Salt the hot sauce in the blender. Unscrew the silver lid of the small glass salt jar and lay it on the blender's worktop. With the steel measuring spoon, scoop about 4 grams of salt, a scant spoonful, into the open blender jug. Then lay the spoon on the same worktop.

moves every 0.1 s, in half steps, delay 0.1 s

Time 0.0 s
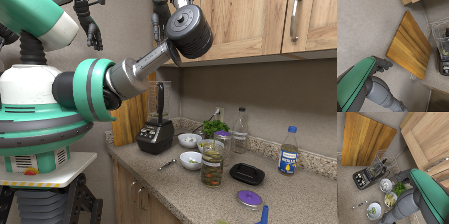C511 R488463439500600500507500600096t515488623i521606624m504606625r487607622l472604602e512473360 L409461473501600501492501400096t515512623i521394624m504394625r487393622l472396602e332453434

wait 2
Ri501500500r500489501l500498501
Ri502500500m501500500r500458494l502476507
Rm502500500r502436467l506446496
Rm502500500r503448447l507438468
Ri501500500r502475456l504461454
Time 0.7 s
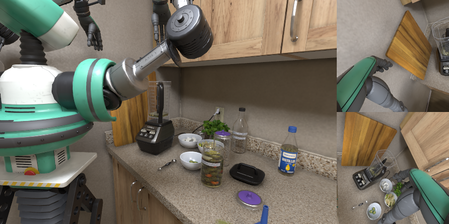C511 R488463439500600500507500600096t515488623i523605624m505606625r488551604l476564606e512473360 L409461473501600501492501400096t515512623i521394624m504394625r487393622l472396602e332453434

Rl502488462
hold
Rr500501495l501500494
Rr500500498l500500498 L502502500
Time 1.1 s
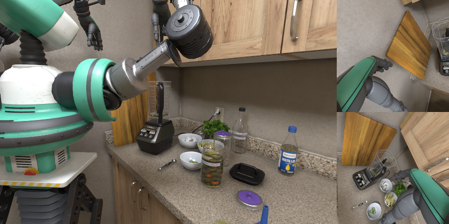C511 R488463439500600500507500600096t515488623i524605624m506606625r490539571l479539561e512473360 L409461473501600501492501400096t515512623i521394624m504394625r487393622l472396602e332453434

Rr500500498 L514512500497502495500
Rr500500498 L534528501492504489500
Rr500500498 L556546503485504481500e511514518
L579564500478504474500e517518523
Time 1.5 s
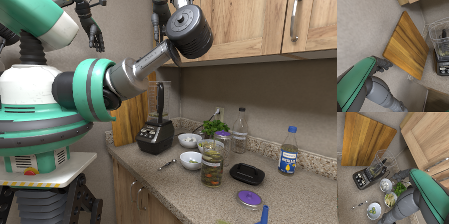C511 R488463439500600500507500600096t515488623i524605624m506606625r490540567l478539560e512473360 L414465473506600497491497400096t515512623i521394624m504394625r487393622l472396602e334454437

Rr500501499 L599580489469504467500e521526534
L613590475460502459500e524536540
L623596462449496454500e525544544
L628598447437492450500e529552547
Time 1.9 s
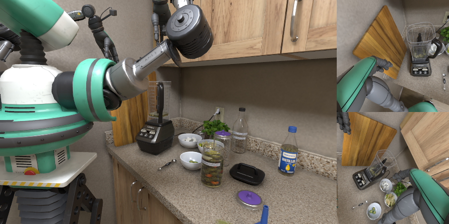C511 R488463439500600500507500600096t515488623i524605624m506606625r490540566l478539560e512473360 L433480470526593476486479403096t515512623i521394624m504394625r487393622l472396602e337459442

L630592433427484448500e531556545
L625582424415476450500e531566545
L616568419406470455500e534570542
L605556423399466460500e535574538
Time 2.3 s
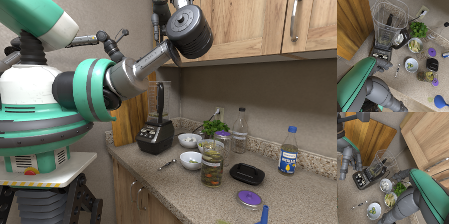C511 R488463439500600500507500600096t515488623i524605624m506606625r490540566l478539560e512473360 L462498455559555441480439423096t515512623i521394624m504394625r487393622l472396602e345471452

L594546432394460467500e533578533
L581540446391458475500e532578527
L567538458392458481500e531576521
L555542470395458488500
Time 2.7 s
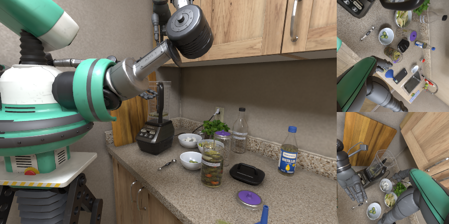C511 R488463439500600500507500600096t515488623i524605624m506606625r490540566l478539560e512473360 L485506440583483447473404488096t515512623i521394624m504394625r487393622l472396602e354491460

L544542480402460495500
L534546487411464500500
L526544492423468502500
L515542492435472502500
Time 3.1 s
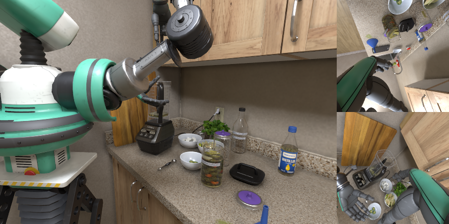C511 R488463439500600500507500600096t515488623i524605624m506606625r490540566l478539560e512473360 L494515439591459494465417544096t515512623i521394624m504394625r487393622l472396602e360504461

L509536493449478502500
L507528495465486503500
L504516499479492503500
L500506500
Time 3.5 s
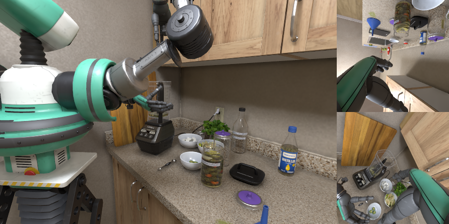C511 R488463439500600500507500600096t515488623i524605624m506606625r490540566l478539560e512473360 L496522438591463520459435564096t515512623i521394624m504394625r487393622l472396602e362510461

hold
L500500500500500500500
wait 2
L498498500498500500500
L498498500494500499500
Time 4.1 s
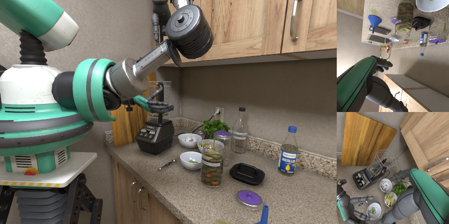C511 R488463439500600500507500600096t515488623i524605624m506606625r490540566l478539560e512473360 L497522439591464522459436565096t515512623i521394624m504394625r487393622l472396602e362511461

L496498499486500500500
L494498499476500500500
L490496498466500499500
L488496498458500498500
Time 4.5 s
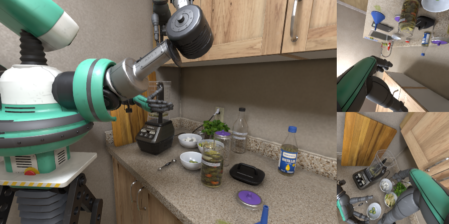C511 R488463439500600500507500600096t515488623i524605624m506606625r490540566l478539560e512473360 L496522439590466526458443571096t515512623i521394624m504394625r487393622l472396602e361513461

L486496500450500498500
L483494503442500497500
L479494507434500496500
L474494510428502495500
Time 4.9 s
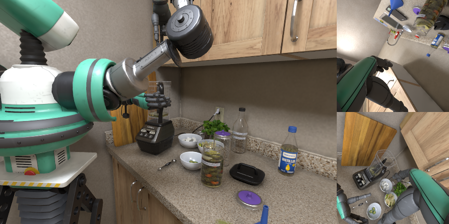C511 R488463439500600500507500600096t515488623i524605624m506606625r490540566l478539560e512473360 L492522440590478538458479588096t515512623i521394624m504394625r487393622l472396602e356528460

L470494513424502494500
L464496521418502491500
L459498528415504489500
L454500535413504487500
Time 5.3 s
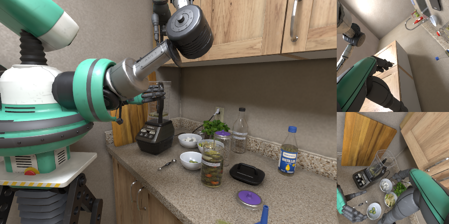C511 R488463439500600500507500600096t515488623i524605624m506606625r490540566l478539560e512473360 L486522443590496543459526588096t515512623i521394624m504394625r487393622l472396602e351541456

L447506542409502484500
L440514547408502482500e460592429
L435524553408502478500e457582423
L428532558409500476500e457574414
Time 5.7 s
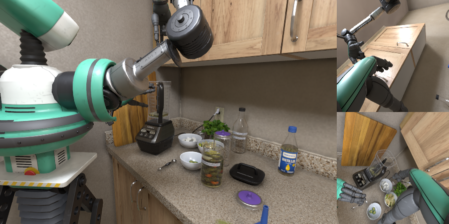C511 R488463439500600500507500600096t515488623i524605624m506606625r490540566l478539560e512473360 L473525453592514536469584545096t515512623i521394624m504394625r487393622l472396602e340564440

L422542559411498476500e456568406
L416552556413496474500e457560400
L411562553415494473500e457550396
L407570548417492473500e458540394
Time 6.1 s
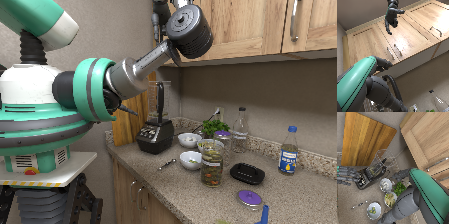C511 R488463439500600500507500600096t515488623i524605624m506606625r490540566l478539560e512473360 L459533463595518527484598491096t515512623i521394624m504394625r487393622l472396602e333574426

L406576542421490474500e458528394
L406582534427488475500e459518397
L407584524431486475500e461508401
L408584516435486476500e464500405
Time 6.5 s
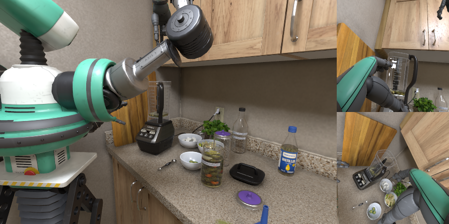C511 R488463439500600500507500600096t515488623i524605624m506606625r490540566l478539560e512473360 L436551472596512524508573432096t515512623i521394624m504394625r487393622l472396602e321580399

L414580509441486477500e467494412
L419576502448486480500e470488420
L424572496452486482500e473484429
L431564491458486483500
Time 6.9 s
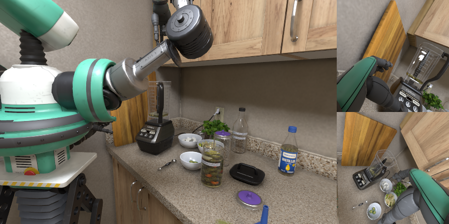C511 R488463439500600500507500600096t515488623i524605624m506606625r490540566l478539560e512473360 L418568474595508529525537410096t515512623i521394624m504394625r487393622l472396602e314578382

L441556489464486486500
L449548488469488489500
L457540487475490492500
L465532489481494493500
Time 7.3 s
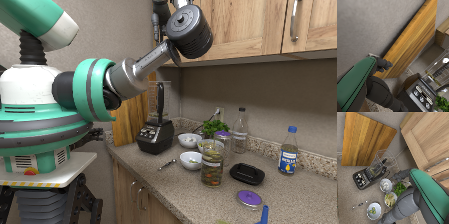C511 R488463439500600500507500600096t515488623i524605624m506606625r490540566l478539560e512473360 L405579471593507536536510407096t515512623i521394624m504394625r487393622l472396602e309574372

L475522492487496494500
L486512496490496496500
L494506499
hold
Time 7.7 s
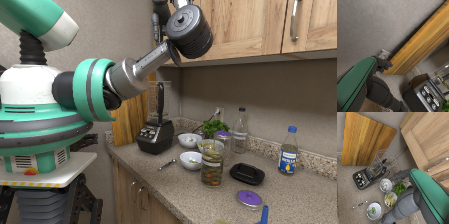C511 R488463439500600500507500600096t515488623i524605624m506606625r490540566l478539560e512473360 L400584470592507539539500408096t515512623i521394624m504394625r487393622l472396602e308572370

hold
R507498505502506500500t500501500i500497501m500499500
R515498510504512499500t500506501i500490501m500493500
R526498516506518499500t500512501i500485501m500488500
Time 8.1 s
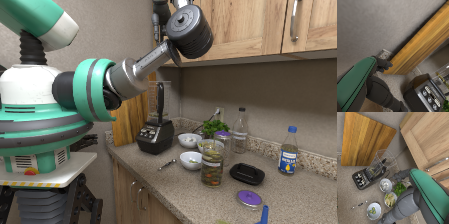C511 R489462440500600501510499600096t515488623i524604625m506606625r490540566l478539560e512473360 L400584470592507539539500408096t515512623i521394624m504394625r487393622l472396602e308572370

R533498519508522499500t500514501i500488500m500488500
R535496522510524498500t500511500i500497500m500489500
R535498522510524498500t500505500i500498500m500495500
R528498518509520497500t500503500i500498500m500499500
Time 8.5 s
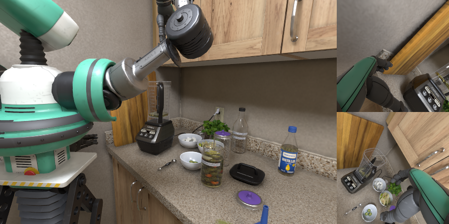C511 R495462443502600506523494597074t515502624i524590626m506593625r490540566l478539560e511473359 L400584470592507539539500408096t515512623i521394624m504394625r487393622l472396602e308572370

R520498513506514499500t500501500i500498500m500499500
R509500505502508498500
hold
R500500500500500500500t500499500
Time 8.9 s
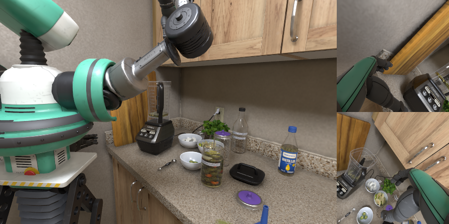C511 R500462446504599510534490593070t515505624i524589626m506590625r490540566l478539560e511473359 L400584470592507539539500408096t515512623i521394624m504394625r487393622l472396602e308572370

hold
hold
R500504500 L500504500
R500512502e502512502 L500512500e500512500
R500520502e501524504 L500520500e498522500
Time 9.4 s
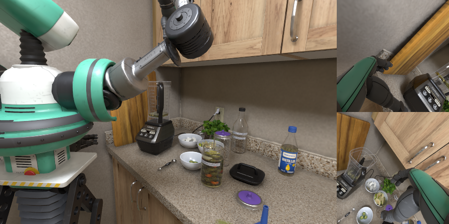C511 R500463447504599510534489593070t515504624i524589626m506590625r490540566l478539560e512474359 L400585470592507539539500408096t515512623i521394624m504394625r487393622l472396602e308573370

R500530502e501534506 L500530500e496532501
R500534500e501540506 L500536500e496536501
R500544500e505548507 L500544500e498540502
R500550500e507554509 L500552500e500542500
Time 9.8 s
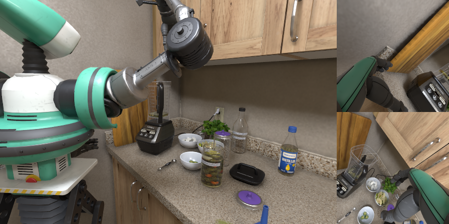C511 R500471447504599510534490594070t515504624i524589626m506590625r490540566l478539560e512483360 L400593470592507539539500408096t515512623i521394624m504394625r487393622l472396602e308580370

R500548502e507552509 L500548500e500542500
R500542502e503546509 L500542500e498540500
R500538500e501542508 L498538500e498538502
R500538500e501544508 L498540500e498538502
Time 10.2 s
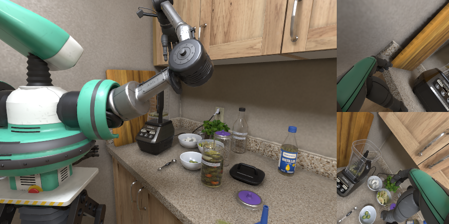C511 R500480447504599510534489593070t515504624i524589626m506590625r490540566l478539560e513491362 L400602470592507539539500408096t515512623i521394624m504394625r487393622l472396602e308587370

R500542500e503546509 L500542500498500500500e498540502
R500544502498500500500e502546510 L500544500e500540502
R500542502e502544510 L500540500e498540502
R500542502e502546510 L500542500e498540502
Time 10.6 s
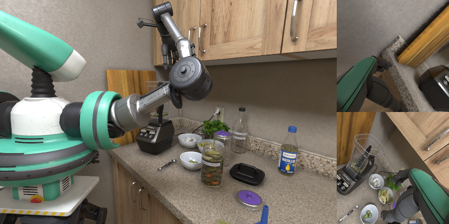C511 R500489447504600509534490594070t515504624i524589626m506590625r490540566l478539560e514501364 L400611470592507539539499408096t515512623i521394624m504394625r487393622l472396602e307595371

R500540500e502548510 L500540500e498540502
R500542500e502550510 L500542500e498540502
R500540502e502548510 L500542500e498540502
R500542502e502550510 L500544500e497540504
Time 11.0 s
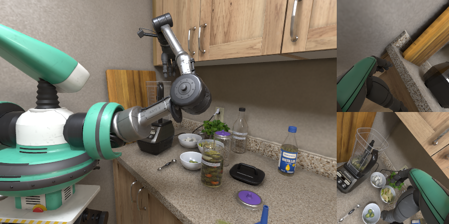C511 R500498448504600509534490594070t515504624i524589626m506590625r490540566l478539560e515512366 L400620470592507539539499408096t515512623i521394624m504394625r487393622l472396602e307604371

R500542500e502550512 L500542500e498540502
R500544500e502552512 L500542500e500540502
R500544500e504552513 L500544500e497540504
R500544500e504552515 L500544500e497538506
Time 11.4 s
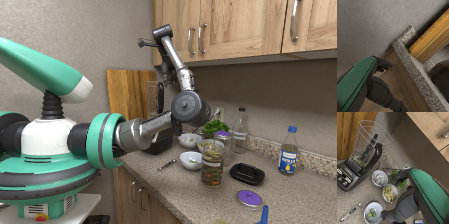C511 R500509448504599509534490594071t515504624i524589626m506590625r490540566l478539560e515526369 L400631470592507539539499408096t515512623i521394624m504394625r487393622l472396602e307614372

R500540500e502548514 L500540500e497538504
R500540502e502548514 L500538502e498538502
R500540500e502548514 L500540502e498538502
R500542500e502550514 L500542500e497538504
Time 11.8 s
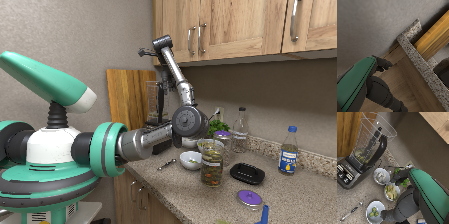C511 R500518448504600509534490594071t515504624i524589626m506590625r490540566l478539560e516536372 L400640470592507539539499408096t515512623i521394624m504394625r487393622l472396602e306623373

R500542500e502550514 L500542500e497538504
R498540500e502550516 L500540500e497538504
R498540498e502550516 L500540500e497538504
R500540498e500550516 L500540500e498538502
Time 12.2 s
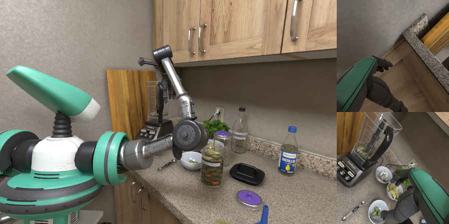C511 R500527448504599509534490594071t515504624i524589626m506590625r490540566l478539560e517547375 L400649470592507539539499408096t515512623i521394624m504394625r487393622l472396602e306631373

R501538496e500548514 L500536500e498538502
R498532498e496544514 L500532500e500536498
R499524496e494536511 L500524500e503532494
R501516496500500500500e497526508 L500514500502500500500e505522495
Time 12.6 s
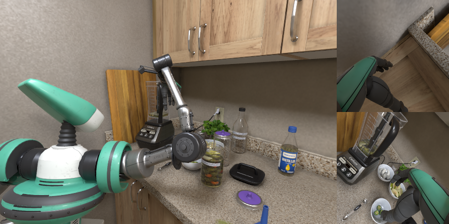C511 R500534447504599509534490594071t515504624i524589626m506590625r490540566l478539560e516557378 L400656470592507539539499408096t515512623i521394624m504394625r487393622l472396602e306638373

R501506496e499514504 Le503510496
R499500496502500500500
hold
hold
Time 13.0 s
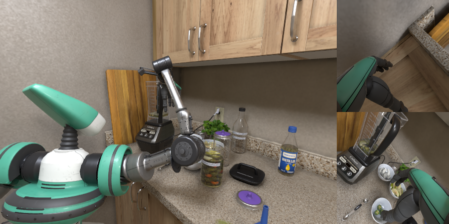C511 R500534446504599511534489593071t515504624i524589626m506590625r490540566l478539560e516558379 L400656470592507539539500408096t515512623i521394624m504394625r487393622l472396602e307639372

hold
R503502505
R516504515500502500500e498498498
R532508531500504502500e497496495
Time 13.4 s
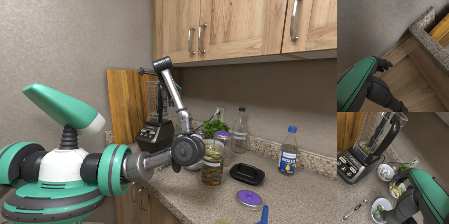C511 R501534448504599510534489593071t515504624i524589626m506590625r490540566l478539560e516558379 L400656470592507539539500408096t515512623i521394624m504394625r487393622l472396602e307639372

R549512550500504502500e501498506
R563516564502504502500
R570518572502506502500
R572516572502506500500
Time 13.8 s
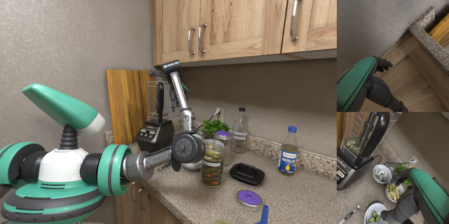C511 R513537460502599510538490592071t515504624i524589626m506590625r490540566l478539560e517558382 L400656470592507539539500408096t515512623i521394624m504394625r487393622l472396602e306640372

R570516570502506500500
R570516570502506500500 L498500500
R570516572502506500500
R570516572502506500500e502488541
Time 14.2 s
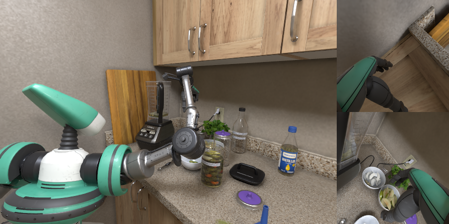C511 R528540475501599511541489590071t515504624i524589626m506590625r490540566l478539560e517555388 L400656470592507539539500408096t515512623i521394624m504394625r487393622l472396602e306639372

R570518574504508501500
R567520575504508501500
R559524576504510501500
R551530579504512501500
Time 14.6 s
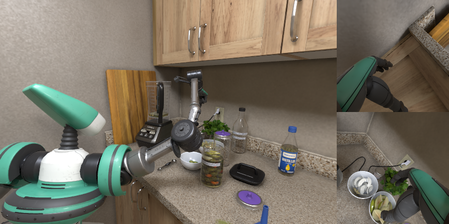C511 R542544491501599512547489588071t515504624i524589626m506590625r490540566l478539560e516551398 L400656470592507539539500408096t515512623i521394624m504394625r487393622l472396602e306639372

R542536583504514501500
R537540587504514501500
R533542586506516499500
R531544586506518499500
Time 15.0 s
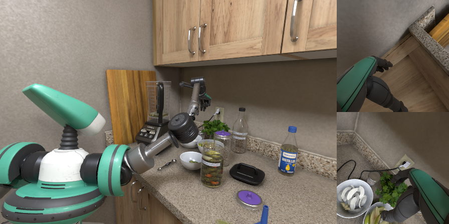C511 R551553508501599514556487582071t515504624i524589626m506590625r490540566l478539560e514548410 L400656470592507539539500408096t515512623i521394624m504394625r487393622l472396602e306639372

R528548583504518499500
R522554582502516498500
R513564575501518496500
R502572567499518494500
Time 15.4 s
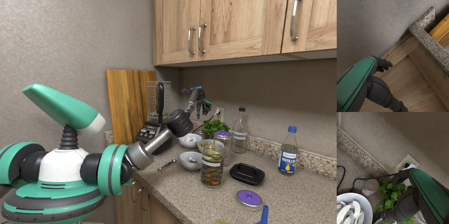C511 R556565525504599514565486574071t515504624i524589626m506590625r490540566l478539560e510547424 L400656470592507539539500408096t515512623i521394624m504394625r487393622l472396602e306639372

R492574553497516493500
R486572540497514493500
R487558528497512495500
R491548519497510495500
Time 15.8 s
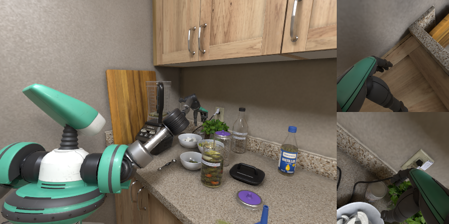C511 R554579534510599511572485568071t515504624i524589626m506590625r490540566l478539560e507548431 L400656470592507539539500408096t515512623i521394624m504394625r487393622l472396602e306639372

R492538515496508497500
R492530513496506497500
R495518509
hold
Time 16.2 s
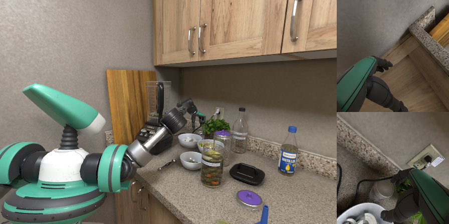C511 R553586537512599508575485565070t515504624i524589626m506589625r490540566l478539560e506548434 L400656470592507539539500408096t515512623i521394624m504394625r487393622l472396602e306639372

hold
hold
hold
hold
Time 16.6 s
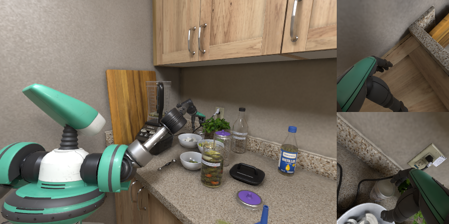C511 R553586537512599508575485565070t515504624i524589626m506589625r490540566l478539560e506548435 L400656470592507539539500408096t515512623i521394624m504394625r487393622l472396602e306639372

hold
hold
hold
hold
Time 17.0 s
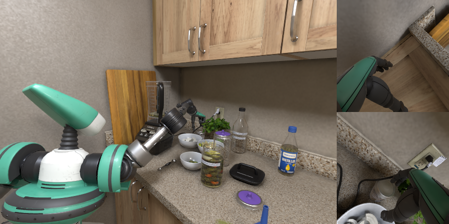C511 R553586537512599508575485565070t515504624i524589626m506589625r490540566l478539560e506548435 L400656470592507539539500408096t515512623i521394624m504394625r487393622l472396602e306639372

hold
hold
hold
hold
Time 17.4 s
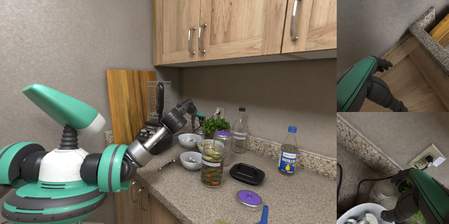C511 R553586537512599508575485565070t515504624i524589626m506589625r490540566l478539560e506548434 L400656470592507539539500408096t515512623i521394624m504394625r487393622l472396602e306639372

hold
hold
hold
hold
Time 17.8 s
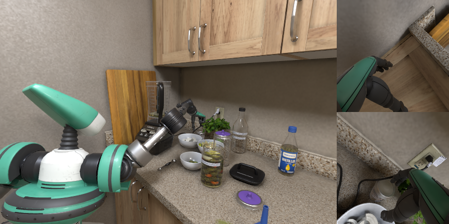C511 R553586537512599508575485565070t515504624i524589626m506589625r490540566l478539560e506548434 L400656470592507539539500408096t515512623i521394624m504394625r487393622l472396602e306639372

hold
hold
hold
hold
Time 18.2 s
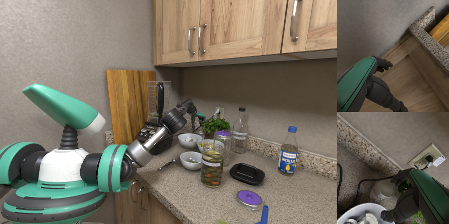C511 R553586537512599508575485565070t515504624i524589626m506589625r490540566l478539560e506548434 L400656470592507539539500408096t515512623i521394624m504394625r487393622l472396602e306639372

hold
hold
hold
hold
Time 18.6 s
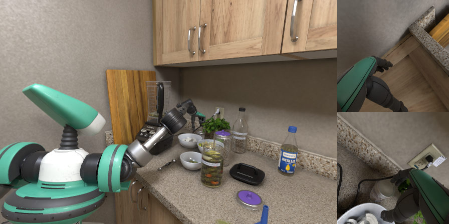C511 R553586537512599508575485565070t515504624i524589626m506589625r490540566l478539560e506548434 L400656470592507539539500408096t515512623i521394624m504394625r487393622l472396602e306639372

hold
hold
hold
hold
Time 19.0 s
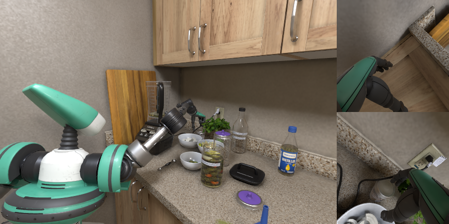C511 R553586537512599508575485565070t515504624i524589626m506589625r490540566l478539560e506548435 L400656470592507539539500408096t515512623i521394624m504394625r487393622l472396602e306639372

hold
hold
hold
hold
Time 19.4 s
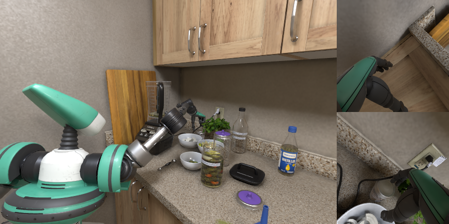C511 R553586537512599508575485565070t515504624i524589626m506589625r490540566l478539560e506548435 L400656470592507539539500408096t515512623i521394624m504394625r487393622l472396602e306639372

hold
hold
hold
hold
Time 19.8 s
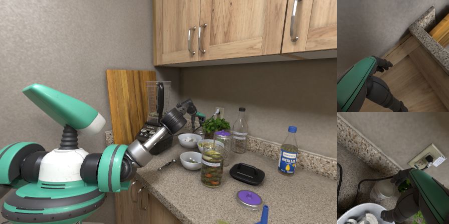C511 R553586537512599508575485565070t515504624i524589626m506589625r490540566l478539560e506548435 L400656470592507539539500408096t515512623i521394624m504394625r487393622l472396602e306639372

hold
hold
hold
hold
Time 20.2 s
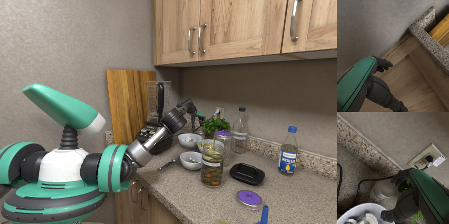C511 R553586537512599508575485565070t515504624i524589626m506589625r490540566l478539560e506548435 L400656470592507539539500408096t515512623i521394624m504394625r487393622l472396602e306639372

hold
hold
hold
hold
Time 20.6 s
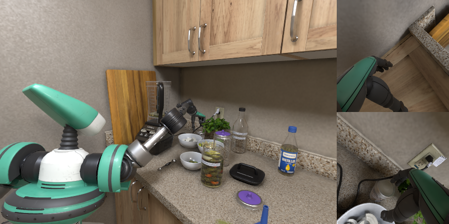C511 R553586537512599508575485565070t515504624i524589626m506589625r490540566l478539560e506548435 L400656470592507539539500408096t515512623i521394624m504394625r487393622l472396602e306639372

hold
hold
hold
hold
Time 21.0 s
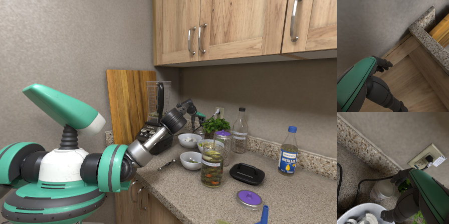C511 R553586537512599508575485565070t515504624i524589626m506589625r490540566l478539560e506548435 L400656470592507539539500408096t515512623i521394624m504394625r487393622l472396602e306639372

hold
hold
hold
hold
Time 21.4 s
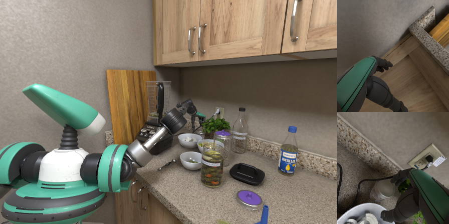C511 R553586537512599508575485565070t515504624i524589626m506589625r490540566l478539560e506548435 L400656470592507539539500408096t515512623i521394624m504394625r487393622l472396602e306639372

hold
hold
R500506502499502496500t500498500i500502500m500502500
R499514504495504493500t500496500i500505500m500504500
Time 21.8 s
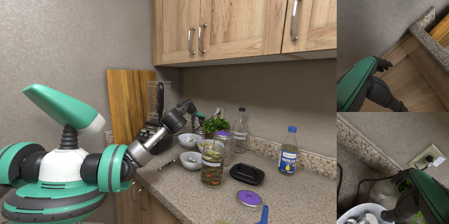C511 R553586537513599508575485564071t515504624i524589626m506589625r490540566l478539560e506548435 L400656470592507539539500408096t515512623i521394624m504394625r487393622l472396602e306639372

R500522510492506489500t500496500i500504500e493508521
R503526517488508486500e492520537
R515520523486508486500m500501500e484528550
R522512526488508486500e479532557
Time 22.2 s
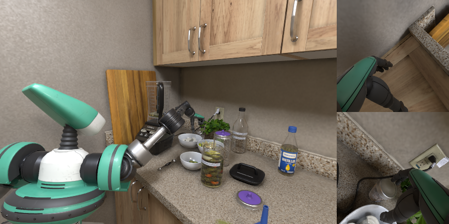C511 R555591540523597499577483562078t515500624i524593626m506593625r490540566l478539560e503552442 L400656470592507539539500408096t515512623i521394624m504394625r487393622l472396602e306639372

R524504526491506491500e477536555
R525500524497504495500
R521500519
R516502515
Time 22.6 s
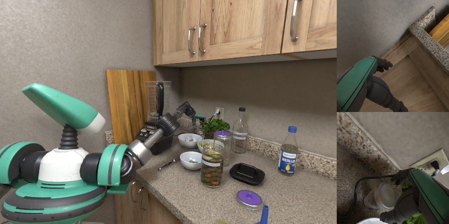C511 R560592545527596495578482560079t515500624i524593626m506593625r490540566l478539560e498559453 L400656470592507539539500408096t515512623i521394624m504394625r487393622l472396602e306639372

Rm500501500
Rm501501500
Rm501501500
hold
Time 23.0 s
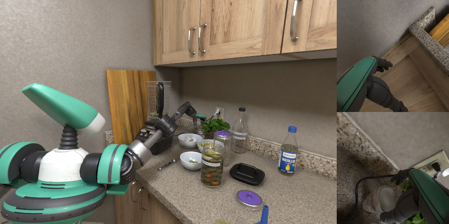C511 R561592546527596495578481560079t515500624i524593626m506594625r490540566l478539560e497561455 L400656470592507539539500408096t515512623i521394624m504394625r487393622l472396602e306639372

Rm501501500
hold
hold
hold
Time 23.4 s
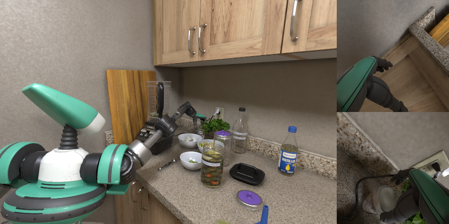C511 R561592546527596495578481560079t515500624i524593626m506594625r490540566l478539560e497560454 L400656470592507539539500408096t515512623i521394624m504394625r487393622l472396602e306639372

hold
hold
hold
hold
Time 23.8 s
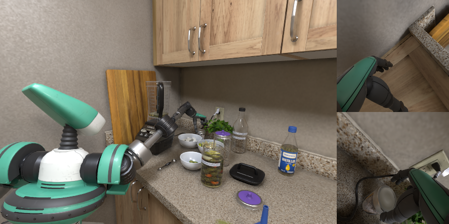C511 R561592546527596495578481560079t515500624i524593626m506594625r490540566l478539560e497560454 L400656470592507539539500408096t515512623i521394624m504394625r487393622l472396602e306639372

hold
hold
hold
hold
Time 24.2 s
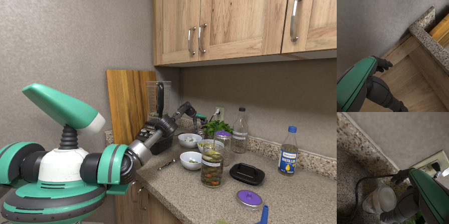C511 R561592546527596495578481560079t515500624i524593626m506594625r490540566l478539560e497560454 L400656470592507539539500408096t515512623i521394624m504394625r487393622l472396602e306639372

hold
hold
hold
R500506500
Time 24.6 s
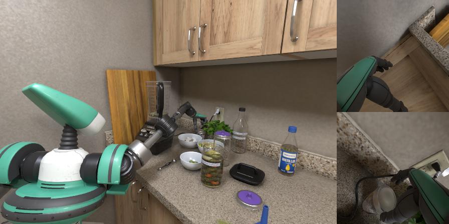C511 R561592546527596495578481560079t515500624i524593626m506594625r490540566l478539560e497560454 L400656470592507539539500408096t515512623i521394624m504394625r487393622l472396602e306639372

R500512500
R502518500
R500520500
R500520500
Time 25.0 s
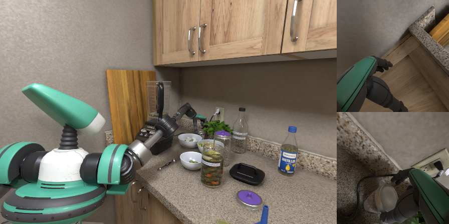C511 R561594546527596495578481560079t515500624i524593626m506594625r490540566l478539560e498561454 L400656470592507539539500408096t515512623i521394624m504394625r487393622l472396602e306639372

R500514502
hold
hold
hold
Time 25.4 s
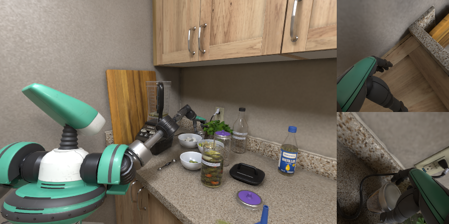C511 R561597546527596495578481560079t515500624i524593626m506594625r490540566l478539560e499561454 L400656470592507539539500408096t515512623i521394624m504394625r487393622l472396602e306639372

Rt500503500i500499500m500497500
Rt500505500i500496500m500495500
Rt500505500m500495500
Rt500505500i500496500m500495500
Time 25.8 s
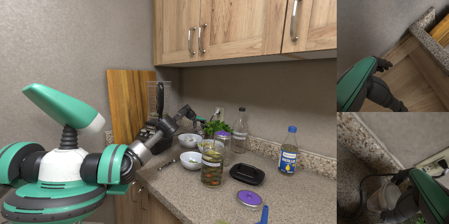C511 R561597546527596495578481560073t515503624i524591626m506591625r490540566l478539560e499561454 L400656470592507539539500408096t515512623i521394624m504394625r487393622l472396602e306639372

Rt500499500i500496500m500495500
Ri500496500m500495500
Ri500496500m500495500
Rt500499500i500496500m500495500
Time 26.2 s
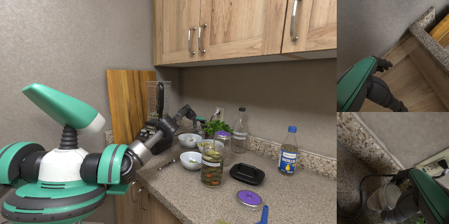C511 R561597546527596495578481560068t515503624i524586626m506585625r490540566l478539560e499561454 L400656470592507539539500408096t515512623i521394624m504394625r487393622l472396602e306639372

Ri500496500m500495500
Ri500496500m500501500
Ri500495500
hold
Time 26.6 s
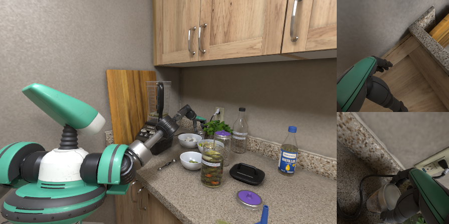C511 R561597546527596495578481560066t515502624i524582626m506584625r490540566l478539560e499561454 L400656470592507539539500408096t515512623i521394624m504394625r487393622l472396602e306639372

Rt500508500i500498499m500496499
Rt501520500i499493499m500490498r500500498l501500498
Rt502532497i499487498m500485497r500500497
Rt502533496i499484498m500484497l501500497
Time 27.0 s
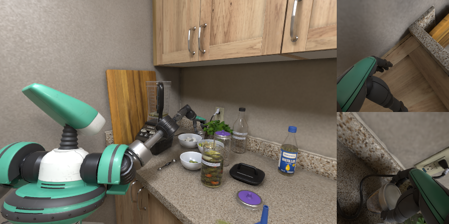C511 R561597546527596495578481560062t515505624i524581625m506582625r490540565l479539559e499561454 L400656470592507539539500408096t515512623i521394624m504394625r487393622l472396602e306639372

Rt502533496r500500497l501500497
Ri498483498m500483497r500500497
R500500498t501532495m500483496l500500498
Rr500500497l500500498
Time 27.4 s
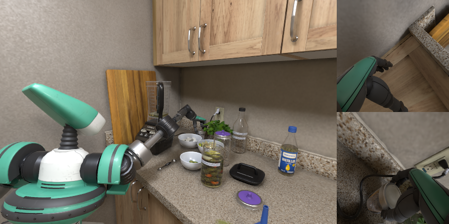C511 R561597546527596495578481560061t516506624i524581625m506582625r490540561l479539556e499561454 L400656470592507539539500408096t515512623i521394624m504394625r487393622l472396602e306639372

hold
Rt502533495m500483496r500501497l500501498
hold
R500498500
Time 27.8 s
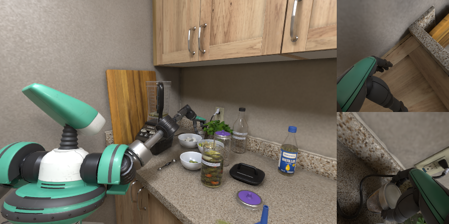C511 R561597546527596495578481560060t516506624i524581625m505582625r490541558l478540553e499561453 L400656470592507539539500408096t515512623i521394624m504394625r487393622l472396602e306639372

R498490498i499482497m500482496r500501498l500501498
R496480497502500500500
R495470495
R493464493504498503500r499502499l500501499
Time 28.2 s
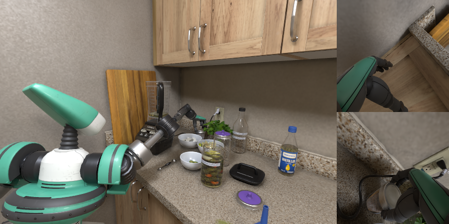C511 R560595546527596496578481560060t516506624i525581625m505581625r490541556l478541551e499560453 L400656470592507539539500408096t515512623i521394624m504394625r487393622l472396602e306639372

R491452491506498503500
R491446491506498503500
R490440488507498505500
R486440488509496507500
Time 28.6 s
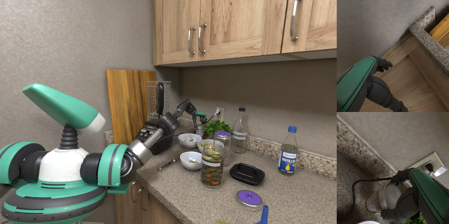C511 R559585544525597499577480560060t516506624i525581625m505581625r490543556l478542551e499556450 L400656470592507539539500408096t515512623i521394624m504394625r487393622l472396602e306639372

R486440488511492510500
R486440486513490510500
R484442485512488512500
R484446485512488512500
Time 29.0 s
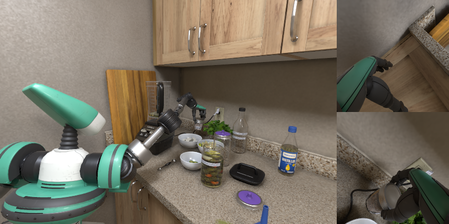C511 R556573542518598509575480563060t516506624i525581625m505581625r489543556l478542551e501551445 L400656470592507539539500408096t515512623i521394624m504394625r487393622l472396602e306639372

R485456490510490512500
R491468493507494509500
R495482495503496505500
R498492498
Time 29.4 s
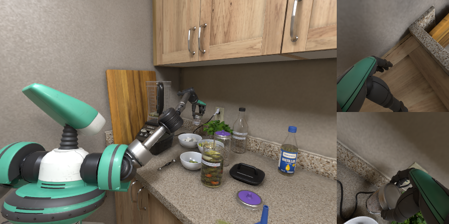C511 R553565540510598516572482567060t516506624i525581625m505581625r489543556l478542551e502549440 L400656470592507539539500408096t515512623i521394624m504394625r487393622l472396602e306639372

hold
hold
hold
hold
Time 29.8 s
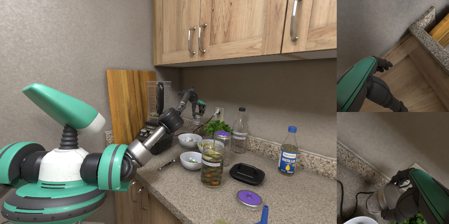C511 R553565540510598516572482567060t516506624i525581625m505581625r489543556l478542551e503549440 L400656470592507539539500408096t515512623i521394624m504394625r487393622l472396602e306639372

R498496498
hold
R498496498
hold
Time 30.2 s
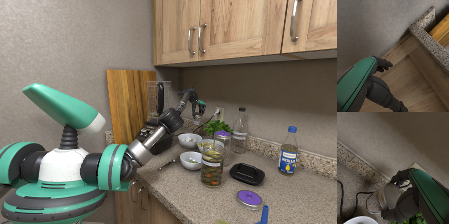C511 R553565540510598516572482567060t516506624i525581625m505581625r489543556l478542551e503549440 L400656470592507539539500408096t515512623i521394624m504394625r487393622l472396602e306639372

hold
R502486490
R503472478502498502500
R506456464502496502500
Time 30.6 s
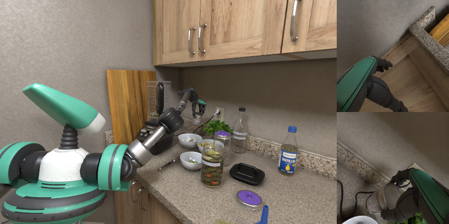C511 R553563539510598516572482567060t516506624i525581625m505581625r489543556l478542551e503549439 L400656470592507539539500408096t515512623i521394624m504394625r487393622l472396602e306639372

R509448455501494504500
R510446447501494504500
R507448442499494504500
R501452439500492502500
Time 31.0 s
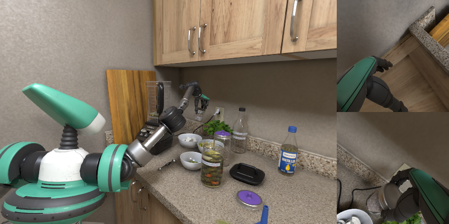C511 R555553530507598518570483570060t516506624i525581625m505581625r489543556l478542551e504546434 L400656470592507539539500408096t515512623i521394624m504394625r487393622l472396602e306639372

R498460435500490502500e522498449
R494468432498490502500e525504443
R490476434496492501500
R488482446498492500500
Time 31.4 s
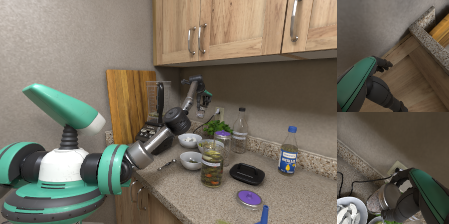C511 R554545514504598517565484575060t516506624i525581625m505581625r489543556l478542551e510545420 L400656470592507539539500408096t515512623i521394624m504394625r487393622l472396602e306639372

R492488458498494500500
R495492479
hold
R498498500
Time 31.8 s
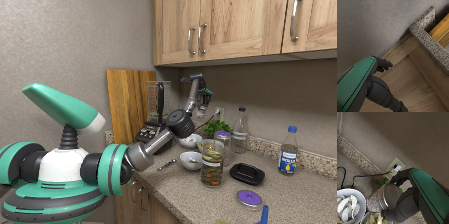C511 R553544509504599516562485577060t516506624i525581625m505581625r489543556l478542551e512546415 L400656470592507539539500408096t515512623i521394624m504394625r487393622l472396602e306639372

hold
hold
R500498498
L500496500e505498495
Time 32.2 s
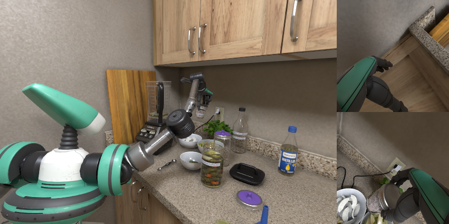C511 R553544509504599516563485577060t516506624i525581625m505581625r489543556l478542551e512546415 L400656470592507539539500408096t515512623i521394624m504394625r487393622l472396602e306639372

L500492500e507496493
R498498500 L500488498e507492493
Re503490494 L500486498e507488493
Re505486491 L498484500e507486493
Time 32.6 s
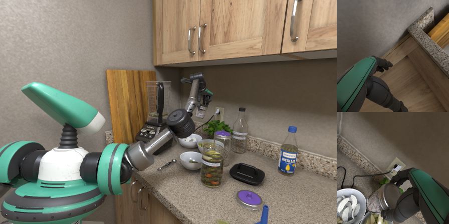C511 R553544509504599516563485577060t516506624i525581625m505581625r489543556l478542551e512545414 L400654470592507539539500408096t515512623i521394624m504394625r487393622l472396602e308638371

Re506484489 L498482500e507482493
Re508484489 L500478500502500500500e507480493
R500500500e508482489 L500476500e509478491
Re508480487 L500474500e509476491
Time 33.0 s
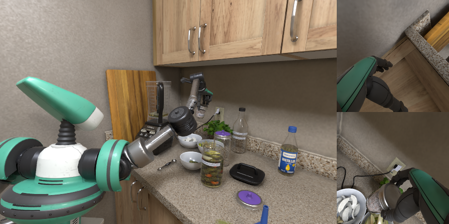C511 R553544509504599516563485577060t516506624i525581625m505581625r489543556l478542551e514542412 L400650470592507539539501408096t515512623i521394624m504394625r487393622l472396602e309635369

Re506478485 L498472498e510474489
Re506476485 L500468498e510472489
Re508474485 L500466498e512470490
Re508472485 L500464500e512468490
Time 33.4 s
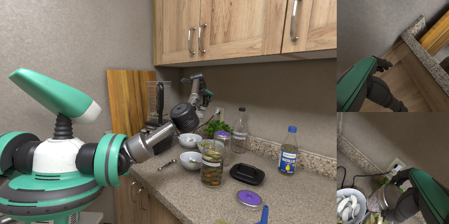C511 R553544509504599516563485577060t516506624i525581625m505581625r489543556l478542551e516536408 L400643470592507539539501408096t515512623i521394624m504394625r487393622l472396602e312628367

Re508470485 L498464500e512466490
Re506470485 L498462500e514464488
Re506468485 L500458500e516464486
Re506468487 L500458498e519464485
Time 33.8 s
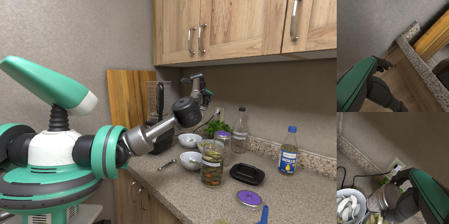C511 R553544509504599516563485577060t516506624i525581625m505581625r489543556l478542551e517530405 L400634470592507539539501408096t515512623i521394624m504394625r487393622l472396602e314621364

Re506468489 L500456498e521464481
Re506470489 L498456500e526464478
Re505468491 L498454500e532464477
Re504468490 L500456500e530462478
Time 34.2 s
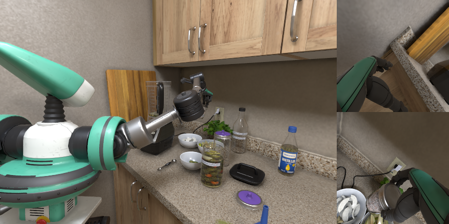C511 R553545509504599516563485577060t516506624i525581625m505581625r489543556l478542551e518525403 L400626470592507539539501408096t515512623i521394624m504394625r487393622l472396602e318615361

Re504466490 L500456500e525462484
R500496500e504466490 L500458498e520462487
Re503466492 L500456500e522462487
Re503466492 L500456500e520460489
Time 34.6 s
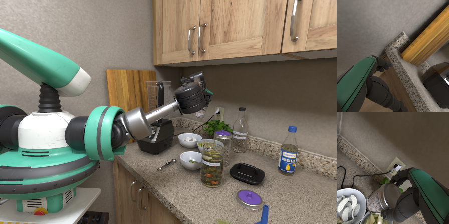C511 R553544509504599516562485577060t516506624i525581625m505581625r489543556l478542551e519518401 L400617470592507539539501408096t515512623i521394624m504394625r487393622l472396602e323607357

Re503462492 L498454500500500500500e520458487
Re503464494 L498456500e511460494
R498496498e503464494 L500456500e511460494
Re503464494 L500456500e507460495
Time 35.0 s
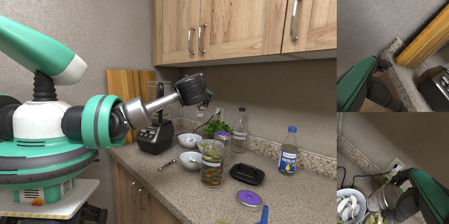C511 R553544509504599516563485577060t516506624i525581625m505581625r489543556l478542551e520510399 L400607470592507539539501408096t515512623i521394624m504394625r487393622l472396602e327598355

Re501462496 L498456500e509460495
Re500464498 L498458500e507460495
R500496500e502464498 L500460500e507460497
Re502464500 L500460498e500460500
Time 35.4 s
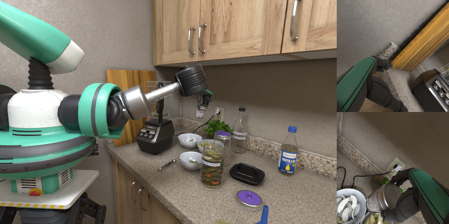C511 R553544509504599516563485577060t516506624i525581625m505581625r489543556l478542551e520501398 L400597470592507539539501408096t515512623i521394624m504394625r487393622l472396602e329587354

Re502464500 L500460498e498460500
Re502464500 L498460500e496460501
R498494500e502464502 L498462500e491460507
Re500464502 L500466500e484460510
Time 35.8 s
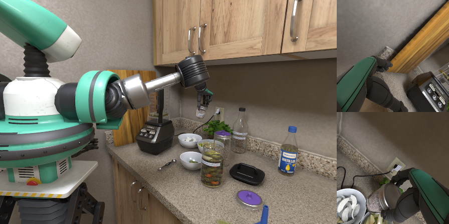C511 R553544509504599516563485577060t516506624i525581625m505581625r489543556l478542551e520493399 L400589470592507539539501408096t515512623i521394624m504394625r487393622l472396602e328579354

Re500466502 L500468500e489464506
Re500472502 L498470500e495468503
R500498498500500498500e500476502 L498472500e500472500
R500496498e500478502 L500474500e502476498
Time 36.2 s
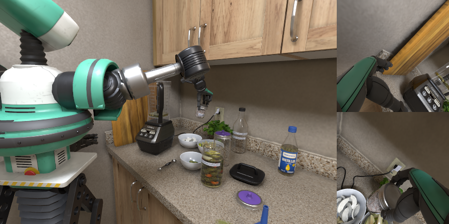C511 R553544509504599516563485577060t516506624i525581625m505581625r489543556l478542551e520487399 L400582470592507539539501408096t515512623i521394624m504394625r487393622l472396602e327572355

Re499480504 L500476500e502478498
Re499484504 L500480500e500482498
Re500488502 L498482500498500500500e500484498
Re500490502 L498486498e500486498
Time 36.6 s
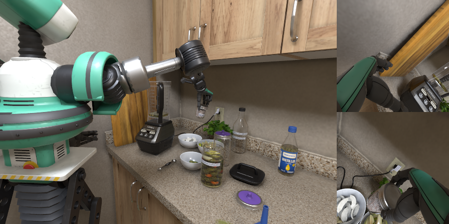C511 R553544509504599516562485577060t516506624i525581625m505581625r489543556l478542551e520484400 L400579470592507539539500408096t515512623i521394624m504394625r487393622l472396602e327568355

L498488498e500488498
L500490500e500492500
L500492500e502496500
Le502498500
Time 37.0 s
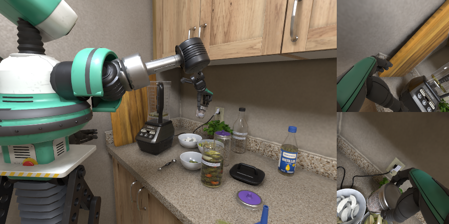C511 R553544509504599516563485577060t516506624i525581625m505581625r489543556l478542551e520482400 L400576470592507539539500408096t515512623i521394624m504394625r487393622l472396602e327566355

hold
hold
hold
hold
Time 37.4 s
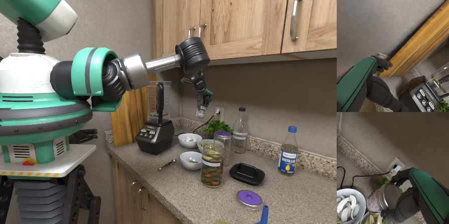C511 R553544509504599516562485577060t516506624i525581625m505581625r489543556l478542551e520482400 L400576470592507539539500408096t515512623i521394624m504394625r487393622l472396602e327566355

hold
Re495488505
Re491478509
R498494500e489476508
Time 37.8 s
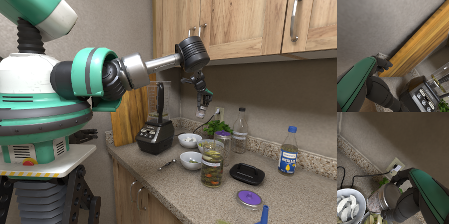C511 R553544509504599516562485577060t516506624i525581625m505581625r489543556l478542551e519479401 L400576470592507539539500408096t515512623i521394624m504394625r487393622l472396602e327566355

R492500487498496498500e498486490
R483506467497490495500
R475514441493482495500
R463518425491474493500e518514422
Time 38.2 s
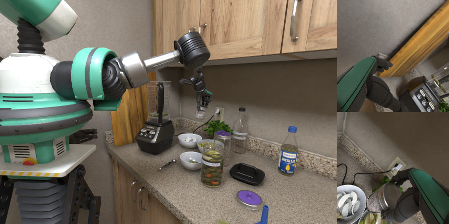C511 R550546502506599514557485581060t516506624i525581625m505581625r489543556l478542551e521479394 L400576470592507539539500408096t515512623i521394624m504394625r487393622l472396602e327566355

R454522420493470491500e506490424
R450522417493470491500e490462434
R450520417493470493500e479444442
R448520415495468495500e471440449
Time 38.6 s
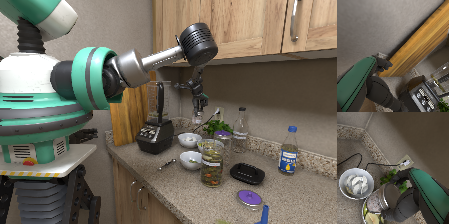C511 R541551485510599512537486592060t516506624i525581625m505581625r489543556l478542551e520473380 L400576470592507539539500408096t515512623i521394624m504394625r487393622l472396602e327566355

R446518417496468497500e467440452
R446518417498468498500e459436465
R442518420498466500500e452430482
R433518425498466502500
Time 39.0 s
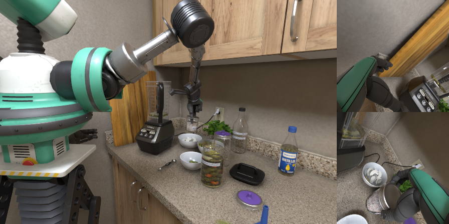C511 R529555468508599513513486598060t516506624i525581625m505581625r489543556l478542551e512461371 L400576470592507539539500408096t515512623i521394624m504394625r487393622l472396602e327566355

R424518442498466502500e447430528
R411522458497464504500e463454531
R405520473495464505500
R403518485495464505500 L500500500
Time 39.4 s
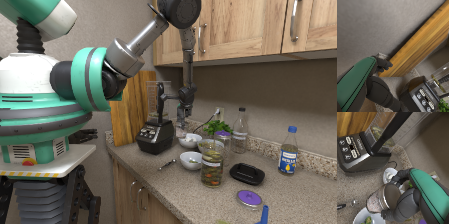C511 R512559458503599514489487599060t516506624i525581625m505581625r489543556l478542551e504451375 L400576470592507539539500408096t515512623i521394624m504394625r487393622l472396602e327566355

R402518493495464507500
R404518495495466507500
R405514501495472505500
R403508513495478505500
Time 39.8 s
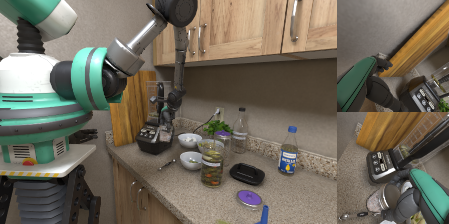C511 R494563457497599510468489594060t516506624i525581625m505581625r489543556l478542551e504450380 L400576470592507539539500408096t515512623i521394624m504394625r487393622l472396602e327566355

R407502528497488504500
R409498539498496502500
R412490547498502500500
R419486552498506498500
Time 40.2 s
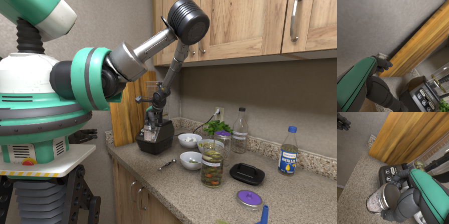C511 R471563464495600507461492592060t516506624i525581625m505581625r489543556l478542551e518469379 L400576470592507539539500408096t515512623i521394624m504394625r487393622l472396602e327566355

R438486545498508498500
R459492532
R470492522500506500500
R481494517500508500500e514640502
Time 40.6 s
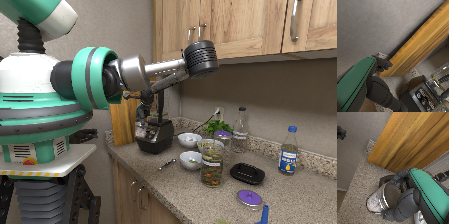C511 R462562471497600506464493593060t516506624i525581625m505581625r489543556l478542551e524487383 L400576470592507539539500408096t515512623i521394624m504394625r487393622l472396602e327566355

R477494517e499676504
R469496517500502500500e482656524
R446500524501508496500e465632559
R424508533501520492500e444628588
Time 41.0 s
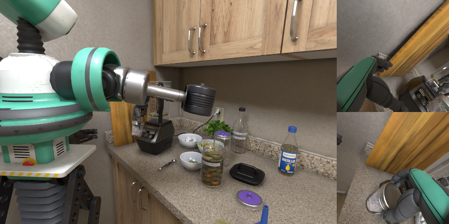C511 R455562476498600506470494595060t516506624i525581625m505581625r489543556l478542551e522525389 L401576470592507539539500408096t515512623i521394624m504394625r487393622l472396602e327566355

R417512524506526489500e432610589 L506504503500502500500
R430522505508530485500 L516508504500506500500
R449528492510530485500 L526514502500508500500
R457522487510524489500e463528543 L532514501502510500500
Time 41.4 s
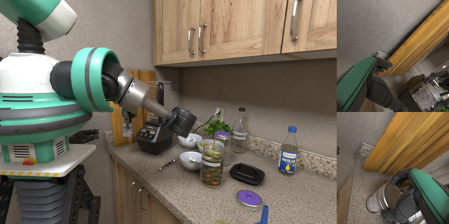C511 R442565479508599510487491599060t516506624i525581625m505581626r489543556l478542551e511541402 L403578471593507536536500407096t515512623i521394624m504394625r487393622l472396602e327566357

R463518488509522491500e492470562 L534516503502510500500
R469518491507520491500e505426584 L536518506500510500500
R474520496507520491500e498414589 L538518506498510500500
R477520494505520493500e481430582 L536518506500512500500
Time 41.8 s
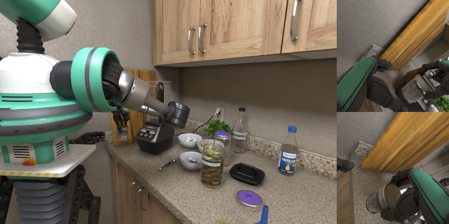C511 R435571477517597515504484599060t516506624i525581625m505581626r489543556l478542551e507533420 L411582471595507529529500404096t515512623i521394624m504394625r487393622l472396602e324570366

R477514492505518493500e469450570 L530514503500510500500
R483510493503512494500e470468550 L518512501500506500500
Re486484522 L508504499
R500500498500502498500
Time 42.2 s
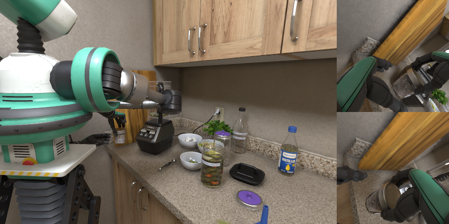C511 R431573476523596516512481597060t516506624i525581625m505581626r489543556l478542551e502526430 L416584472597506524524500403096t515512623i521394624m504394625r487393622l472396602e322571373

R502498498500500500500
hold
hold
L510498504t500499500i500501500m500501500r500501500l500501500
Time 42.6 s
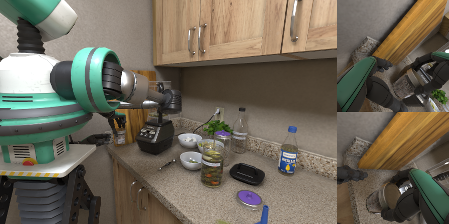C511 R432574476523596516512481597060t516506624i525581625m505581626r489543556l478542551e502526430 L416584472597507524524500403096t515512623i521394624m504394625r487393622l472396602e322571373

L519498507t500496501i500505501m500505500r500505500l500503502
L531498509i500505501
L541498512t500494501i500505501m500505500r500505500
L545498513i500502500m500501500r500504500l500503502
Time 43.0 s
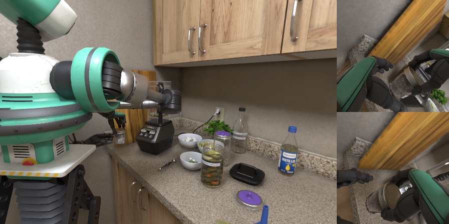C511 R432573476523596516512481597060t516506624i525581625m505581626r489543556l478542551e502526430 L421584473597506524524500403095t515509624i521399625m504398625r488398622l472398604e327573373

L543498513t500490502i500505501m500501500
L537498512t500498500i500501500m500501500
L529498509t500501500m500502500
L521498507m500502500
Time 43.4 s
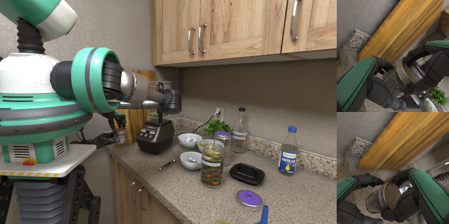C511 R432574476523596516512481597060t516506624i525581625m505581626r489543556l478542551e502526430 L430584476597506524524500403086t515502625i521402626m504400625r488401622l472401605e340574374

L517498505
L512500504
hold
hold
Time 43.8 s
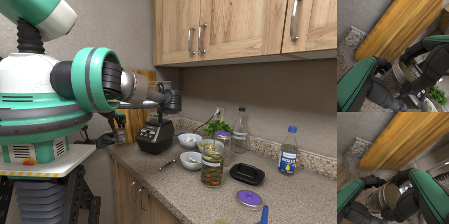C511 R432574476523596516512481597060t516506624i525581625m505581626r489543556l478542551e502526430 L433584477597507524524500403088t515505625i521402626m504401625r488401622l472401605e343574375

hold
hold
Lt500498500i500502500m500503500r500503500
Lt500496500i500504500m500505500r500505500l501502501
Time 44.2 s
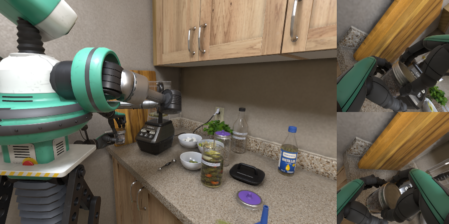C511 R432573476523596516512481597060t516506624i525581625m505581626r489543556l478542551e502526430 L433584477597507524524500403087t515504625i521402626m504402625r488402622l472401605e343574375

Li500504500m500505500r500505500
Lt500497500i500504500m500505500r500505500l500503501
Lt500497500i500504500m500505500r500505500l500504502
Lt500497500i500504500m500505500r500505500
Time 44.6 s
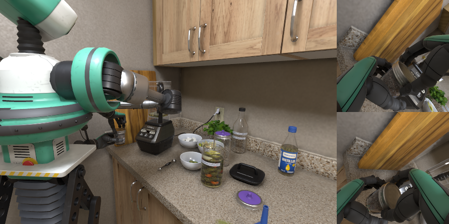C511 R432573476523596516512481597060t516506624i525581625m505581626r489543556l478542551e502526430 L433584477597507524524500403077t515500625i521408626m504408625r488408622l472404607e343574375

Lt500497500i500504500m500505500r500505500l500503501
Lt500497500i500504500m500505500r500505500l500503501
Lt500497500i500504500m500505500r500505500l500503501
Lt500497500i500504500m500505500r500505500l500507501
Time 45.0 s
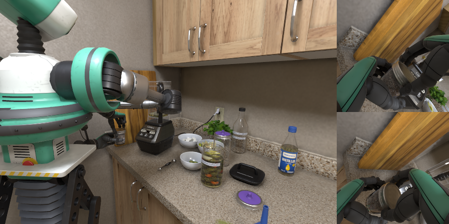C511 R432573476523596516512481597060t516506624i525581625m505581626r489543556l478542551e502526430 L433584477597507524524500403069t515497625i521412626m504414625r488414622l472408608e343574375

Lt500497500i500504500m500505500r500505500l500508501
Lt500497500i500504500m500505500r500505500l500507501
Lt500497500i500505500m500505500r500505500l500506500
Lt500497500i500505500m500505500r500505500l500505500
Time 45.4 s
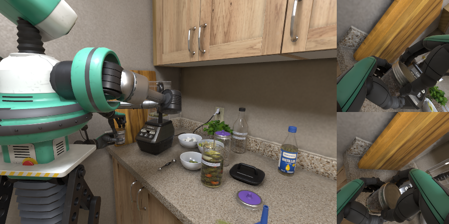C511 R432573476523596516512481597060t516506624i525581625m505581626r489543556l478542551e502526430 L433584477597507524524500403059t515493625i521418626m504421625r488420622l472417609e343574375

Lt500497500i500505500m500505500r500505500l500504500
Lt500497500i500505500m499500500r500499500l500505500
Lt500496500i500505500m500499500l500505500
Lt500501500i500501500m500501500r500501500l500505500
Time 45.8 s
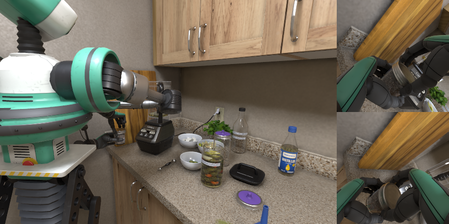C511 R432574476523596515512481598060t516506624i525581625m505581626r489543556l478542551e502526430 L433584477597507524524500403053t515490625i521422626m504423626r488422622l472423609e343574375

Lt500490499i500506499m500505499r500502500
Lt501478497i500512498m500508498r500503500
Lt502469494i500517497m500509498r500504499
Lr500505499
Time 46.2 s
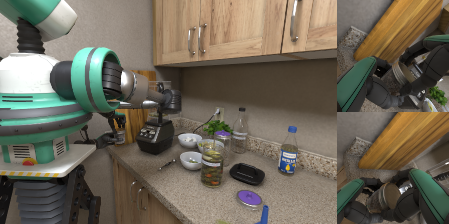C511 R432573476523596516512481597060t516506624i525581625m505581626r489543556l478542551e502526430 L433584477597507524524500403049t515487624i521424625m504424625r488422622l472426609e343574375

Lt502470494i499519496m500512498l500503500
hold
hold
Lt502469493
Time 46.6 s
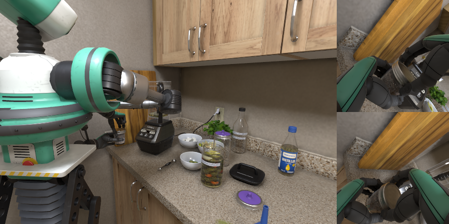C511 R432573476523596515512482598060t516506624i525581625m505581626r489543556l478542551e502526430 L433584477597507524524500403048t515487624i521424625m503425626r487423621l472429609e343574375

hold
Rt500526497i497486498m501487497
Rt500509500i499495500m500495499
Rt500499500i500501500m500501500
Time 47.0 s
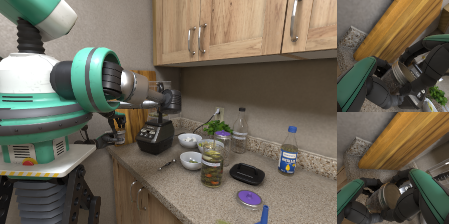C511 R432573476523596515512482598061t516506624i524581625m506581626r489543556l478542551e502526430 L433584477597507524524500403048t515487624i520424625m503425626r487423621l472429609e343575375

Rt500499500i501501500
Rt500499500i500502500m500502500
Rt500499500i500502500m500502500
Rt499496500i500507500m500507500r500499501l500499501
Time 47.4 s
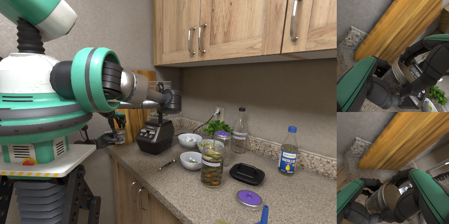C511 R432573476523596516512481597066t517502624i525583625m505583626r489543556l478542551e502526430 L433584477597507524524500403047t516487624i520424625m503425626r487423621l472429609e343574375

Rt499491500i499513500m500513500r500499502
Rt498491500i499512500r500498506l501498505
Rt499496500m501507499r500499504l501499504
Rt500502500r501497504l501499506
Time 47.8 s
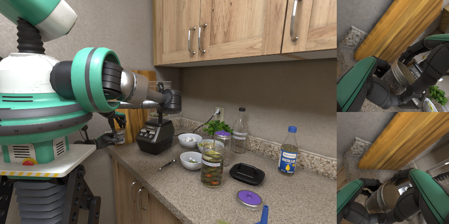C511 R432573476523596516512481597087t515493624i524596626m506595626r490541559l478540554e502526430 L433584477597507524524500403047t516487624i520424625m503425626r487423621l472429609e343574375

Rr500499505
Rt500502500l501499504
Rl500500502
R500500500500502500500l500500501
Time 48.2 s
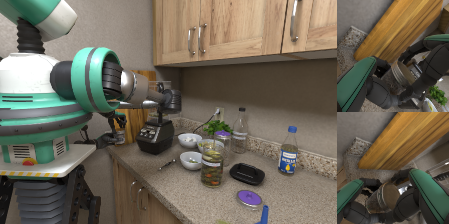C511 R432573476523596516512481597085t515496624i524597626m506596625r490540565l479539559e502526430 L433584477597507524524500403047t516487624i520424625m503425626r487423621l472429609e343574375

R500498500497510508500r500500501e499490506
R502496500491518517500e503478507 Lt501470493m501511497
R504492501488530526500e505466509
R504490501485542530500e502458514
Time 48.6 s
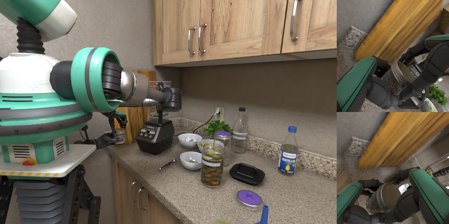C511 R432573476513599508527488596085t515496624i524597626m506596625r490540566l478539559e503522431 L433584477597507524524500403048t515487624i520424625m504425626r487423621l472429609e343574375

R504492501488554526500e488456526
R502494498493560519500e474458534
R500498498496562510500e463462541
R498498500499562504500e453462543
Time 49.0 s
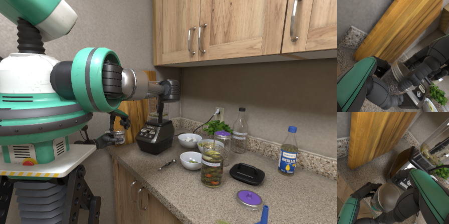C511 R432572475500600500565500576085t515496624i524597626m506596625r490540566l478539559e498513438 L433584477597507524524500403047t515487624i520424625m504425626r487423621l472429609e343575375

R498498500500564500500e451464541
R500498498500564500500e448462536
R500500498500564500500e453458531
R500498498500564500500e458456526
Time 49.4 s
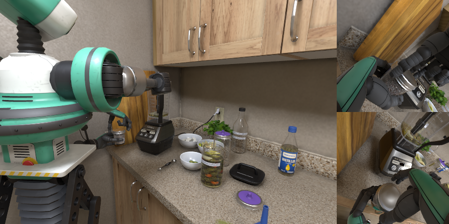C511 R432572475500600500592500539085t515496624i524597626m506596625r490540566l478539559e488505445 L433584477597507524524500403047t515487624i520424625m504425626r487423621l472429609e342574375

R500498498500564500500e460458522
R500498498498562500500e457458518
R498498498498562500500e464456513
R498498498500564500500e466456509
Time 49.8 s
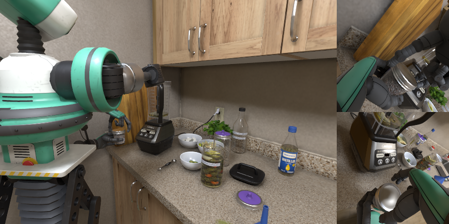C511 R432572475500600500600500493085t515496624i524597626m506596625r490540566l478539559e480496449 L433584477597506524524500403047t515487624i520424625m504425626r487423621l472429609e343574375

R500500498500564500500e471462506
R500498500500564502500
R498500498500564502500e493504503
R500500498500562502500
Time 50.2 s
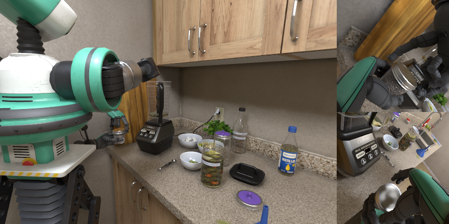C511 R432572475500600500585500447085t515496624i524597626m506596625r490540566l478539559e476492450 L433584477597507524524500403047t515487624i520424625m504425626r487423621l472429609e343575375

R500500498500562500500
R500500498498564500500
R498500498500564500500
R498500500500562502500
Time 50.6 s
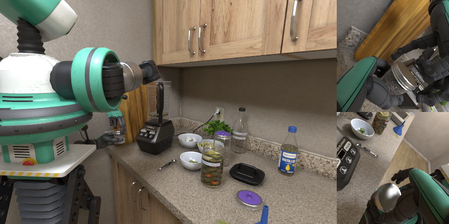C511 R432572475501600500552500414085t515496624i524597626m506596625r490540566l478539559e478495450 L433584477597507524524500403047t515487624i520424625m504425626r487423621l472429609e343575375

R500500498500562502500
R500500500500564500500
R500500500500564500500
R500498500500564502500e533500485
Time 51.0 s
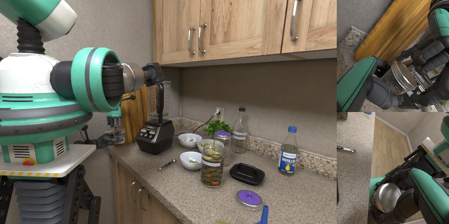C511 R432572475501600500507500400085t515496624i524597626m506596625r490540566l478539559e483498448 L433584477597507524524500403047t515487624i520424625m504425626r487423621l472429609e343575375

R500498498500562502500e540504480
R498498498502562500500
R498502500502564500500
R500498500500564500500
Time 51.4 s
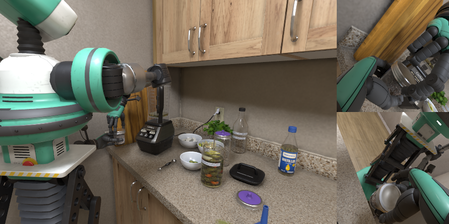C511 R431572475500600500461501408085t515496624i524597626m506596625r490540566l478539559e492498443 L433584477597507524524500403047t515487624i520424625m504425626r487423621l472429609e343575374

R500498500500562502500
R500498500500558502500
R500500500500548500500
R500500500500536500500
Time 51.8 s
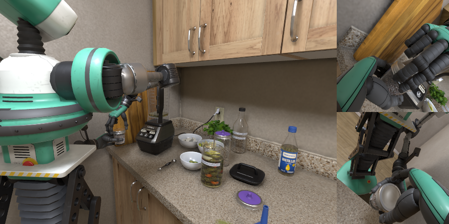C511 R431572475500600500427500432085t515496624i524597626m506596625r490540566l478539559e500498437 L433584477597507524524500403047t515487624i520424625m504425626r487423621l472429609e343575374

R498500500500520500500
hold
hold
hold
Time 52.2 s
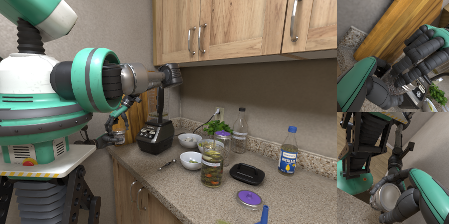C511 R431572475500600500421500439085t515496624i524597626m506596625r490540566l478539559e502498436 L433584477597507524524500403047t515487624i520424625m504425626r487423621l472429609e343575374

Rt500506500i500496500m500494500
hold
R500500500t500506500i500496500m500494500
Rt499505500i500496500m500495500
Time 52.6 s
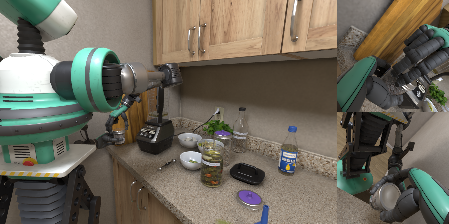C511 R431572475500600500421500439076t516502624i524593626m506591625r490540566l478539559e502498436 L433584477597507524524500403047t515487624i520424625m504425626r487423621l472429609e343575374

Rt499506500i500496500m500495500
R500500498i500496500m500495500
Rt500501500i500496500m500495500
Rt500499500i500495500m500495500
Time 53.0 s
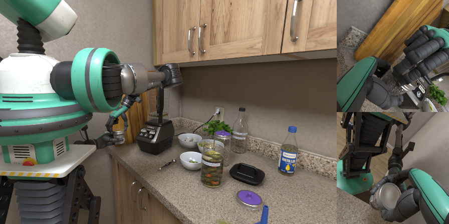C511 R431572475500600500421500438066t515506624i524588626m506586625r490540566l478539559e502498436 L433584477597507524524500403047t515487624i520424625m504425626r487423621l472429609e343575374

Rm500501500
Ri500495500
Ri500495500
Ri499500500
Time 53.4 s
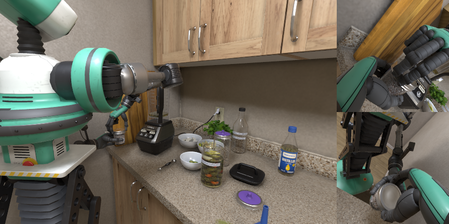C511 R431572475500600500421500438066t515504624i524584626m506586625r490540566l478539559e502498436 L433584477597507524524500403048t515487624i520424625m504425626r487423621l472429609e343575374

Rt501513500i499496500m500494500r500501499l501500499
Rt501525498i499490499m500489498r500500497l501500497
Rt502533495i499485498m500485497
Rt502531496i499484498r500500497
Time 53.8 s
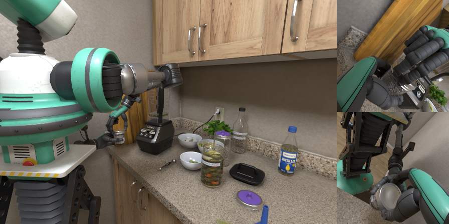C511 R431572475500600500421500438061t515507624i524583625m506584625r490540564l479539557e502498436 L433584477597507524524500403047t515487624i520424625m504425626r487423621l472429609e343575374

Rt502532495i499482498m499484497r500500497l501500498
Rl501501498
Rr500500497l500500498
Ri498483498m500485497r500501497l500500498
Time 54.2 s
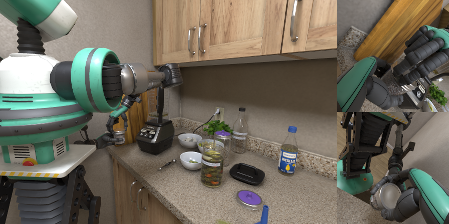C511 R431572475500600500421500439061t515507624i524582625m506583625r490540561l479540555e502498436 L433584477597507524524500403047t515487624i520424625m504425626r487423621l472429609e343575374

Lm501512496
Rt502533495r500501497l500501498
hold
R500500500502496500500
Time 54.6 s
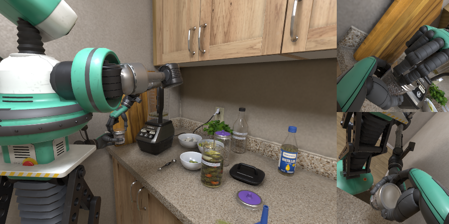C511 R431572475500600500421500438061t515507624i524582625m506583625r490541558l478540553e502498436 L433584477597507524524500403047t515487624i520424625m504425625r487423621l472429609e343575374

R500500500502488500500r500501499l500501499
R498500500500480500500
R498500500498470500500
R500500500500464500500t499533495r499501499
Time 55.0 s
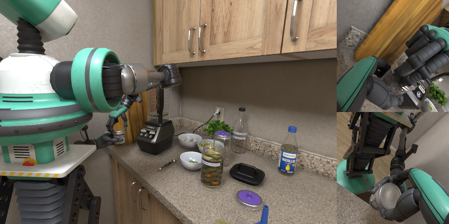C511 R431572475500600500428500431061t517507625i524582625m506583625r490542557l478541552e500499437 L433584477597507524524500403047t515487624i520425625m504425625r487424621l472429609e343575374

R500498500500462500500
R500498500500462500500
R500500498500462500500
R498500498500460500500
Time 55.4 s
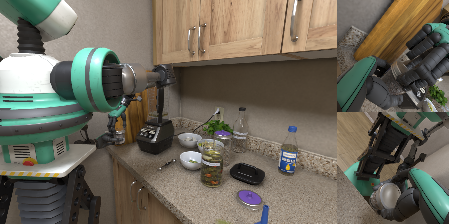C511 R431572475500600500450500414061t516507624i524582625m506583625r489542556l478542551e495499441 L433584477597506525525500403047t515487624i520425625m504425625r487423621l472429609e343575374

R498500500500462500500
R498498500500462498500
R500498500500462498500
R500498500500466500500
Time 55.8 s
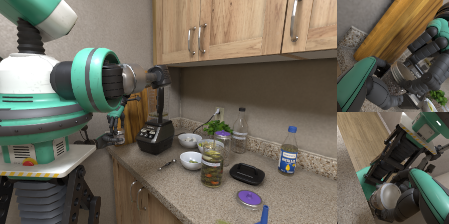C511 R431572475500600500480500402061t515507624i524582625m506583625r489542556l478542551e488499445 L433584477597506524524500403047t515487624i520425625m504425625r487423621l472429609e343575375

R500500500500474500500
R500500500500484500500
hold
L500498498
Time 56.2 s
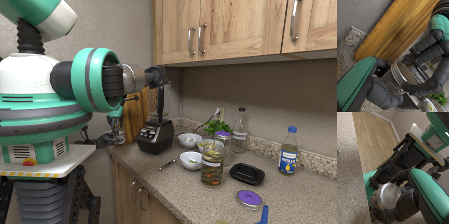C511 R431572475500600499493499400061t515507624i524582625m506583625r489542556l478542551e486499446 L433584477597506524524500403047t514487624i520425625m504425625r487423621l472429609e343575375

hold
Lt503469494
R500500500502492500500
R500500498502480500500
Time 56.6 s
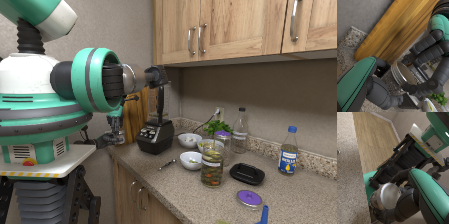C511 R432572475500600499495499400061t515507624i524582625m506583625r489542556l478542551e486499447 L433584477597506524524500403047t514487624i520425625m504425625r487423621l472429609e343575374

R500500498502464498500
R498498500502450498500e474490512
R498498500500442500500
R498498500500438500500
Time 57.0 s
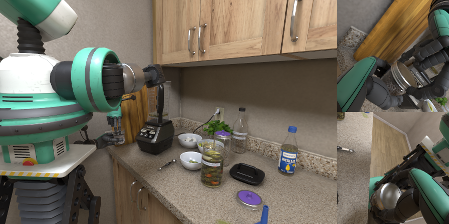C511 R432572474500600500527500404061t515507624i524582625m506583625r489542556l478542551e481498449 L433584477597506524524500403047t514487624i520425625m504425625r487423621l472429609e342574375

R500500500500436500500 Lt505469494m500512497
R500498500502436500500
R498498500502436500500e477468505
R498498500502436500500e473456504
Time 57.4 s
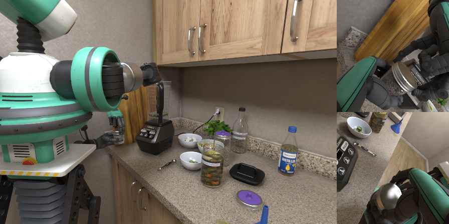C511 R432572475500600500568500426061t515507624i524582625m506583625r489542556l478542551e477495450 L433584477597507524524500403047t514487624i520425625m504425625r487423621l472429609e342574375

R498498500502436500500
R498498500502438500500
R498498500500438500500 Lt506469494
R498498500500436500500
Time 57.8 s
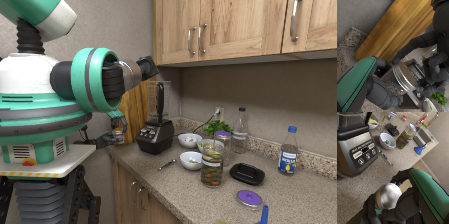C511 R432572475501600500593499464061t515508624i524582625m506583625r489542556l478542551e474489450 L432584477597507524524501403047t514488624i520425625m504425625r487423621l472429609e342575374

R498498500502436502500
R498498500502436502500
R498498500500436500500
R498500500500438500500
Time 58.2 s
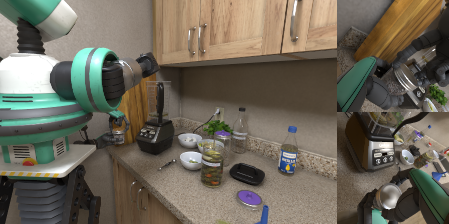C511 R432571475500600500600500504061t514508624i524583625m506583625r489542556l478542551e476487449 L433584477597507524524500403047t515488624i520425625m504425625r487424621l472429609e342575374

R498500500500438502500
R498500498500436502500
R498498498500436502500
R500498498500438500500
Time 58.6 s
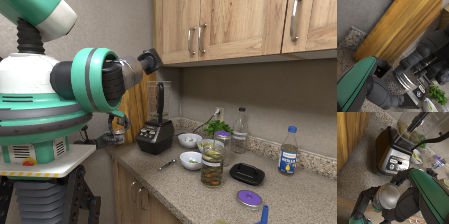C511 R432571475500600499585500553061t514508624i524583625m506584625r489542556l478542551e482482445 L433584477597507524524500403047t516488624i520425625m504426625r487424621l472429609e343575374

R500498500502438500500
R500500500502436500500
R500498500500436500500
R500498500500438500500
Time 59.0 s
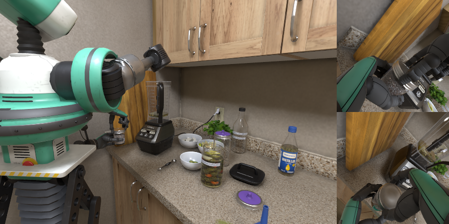C511 R432571475501600500552500586061t514508624i524582626m506583625r489542556l478542551e490479440 L433584477597507524524500403047t516488624i520425625m504426625r487424621l472429609e343575374

R500500498500438500500e565520461
R502500500500438500500e576540455
R502500500500438500500e577550449
R502500500502438500500e567550446
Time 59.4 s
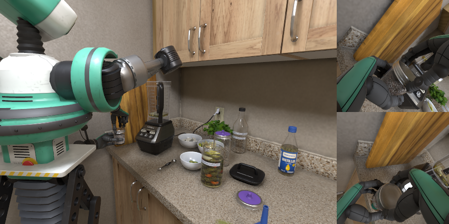C511 R431571475501600499508501600061t514508624i524582626m506583625r489542556l478542551e503485431 L433584477597507524524500403047t516488624i520425625m504426625r487424621l472429609e342574375

R502500500502438502500e560546442
R502500500500438502500e549538445
R502498500500438500500e540534452
R502500500500438500500 Lt503468493
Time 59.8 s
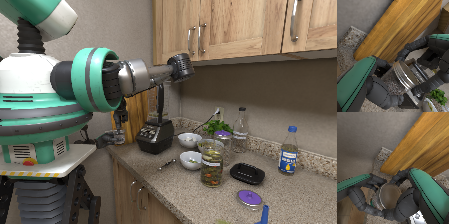C511 R431571475501600499468501595061t514508624i524582625m506583625r489542556l478542551e512491423 L433584477597507524524500403048t515488624i520425625m504425625r487424621l472429609e343575374

R502500502502444502500
R502502502502458502500e511506481
R502500502500474502500e508512489
R502500500500488500500
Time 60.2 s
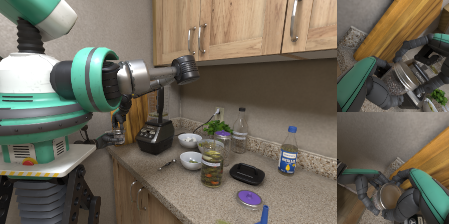C511 R431571475500600500437500577061t514508624i524582625m506583625r489542556l478542551e516493417 L433584477597507524524500403047t515488624i520425625m504425625r487424621l472429609e343574375

Lt502467493i500519496l500502500
hold
hold
hold
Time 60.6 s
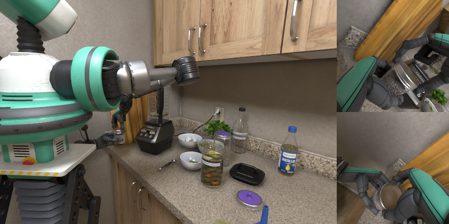C511 R431571475500600500434500575061t514508624i524582625m506583625r489542556l478542551e516494416 L433584477597507524524500403047t515488624i520425625m504425625r487424621l472431609e342574375

hold
hold
hold
hold
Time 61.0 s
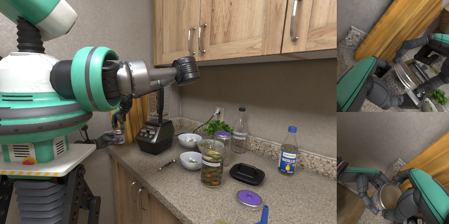C511 R431571475500600500434500575061t514508624i524582625m506583625r489542556l478542551e516494416 L433584477597507524524500403047t515488624i520425625m504425625r487424621l472431609e342574375

Rt503532495r500501500l500500499
hold
hold
hold
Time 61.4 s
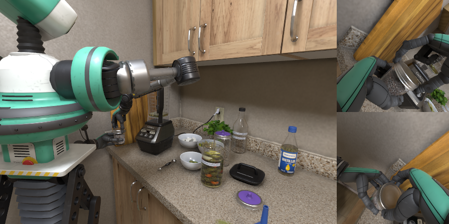C511 R431571475500600500434500575061t515508624i524582625m506583625r490543556l478542551e516494416 L433584477597507524524500403047t515488624i520425625m504425625r487424621l472431609e342574375

hold
hold
hold
hold
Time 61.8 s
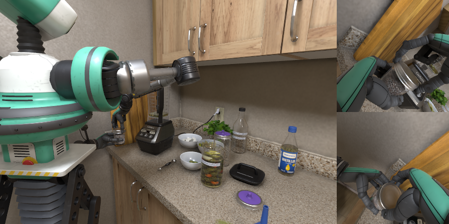C511 R431571475500600500434500575061t515507624i524582625m506583625r490543556l478542551e516494416 L433584477597507524524500403047t515488624i520425625m504425625r487424621l472431609e342574375

hold
hold
hold
hold
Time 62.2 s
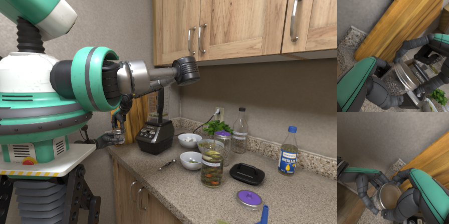C511 R431571475500600500434500575061t515507624i524582625m506583625r490543556l478542551e516494416 L433584477597507524524500403047t515488624i520425625m504425625r487424621l472431609e342574375

hold
hold
hold
hold
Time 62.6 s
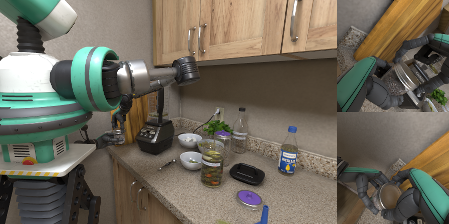C511 R431571475500600500434500575061t515507624i524582625m506583625r490543556l478542551e516494416 L433584477597507524524500403047t515488624i520425625m504425625r487424621l472431609e342574375

hold
hold
hold
R500500500500490500500t501532495
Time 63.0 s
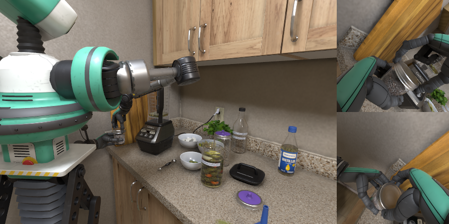C511 R431571475500600500434500575061t515507624i524582625m506583625r490543556l478542551e516494416 L433584477597507524524500403047t515488624i520425625m504425625r487424621l472431609e342574375

R500498500500476500500
R500492500500476500500
R500488500500486500500
R500488500
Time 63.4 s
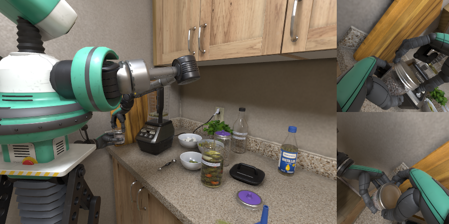C511 R431570475500600500425500566061t515508624i524582625m506583625r490543556l478542551e516493416 L433584477597507524524500403047t515488624i520425625m504425625r487424621l472431609e342574375

R500488500
R500488498
R500486498
R500486500
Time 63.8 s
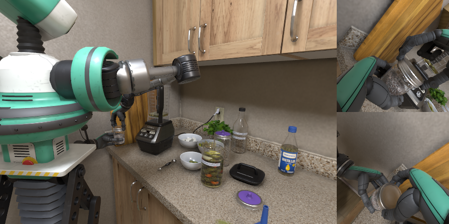C511 R431567475500600500424500565061t514508624i524582625m506583625r490543556l478542551e517492415 L433584477597507524524500403047t515488624i520425625m504425625r487424621l472431609e342574375

R500488500
R498492500
hold
hold
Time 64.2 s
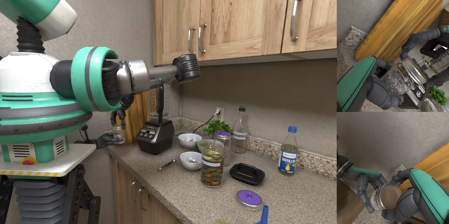C511 R431566475500600500424500565061t514508624i524582625m506583625r490543556l478542551e517492415 L433584477597507524524500403047t515488624i520425625m504425625r487424621l472431609e342574375

hold
hold
hold
hold
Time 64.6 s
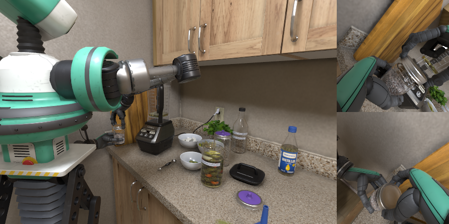C511 R431566475500600500424500565061t514508624i524582625m506583625r490543556l478542551e517492415 L433584477597507524524500403047t515488624i520425625m504425625r487424621l472431609e342574375

hold
hold
hold
hold
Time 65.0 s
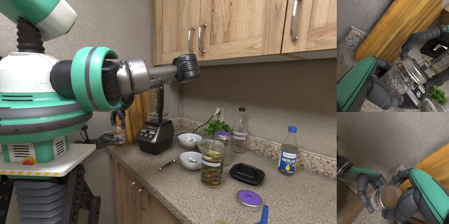C511 R431566475500600500424500565061t514508624i524582625m506583625r490543556l478542551e517492415 L433584477597507524524500403047t515488624i520425625m504425625r487424621l472431609e342574375

hold
hold
hold
hold
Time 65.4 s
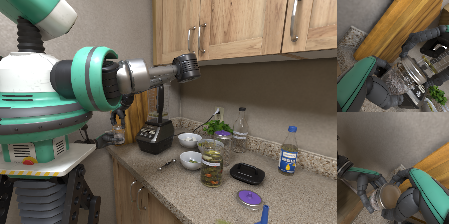C511 R431566475500600500424500565061t514508624i524582625m506583625r490543556l478542551e517492415 L433584477597507524524500403047t515488624i520425625m504425625r487424621l472431609e342574375

hold
hold
hold
hold
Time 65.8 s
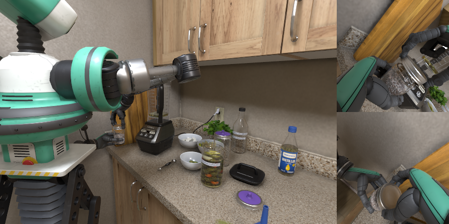C511 R431566475500600500424500565061t514508624i524582625m506583625r490543556l478542551e517492415 L433584477597507524524500403047t515488624i520425625m504425625r487424621l472431609e342574375

hold
hold
hold
hold
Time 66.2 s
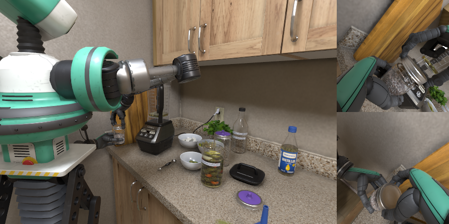C511 R431566475500600500424500565061t514508624i524582625m506583625r490543556l478542551e517492415 L433584477597507524524500403047t515488624i520425625m504425625r487424621l472431609e342574375

hold
hold
hold
hold
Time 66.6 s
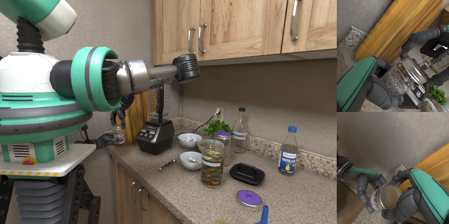C511 R431566475500600500424500565061t514508624i524582625m506583625r490543556l478542551e517492415 L433584477597507524524500403047t515488624i520425625m504425625r487424621l472431609e342574375

hold
R506486499500514500500
R511474496500528500500
R521476493498542500500
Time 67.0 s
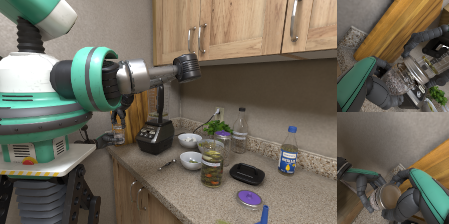C511 R432564475500600500429500570061t514508624i524582625m506583625r490543556l478542551e517492414 L433584477597507524524500403047t515488624i520425625m504425625r487424621l472431609e342574375

R530486490496554497500
R536498489497560495500
R538508490495560493500
R540518490493560493500e497498506
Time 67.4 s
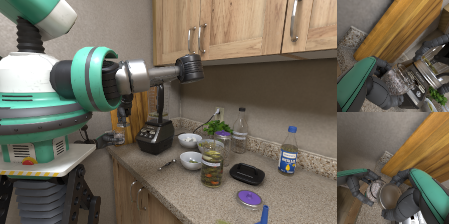C511 R440562472502600496466504594061t514508624i524582625m506583625r490543556l478542551e519493410 L433584477597507524524500403047t515488624i520425625m504425625r487424621l472431609e342574375

R542522490491562493500e494496513
R542524490491562493500e493498517
R542522488493560493500e491498519
R545524483493560493500 Le493498507
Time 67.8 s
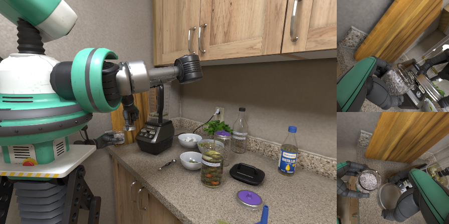C511 R449567470503599489511511599061t514508624i524582625m506583625r490543556l478542551e518493413 L433584477597507524524500403047t515488624i520425625m504425625r487424621l472431609e343575374

R548524479495562493500
R553526472497562493500
R554530464499562494500
R557530458501562494500
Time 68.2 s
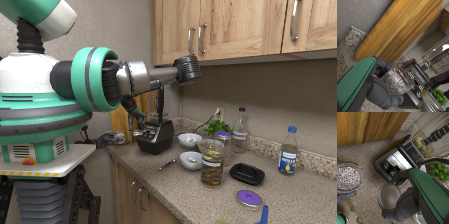C511 R458572465502599486549512587061t514508624i524582625m506583625r490543556l478542551e518494414 L433584477597507524524500403047t515488624i520425625m504425625r487424621l472431609e342574375

R557530456501560494500
R558532454501560496500
R560532455501562494500
R560532455503562494500
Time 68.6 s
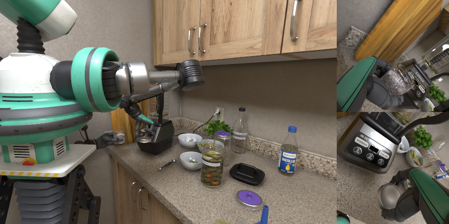C511 R472579455499599487585508552061t514508624i524582625m506583625r490543556l478542551e520499409 L433584477597507524524500403047t515488624i520425625m504425625r487424621l472431609e342575375

R558532452503560494500
R559534448503560494500
R559534444505560495500
R560538438507562495500
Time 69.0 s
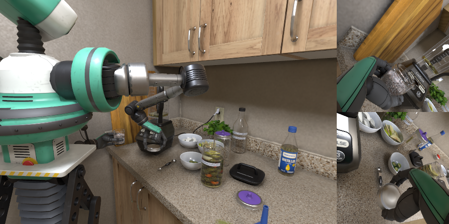C511 R485587445497600491599504510061t514508624i524582625m506583625r490543556l478542551e523504401 L433584477597507524524500403047t515488624i520425625m504425625r487424621l472431609e342575375

R560540437507560495500e511524441
R560542437507560493500t503532495m500485498
R558544438509558493500
R548546451507546495500
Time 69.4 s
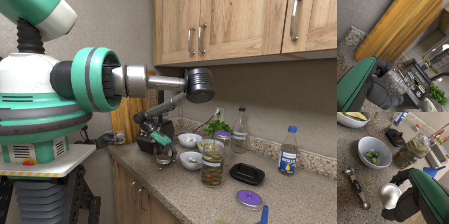C511 R496594433498600497596501471061t514508624i524582625m506583625r490543556l478542551e525507392 L433584477597507524524500403047t515488624i520425625m504425625r487424621l472431609e342575375

R534546465505534497500
R517542482502518498500
R505534495
R500528500
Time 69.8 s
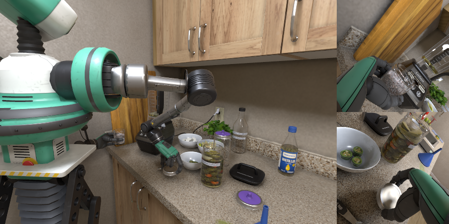C511 R502604427500600500587500451061t515508624i524582625m506583626r490543556l478542551e525508388 L433584477597507524524500403047t515488624i520425625m504425625r487424621l472431609e342575375

R500524500e496512512
R500516498
hold
hold
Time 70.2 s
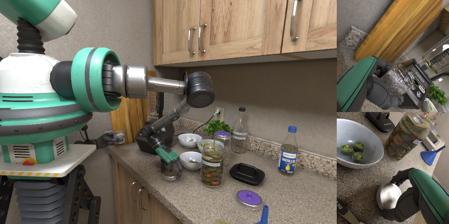C511 R502609427500600500587500452061t515508624i524582625m506583626r490543556l478542551e525510391 L433584477597507524524500403047t515488624i520425625m504425625r487424621l472431609e342575375

hold
hold
R498502500
R498506500
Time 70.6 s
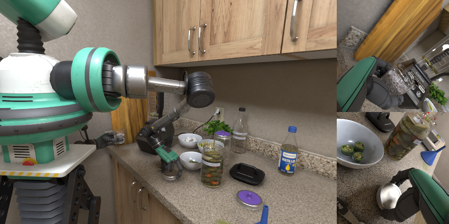C511 R502609427500600500588500452061t515508624i524582625m506583626r490543556l478542551e525510391 L433584477597507524524500403047t515488624i520425625m504425625r487424621l472431609e342575375

R500510500
R500510500
R500510500
R500510500
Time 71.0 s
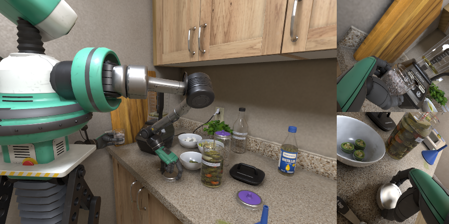C511 R502611427500600500588500452061t515507624i524582625m506583625r490543556l478542551e524511392 L433584477597507524524500403047t515488624i520425625m504425625r487424621l472431609e342575375

R500498500
hold
hold
hold
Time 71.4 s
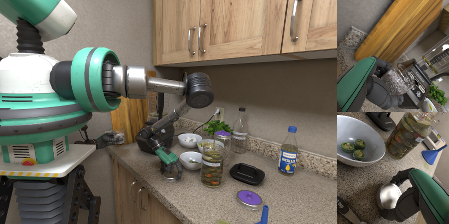C511 R502611427500600500588500452061t515508624i524582626m506583625r490543556l478542551e524511392 L433584477597507524524500403047t515488624i520425625m504425625r487424621l472431609e342575375

hold
hold
hold
hold
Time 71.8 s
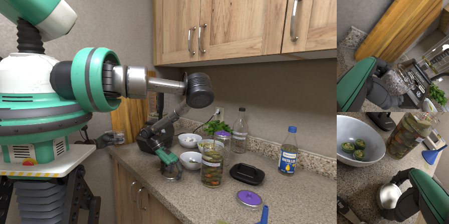C511 R502611427500600500588500452061t515508624i524582626m506583625r490543556l478542551e524511392 L433584477597507524524500403047t515488624i520425625m504425625r487424621l472431609e342575375

Rt501516499i499491499m500492499
Rt500501500i500500501m500499500
Rt500499500i500501500m500501500
Rt500499500i500502500m500502500
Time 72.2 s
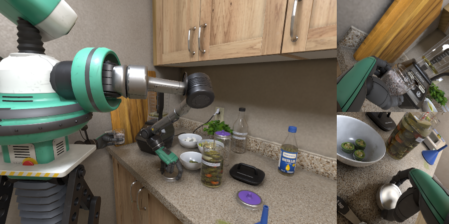C511 R502611427500600500588500452063t515506624i524583626m506584626r490543556l478542551e524511392 L433584477597507524524500403047t515488624i520425625m504425625r487424621l472431609e342575375

Rt500499500i500502500m500502500
Rt500498500i500503500m500503500
Rt500494500i500507500m500507500r500498503l501499503
Rt500496500r500497504
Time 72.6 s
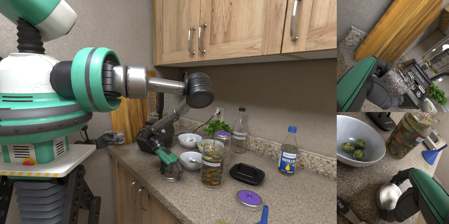C511 R502611427500600500588500452070t515503624i524588626m506588626r490543557l478541551e524511392 L433584477597507524524500403047t515488624i520425625m504425625r487424621l472431609e342575375

Rt500498500r500498507l501498506
Rl500499503
Rr500500504
Rl500500502
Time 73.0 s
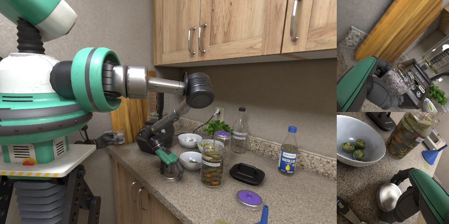C511 R502611427500600500588500452077t515501624i524592626m506592626r490540563l478539556e524511392 L433584477597507524524500403047t515488624i520425625m504425625r487424621l472431609e342575375

Rr500500502
Rr500500502
R500496500l501500502
R500488500
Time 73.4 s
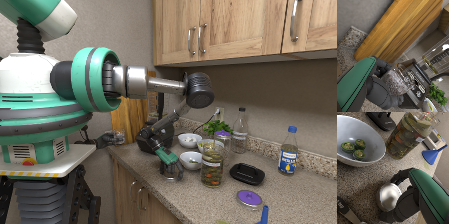C511 R502611427500600500588500452077t515501624i524592626m506592626r490540565l478539558e524511392 L433584477597507524524500403047t515488624i520425625m504425625r487424621l472431609e342575375

R500480500
R500472500
R498470498
R498474498
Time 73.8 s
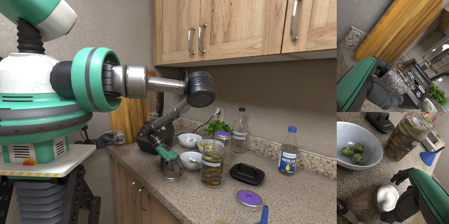C511 R502605427500600500588500452077t515501624i524592626m506592626r490540566l479539559e525509389 L433584477597507524524500403047t515488624i520425625m504425625r487424621l472431609e342575375

R500484500
hold
hold
hold
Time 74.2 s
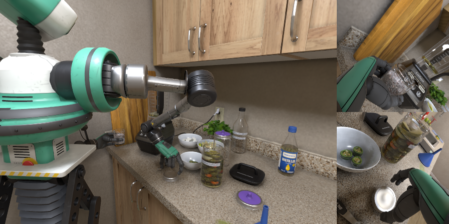C511 R502603427500600500588500452077t515501624i524592626m506592626r490540566l479539559e525509387 L433584477597507524524500403047t515488624i520425625m504425625r487424621l472431609e342575375

hold
hold
R496498512502504500500t500504500i500498500m500496500
R492498525504510503500t500509500i500492500m500491500
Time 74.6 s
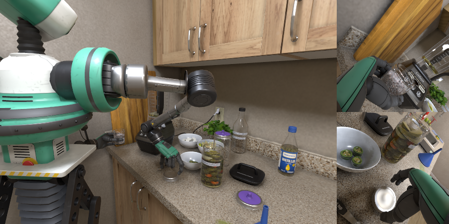C511 R502603427500600500587500451077t515501624i524592626m506592626r490540566l479539559e525509387 L433584477597507524524500403047t515488624i520425625m504425625r487424621l472431609e342575375

R486498540503516505500t500512500i500490500m500488500
R482498552505518507500t500511500i500490500m500488500
R481500560505520507500t500511500i500489500m500488500
R481502560505520507500t500510500i500488500m500493500
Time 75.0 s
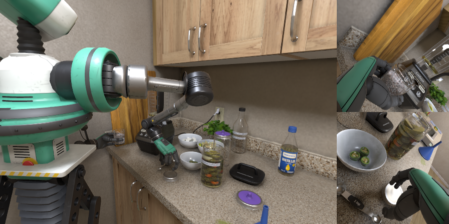C511 R499603438496600504580505440049t515514624i524579626m506577626r490540566l479539559e524510397 L433584477597507524524500403047t515488624i520425625m504425625r487424621l472431609e342575375

R480504554505518507500t500509500i500494500m500494500
R480506548505516507500t500502500i500495500m500496500
R485510534t500503500
R489514521t500503499i499496499m500497499
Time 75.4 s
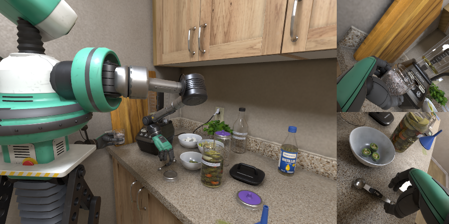C511 R495605448493599507572510432035t515521625i524571626m506571626r490540566l479539559e521511405 L433584477597507524524500403047t515488624i520425625m504425625r487424621l472431609e342575375

R492514511502500500500t500501500i500499500m500499500
R495514505t500501500
R498514502i500501500m500501500e494502513
R500514500e496498510
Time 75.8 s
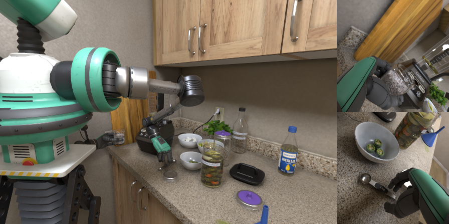C511 R493608450493599508572511432032t515523624i524570626m506570625r490540566l479539559e520513408 L433584477597507524524500403047t515488624i520425625m504425625r487424621l472431609e342575375

R500508500
hold
hold
hold
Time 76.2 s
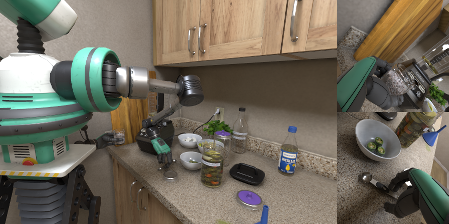C511 R493609450493599508572511432032t515523624i524570625m506570625r490540566l479539559e520512409 L433584477597507524524500403047t515488624i520425625m504425625r487424621l472431609e342574375

hold
hold
hold
hold
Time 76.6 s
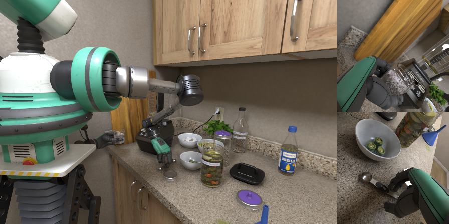C511 R493609450493599508572511432032t515523624i524570625m506570625r490540566l479539559e520512409 L433584477597507524524500403047t515488624i520425625m504425625r487424621l472431609e342574375

hold
hold
hold
hold
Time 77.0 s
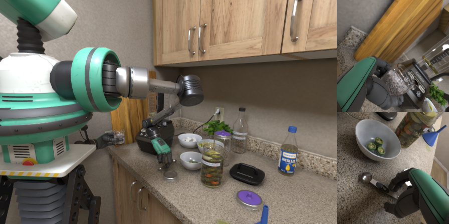C511 R493609450493599508572511432032t515523624i524570625m506570625r490540566l479539559e520512409 L433584477597507524524500403047t515488624i520425625m504425625r487424621l472431609e342574375

hold
hold
hold
hold
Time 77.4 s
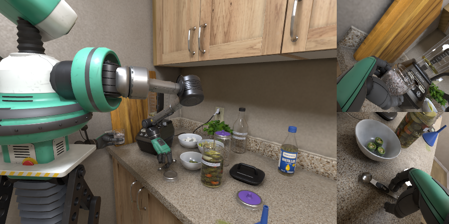C511 R493609450493599508572511432032t515523624i524570625m506570625r490540566l479539559e520512409 L433584477597507524524500403047t515488624i520425625m504425625r487424621l472431609e342574375

hold
hold
hold
hold
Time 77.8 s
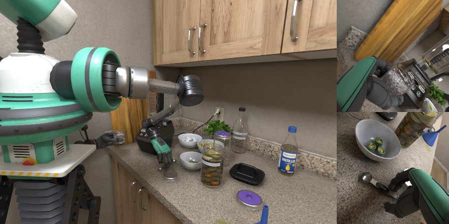C511 R493609450493599508572511432032t515523624i524570625m506570625r490540566l479539559e520512409 L433584477597507524524500403047t515488624i520425625m504425625r487424621l472431609e342574375

hold
hold
hold
hold
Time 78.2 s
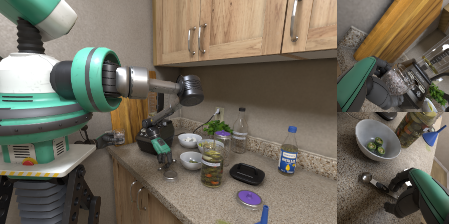C511 R493609450493599508572511432032t515523624i524570625m506570625r490540566l479539559e520512409 L433584477597507524524500403047t515488624i520425625m504425625r487424621l472431609e342574375

hold
hold
R500500500
R500504500
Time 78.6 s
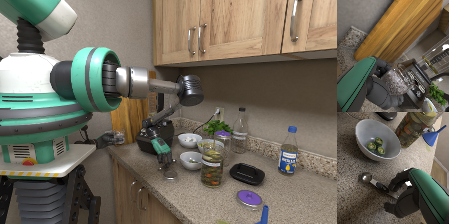C511 R493609450493599508572511432032t515523624i524570625m506570625r490540566l479539559e520512409 L433584477597507524524500403047t515488624i520425625m504425625r487424621l472431609e342574375

R500508500
R500510500
R500510500
R500500500
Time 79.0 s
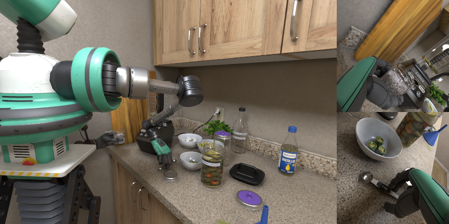C511 R494610450493599508572510432032t515523624i524570625m506570625r490540566l479539559e519513410 L433584477597507524524500403047t515488624i520425625m504425625r487424621l472431609e342574375

hold
R500500500
hold
hold
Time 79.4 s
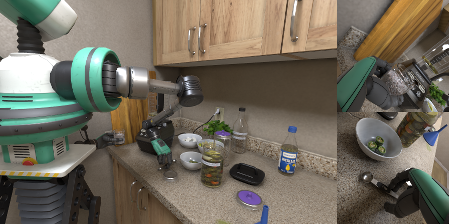C511 R494610450493599508572511432032t515523624i524570625m506570625r490540566l479539559e519513410 L433584477597507524524500403047t515488624i520425625m504425625r487424621l472431609e342574375

hold
Ri500501500
Rt500505500i500496500m500496500
hold
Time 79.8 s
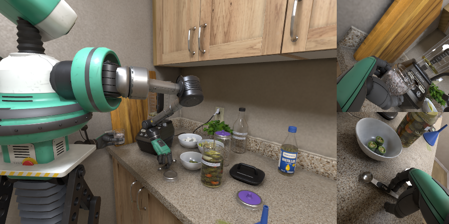C511 R494610450493599508572511432031t515524624i524570625m506570625r490540566l479539559e519513410 L433584477597507524524500403047t515488624i520425625m504425625r487424621l472431609e342574375

R498500500498500500500t500505500m500495500
Rt500505500i500495500m500495500
Rt500504500i500495500m500495500
R500500500t500504500i500495500m500495500
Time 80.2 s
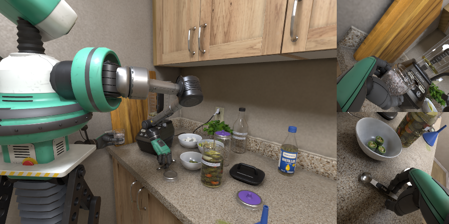C511 R493610450493600507572510432018t515531624i524564625m506563625r490540566l479539559e519513410 L433584477597507524524500403047t515488624i520425625m504425625r487424621l472431609e342574375

Rt500504500i500495500m500495500
R500502498t500504500i500495500m500495500
Rt500504500i500495500m500495500
Rt500501500m500495500
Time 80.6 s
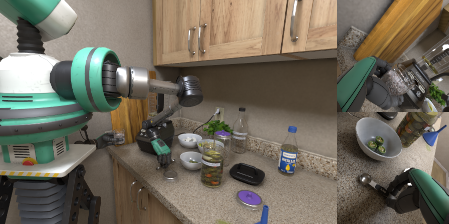C511 R493611450493600507572510432009t515534625i524559626m506557625r490540566l479539559e519513410 L433584477597507524524500403047t515488624i520425625m504425625r487424621l472431609e342574375

Rt500500499i500500499m500495500 L500500500
Rt500505498i499498499m500499499
Rt501511497i499496499m500498498r500500498l500500499
Rt501516495i499493498m500496497r500500497l500500497
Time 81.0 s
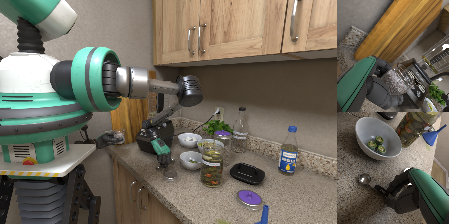C511 R493611450493600507572510432008t515534624i523558625m506556625r490540566l479539559e519513410 L433584477597507524524500403047t515488624i520425625m504425625r487424621l472431609e342575375

Rt501516495i499492497m499494497l501500497
R500502500t501514496r500500497
Rt501512496i499494498m499496498r500500497l501501498
Rl500500498
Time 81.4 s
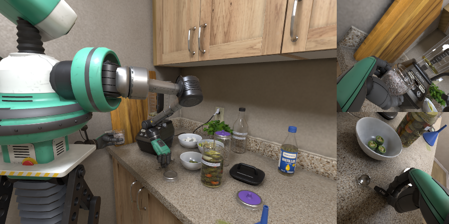C511 R493611450493599507572510432001t515539623i523555624m506554624r490540562l479540556e519513410 L433584477597507524524500403047t515488624i520425625m504425625r487424621l472431609e342575375

R502498498t502512496m500496498r500500497l500500498
R503492496t502513496i499494498m500495498l500500498
R503482496t502514495r500501498
R505474495t502514495i498493498m500494498r500501498l500501498
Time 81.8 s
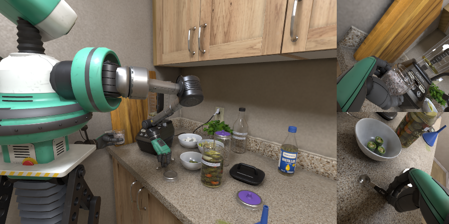C511 R494610450493600507572510432000t515540623i524553624m506553623r490540559l479540553e519513409 L433584477597507524524500403047t515488624i520425625m504425625r487424621l472431609e342575375

R505470495t501515494i498493497
R503474494t502516493i498492497m500493497r500501498l500501499
R503480496t502517493l500501499
Rr500501499
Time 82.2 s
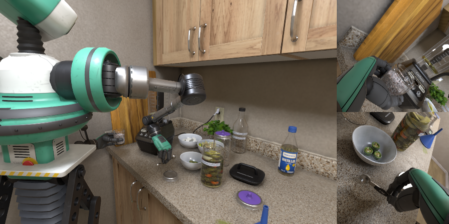C511 R494604449493599507573510432000t515541623i523553624m507552624r490541557l478541552e521511406 L433584477597507524524500403047t515488624i520425625m504425625r487424621l472431609e342575375

Rr500501499
hold
hold
hold
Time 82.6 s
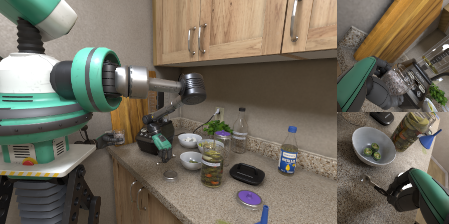C511 R495603449493600507572510432000t515540623i523553624m507552624r490542556l478542551e521511406 L433584477597507524524500403047t515488624i520425625m504425625r487424621l472431609e342575375

hold
hold
hold
hold
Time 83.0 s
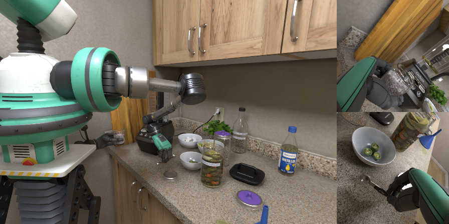C511 R495603449493600507572510432000t515540623i523553624m507552624r490542556l478542551e521511406 L433584477597507524524500403047t515488624i520425625m504425625r487424621l472431609e342575375

hold
hold
hold
hold
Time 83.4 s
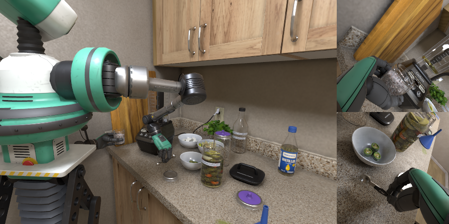C511 R495603449493600507572510432000t515540623i523553624m507552624r490542556l478542551e521511406 L433584477597507524524500403047t515488624i520425625m504425625r487424621l472431609e342575375

hold
hold
hold
hold
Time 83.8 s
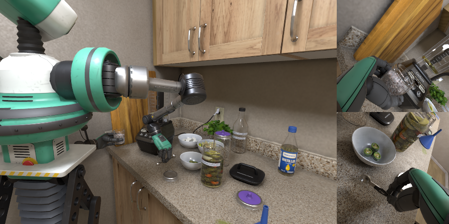C511 R495603449493600507572510432000t515540623i523553624m507552624r490542556l478542551e521511406 L433584477597507524524500403047t515488624i520425625m504425625r487424621l472431609e342575375

hold
hold
hold
hold
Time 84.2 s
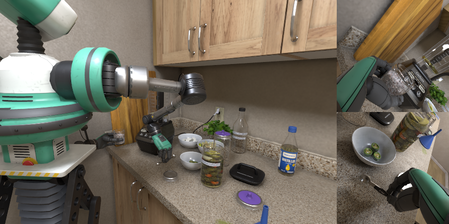C511 R495603449493600507572510432000t515540623i523553624m507552624r490542556l478542551e521511406 L433584477597507524524500403047t515488624i520425625m504425625r487424621l472431609e342575375

hold
hold
hold
Rt501517494i498492497m499494498r500501499
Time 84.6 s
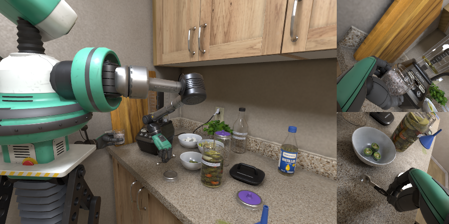C511 R495603449493600507572510432000t515540623i523553624m507552624r490542556l478542551e521511406 L433584477597507524524500403047t515488624i520425625m504425625r487424621l472431609e342575375

hold
hold
Rt501518493i499490496m499493497
R498498498502500502500 L498498500
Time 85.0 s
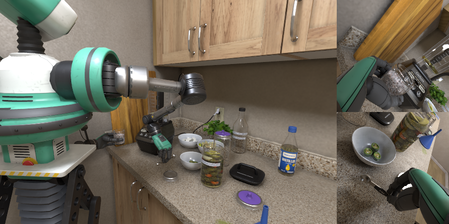C511 R495603449493600507572510432000t515541624i523553624m506552624r490543556l478542551e521511406 L433584477597507524524500403047t515488624i520425625m504425625r487424621l472431609e342575375

R491490491503500509500 L494498499504500501500
R485482481505500517500 L488498496508500499500
R478472472508498526500t501519492i497492497 L483498493510500500500
R473466463509496532500 L477498492512500500500
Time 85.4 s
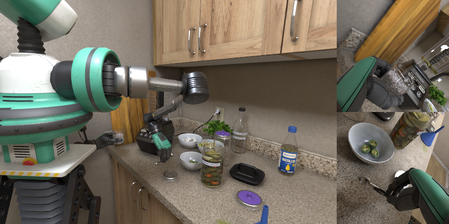C511 R492601446484598510571518432000t515540624i524551624m506552624r490543556l478542551e523510401 L431584477597506524524504403047t515488624i520425625m504425625r487424621l472431609e338575377

R472464459511496536500 L475498492514500498500
R470464459511496536500 L473498492516500498500
R470464461511494536500 L473498494514500500500
R469464463510494538500 L473498494514500500500
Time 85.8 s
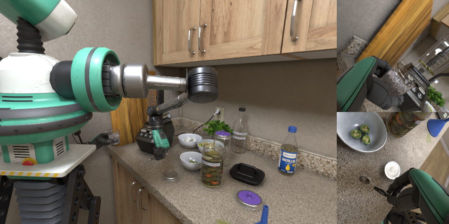C511 R484592437456588517565544438000t515540624i523552625m506552624r490543556l478542551e526505378 L425583475597502525525515404047t515488624i520425625m504425625r487424621l472431609e324573384

R470466461510496538500 L475496494516500498500
R465466464509496536500 L475498492516500500500
R458464473509494536500e486498435 L475496494514500500500
R448462486508492538500e489504456 L477498494512500500500
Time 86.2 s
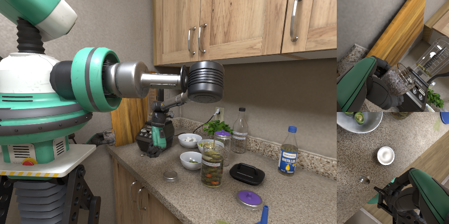C511 R476585431437574521554562443000t515540624i523552625m506552624r490543556l478542551e524503364 L420583474597500525525525406047t515488624i520425625m504425625r487424621l472431609e318572388

R435458502504490537500e496510487 L480498497512500500500e477490519
R425454517503488535500 L486496498508500499500
R417456528503484535500 L492498499504500499500
R414458531503484533500
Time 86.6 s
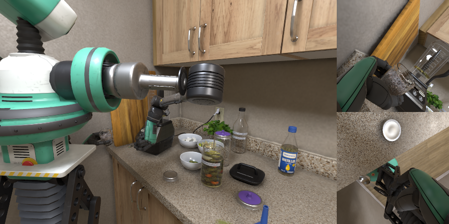C511 R461575432418555518540576449000t515540624i523552625m506552624r490543556l478542551e523505361 L416582473597497525525531408047t515488624i520425625m504425625r487424621l472431609e313570391

R412456533503486533500
R410454533503486533500
R410454533503486533500
R412456531503486531500
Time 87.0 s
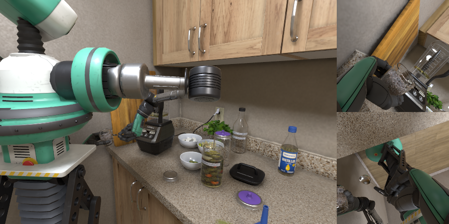C511 R440563439405530508524586455000t515540624i523552625m506552624r490543556l478542551e526505379 L416582473597497525525532409047t515488624i520425625m504425625r487424621l472431609e313570391

R416460530504486529500
R423466527502488527500
R434478522503490521500e491494569
R449490518502494514500
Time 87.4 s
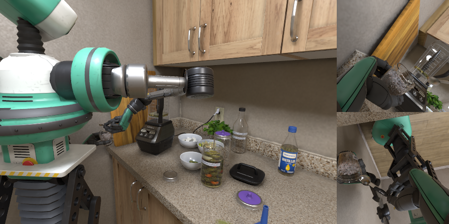C511 R423555444401512499512590458000t515540624i523552625m506552624r490543556l478542551e524504396 L416582473597497525525532408047t515488624i520425625m504425625r487424621l472431609e313570391

R464502513
R474512508
R479514507500500502500
R481514505
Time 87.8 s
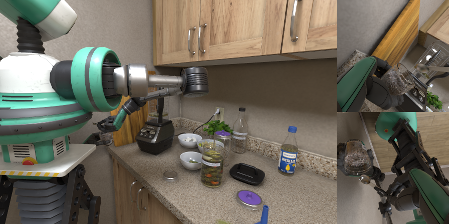C511 R417557447400509498509590458000t515540624i523552625m506552624r490543556l478542551e522505403 L416582473597497525525532409047t515488624i520425625m504425625r487424621l472431609e313570391

R489508504
hold
hold
hold
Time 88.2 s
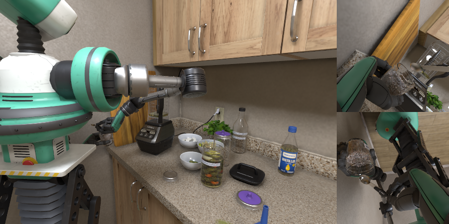C511 R415558447400509498509590458000t515540624i523552625m506552624r490543556l478542551e522505405 L416582473597497525525532408047t515488624i520425625m504425625r487424621l472431609e313570391

hold
hold
hold
R502500500
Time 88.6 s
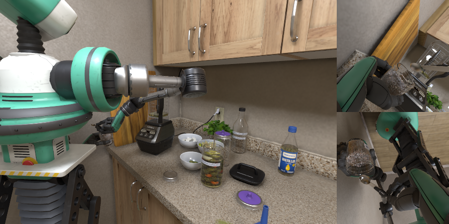C511 R415558447400509498509590458000t515540624i523552625m506552624r490543556l478542551e522505405 L416582473597497525525532408047t515488624i520425625m504425625r487424621l472431609e313570391

hold
hold
hold
Rt501518493i498491496
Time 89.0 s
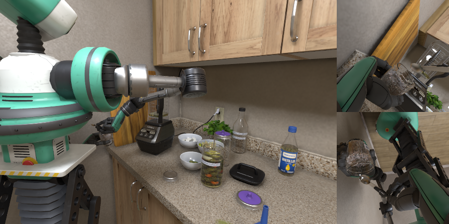C511 R416558447400509498509590458000t515540624i523552625m506552624r490543556l478542551e522505405 L416582473597497525525532408047t515488624i520425625m504425625r487424621l472431609e313570391

hold
R498502502496500497500
R497506504491502495500
R495508507485504494500
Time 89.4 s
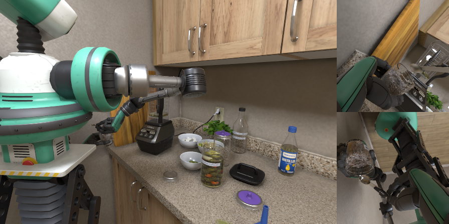C511 R415558448401510498510589456000t515540624i523552625m506552624r490543556l478542551e522505406 L416582473597497525525532409047t515488624i520425625m504425625r487424621l472431609e313570391

R495510509481504493500
R494512511479504493500
R496514512479504493500
R498518514480502497500
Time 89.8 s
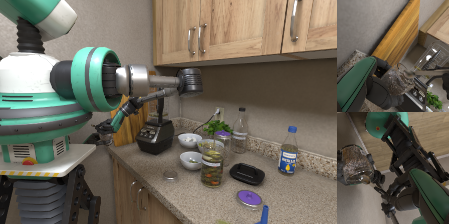C511 R414562450401516499513581442000t515540624i522552625m506552624r490543556l478542551e519505413 L416582473597497525525532408047t515488624i520425625m504425625r487424621l472431609e313570391

R500520516482500499500
R501522518486500500500
R501524518492500501500
R501524518
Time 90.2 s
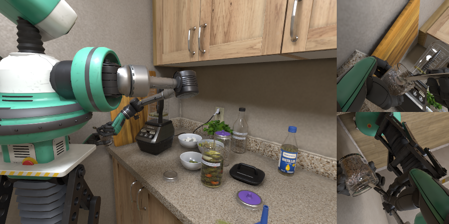C511 R414566454401515498513574434000t514540624i522551624m506552624r490543556l478542551e516508418 L416582473597497525525532408047t515488624i520425625m504425625r487424621l472431609e313570391

R501524518502500498500e489500519
R501518518510500498500
R500510512516502498500
R500502500520502499500
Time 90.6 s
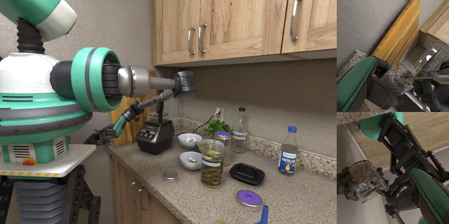C511 R415570457401516498514577437000t514540624i522551624m506552625r490543556l478542551e514508420 L416582473597497525525532408047t515488624i520425625m504425625r487424621l472431609e313570391

R501498492523500497500
R500494488525500498500
R498494486525500498500
R500496486523500497500
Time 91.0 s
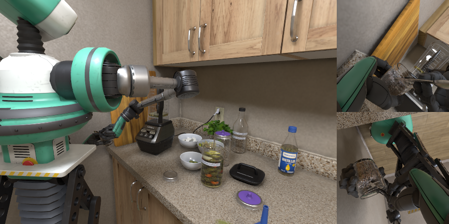C511 R415570455402517502515587453000t514540624i522552624m506551624r490543556l478542551e517507415 L416582473597497525525532409047t515488624i520425625m504425625r487424621l472431609e313570391

R500498488523500497500 L500500500
R500500490522500499500
R500502490522500499500
R500502490523500497500
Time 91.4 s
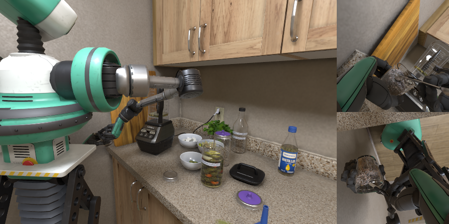C511 R414570453402518505515593468000t514540624i522552624m506551624r490543556l478542551e520506410 L416582473597497525525532408047t515488624i520425625m504425625r487424621l472431609e313570391

R500504490523500497500
R500504490523500497500
R500504490523500497500
R500500488523500497500
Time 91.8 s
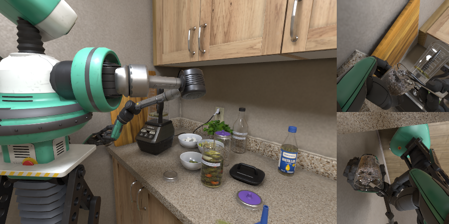C511 R414571451402518508517597484000t514540624i522552624m506551624r490543556l478542551e521506406 L416582473597497525525532408047t515488624i520425625m504425625r487424621l472431609e313570391

R500496486520500499500
R498486484516500498500
R498480484512500500500
R498482486
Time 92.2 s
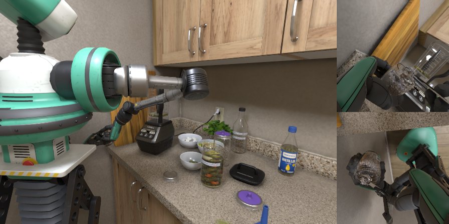C511 R414568448402518510518598497000t514540624i522552624m506551624r490543556l478542551e523506401 L416582473597497525525532408047t515488624i520425625m504425625r487424621l472431609e313570391

R500488490504500501500
R499494494
hold
hold
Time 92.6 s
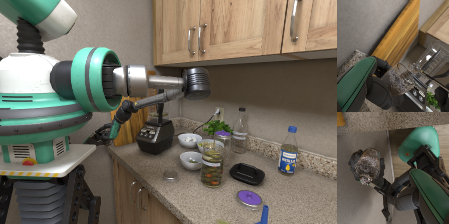C511 R414567447402518511517598498000t514540624i522552624m506551624r490543556l478542551e524506399 L416582473597497525525532409047t515488624i520425625m504425625r487424621l472431609e313570391

R500498500
hold
Rt501519492m500494497
R499492506
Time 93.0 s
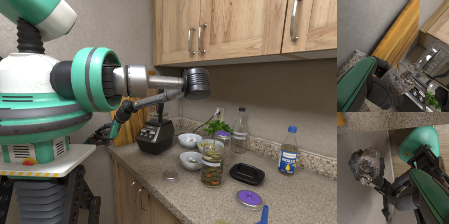C511 R414567447402517510517598498000t514540624i522552624m506551624r490543556l478542551e524506399 L416582473597497525525532408047t515488624i520425625m504425625r487424621l472431609e313570391

R500480514
R500466524502502498500
R501454533502506498500
R504440539502508500500
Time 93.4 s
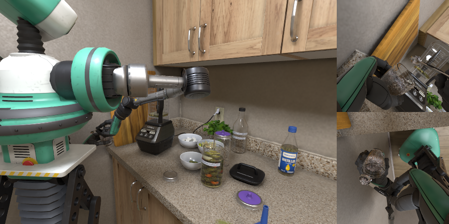C511 R414562451402518512518598499000t514540624i522552624m507552624r490543556l478542551e523505399 L416582473597497525525532408047t515488624i520425625m504425625r487424621l472431609e313570391

R512432542502512500500
R518426541502514500500
R520424538500516502500e502478488 Le500500500
R522426538500518502500
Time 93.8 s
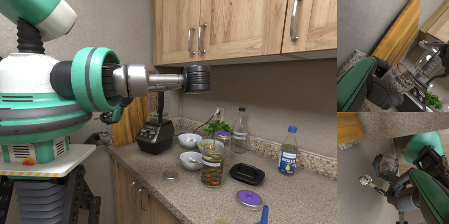C511 R418545461404518522518598498000t514540624i522552624m507552624r490543556l478542551e524501398 L416582473597497525525532408047t515488624i520425625m504425625r487424621l472431609e313570391

R522426538500518500500
R523426536500518500500
R525426536502518500500
R525426536502518502500
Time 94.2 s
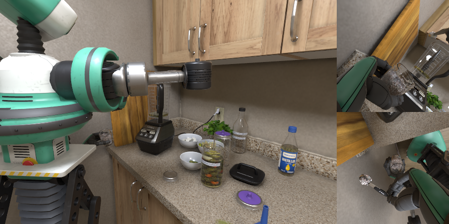C511 R423530469408518535518598495000t514540624i522552624m507552624r490543556l478542551e524497396 L416582473597497525525532408047t515488624i520425625m504425625r487424621l472431609e313570391

R525424536500518502500
R525426534500520500500
R527428535500522500500
R529428533502524500500
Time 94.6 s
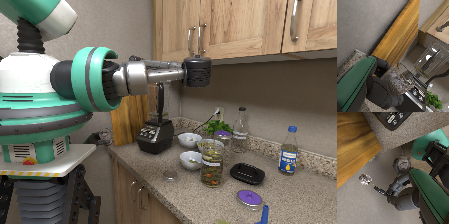C511 R429514477414518548517598492000t514540624i522552624m507552624r490543556l478542551e524494397 L416582473597497525525532409047t515488624i520425625m504425625r487424621l472431609e313570391

R532430531502528500500
R532438527500528500500e495478503
R533444523500530502500e496478499
R535450522500530502500
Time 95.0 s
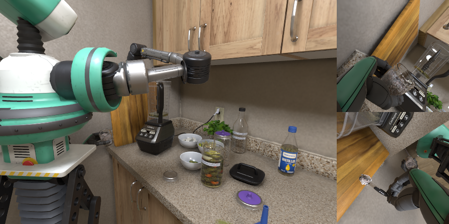C511 R435502483424518562515598490000t514540624i522552624m507552624r490543556l478542551e523491398 L416582473597497525525532409047t515488624i520425625m504425625r487424621l472431609e313570391

R535456522502530500500
R537462522502528500500
R539468522500528500500
R545476525500530500500
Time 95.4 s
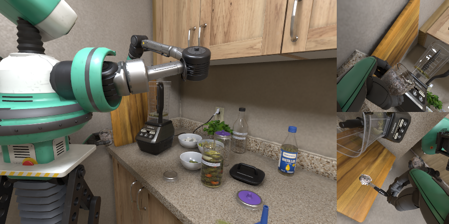C511 R445493489441518579512598487000t514540624i522552624m507552624r490543556l478542551e522487398 L416582473597497525525532409047t515488624i520425625m504425625r487424621l472431609e313570391

R548484528500530500500
R552494528500528500500
R552500528500526500500
R547504525500522500500
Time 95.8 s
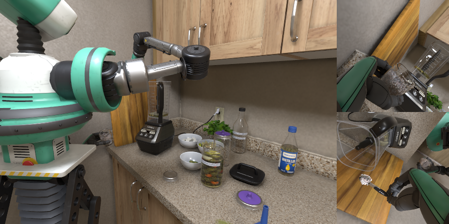C511 R455491495456518588509598485000t514540624i522552624m507552624r490543556l478542551e522487398 L416582473597497525525532409047t515488624i520425625m504425625r487424621l472431609e313570391

R535502520500518500500
R528502514500514500500
R522502512500512500500
R515500506500508500500
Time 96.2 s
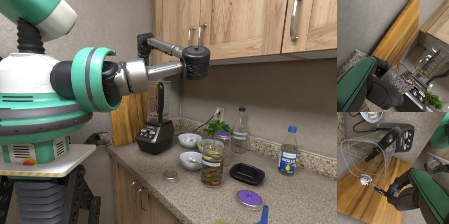C511 R464492500468518593507598483000t514540624i522552624m507552624r490543556l478542551e522488399 L416582473597497525525532408047t515488624i520425625m504425625r487424621l472431609e313570391

Ri499492497m499493497
R500500500500502498500
hold
hold
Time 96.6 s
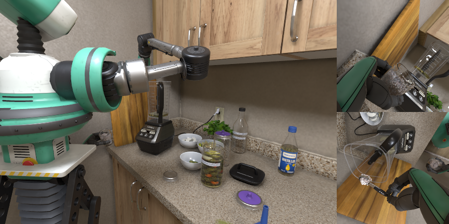C511 R465492500470518594507598483000t514540624i523552625m507552625r490543556l478542551e522487399 L416582473597497525525532408047t515488624i520425625m504425625r487424621l472431609e313570391

hold
hold
hold
R498498500
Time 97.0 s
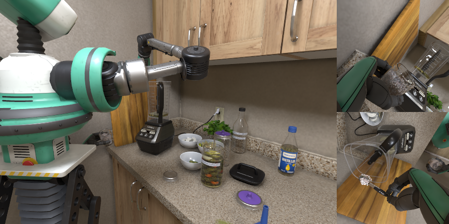C511 R464492500470518594507598483000t514540624i523552625m507552625r490543556l478542551e522487399 L416582473597497525525532408047t515488624i520425625m504425625r487424621l472431609e313570391

hold
hold
R500498500499500508500t502518493i498493497m499492496
R500496500497502518500
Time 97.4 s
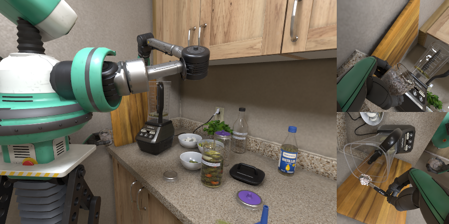C511 R464492500470518594505598483000t515540624i523552625m506552625r490543556l478542551e522487399 L416582473597497525525532408047t515488624i520425625m504425625r487424621l472431609e313570391

R502496502494504525500
R501494504493504531500
R499494504493504535500
R499494504493504535500
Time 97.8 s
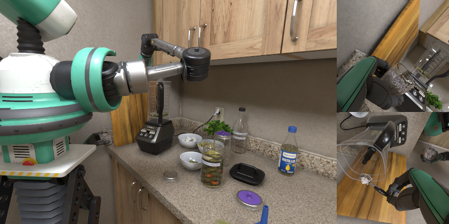C511 R464490501469516594483596478000t515540624i523552625m506551625r490543556l478542551e523489398 L416582473597497525525532408047t515488624i520425625m504425625r487424621l472431609e313570391

R501494504493504535500
R504494503492504537500
R506494503492504537500
R508494503494504536500
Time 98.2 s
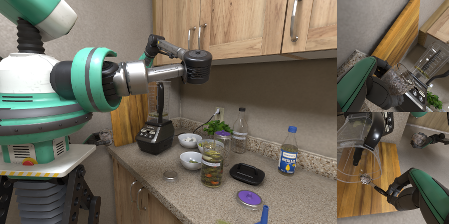C511 R465489502468513594458587474000t515540624i523552625m506551625r490543556l478542551e523491396 L416582473597497525525532408047t515488624i520425625m504425625r487424621l472431609e313570391

R512496504494504536500
R516496504494502536500
R516494504494502536500
R516494502494502538500
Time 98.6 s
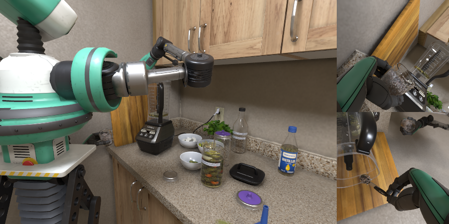C511 R468488503468509594436571471000t515540624i523552625m506551625r490543556l478542551e524494393 L416582473597497525525532408047t515488624i520425625m504425625r487424621l472431609e313570391

R516496502494502538500
R516498502494504536500
R518498503496504536500
R518498503496502536500
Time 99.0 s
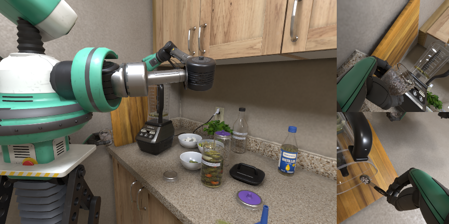C511 R471487504468505595420553471000t515540624i523552625m506551625r490543556l478542551e525496391 L416582473597497525525532408047t515488624i520425625m504425625r487424621l472431609e313570391

R522500503496500538500
R522502503496500538500
R522506501494502536500
R522504501494502536500
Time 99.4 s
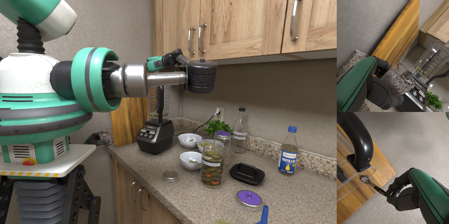C511 R475487505469499595409528470000t515540624i523552625m506551625r490543556l478542551e525499388 L416582473597497525525532408047t515488624i520425625m504425625r487424621l472431609e313570391

R522504501496502536500
R522504501496502536500
R522504501496500538500
R522502501496500538500
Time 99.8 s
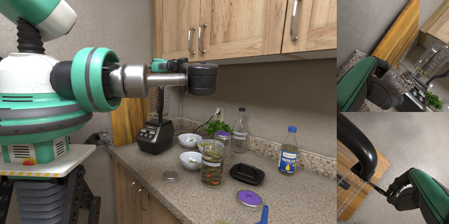C511 R480488505471495596404502471000t515540624i523552625m506551625r490543556l478542551e526501385 L416582473597497525525532408047t515488624i520425625m504425625r487424621l472431609e313570391

R522502503496502536500
R520504503497502534500
R516504500497502530500
R512500500499502522500
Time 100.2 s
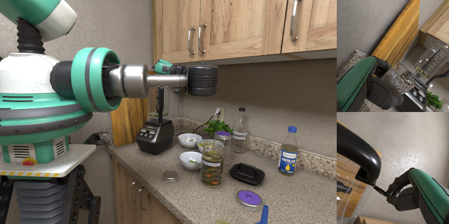C511 R485489506474490596408474472000t515540624i523552625m506551625r490543556l478542551e526502384 L416582473597497525525532408047t515488624i520425625m504425625r487424621l472431609e313570391

R506500501
hold
hold
hold
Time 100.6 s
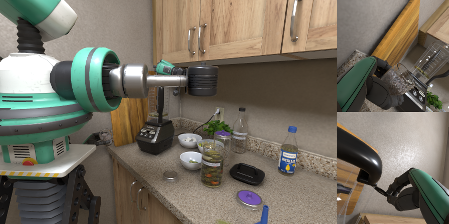C511 R486489506475489596409469473000t515540624i523552625m506551625r490543556l478542551e526502384 L416582473597497525525532408047t515488624i520425625m504425625r487424621l472431609e313570391

hold
hold
R500498498500500502500
hold
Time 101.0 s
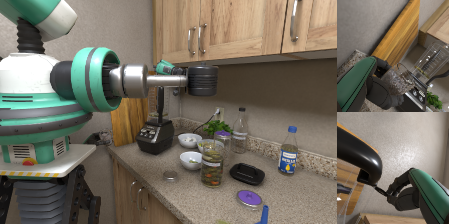C511 R486489506475489596409469473000t515540624i523552625m506551625r490543556l478542551e526502384 L416582473597497525525532408047t515488624i520425625m504425625r487424621l472431609e313570391

hold
hold
hold
hold
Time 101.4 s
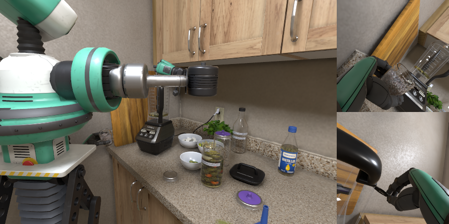C511 R486489506475489596409469473000t515540624i523552625m506551625r490543556l478542551e526502384 L416582473597497525525532408047t515488624i520425625m504425625r487424621l472431609e313570391

hold
hold
hold
hold
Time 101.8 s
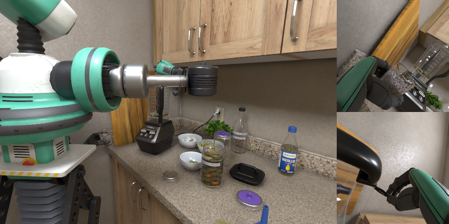C511 R486489506475489596409469473000t515540624i523552625m506551625r490543556l478542551e526502384 L416582473597497525525532408047t515488624i520425625m504425625r487424621l472431609e313570391

hold
hold
hold
hold
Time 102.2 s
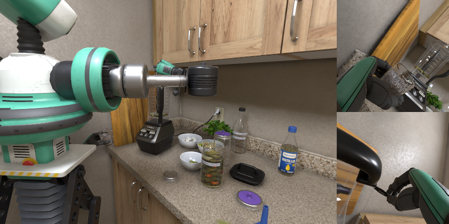C511 R486489506475489596409469473000t515540624i523552625m506551625r490543556l478542551e526502384 L416582473597497525525532408047t515488624i520425625m504425625r487424621l472431609e313570391

hold
hold
hold
hold
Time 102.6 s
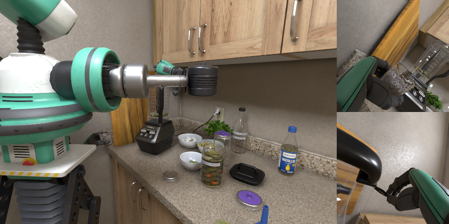C511 R486489506475489596409469473000t515540624i523552625m506551625r490543556l478542551e526502384 L416582473597497525525532408047t515488624i520425625m504425625r487424621l472431609e313570391

hold
hold
hold
hold
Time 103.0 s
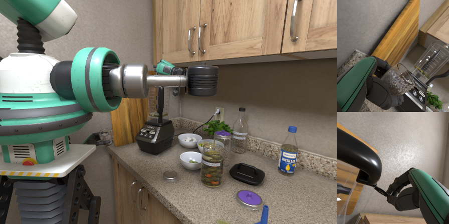C511 R486489506475489596409469473000t515540624i523552625m506551625r490543556l478542551e526502384 L416582473597497525525532408047t515488624i520425625m504425625r487424621l472431609e313570391

hold
hold
hold
hold
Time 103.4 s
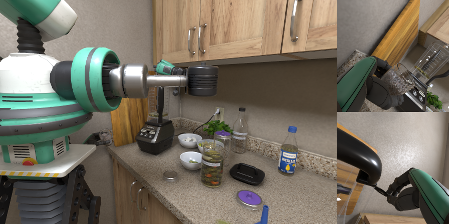C511 R486489506475489596409469473000t515540624i523552625m506551625r490543556l478542551e526502384 L416582473597497525525532408047t515488624i520425625m504425625r487424621l472431609e313570391

hold
hold
hold
hold
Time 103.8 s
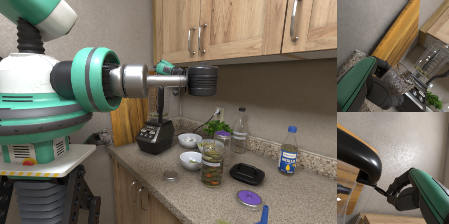C511 R486489506475489596409469473000t515540624i523552625m506551625r490543556l478542551e526502384 L416582473597497525525532408047t515488624i520425625m504425625r487424621l472431609e313570391

hold
hold
Rt500518493m499493497
hold
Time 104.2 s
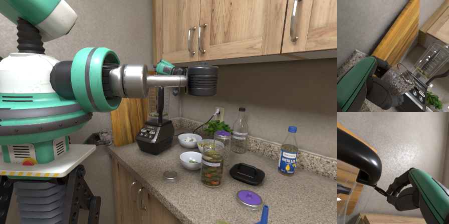C511 R486489506475489596409469473000t515540624i523552625m506551625r490543556l478542551e526502384 L416582473597497525525532408047t515488624i520425625m504425625r487424621l472431609e313570391

hold
hold
hold
hold
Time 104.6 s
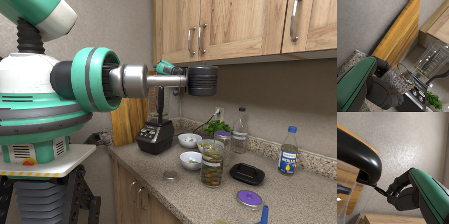C511 R486489506475489596409469473000t514540624i523552625m506551625r490543556l478542551e526502384 L416582473597497525525532408047t515488624i520425625m504425625r487424621l472431609e313570391

hold
hold
hold
hold
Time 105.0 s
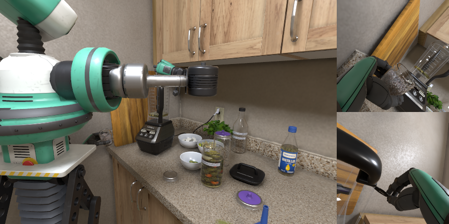C511 R486489506475489596409469473000t514540624i523552625m506551625r490543556l478542551e526502384 L416582473597497525525532408047t515488624i520425625m504425625r487424621l472431609e313570391

hold
hold
hold
hold
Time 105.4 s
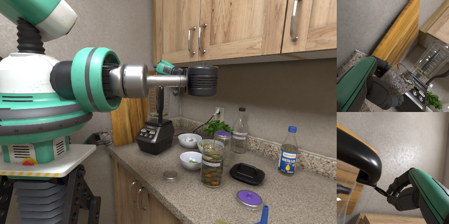C511 R486489506475489596409469473000t514540624i523552625m506551625r490543556l478542551e526502384 L416582473597497525525532408047t515488624i520425625m504425625r487424621l472431609e313570391

hold
R498498500500500498500
R495488495501498492500
R489472492502498484500
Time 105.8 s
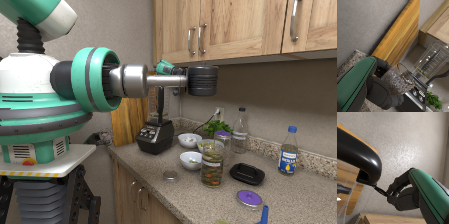C511 R486489506475489596409470473000t514540624i523552625m506551625r490543556l478542551e526502384 L416582473597497525525532408047t515488624i520425625m504425625r487424621l472431609e313570391

R482458485502496474500
R477448478503496466500
R476448462504492462500
R476456444502490462500
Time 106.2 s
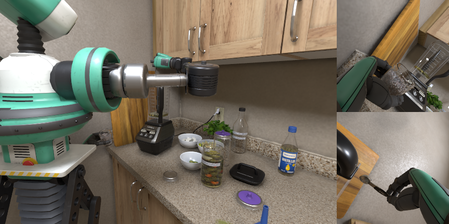C511 R481479501469493595405493469000t514540624i523552625m506551625r490543556l478542551e526501383 L416582473597497525525532408047t515488624i520425625m504425625r487424621l472431609e313570391

R479468424500488464500
R482478408497486465500
R483492402497482467500
R486506405497482467500
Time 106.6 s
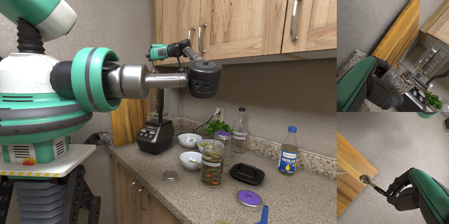C511 R477474482459503591410517459000t514540624i523552625m506551625r490543556l478542551e525501375 L416582473597497525525532408047t515488624i520425625m504425625r487424621l472431609e313570391

R492526420497480467500
R499548439497478465500
R506572458499478465500 L504500503496500501500
R513588472499478467500e498512486 L510500504494500501500e505502495
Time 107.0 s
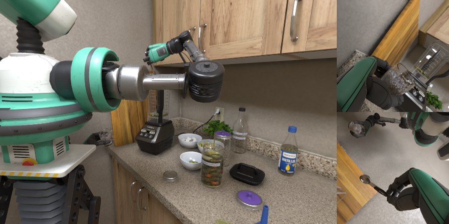C511 R476482469450514586422535449000t514540624i523552625m506551625r490543556l478542551e525502370 L416582473597497525525532408047t515488624i520425625m504425625r487424621l472431609e313570391

R514594478499478467500 L517498505492500501500e515506492
R514596478499478465500 L521498505488500500500
R514598478499478465500 L522500503488500500500
R516596478499480467500 L522500503488500500500
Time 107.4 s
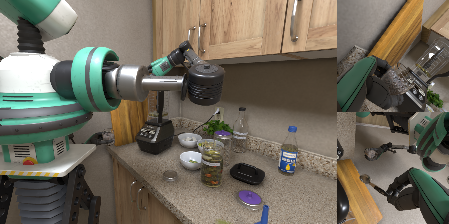C511 R479503464442527577441552438000t514540624i523552625m506551625r490543556l478542551e524504367 L420583474597499525525525406047t515488624i520425625m504425625r487424621l472431609e316571390

R514594478499480467500 L521500505488500500500
R514594478499480465500 L521498505486500500500
R513596480499480465500e497502491 L521500505486500502500
R513596480501480466500e497506491 L521498505488500502500
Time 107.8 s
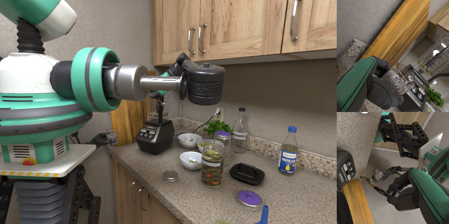C511 R482527458440543567469565431000t514540624i523552625m506551625r490543556l478542551e523504363 L425583475597502525524514404047t515488624i520425625m504425625r487424621l472431609e324574385

R513594480501480466500 L521498505488500500500
R515594482499480465500 L521498505488500500500
R514596488499480465500 L522500503488500500500
R513596494499480465500 L519498505488500500500
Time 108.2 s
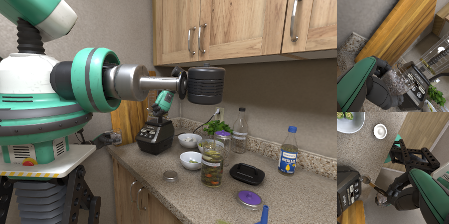C511 R485548455442557559496570429000t514540624i523552625m506551625r490543556l478542551e523504362 L430583476597505524524506403047t515488624i520425625m504425625r487424621l472431609e334575379

R514596498499480467500 L516500504490500500500
R514598502499480467500 L512500504492500501500
R514598504501480466500
R513598506501480466500 L502498500
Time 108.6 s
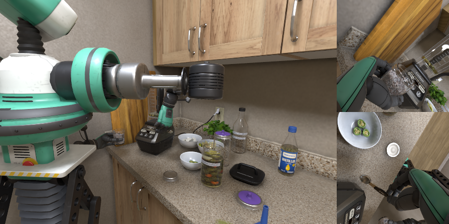C511 R488567454448568551520568430000t514540624i523552625m506551625r490543556l478542551e524503366 L433584477597506524524500403047t515488624i520425625m504425625r487424621l472431609e341575375

R513598506501480466500
R511600506501482468500
R510596504500484474500
R508586503499488478500
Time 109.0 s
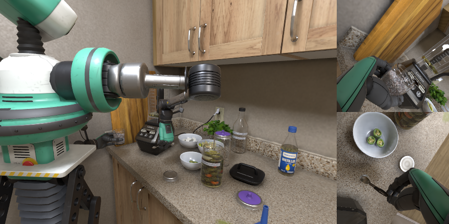C511 R491591455458580544548560436000t514540624i523552625m506551625r490543556l478542551e526505378 L433584477597506524524500403047t515488624i520425625m504425625r487424621l472431609e342575375

R506570503500494486500
R502554500501498494500
R500536498
R500524498
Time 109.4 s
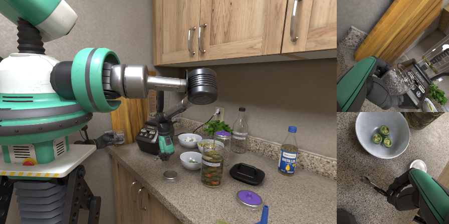C511 R492604456462582543553557438000t514540624i523552625m506551625r490543556l478542551e526508385 L433584477597506524524500403047t515488624i520425625m504425625r487424621l472431609e342575375

R500518500
R500518500
R500516500
R500516500
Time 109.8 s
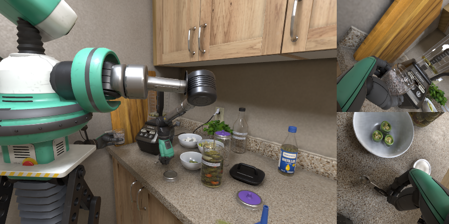C511 R492608456462582543553557438000t514540624i523552625m506551625r490543556l478542551e525509387 L433584477597506524524500403047t515488624i520425625m504425625r487424621l472431609e342575375

hold
hold
hold
hold
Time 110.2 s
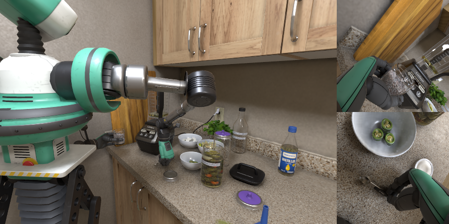C511 R492609456462582543553557438000t514540624i523552625m506551625r490543556l478542551e525509387 L433584477597506524524500403047t515488624i520425625m504425625r487424621l472431609e342575375

hold
hold
Rt501514495m500495497
Rt500505498i500497499m500498499
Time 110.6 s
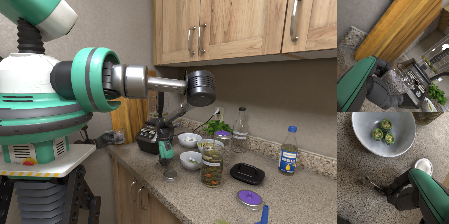C511 R492609456462582543553557438000t514540624i523552625m506551625r490543556l478542551e525509387 L433584477597506524524500403047t515488624i520425625m504425625r487424621l472431609e342575375

Rt500499500i500501500m500501500
Rt500499500i500502500m500501500
Rt500499500i500502500m500502500
Rt500498500i500502500m500503500
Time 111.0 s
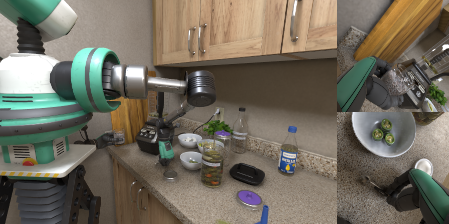C511 R492609456462582543553557438001t515538625i523554625m506553625r490543556l478542551e525509387 L433584477597506524524500403047t515488624i520425625m504425625r487424621l472431609e342575375

Rt500495500i500505500m500507500r500499501l500500501
Rt500490500i500511501m500512501r500498504l501498503
Rt500490500i500511501m500512501l501498505
Ri500508500r500498507l500499503
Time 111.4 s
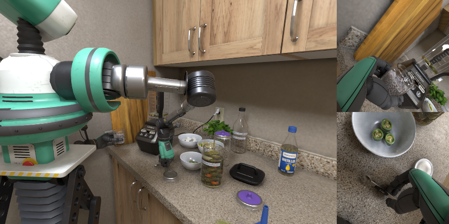C511 R492609456462582543553557438019t514529625i523563626m506563625r490541559l479540554e525509387 L433584477597506524524500403047t515488624i520425625m504425625r487424621l472431609e342575375

Rl500500502
Ri501503500m501504500r500500504l500500502
R500502498m501505500r500500502
Rr500500502l500500502
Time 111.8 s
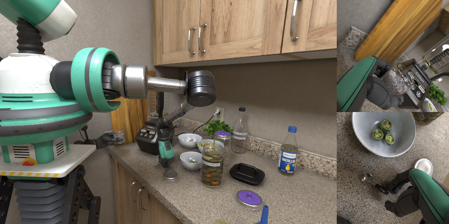C511 R492609456462582543553557438024t514526624i524566625m506565624r490540564l478540557e525509387 L433584477597506524524500403047t515488624i520425625m504425625r487424621l472431609e342575375

Rm500505501l500500502
R500498498m500506502
R502492498
R502488498l501499501
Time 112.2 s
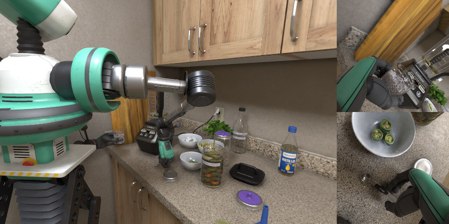C511 R492608455463582543553557438028t514526624i524568625m506569625r490540566l478540559e525509387 L433584477597506524524500403047t515488624i520425625m504425625r487424621l472431609e342575375

R500486498m500501501
R501478496m500497500
R503470496m500497499
R503470496m500497499
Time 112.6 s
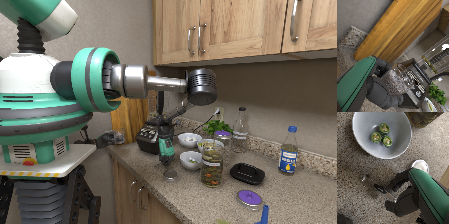C511 R493604455462582543553557438028t514526624i524568625m507569626r490540566l479539559e525508385 L433584477597506524524500403047t515488624i520425625m504425625r487424621l472431609e342575375

R500476498
R500486498
R500494498
R500498500
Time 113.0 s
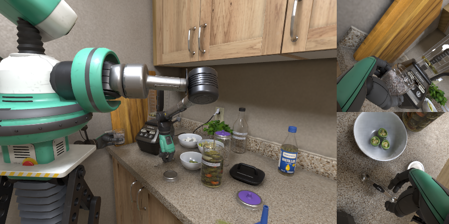C511 R493600454462582543553557438027t514526625i524568625m506567625r490540566l479539559e526507382 L433584477597506524524500403047t515488624i520425625m504425625r487424621l472431609e342575375

hold
hold
hold
hold
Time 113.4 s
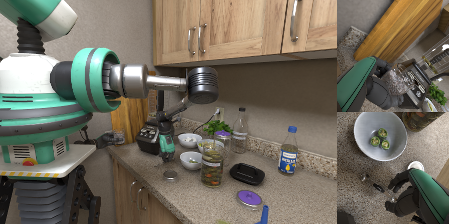C511 R493600454462582543553557438027t514526625i524568625m506567625r490540566l479539559e526506382 L433584477597506524524500403047t515488624i520425625m504425625r487424621l472431609e342575375

hold
hold
hold
hold
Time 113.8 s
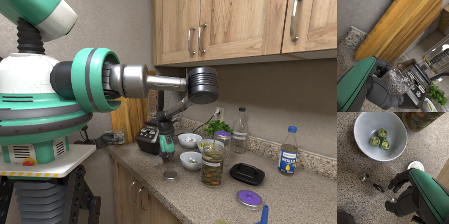C511 R493600454462582543553557438027t514526625i524568625m506567625r490540566l479539559e526506382 L433584477597506524524500403047t515488624i520425625m504425625r487424621l472431609e342575375

hold
hold
hold
hold
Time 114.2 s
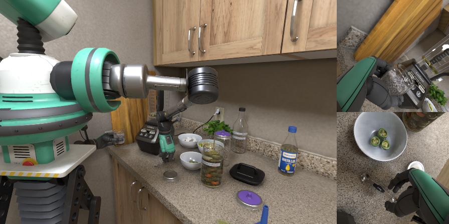C511 R493600454462582543553557438027t514526625i524568625m506567625r490540566l479539559e526506382 L433584477597506524524500403047t515488624i520425625m504425625r487424621l472431609e342575375

hold
hold
hold
hold
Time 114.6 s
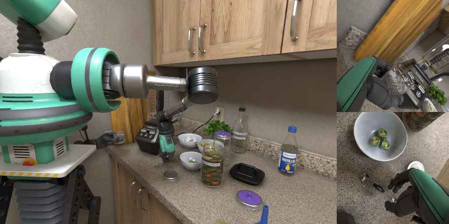C511 R493600454462582543553557438027t514526625i524568625m506567625r490540566l479539559e526506382 L433584477597506524524500403047t515488624i520425625m504425625r487424621l472431609e342575375

hold
hold
hold
hold
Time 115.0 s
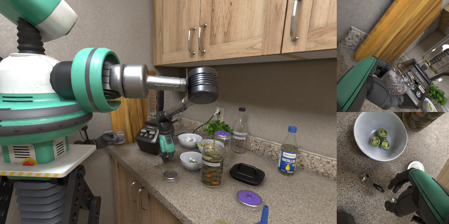C511 R493600454462582543553557438027t514526625i524568625m506567625r490540566l479539559e526506382 L433584477597506524524500403047t515488624i520425625m504425625r487424621l472431609e342575375

hold
hold
hold
hold
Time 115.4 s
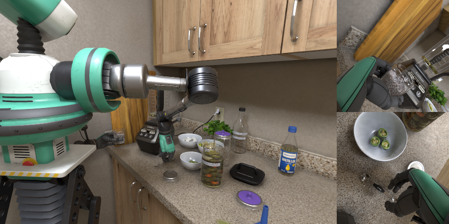C511 R493600454462582543553557438027t514526625i524568625m506567625r490540566l479539559e526506382 L433584477597506524524500403047t515488624i520425625m504425625r487424621l472431609e342575375

hold
hold
hold
hold
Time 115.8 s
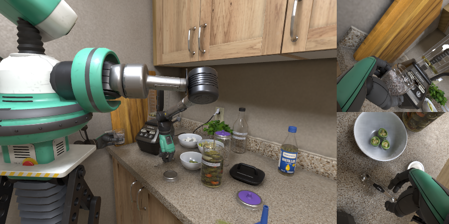C511 R493600454462582543553557438027t514526625i524568625m506567625r490540566l479539559e526506382 L433584477597506524524500403047t515488624i520425625m504425625r487424621l472431609e342575375

hold
hold
hold
hold
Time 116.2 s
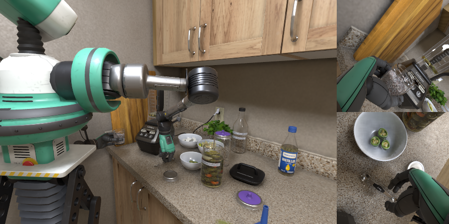C511 R493600454462582543553557438027t514526625i524568625m506567625r490540566l479539559e526506382 L433584477597506524524500403047t515488624i520425625m504425625r487424621l472431609e342575375

hold
hold
hold
hold
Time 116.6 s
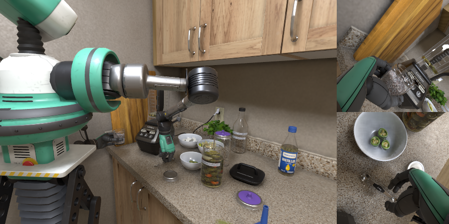C511 R493600454462582543553557438027t514526625i524568625m506567625r490540566l479539559e526506382 L433584477597506524524500403047t515488624i520425625m504425625r487424621l472431609e342575375

hold
hold
hold
hold
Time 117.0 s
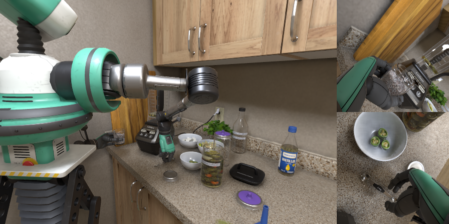C511 R493600454462582543553557438027t514526625i524568625m506567625r490540566l479539559e526506382 L433584477597506524524500403047t515488624i520425625m504425625r487424621l472431609e342575375

hold
hold
hold
hold
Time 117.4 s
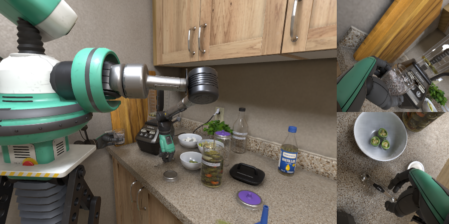C511 R493600454462582543553557438027t514526625i524568625m506567625r490540566l479539559e526506382 L433584477597506524524500403047t515488624i520425625m504425625r487424621l472431609e342575375

hold
hold
hold
hold
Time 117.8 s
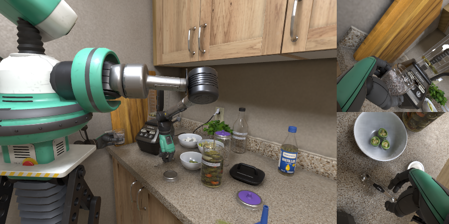C511 R493600454462582543553557438027t514526625i524568625m506567625r490540566l479539559e526506382 L433584477597506524524500403047t515488624i520425625m504425625r487424621l472431609e342575375

hold
hold
hold
R492494499501494496500t501498500i500502500m500503500
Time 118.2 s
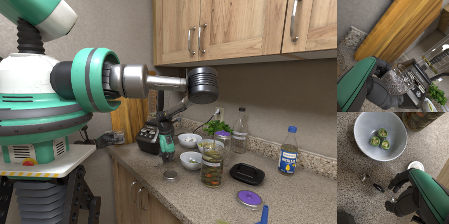C511 R493600454462582543553557438027t514526625i524568625m506567625r490540566l479539559e526506382 L433584477597506524524500403047t515488624i520425625m504425625r487424621l472431609e342575375

R484488500501486492500t501492500i500508500m500509500
R474484498500478488500t500487500i500513500m500514500
R466480497500472486500t500483500i500517500m500517500
R462478498500468484500t500482500i500517500m500517500
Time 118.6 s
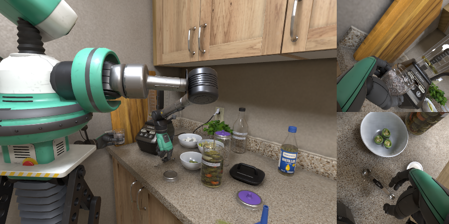C511 R489598454463584539564554445046t515517625i524577626m507578625r490540566l479539559e526507383 L433584477597506524524500403047t515488624i520425625m504425625r487424621l472431609e342575375

R462476498500468484500
R462476496500468484500
R462478498502466484500
R462478500503466482500
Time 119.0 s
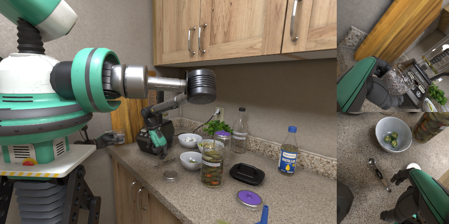C511 R481593453465588531581545463075t515502625i524591626m507592625r490540566l479539559e525508386 L433584477597506524524500403047t515488624i520425625m504425625r487424621l472431609e342575375

R463478504501468482500
R464476509500468484500
R464476513500468484500
R465478515500468484500
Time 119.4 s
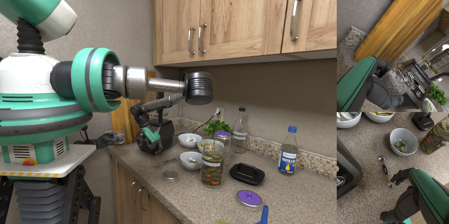C511 R474588454469592523593535485076t515501625i524592626m507592625r490540566l479539559e525510393 L433584477597506524524500403047t515488624i520425625m504425625r487424621l472431609e342575375

R465478517498468484500
R465478517498468484500
R467478517500468484500e487500545
R467478517500468484500
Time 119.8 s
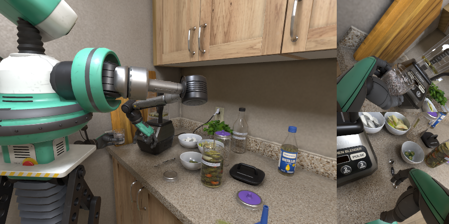C511 R466583458477596516597522511076t515501625i524592626m507592625r490540566l479539559e522512404 L433584477597506524524500403047t515488624i520425625m504425625r487424621l472431609e342575375

R465478517500466484500
R465478517498466484500
R465478517498468484500
R465478517500468486500
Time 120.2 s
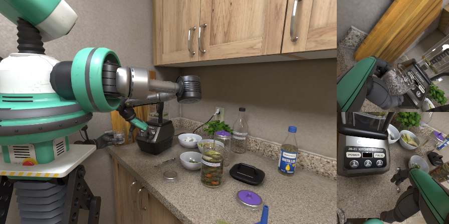C511 R460579461485598511594511532076t515501625i524592626m507592625r490540566l479539559e519512411 L433584477597506524524500403047t515488624i520425625m504425625r487424621l472431609e342575375

R465478515500468486500
R467476515500468484500
R467476515500468484500
R467476517500466484500
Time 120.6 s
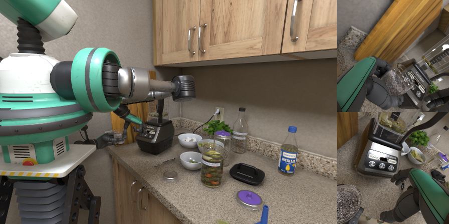C511 R453574464495600508583500556076t515501625i524592626m507592625r490540566l479539559e513511421 L433584477597506524524500403047t515488624i520425625m504425625r487424621l472431609e342575375

R467478517500466484500
R467478515500468484500
R465478515500468484500e472472536
R465476515498468484500e476460535
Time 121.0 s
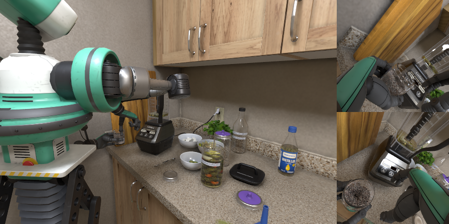C511 R446570468505600508566490574076t515501625i524592626m507592625r490540566l479539559e508508429 L433584477597506524524500403047t515488624i520425625m504425625r487424621l472431609e342575375

R467476515498468484500e477466529
R467476515500468484500e480476523
R467478515500468484500
R465484515500468486500
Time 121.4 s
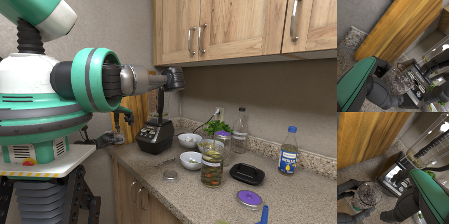C511 R440565472515598510545484588076t515501625i524592626m507592625r490540566l479539559e503502434 L433584477597506524524500403047t515488624i520425625m504425625r487424621l472431609e342575375

R463492515500468486500
R462506512500474488500
R466516511501482492500
R479514505501490496500
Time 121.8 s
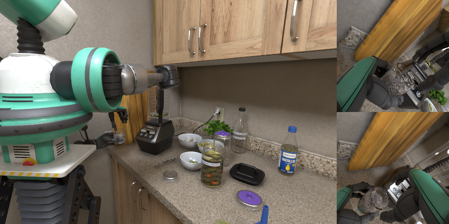C511 R432566474521597514526481595076t515501625i524592626m507592625r490540566l479539559e498501439 L433584477597506524524500403047t515488624i520425625m504425625r487424621l472431609e342575375

hold
hold
hold
hold
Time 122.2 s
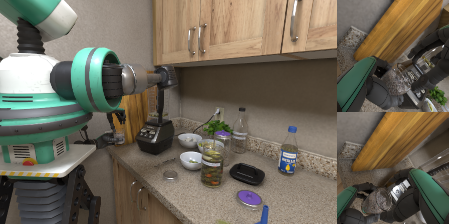C511 R431566475522597514524481595076t515501625i524592626m507592625r490540566l479539559e497501440 L433584477597506524524500403047t515488624i520425625m504425625r487424621l472431609e342575375

hold
hold
hold
hold
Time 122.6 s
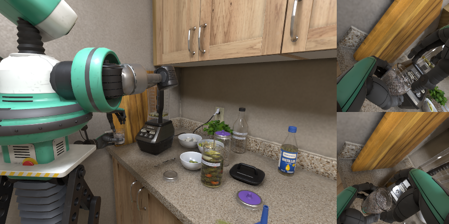C511 R431566475522597514524481595076t515501625i524592626m507592625r490540566l479539559e497501440 L433584477597506524524500403047t515488624i520425625m504425625r487424621l472431609e342575375

hold
hold
hold
hold
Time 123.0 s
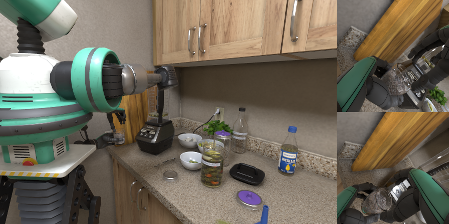C511 R432566475522597514524481595076t515501625i524592626m507592625r490540566l479539559e497501440 L433584477597506524524500403047t515488624i520425625m504425625r487424621l472431609e342575375

hold
hold
hold
hold
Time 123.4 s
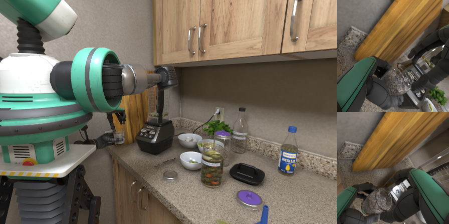C511 R431566475522597514524481595076t515501625i524592626m507592625r490540566l479539559e497501440 L433584477597506524524500403047t515488624i520425625m504425625r487424621l472431609e342575375

hold
hold
hold
hold
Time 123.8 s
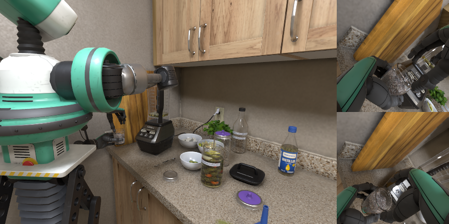C511 R431566475522597514524481595076t515501625i524592626m507592625r490540566l479539559e497501440 L433584477597506524524500403047t515488624i520425625m504425625r487424621l472431609e342575375

hold
hold
hold
hold
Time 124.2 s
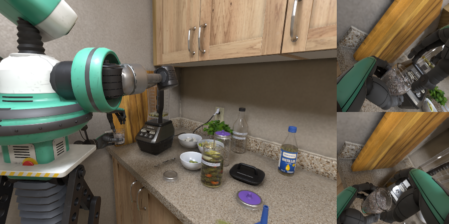C511 R431566475522597514524481595076t515501625i524592626m507592625r490540566l479539559e497501440 L433584477597506524524500403047t515488624i520425625m504425625r487424621l472431609e342575375

hold
hold
hold
hold
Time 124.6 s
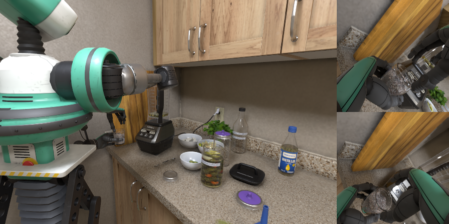C511 R431566475522597514524481595076t515501625i524592626m507592625r490540566l479539559e497501440 L433584477597506524524500403047t515488624i520425625m504425625r487424621l472431609e342575375

R500502500
R500508500
R498510500
R498512498
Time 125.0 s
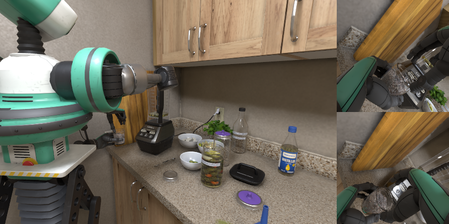C511 R431567475522597514524480595076t515501625i524592626m507592625r490540566l479539559e497501440 L433584477597506524524500403047t515488624i520425625m504425625r487424621l472431609e342575375

R500512498
R500512500
R500510500
R500510498
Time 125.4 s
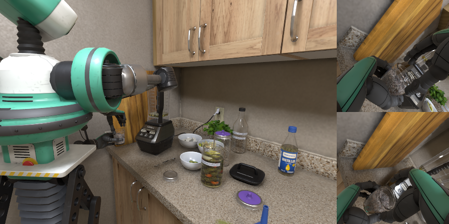C511 R431570475522597514524481595076t515501625i524592626m507592625r490540566l479539559e496503440 L433584477597506524524500403047t515488624i520425625m504425625r487424621l472431609e342575375

R498510498
R498512500
R500512500
R500512500
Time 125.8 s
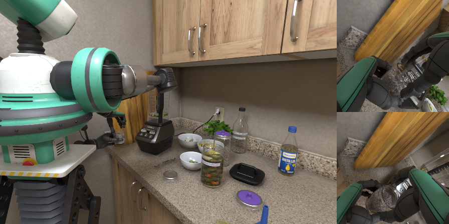C511 R431573475522597514524480595076t515501625i524592626m507592625r490540566l479539559e496504441 L433584477597506524524500403047t515488624i520425625m504425625r487424621l472431609e342575375

R500510498
R500510498
R500508500
hold
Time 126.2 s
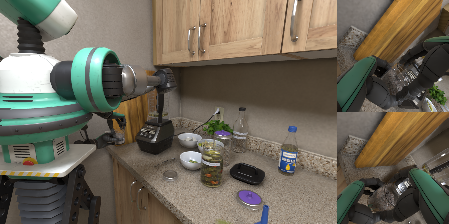C511 R431575474521597514524481595076t515501625i524592626m507592625r490540566l479539559e496505441 L433584477597506524524500403047t515488624i520425625m504425625r487424621l472431609e342575375

hold
hold
Rt500502500i500498500m500498500
Rt500504500i500496500m500495500
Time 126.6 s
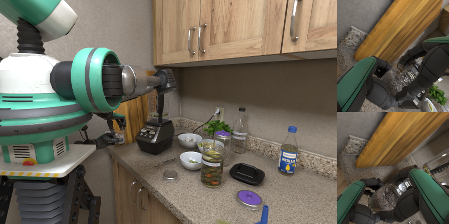C511 R431575475521597514524481595076t515501625i524592626m507592625r490540566l479539559e496505441 L433584477597506524524500403047t515488624i520425625m504425625r487424621l472431609e342575375

Ri500496500
Rt501504500i500496500m500495500
Rt501504500i500495500m500495500
Rt501504500m500495500
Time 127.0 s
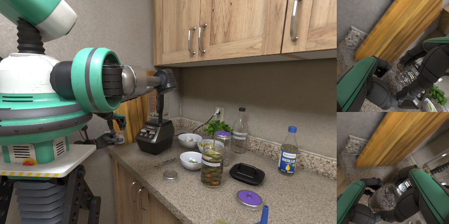C511 R431575475521597514524481595067t514504624i524586626m507586625r490540566l479539559e496505441 L433584477597506524524500403047t515487624i520425625m504425625r487424621l472431609e342575375

Rt501505500i500495500m500495500
Rt501505500i500495500m500495500
Rt500505500i500495500m500495500
Rt500501500i499500500m500499500
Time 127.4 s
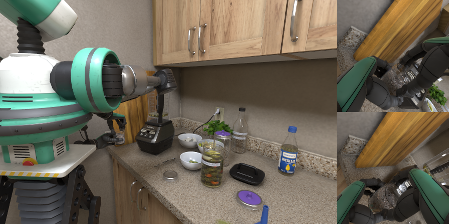C511 R431575475521597514525481595059t515508624i524582626m506582625r490540566l479539559e496505441 L433584477597506524524500403047t515488624i520425625m504425625r487424621l472431609e342575375

Rt501511500i499495500m500495499r500500499l500500499
Rt502523498i499490499m500490498r500500497l500500498
Rt502532495i499485498m499485496l501500497
Rr500500497
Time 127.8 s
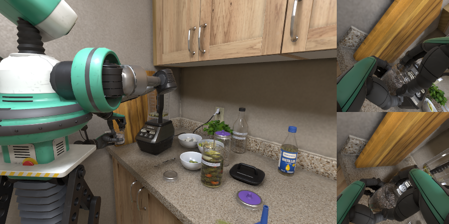C511 R431575475522597514524481595055t515510625i524581626m506581625r491540563l479539557e495505441 L433584477597506524524500403047t515488624i520425625m504425625r487424621l472431609e342575375

R500500500t502532494i498483497m499483496r500500497l501501497
Rm500484496
R500500502r500500497l500500498
Rr499500497l500500498
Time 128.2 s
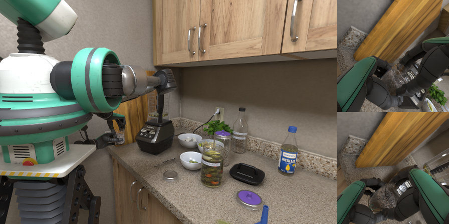C511 R431575475521597514524481595055t514510625i523580625m506580625r491540561l479540555e496505441 L433584477597506524524500403047t514487624i520425625m504425625r487424621l472431609e342575375

hold
R500502500
Rr500501498l500501498
hold
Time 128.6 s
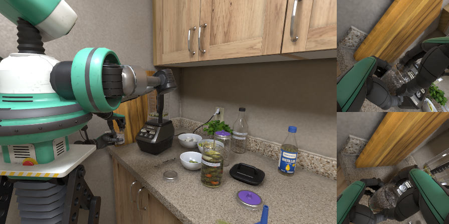C511 R431575475521597514525481595055t514510625i523580625m506580625r490540558l479540553e495505441 L433584477597506524524500403047t514487624i520425625m504425625r487423621l472431609e342575375

R500500502
hold
Ri499485498r500502499l500501499
hold
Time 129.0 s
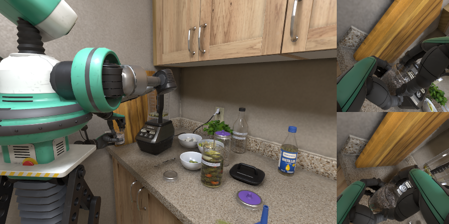C511 R431575475521597514525481595055t514510625i523579625m506579625r490541557l478541551e495505441 L433584477597506524524500403047t514487624i520425625m504425625r487423622l472431609e342575375

hold
hold
R500498500
R500494498
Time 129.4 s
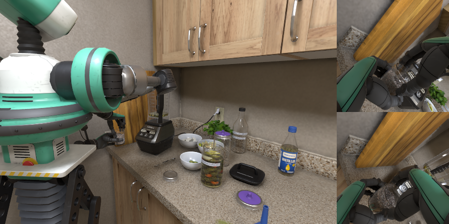C511 R431575475521597514525481595055t514510625i524579625m506579625r490542556l478541551e495505441 L433584477597506524524500403047t514487624i520425625m504425625r487423622l472431609e342575375

hold
hold
hold
hold
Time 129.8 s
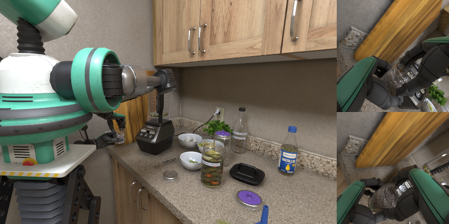C511 R431575475521597514525481595055t514510625i524580625m506580625r490542556l478541551e496505441 L433584477597506524524500403047t514487624i520425625m504425625r487423621l472431609e342575375

hold
hold
hold
hold
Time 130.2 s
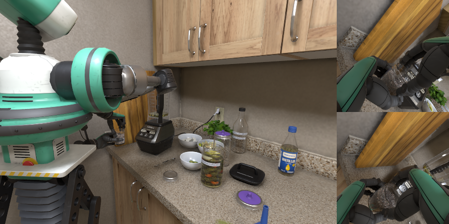C511 R431575475521597514525481595055t514510625i524580625m506580625r490542556l478541551e496505441 L433584477597506524524500403047t515487624i521425625m504425625r487423621l472431609e342575375

hold
hold
hold
hold
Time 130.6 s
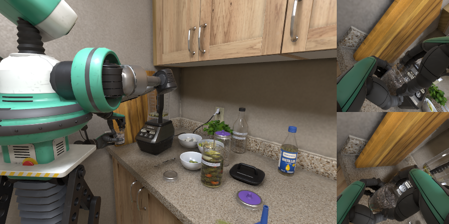C511 R431575475521597514525481595055t514510625i524580625m506580625r490542556l478541551e496505441 L433584477597506524524500403047t515487624i521425625m504425625r487423621l472431609e342575375

hold
hold
hold
hold
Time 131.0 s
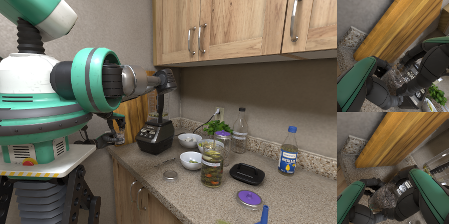C511 R431575475521597514525481595055t514510625i524580625m506580625r490542556l478541551e496505441 L433584477597506524524500403047t515487624i521425625m504425625r487423621l472431609e342575375

hold
hold
hold
hold
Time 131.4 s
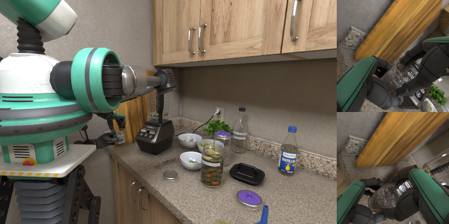C511 R431575475521597514525481595055t514510625i524580625m506580625r490542556l478541551e496505441 L433584477597506524524500403047t515487624i521425625m504425625r487423621l472431609e342575375

hold
hold
hold
hold
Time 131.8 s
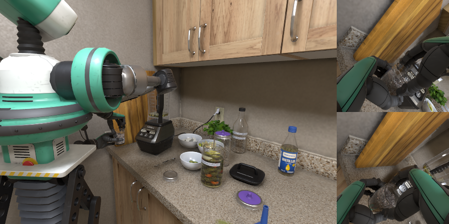C511 R431575475521597514525481595055t514510625i524580625m506580625r490542556l478541551e496505441 L433584477597506524524500403047t515487624i521425625m504425625r487423621l472431609e342575375

hold
hold
hold
hold
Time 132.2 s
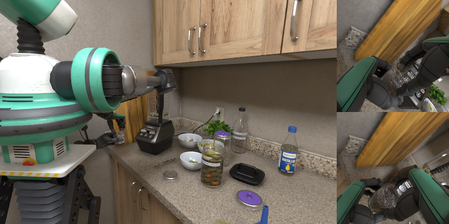C511 R431575475521597514525481595055t514510625i524580625m506580625r490542556l478541551e496505441 L433584477597506524524500403047t515487624i521425625m504425625r487423621l472431609e342575375

hold
R500496500 Lt503468493i500518496m500511497r500503500
Lt502480498i500508499m500503499r500497501l500492501
R500494500 Lt501501501i500490501m500489500r500490501l499480500
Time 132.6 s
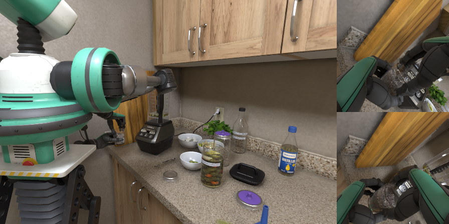C511 R431575475521597514525481595055t514510625i524580625m506579625r490542556l478541551e496505441 L433584477597506524524500403047t515487624i521425625m504425625r487423622l472431609e342575375

Lt500515500i500482500m500481500r500483500l498474497
Lt500517500i500481499m500483500r500484500l500481496
R498496498 L500500500t500516499i500485499m500486500r500488499l502489496
Lt500506499i500493499m500494499l502496498
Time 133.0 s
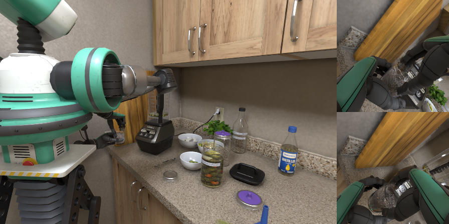C511 R432574475522597514525481595055t515510625i524580625m506580625r490542556l478541551e496504441 L433584477597507524524500403083t515503625i521405625m504405626r487405622l471404607e342575375

Li500498500
hold
R502496500
R510494502 L490500496
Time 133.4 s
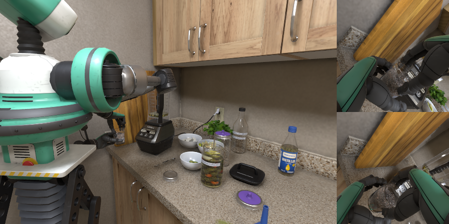C511 R432574475522597514524481595055t515510625i524580625m506580625r490542556l478541551e496504441 L433584477597506524524500403086t515504624i521402625m504403625r487402622l473404606e342575375

R520492503 L481500495
R529492507 L471500491
R538488506500502500500 L461498490
R549488497496510499500 L453496487500498500500
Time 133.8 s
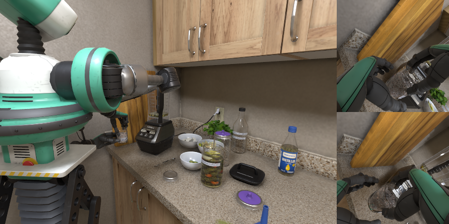C511 R437573476522597514525481595055t515510625i524580625m506580625r490542556l478541551e501503436 L427584476597507524524500403086t515504624i521402625m504403625r487402622l473404606e336574374

R559488487494522501500 L448492486500496500500
R560490477494530501500 L445488487500494500500
R559490471492534501500 L443486487500492500500
R558492468492536501500 L445484487500490500500
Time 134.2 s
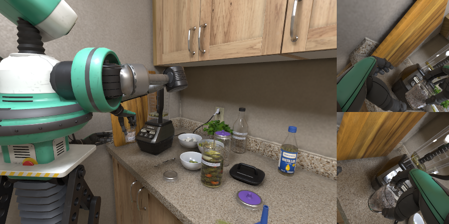C511 R448571473522597507540485590055t515510625i524580625m506580625r490542556l478541551e507502431 L417582473596507527527500404086t515504624i521402625m504403625r487402622l473404606e330572369

R556492468492536501500 L447482488500488498500
R558492468490536500500 L449480488500488498500
R563490469490536500500 L451480490500488500500
R575486471494532501500 L461484492500490500500
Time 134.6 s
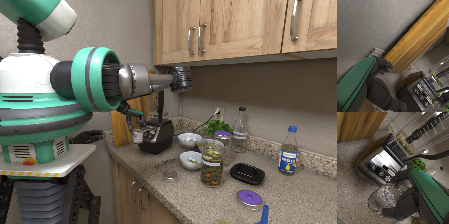C511 R461570465521598494563491577055t515510625i524580625m506580625r490542556l478541551e512502424 L405578471593507535535500406086t515504624i521402625m504403625r487402622l473404606e327568360

R587480475496528499500 L473488494
R594476480496520499500 L484492496
R596474484498514500500 L494498497500498500500
R597474489500510500500 L500500500
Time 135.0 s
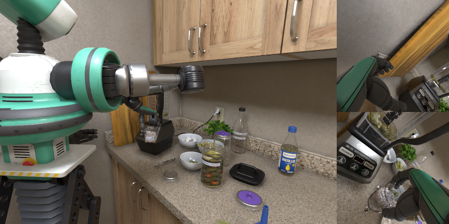C511 R482565460519597487577494564055t515510625i524580625m506580625r490542556l478541551e522502403 L400576470592507539539500408086t515504624i521402625m504403625r487402622l473404606e326566355

R597472489500510500500
R595472490500510500500
R588474491500508500500
R572478491500506498500t502532493m500486497r499501500
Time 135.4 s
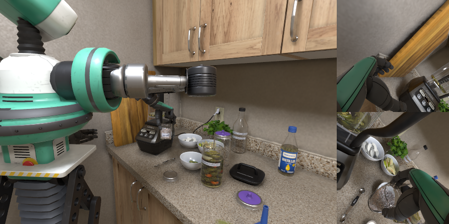C511 R499561458517598486580494559055t515510625i524580625m506580625r490542556l478541551e526503387 L400576470592507539539500408086t515504624i521402625m504403625r487402622l473404606e326566355

R554482494500506498500
R527490498
R508496499
R500498500
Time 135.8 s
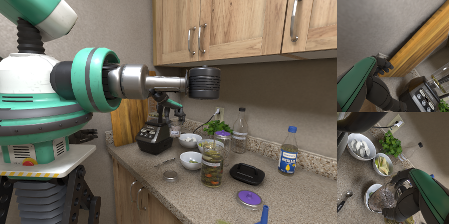C511 R509558457517597486582494557055t515511624i524580625m506580625r490543556l478541551e526505378 L400576470592507539539500408086t515504624i521402625m504403625r487402622l473404606e326566355

hold
hold
hold
hold
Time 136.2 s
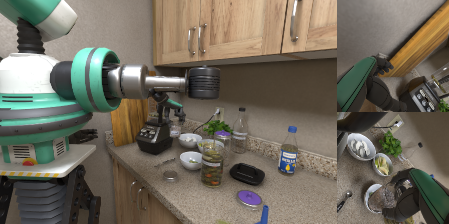C511 R509558457518597486582493557055t515511624i524580625m506580625r490543556l478541551e526505378 L400576470592507539539500408086t515504624i521402625m504403625r487402622l473404606e326566355

hold
hold
hold
hold
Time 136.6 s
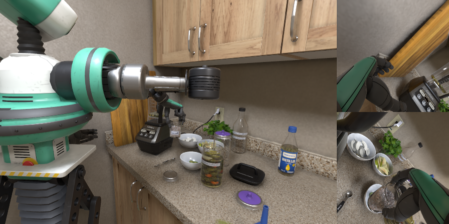C511 R509558457518597486582493557055t515511624i524580625m506580625r490543556l478541551e526505378 L400576470592507539539500408086t515504624i521402625m504403625r487402622l473404606e326566355

hold
hold
hold
hold
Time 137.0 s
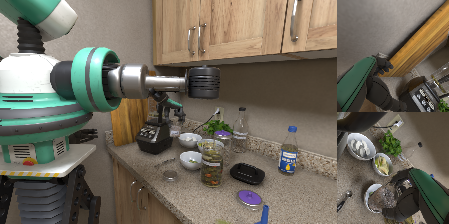C511 R509558457518597486582493557055t515511624i524580625m506580625r490543556l478541551e526505378 L400576470592507539539500408086t515504624i521402625m504403625r487402622l473404606e326566355

hold
hold
hold
hold
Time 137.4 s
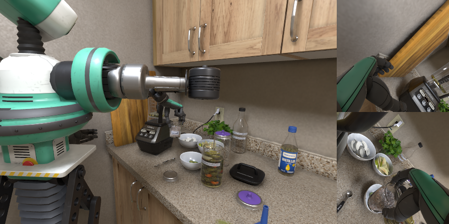C511 R509558457518597486582493557055t515511624i524580625m506580625r490543556l478541551e526505378 L400576470592507539539500408086t515504624i521402625m504403625r487402622l473404606e326566355

hold
hold
hold
hold
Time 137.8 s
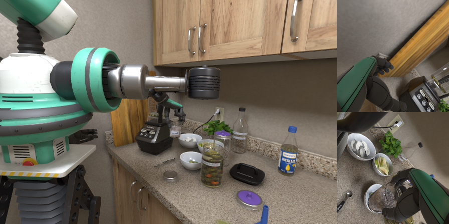C511 R509558457518597486582493557055t515511624i524580625m506580625r490543556l478541551e526505378 L400576470592507539539500408086t515504624i521402625m504403625r487402622l473404606e326566355

hold
hold
hold
hold
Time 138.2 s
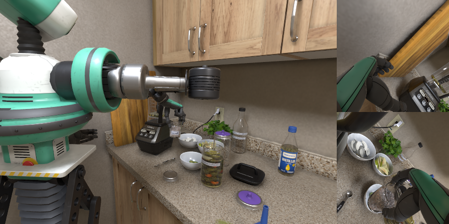C511 R509558457518597486582493557055t515511624i524580625m506580625r490543556l478541551e526505378 L400576470592507539539500408086t515504624i521402625m504403625r487402622l473404606e326566355

hold
hold
hold
hold
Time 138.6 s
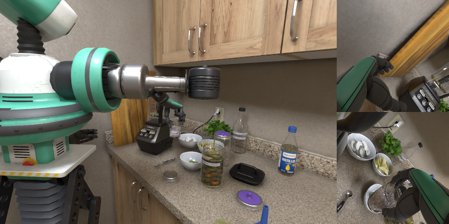C511 R509558457518597486582493557055t515511624i524580625m506580625r490543556l478541551e526505378 L400576470592507539539500408086t515504624i521402625m504403625r487402622l473404606e326566355

hold
Re501492504
hold
R498498500e499486504 Le500500498
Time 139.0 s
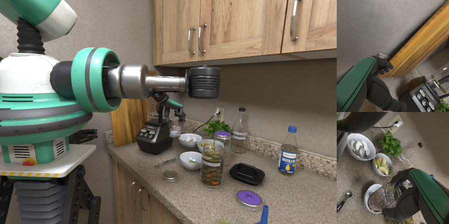C511 R509558457518597486582493557055t515511624i524580625m506580625r490543556l478541551e526504378 L400576470592507539539500408086t515504624i521402625m504403625r487402622l473404606e326566355

Re499488504
hold
Re500490502 Le502500500
hold
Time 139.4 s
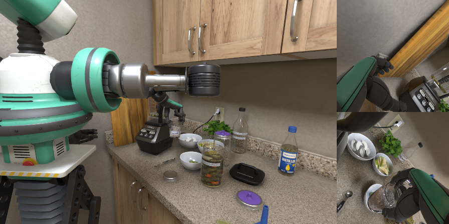C511 R509558457518597486582493557055t515511624i524580625m506580625r490543556l478541551e526502378 L400576470592507539539500408086t515504624i521402625m504403625r487402622l473404606e327566355

Re500488502 Le498500500
hold
Re500488502 Le500500500
hold
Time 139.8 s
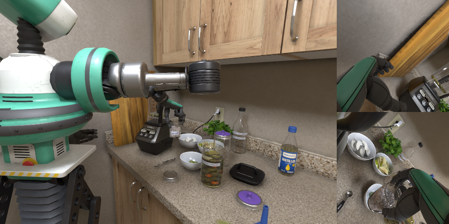C511 R509558457518597486582493557055t515511624i524580625m506580625r490543556l478541551e526500378 L400576470592507539539500408086t515504624i521402625m504403625r487402622l473404606e326566355

Re498486502
Re500482502 Le493500505
Re497478504
Re497478504
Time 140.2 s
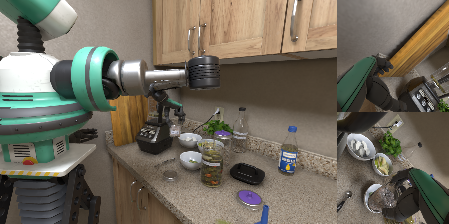C511 R509558457518597486582493557055t515511624i524580625m506580625r490543556l478541551e525496379 L400576470592507539539500408086t515504624i521402625m504403625r487402622l473404606e326566356

Re497476504
Re497472504
R500498500e495462505
Re490450511
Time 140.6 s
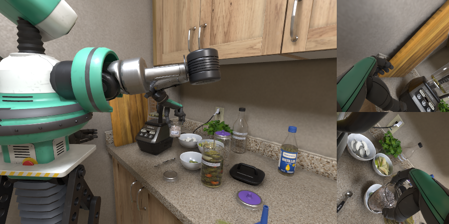C511 R509558457518597486582493557055t515511624i524580625m506580625r490543556l478541551e525490380 L400576470592507539539500408086t515504624i521402625m504403625r487402622l473404606e326566355

Re486438514
Re479428517
R498496502e481442515
Re491472507
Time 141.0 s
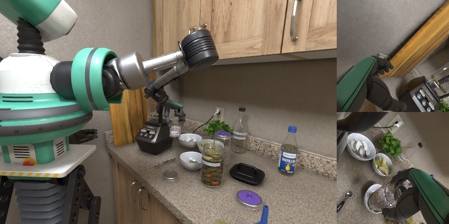C511 R509558457518597485582493557055t515511624i524580625m506580625r490543556l478541551e522480383 L400576470592507539539500408086t515504624i521402625m504403625r487402622l473404606e326566355

hold
hold
hold
hold
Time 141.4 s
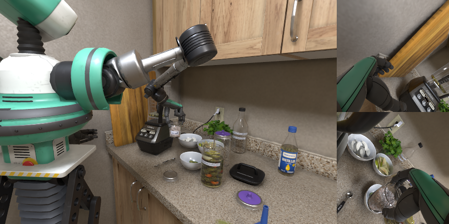C511 R509558457518597486582493557055t515511624i524580625m506580625r490543556l478541551e521477384 L400576470592507539539500408086t515504624i521402625m504403625r487402622l473404606e326566355

R502496500
R519490505502496502500
R541484510505492505500
R566476516507486505500
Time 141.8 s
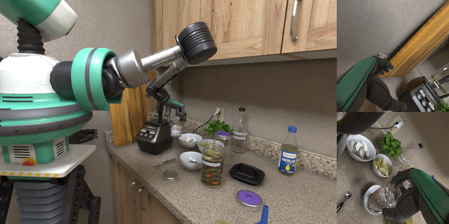C511 R512557458517598487581494558055t515511624i524580625m506580625r490543556l478541551e520475382 L400576470592507539539500408086t515504624i521402625m504403625r487402622l473404606e326566355

R584470519509482505500
R593466525511482506500
R592466531511482508500
R586470548511484506500
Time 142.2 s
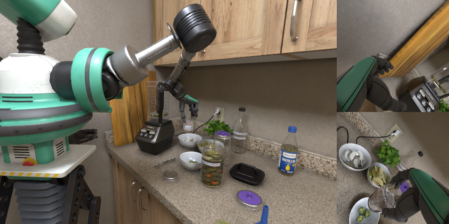C511 R531551464512599496573494568055t515511624i524580625m506580625r490543556l478541551e516467372 L400576470592507539539500408086t515504624i521402625m504403625r487402622l473404606e326566355

R573474564512486504500
R554480581512488504500
R541484589510492502500
R528490583508494501500
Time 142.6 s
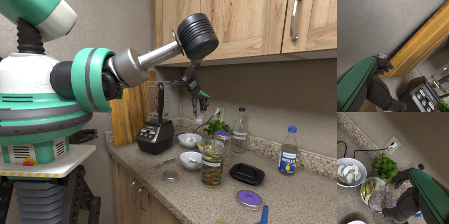C511 R544546481509599505566490574055t514511624i524580625m506580625r490543556l478541551e521476378 L400576470592507539539500408086t515504624i521402625m504403625r487402622l473404606e326566355

R521492574508496501500
R520492566508498501500e514554543
R523492562508498501500t504531494m499485497e498504554
R518492564506498501500e484466564
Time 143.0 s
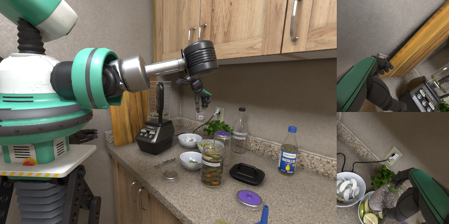C511 R550545495508599510564487575055t514511624i524580625m506580625r490543556l478541551e523485388 L400576470592507539539500408086t515504624i521402625m504403625r487402622l473404606e326566355

R514490565506496499500
R511492560508496501500
R509494548
R504496525504500501500
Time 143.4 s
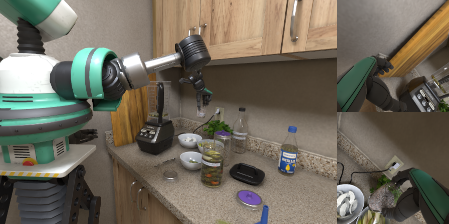C511 R553544508507599514563485577055t516510624i524580625m506580626r490543556l478541551e519480401 L400576470592507539539500408086t515504624i521402625m504403625r487402622l473404606e326566355

Rt501532493
R498498498
hold
hold
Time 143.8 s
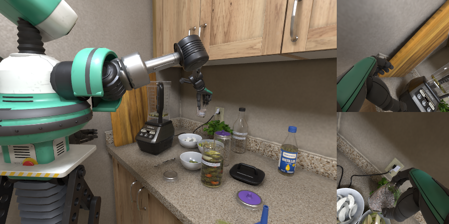C511 R553544509507599514563484576055t515511624i524580625m506580626r490543556l478541551e519480401 L400576470592507539539500408086t515504624i521402625m504403625r487402622l473404606e326566355

hold
hold
hold
Rt501531493m501485496
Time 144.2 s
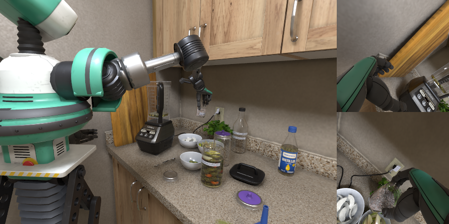C511 R553544509507599514563484576055t515511624i524580625m506580626r490543556l478541551e519480401 L400576470592507539539500408086t515504624i521402625m504403625r487402622l473404606e326566355

hold
hold
hold
hold
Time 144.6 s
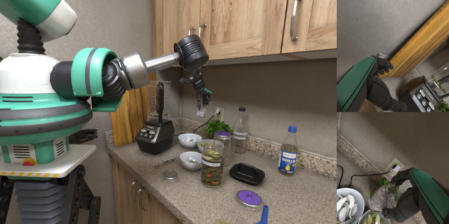C511 R553544509507599514563484576055t514510624i524580625m507580626r490543556l478541551e519480401 L400576470592507539539500408086t515504624i521402625m504403625r487402622l473404606e326566355

hold
hold
hold
hold
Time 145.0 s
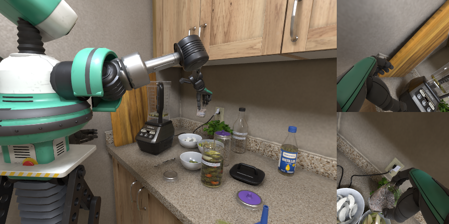C511 R553544509507599514563484576055t514510624i524580625m507580626r490543556l478541551e519480401 L400576470592507539539500408086t515504624i521402625m504403625r487402622l473404606e326566355

hold
hold
hold
hold
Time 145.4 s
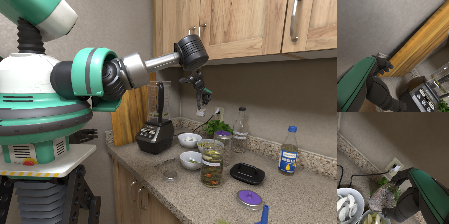C511 R553544509507599514563484576055t514510624i524580625m507580626r490543556l478541551e519480401 L400576470592507539539500408086t515504624i521402625m504403625r487402622l473404606e326566355

hold
hold
hold
hold
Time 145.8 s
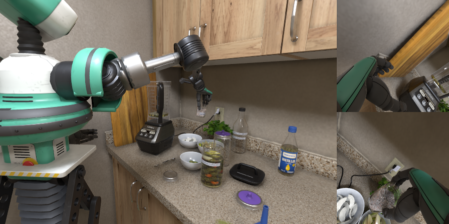C511 R553544509507599514563484576055t514510624i524580625m507580626r490543556l478541551e519480401 L400576470592507539539500408086t515504624i521402625m504403625r487402622l473404606e326566355

hold
hold
hold
R498496500 L498502500
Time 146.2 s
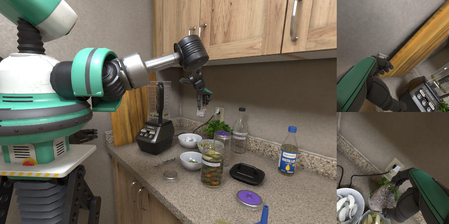C511 R553544509507599514563484576055t514510624i524580625m507580626r490543556l478541551e519480401 L400576470592507539539500408086t515504624i521402625m504403625r487402622l473404606e326566355

Re500506498 L498508500e493508503
Re501512496 L500512500e496514501
Rt503532494m499485496e501516496 L500516500e500520500
Re501518496 L500518500e500522500
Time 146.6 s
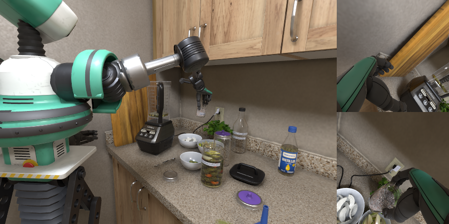C511 R553544509507599514563484576055t514510624i524580625m507580626r490543556l478541551e519482401 L400579470592507539539500408086t515504624i521402625m504403625r487402622l473404606e325568356

R500494498e501520494 L498524498e498524500
Re501522494 L498526498e498528500
Re499526496 L498528500e498532500
Re499528496 L500532500e500534502
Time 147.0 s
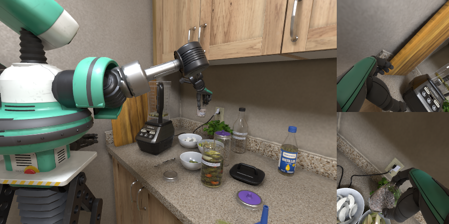C511 R553544509507599514563484576055t515510624i524580625m506580625r490543556l478541551e519486400 L400585470592507539539500408086t515504624i521402625m504403625r487402622l473404606e325574356

Re499532496 L500536500e500536502
Re499532496 L500538500e498538500
Re498534498 L498540500e498540502
R498494500e498534498 L498540500e498540502
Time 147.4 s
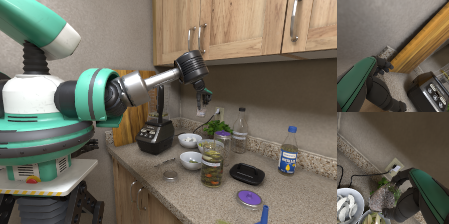C511 R553544509508599514563484576055t515510624i524580625m506580625r490543556l478541551e519491399 L400592470592507539539500408086t515504624i521402625m504403625r487402622l473404606e325580356

Re498534498 L498542500e498540502
Re498534500 L500544500e498540502
Re498534500 L500544500e495540503
Re498534502 L500546498e493538505
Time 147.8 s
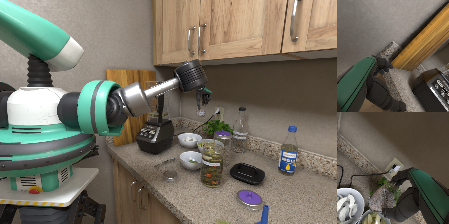C511 R553543509508599515563484576055t515510624i524580625m506580625r490543556l478541551e519499399 L400602470592507539539500408086t515504624i521402625m504403625r487402622l473404606e325588357

Re498532502 L500546498e487538508
Re498532502 L498542500e489538508
Re497532504 L498540500e493538505
R498496500e497532504 L500540500e497538504
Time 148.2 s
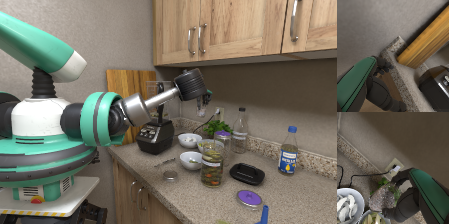C511 R553543509508599515563484576055t515510624i524580625m506580625r490543556l478541551e518508399 L400613470592507539539500408086t515504624i521402625m504403625r487402622l473404606e322599358

Re497532506 L500540500e497538504
Re497534506 L500538500e498538502
Re497534508 L498534500e500538500
R498498498e497534508 L498532500e502536498
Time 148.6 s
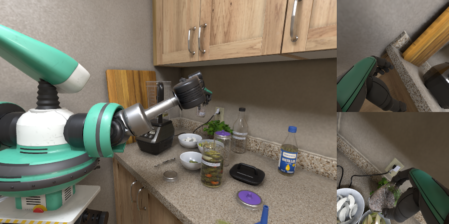C511 R553543509508599514563484576055t515510624i524580625m506580625r490543556l478541551e518513400 L400620470592507539539500408086t515504624i521402625m504403625r487402622l473404606e322605359

R498498498500500502500e497530508 L500528500e502532498
R500498500e497524508 L500526500e500526502
R500498500e497518508 L500522498e495520503
Re497514506 L498518498e495516503
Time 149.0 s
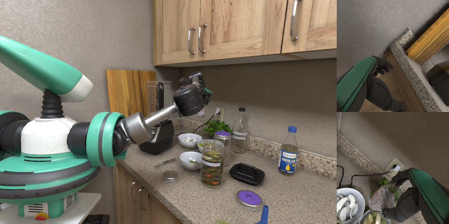C511 R553543509507599514563484576055t515510624i524580625m506580625r490543556l478541551e517520402 L400626470592507539539500408086t515504624i521402625m504403625r487402622l473404606e322611358

R498500500 L498514500e495514503
R498500500 L498510500e497510504
L500506500e498506502
Le500502502
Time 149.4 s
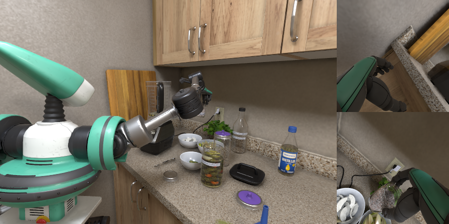C511 R553543509507599514563484576055t515510624i524580625m506580625r490543556l478541551e517523403 L400629470592507539539500408086t515504624i521402625m504403625r487402622l473404606e322614359

hold
hold
hold
hold
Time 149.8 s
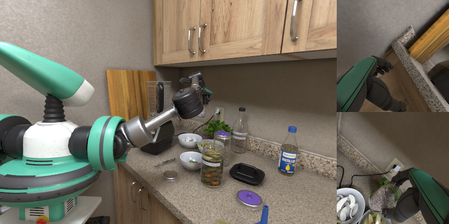C511 R553543509507599514563484576055t515510624i524580625m506580625r490543556l478541551e517523403 L400629470592507539539500408086t515504624i521402625m504403625r487402622l473404606e322615359

R500498500 L500502500
L500508498e500506502
R498496498e497510504 L498514498e498512502
Re497516504 L498522500e498518502
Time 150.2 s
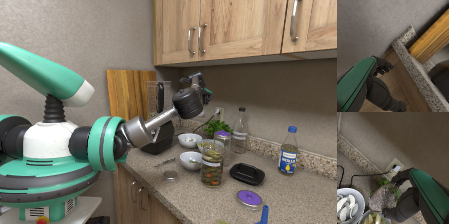C511 R553544509507599514563484576055t515510624i524580625m506580625r490543556l478541551e517524403 L400630470592507539539500408086t515504624i521402625m504403625r487402622l473404606e321616359

Re497520508 L500526502e498522502
Re495524509 L500532500e497526504
Re494526511 L500536500e495530503
R498494498e492528513 L498538500e493532505
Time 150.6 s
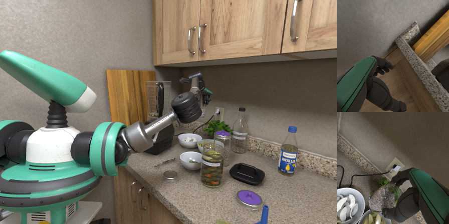C511 R553544509507599514563484576055t515510624i524580625m506580625r490543556l478541551e516529405 L400637470592507539539500408086t515504624i521402625m504403625r487402622l473404606e321621360

Re492530515 L498540500e493534505
Re491532517 L500542500e493536505
Re489530519 L500542500e493536507
Re489530521 L498540500e493536507
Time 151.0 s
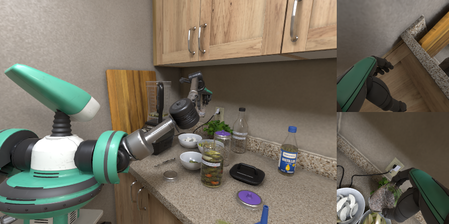C511 R553543509507599514563484576055t515510624i524580625m506580625r490543556l478541551e515534407 L400645470592507539539500408086t515504624i521402625m504403625r487402622l473404606e320627361

R498498500e488532522 L498536500e493534505
Re488532522 L500534500e495534503
Re489528521 L500530500e495528503
R498498500e489520517 L500524500e495522503
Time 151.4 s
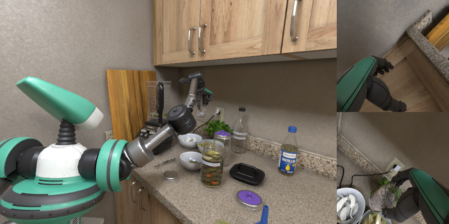C511 R553544509507599514563484576055t515510624i524580625m506580625r490543556l478541551e512541412 L400653470592507539539500408086t515504624i521402625m504403625r487402622l473404606e319634362

Re492514513 L498516498e495516503
R500500498 L498510498e495512503
R500500500
hold
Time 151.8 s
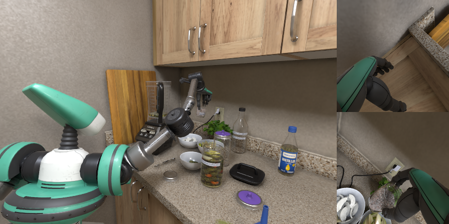C511 R553544509507599514563484576055t515510624i524580625m506580625r490543556l478541551e511545415 L400656470592507539539500408086t515504624i521402625m504403625r487402622l473404606e318638362

hold
Rt501532494
hold
hold
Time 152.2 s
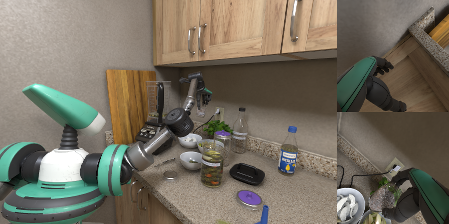C511 R553543509507599514563484576055t514510624i524580625m506580625r490543556l478541551e511545415 L400656470592507539539500408086t515504624i521402625m504403625r487402622l473404606e318638362

hold
hold
R498498498
hold
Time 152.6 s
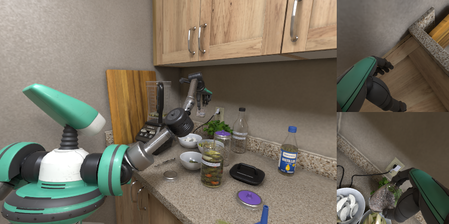C511 R553544509507599514563484576055t514510624i524580625m506580625r490543556l478541551e511545415 L400656470592507539539500408086t515504624i521402625m504403625r487402622l473404606e318638362

hold
hold
hold
hold
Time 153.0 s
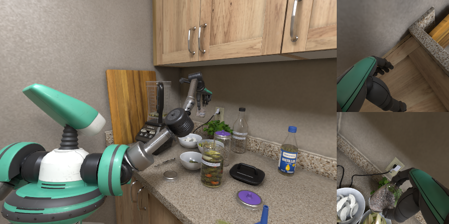C511 R553544509507599514563484576055t514510624i524580625m506580625r490543556l478541551e511545415 L400656470592507539539500408086t515504624i521402625m504403625r487402622l473404606e318638362

Rt504532494
hold
hold
hold
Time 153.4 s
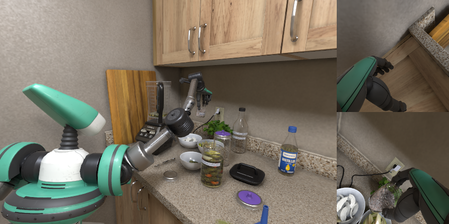C511 R553544509507599514563484576055t515510624i524580625m506579625r490543556l478541551e511545415 L400656470592507539539500408086t515504624i521402625m504403625r487402622l473404606e318638362

hold
hold
hold
hold
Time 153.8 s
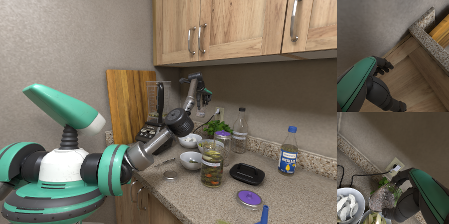C511 R553544509507599514563484576055t515510624i524580625m506579625r490543556l478541551e511545415 L400656470592507539539500408086t515504624i521402625m504403625r487402622l473404606e318638362

hold
hold
hold
hold
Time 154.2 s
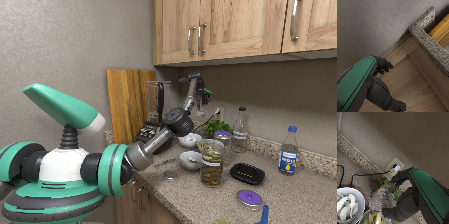C511 R553544509507599514563484576055t515510624i524580625m506579625r490543556l478541551e511545415 L400656470592507539539500408086t515504624i521402625m504403625r487402622l473404606e318638362

hold
hold
hold
hold
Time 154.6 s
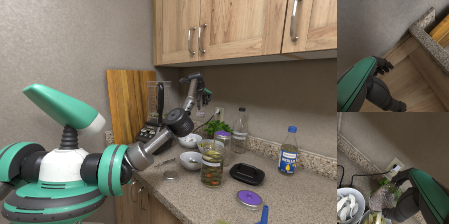C511 R553544509507599514563484576055t515510624i524580625m506579625r490543556l478541551e511545415 L400656470592507539539500408086t515504624i521402625m504403625r487402622l473404606e318638362

hold
hold
hold
hold
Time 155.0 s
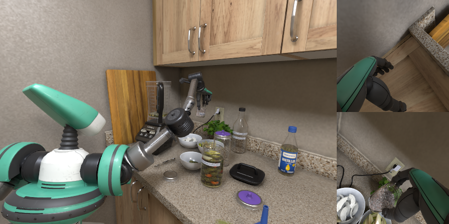C511 R553544509507599514563484576055t515510624i524580625m506579625r490543556l478541551e511545415 L400656470592507539539500408086t515504624i521402625m504403625r487402622l473404606e318638362

hold
hold
hold
Rt501532494
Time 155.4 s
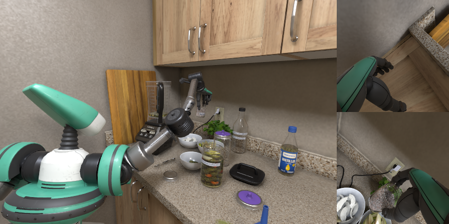C511 R553544509507599514563484576055t515510624i524580625m506579625r490543556l478541551e511545415 L400656470592507539539500408086t515504624i521402625m504403625r487402622l473404606e318638362

hold
hold
hold
hold
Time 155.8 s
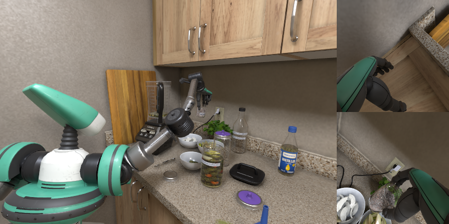C511 R553544509507599514563484576055t514510624i524579625m506579625r490543556l478541551e511545415 L400656470592507539539500408086t515504624i521402625m504403625r487402622l473404606e318638362

hold
hold
hold
hold
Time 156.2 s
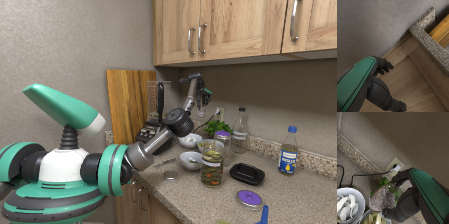C511 R553544509507599514563484576055t514510624i524579625m506579625r490543556l478541551e511545415 L400656470592507539539500408086t515504624i521402625m504403625r487402622l473404606e318638362

hold
hold
Rt503532494
hold
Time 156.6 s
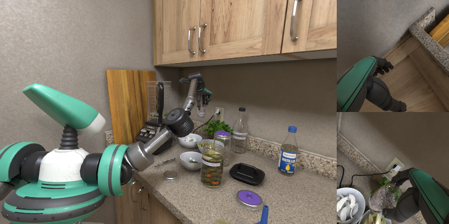C511 R553544509507599514563484576055t514510624i524580625m506579625r490543556l478541551e511545415 L400656470592507539539500408086t515504624i521402625m504403625r487402622l473404606e318638362

hold
hold
hold
hold
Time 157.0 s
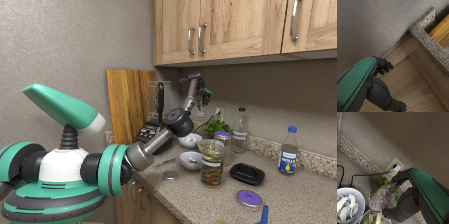C511 R553544509507599514563484576055t514510624i524580625m506579625r490543556l478541551e511545415 L400656470592507539539500408086t515504624i521402625m504403625r487402622l473404606e318638362

hold
hold
hold
hold
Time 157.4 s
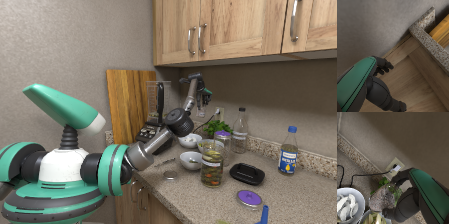C511 R553544509507599514563484576055t514510624i524580625m506579625r490543556l478541551e511545415 L400656470592507539539500408086t515504624i521402625m504403625r487402622l473404606e318638362

hold
hold
hold
hold
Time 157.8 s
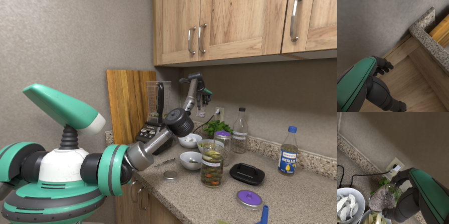C511 R553544509507599514563484576055t514510624i524580625m506579625r490543556l478541551e511545415 L400656470592507539539500408086t515504624i521402625m504403625r487402622l473404606e318638362

hold
hold
hold
Rt504532494i498484497
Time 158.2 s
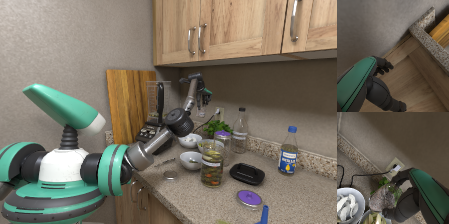C511 R553544509507599514563484576055t514510624i524580625m506579625r490543556l478541551e511545415 L400656470592507539539500408086t515504624i521402625m504403625r487402622l473404606e318638362

hold
hold
hold
hold
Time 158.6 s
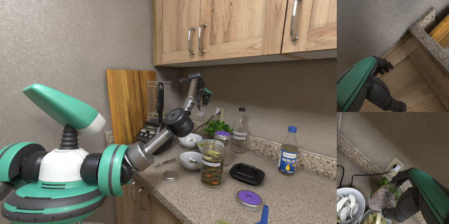C511 R553544509507599514563484576055t515510624i524579625m506579625r490543556l478541551e511545415 L400656470592507539539500408086t515504624i521402625m504403625r487402622l473404606e318638362

hold
hold
hold
hold
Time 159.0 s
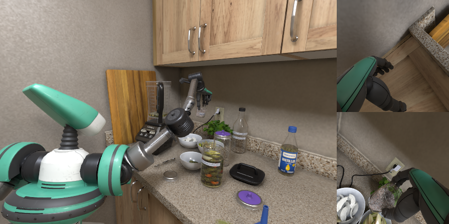C511 R553544509507599514563484576055t515510624i524579625m506579625r490543556l478541551e511545415 L400656470592507539539500408086t515504624i521402625m504403625r487402622l473404606e318638362

hold
hold
hold
Rt501533494
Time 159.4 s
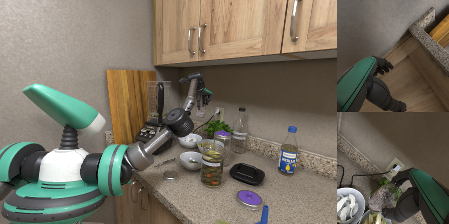C511 R553544509507599514563484576055t515510624i523579625m506579625r490543556l478541551e511545415 L400656470592507539539500408086t515504624i521402625m504403625r487402622l473404606e318638362

hold
hold
hold
hold
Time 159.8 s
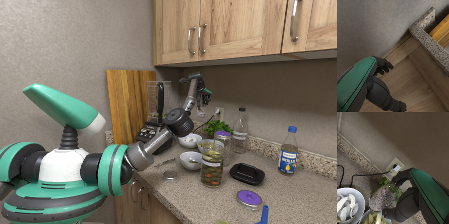C511 R553544509507599514563484576055t514510624i523579625m506579625r490543556l478541551e511545415 L400656470592507539539500408086t515504624i521402625m504403625r487402622l473404606e318638362

hold
hold
hold
hold
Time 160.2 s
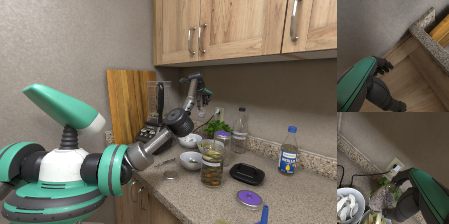C511 R553544509507599514563484576055t514510624i523579625m506579625r490543556l478541551e511545415 L400656470592507539539500408086t515504624i521402625m504403625r487402622l473404606e318638362

hold
hold
hold
hold
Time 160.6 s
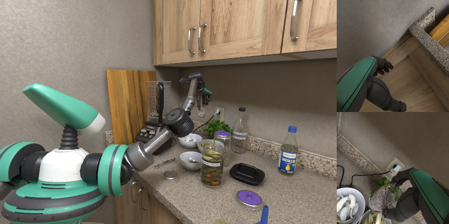C511 R553544509507599514563484576055t514510624i523579625m506579625r490543556l478541551e511545415 L400656470592507539539500408086t515504624i521402625m504403625r487402622l473404606e318638362

hold
hold
hold
hold
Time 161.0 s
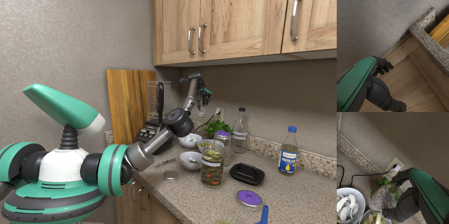C511 R553544509507599514563484576055t514510624i523579625m506579625r490543556l478541551e511545415 L400656470592507539539500408086t515504624i521402625m504403625r487402622l473404606e318638362

hold
hold
hold
hold
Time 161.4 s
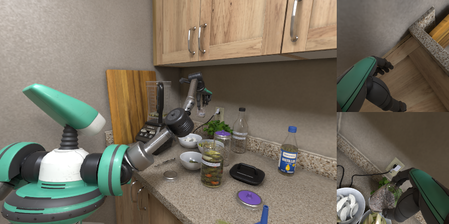C511 R553544509507599514563484576055t514510624i523579625m506579625r490543556l478541551e511545415 L400656470592507539539500408086t515504624i521402625m504403625r487402622l473404606e318638362

R500498502
R503502519502502500500
R506506539504506503500
R508514564506510503500
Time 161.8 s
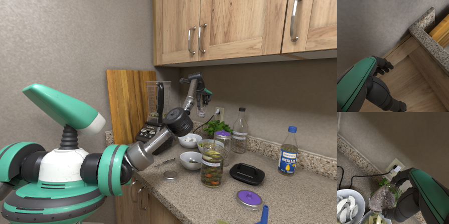C511 R553544512507599515564484575055t514510624i523579625m506579625r490543556l478541551e510545417 L400656470592507539539500408086t515504624i521402625m504403625r487402622l473404606e318638362

R509524582506514503500
R503540585504514501500
R495554582504512499500
R491566571503512496500
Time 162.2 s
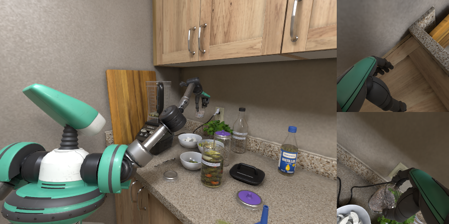C511 R554553531507598517571483568055t514510624i523579625m506579625r490543556l478541551e504546434 L400656470592507539539500408086t515504624i521402625m504403625r487402622l473404606e318638362

R489572561501510494500
R491576547497510491500
R493574535496508489500
R497564522496506489500
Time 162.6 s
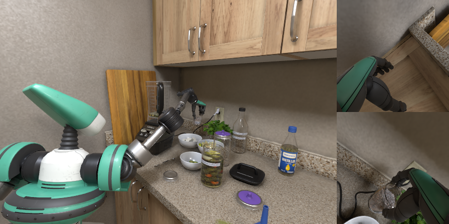C511 R553568541513598515575481564055t514510624i523579625m506579625r490543556l478541551e503548439 L400656470592507539539500408086t515504624i521402625m504403625r487402622l473404606e318638362

R498552512497506491500
R501538506497504493500
R499526504497502495500
R499512504498502498500
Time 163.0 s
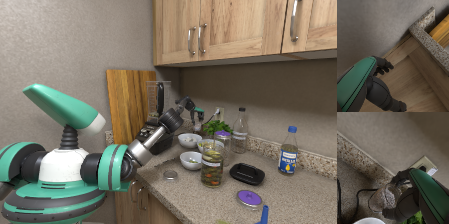C511 R553580544519597512576478562055t514510624i523579625m506579625r490543556l478541551e502550441 L400656470592507539539500408086t515504624i521402625m504403625r487402622l473404606e318638362

hold
hold
R498496498
hold
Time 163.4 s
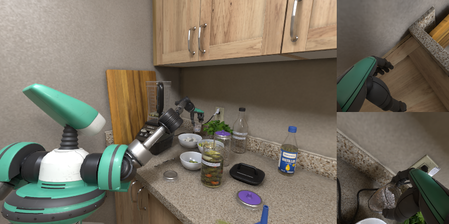C511 R553580544520597511576478561055t514510624i523579625m506579625r490543556l478541551e502550441 L400656470592507539539500408086t515504624i521402625m504403625r487402622l473404606e318638362

hold
hold
hold
hold
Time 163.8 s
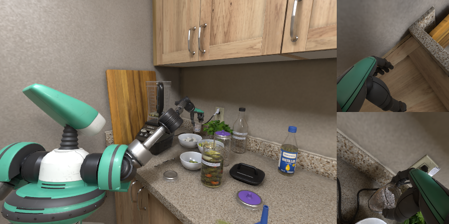C511 R553580544520597511576478561055t514510624i523579625m506579625r490543556l478541551e502550441 L400656470592507539539500408086t515504624i521402625m504403625r487402622l473404606e318638362

hold
R500504498498500498500
R500512498
R500520500496502497500t504533494i499485498
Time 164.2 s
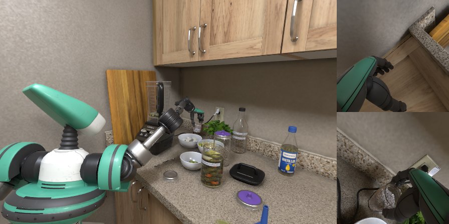C511 R553582544521597510576477561055t514510624i523579625m506579625r490543556l478541551e502550441 L400656470592507539539500408086t515504624i521402625m504403625r487402622l473404606e318638362

R500524500495502495500
R500528500493502493500e503510505
R502526500495502493500e509516505
R508526503494502497500e506522511
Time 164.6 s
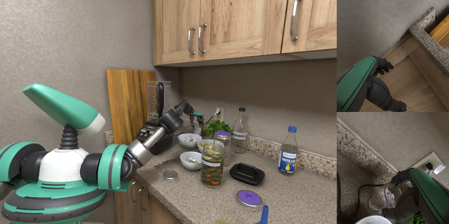C511 R554587544524597506576477561055t515510624i524579625m506579625r490543556l478541551e503551442 L400656470592507539539500408086t515504624i521402625m504403625r487402622l473404606e318638362

R513524506494500499500t502535493i498482497m500483496
R517522511494500499500
R516520513494502499500
R513514510
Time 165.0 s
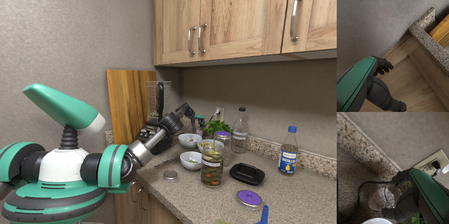C511 R557593546525597502576479561054t515510624i524579625m506579625r490543556l478541551e502557448 L400656470592507539539500408086t515504624i521402625m504403625r487402622l473404606e318638362

R509510507498500502500
R506504503
hold
hold
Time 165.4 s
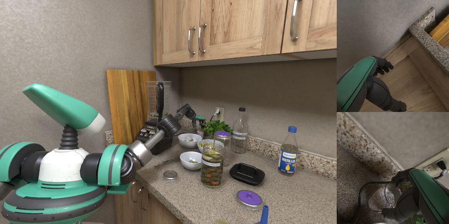C511 R559595547525597501576480562054t515510624i524579625m506579625r490543556l478541551e501559450 L400656470592507539539500408086t515504624i521402625m504403625r487402622l473404606e318638362

hold
hold
R500498500498500500500
hold
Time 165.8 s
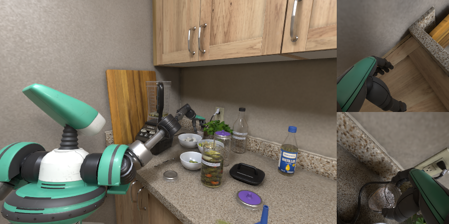C511 R559595547525597500576480562054t515510624i524579625m506579625r490543556l478541551e501559450 L400656470592507539539500408086t515504624i521402625m504403625r487402622l473404606e318638362

R500496500
hold
hold
hold
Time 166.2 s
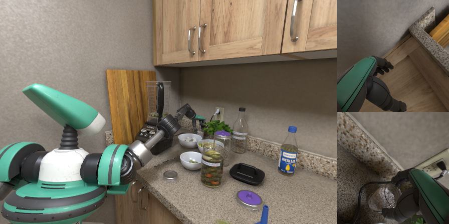C511 R559595547525597500576480562054t515510624i524579625m506579625r490543556l478541551e501559451 L400656470592507539539500408086t515504624i521402625m504403625r487402622l473404606e318638362

R500498498
R500504498
R500508500
R500510500
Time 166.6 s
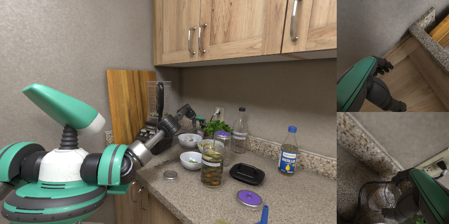C511 R559596547525597500576480562054t515510624i524579625m506579625r490543556l478541551e501559451 L400656470592507539539500408086t515504624i521402625m504403625r487402622l473404606e318638362

R500510500
R500512500
R500510500
R500510500
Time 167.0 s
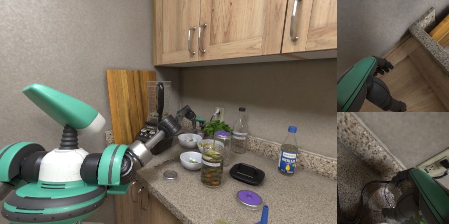C511 R559598547525597500576480562054t515510624i524579625m506579626r490543556l478541551e501560450 L400656470592507539539500408086t515504624i521402625m504403625r487402622l473404606e318638362

R500498500
hold
hold
hold
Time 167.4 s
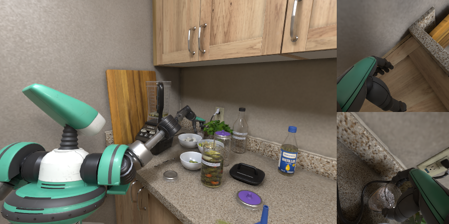C511 R559598547525597500576480562054t515510624i524579625m506579626r490543556l478541551e501560451 L400656470592507539539500408086t515504624i521402625m504403625r487402622l473404606e318638362

R498498498
hold
hold
hold
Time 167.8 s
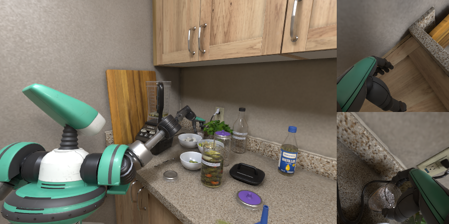C511 R559598547525597500576480562054t515510624i524579625m506579626r490543556l478541551e501560450 L400656470592507539539500408086t515504624i521402625m504403625r487402622l473404606e318638362

hold
hold
hold
hold
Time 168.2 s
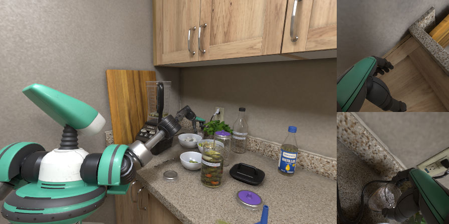C511 R559598547525597500576480562054t515510624i524579625m506579626r490543556l478541551e501560450 L400656470592507539539500408086t515504624i521402625m504403625r487402622l473404606e318638362

hold
hold
hold
hold
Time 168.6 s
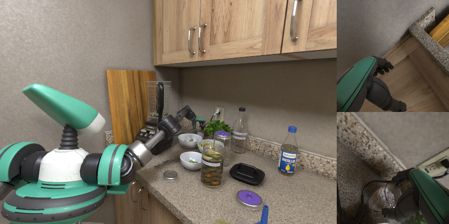C511 R559598547525597500576480562054t515510624i524579625m506579626r490543556l478541551e501560450 L400656470592507539539500408086t515504624i521402625m504403625r487402622l473404606e318638362

hold
hold
hold
hold
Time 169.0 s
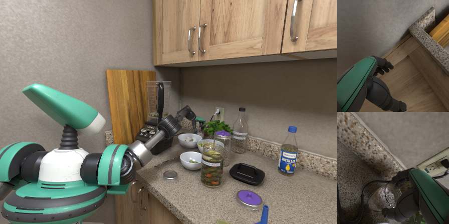C511 R559598547525597500576480562054t515510624i524579625m506579626r490543556l478541551e501560450 L400656470592507539539500408086t515504624i521402625m504403625r487402622l473404606e318638362

hold
hold
hold
hold
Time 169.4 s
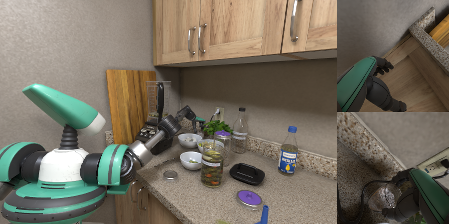C511 R559598547525597500576480562054t515510624i524579625m506579626r490543556l478541551e501560450 L400656470592507539539500408086t515504624i521402625m504403625r487402622l473404606e318638362

hold
hold
hold
hold
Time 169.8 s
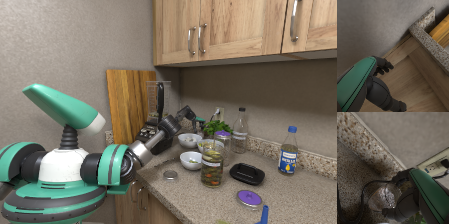C511 R559598547525597500576480562054t515510624i524579625m506579626r490543556l478541551e501560450 L400656470592507539539500408086t515504624i521402625m504403625r487402622l473404606e318638362

hold
hold
Rt502533494
Rt501523497i499491499m500491498r500498502l500500502
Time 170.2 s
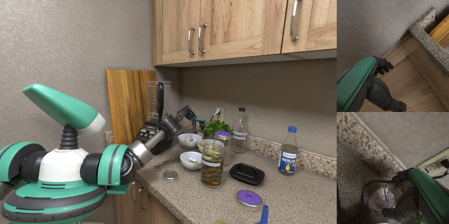C511 R559598547525597500576480562054t515510624i524579625m506579626r490543556l478541551e501560450 L400656470592507539539500408086t515504624i521402625m504403625r487402622l473404606e318638362

Rt500505500i500503500m500503499r501496505l501499503
Rt500496500i500509500m500509500r500499506l500499506
Rt500495500i500510500m500510500r500499505l500499504
Rt500494500i500508500m500508500
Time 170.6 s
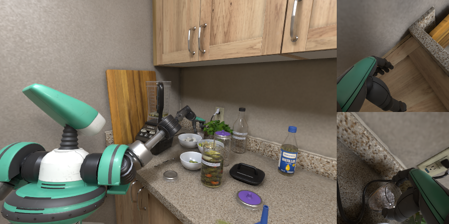C511 R559598547525597500576480562064t515507624i524587626m506586625r490541562l478540556e501560450 L400656470592507539539500408086t515504624i521402625m504403625r487402622l473404606e318638362

R500500500t500497500i500502500m500506500r500500502l500500502
Rr500500502
Rr500500502
Rm500502499r500500502l501500501
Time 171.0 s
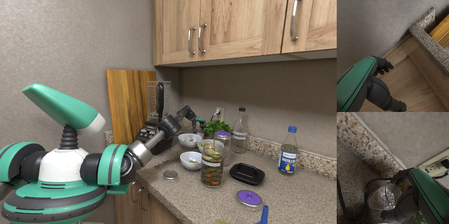C511 R559598547525597500576481562071t515504624i524589626m506591625r490540564l478540558e501560451 L400656470592507539539500408086t515504624i521402625m504403625r487402622l473404606e318638362

Rm500501499
Rr500500501
R500496498m499500500l500499501
R500486498
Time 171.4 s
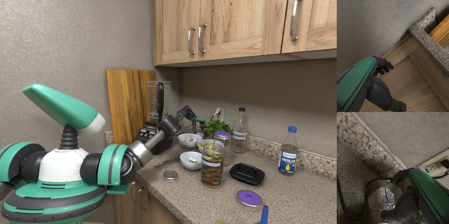C511 R559598547525597500576481562071t515504624i524589626m507591625r490540566l479540558e501560451 L400656470592507539539500408086t515504624i521402625m504403625r487402622l473404606e318638362

R500476498m499499501
R498472500
R498472500502500500500
R500470500
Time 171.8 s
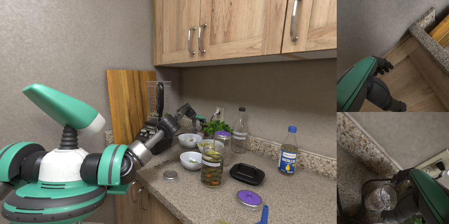C511 R559593547525597500576480562070t515504624i524589626m506589625r490540566l478539559e500559451 L400656470592507539539500408086t515504624i521402625m504403625r487402622l473404606e318638362

R498464498504500501500
R497454495506498501500m501500500
R494438489510498504500
R489422482513496510500
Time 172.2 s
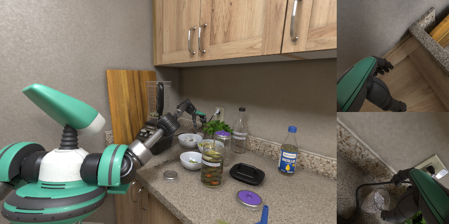C511 R558585546524597503576479562070t515504624i524589626m506589626r490540566l478539559e500557450 L400656470592507539539500408086t515504624i521402625m504403625r487402622l473404606e318638362

R482410475514492514500
R481404465514490516500
R485406455512488516500
R497414443508488513500
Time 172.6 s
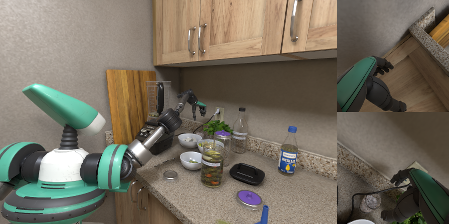C511 R554563540512598515574481565070t515504624i524589626m507589626r490540566l478539559e502549441 L400656470592507539539500408086t515504624i521402625m504403625r487402622l473404606e318638362

R506422432505490509500
R506428422501490506500
R501438415499488504500e526490435
R490458409498486502500
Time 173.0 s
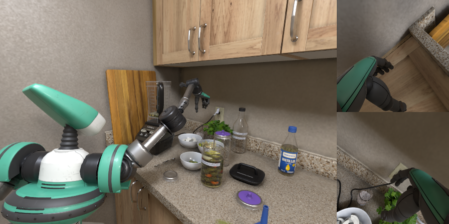C511 R554548524506598518569483570070t515504624i524589626m507589626r490540566l478539559e506545428 L400656470592507539539500408086t515504624i521402625m504403625r487402622l473404606e318638363

R484474410498488502500
R483484425496490501500
R488492448
R492498476498496500500
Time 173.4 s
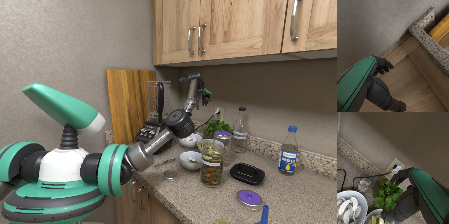C511 R551544508505598517564484575070t515504624i524589626m507589626r490540566l478539559e513547413 L400656470592507539539500408086t515504624i521402625m504403625r487402622l473404606e318638363

hold
hold
hold
hold
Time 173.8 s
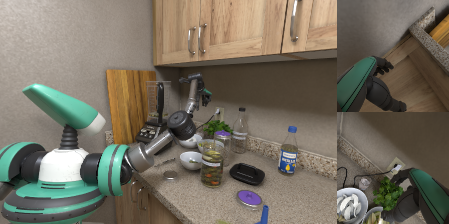C511 R551544507505598517563484576070t515504624i524589626m507589626r490540566l478539559e513547413 L400656470592507539539500408086t515504624i521402625m504403625r487402622l473404606e318638362

hold
hold
hold
hold
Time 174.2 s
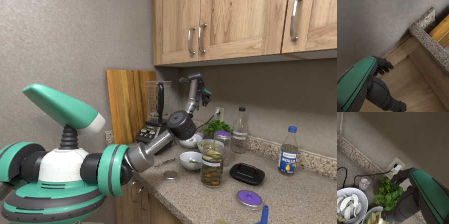C511 R551544507505598517563484576070t515504624i524589626m507589626r490540566l478539559e513547413 L400656470592507539539500408086t515504624i521402625m504403625r487402622l473404606e318638362

hold
hold
hold
hold
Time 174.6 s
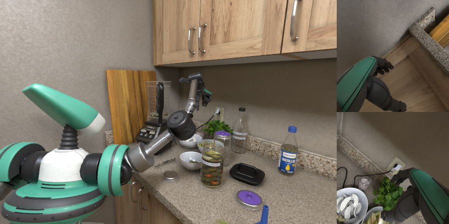C511 R551544507505598517563484576070t515504624i524589626m507589626r490540566l478539559e513547413 L400656470592507539539500408086t515504624i521402625m504403625r487402622l473404606e318638362

hold
hold
hold
hold
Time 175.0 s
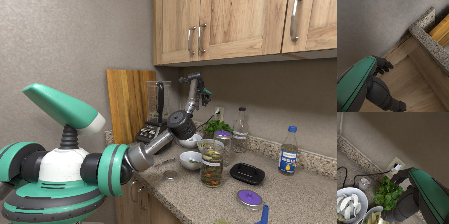C511 R551544507505598517563484576070t515504624i524589626m507589626r490540566l478539559e513547413 L400656470592507539539500408086t515504624i521402625m504403625r487402622l473404606e318638362

done
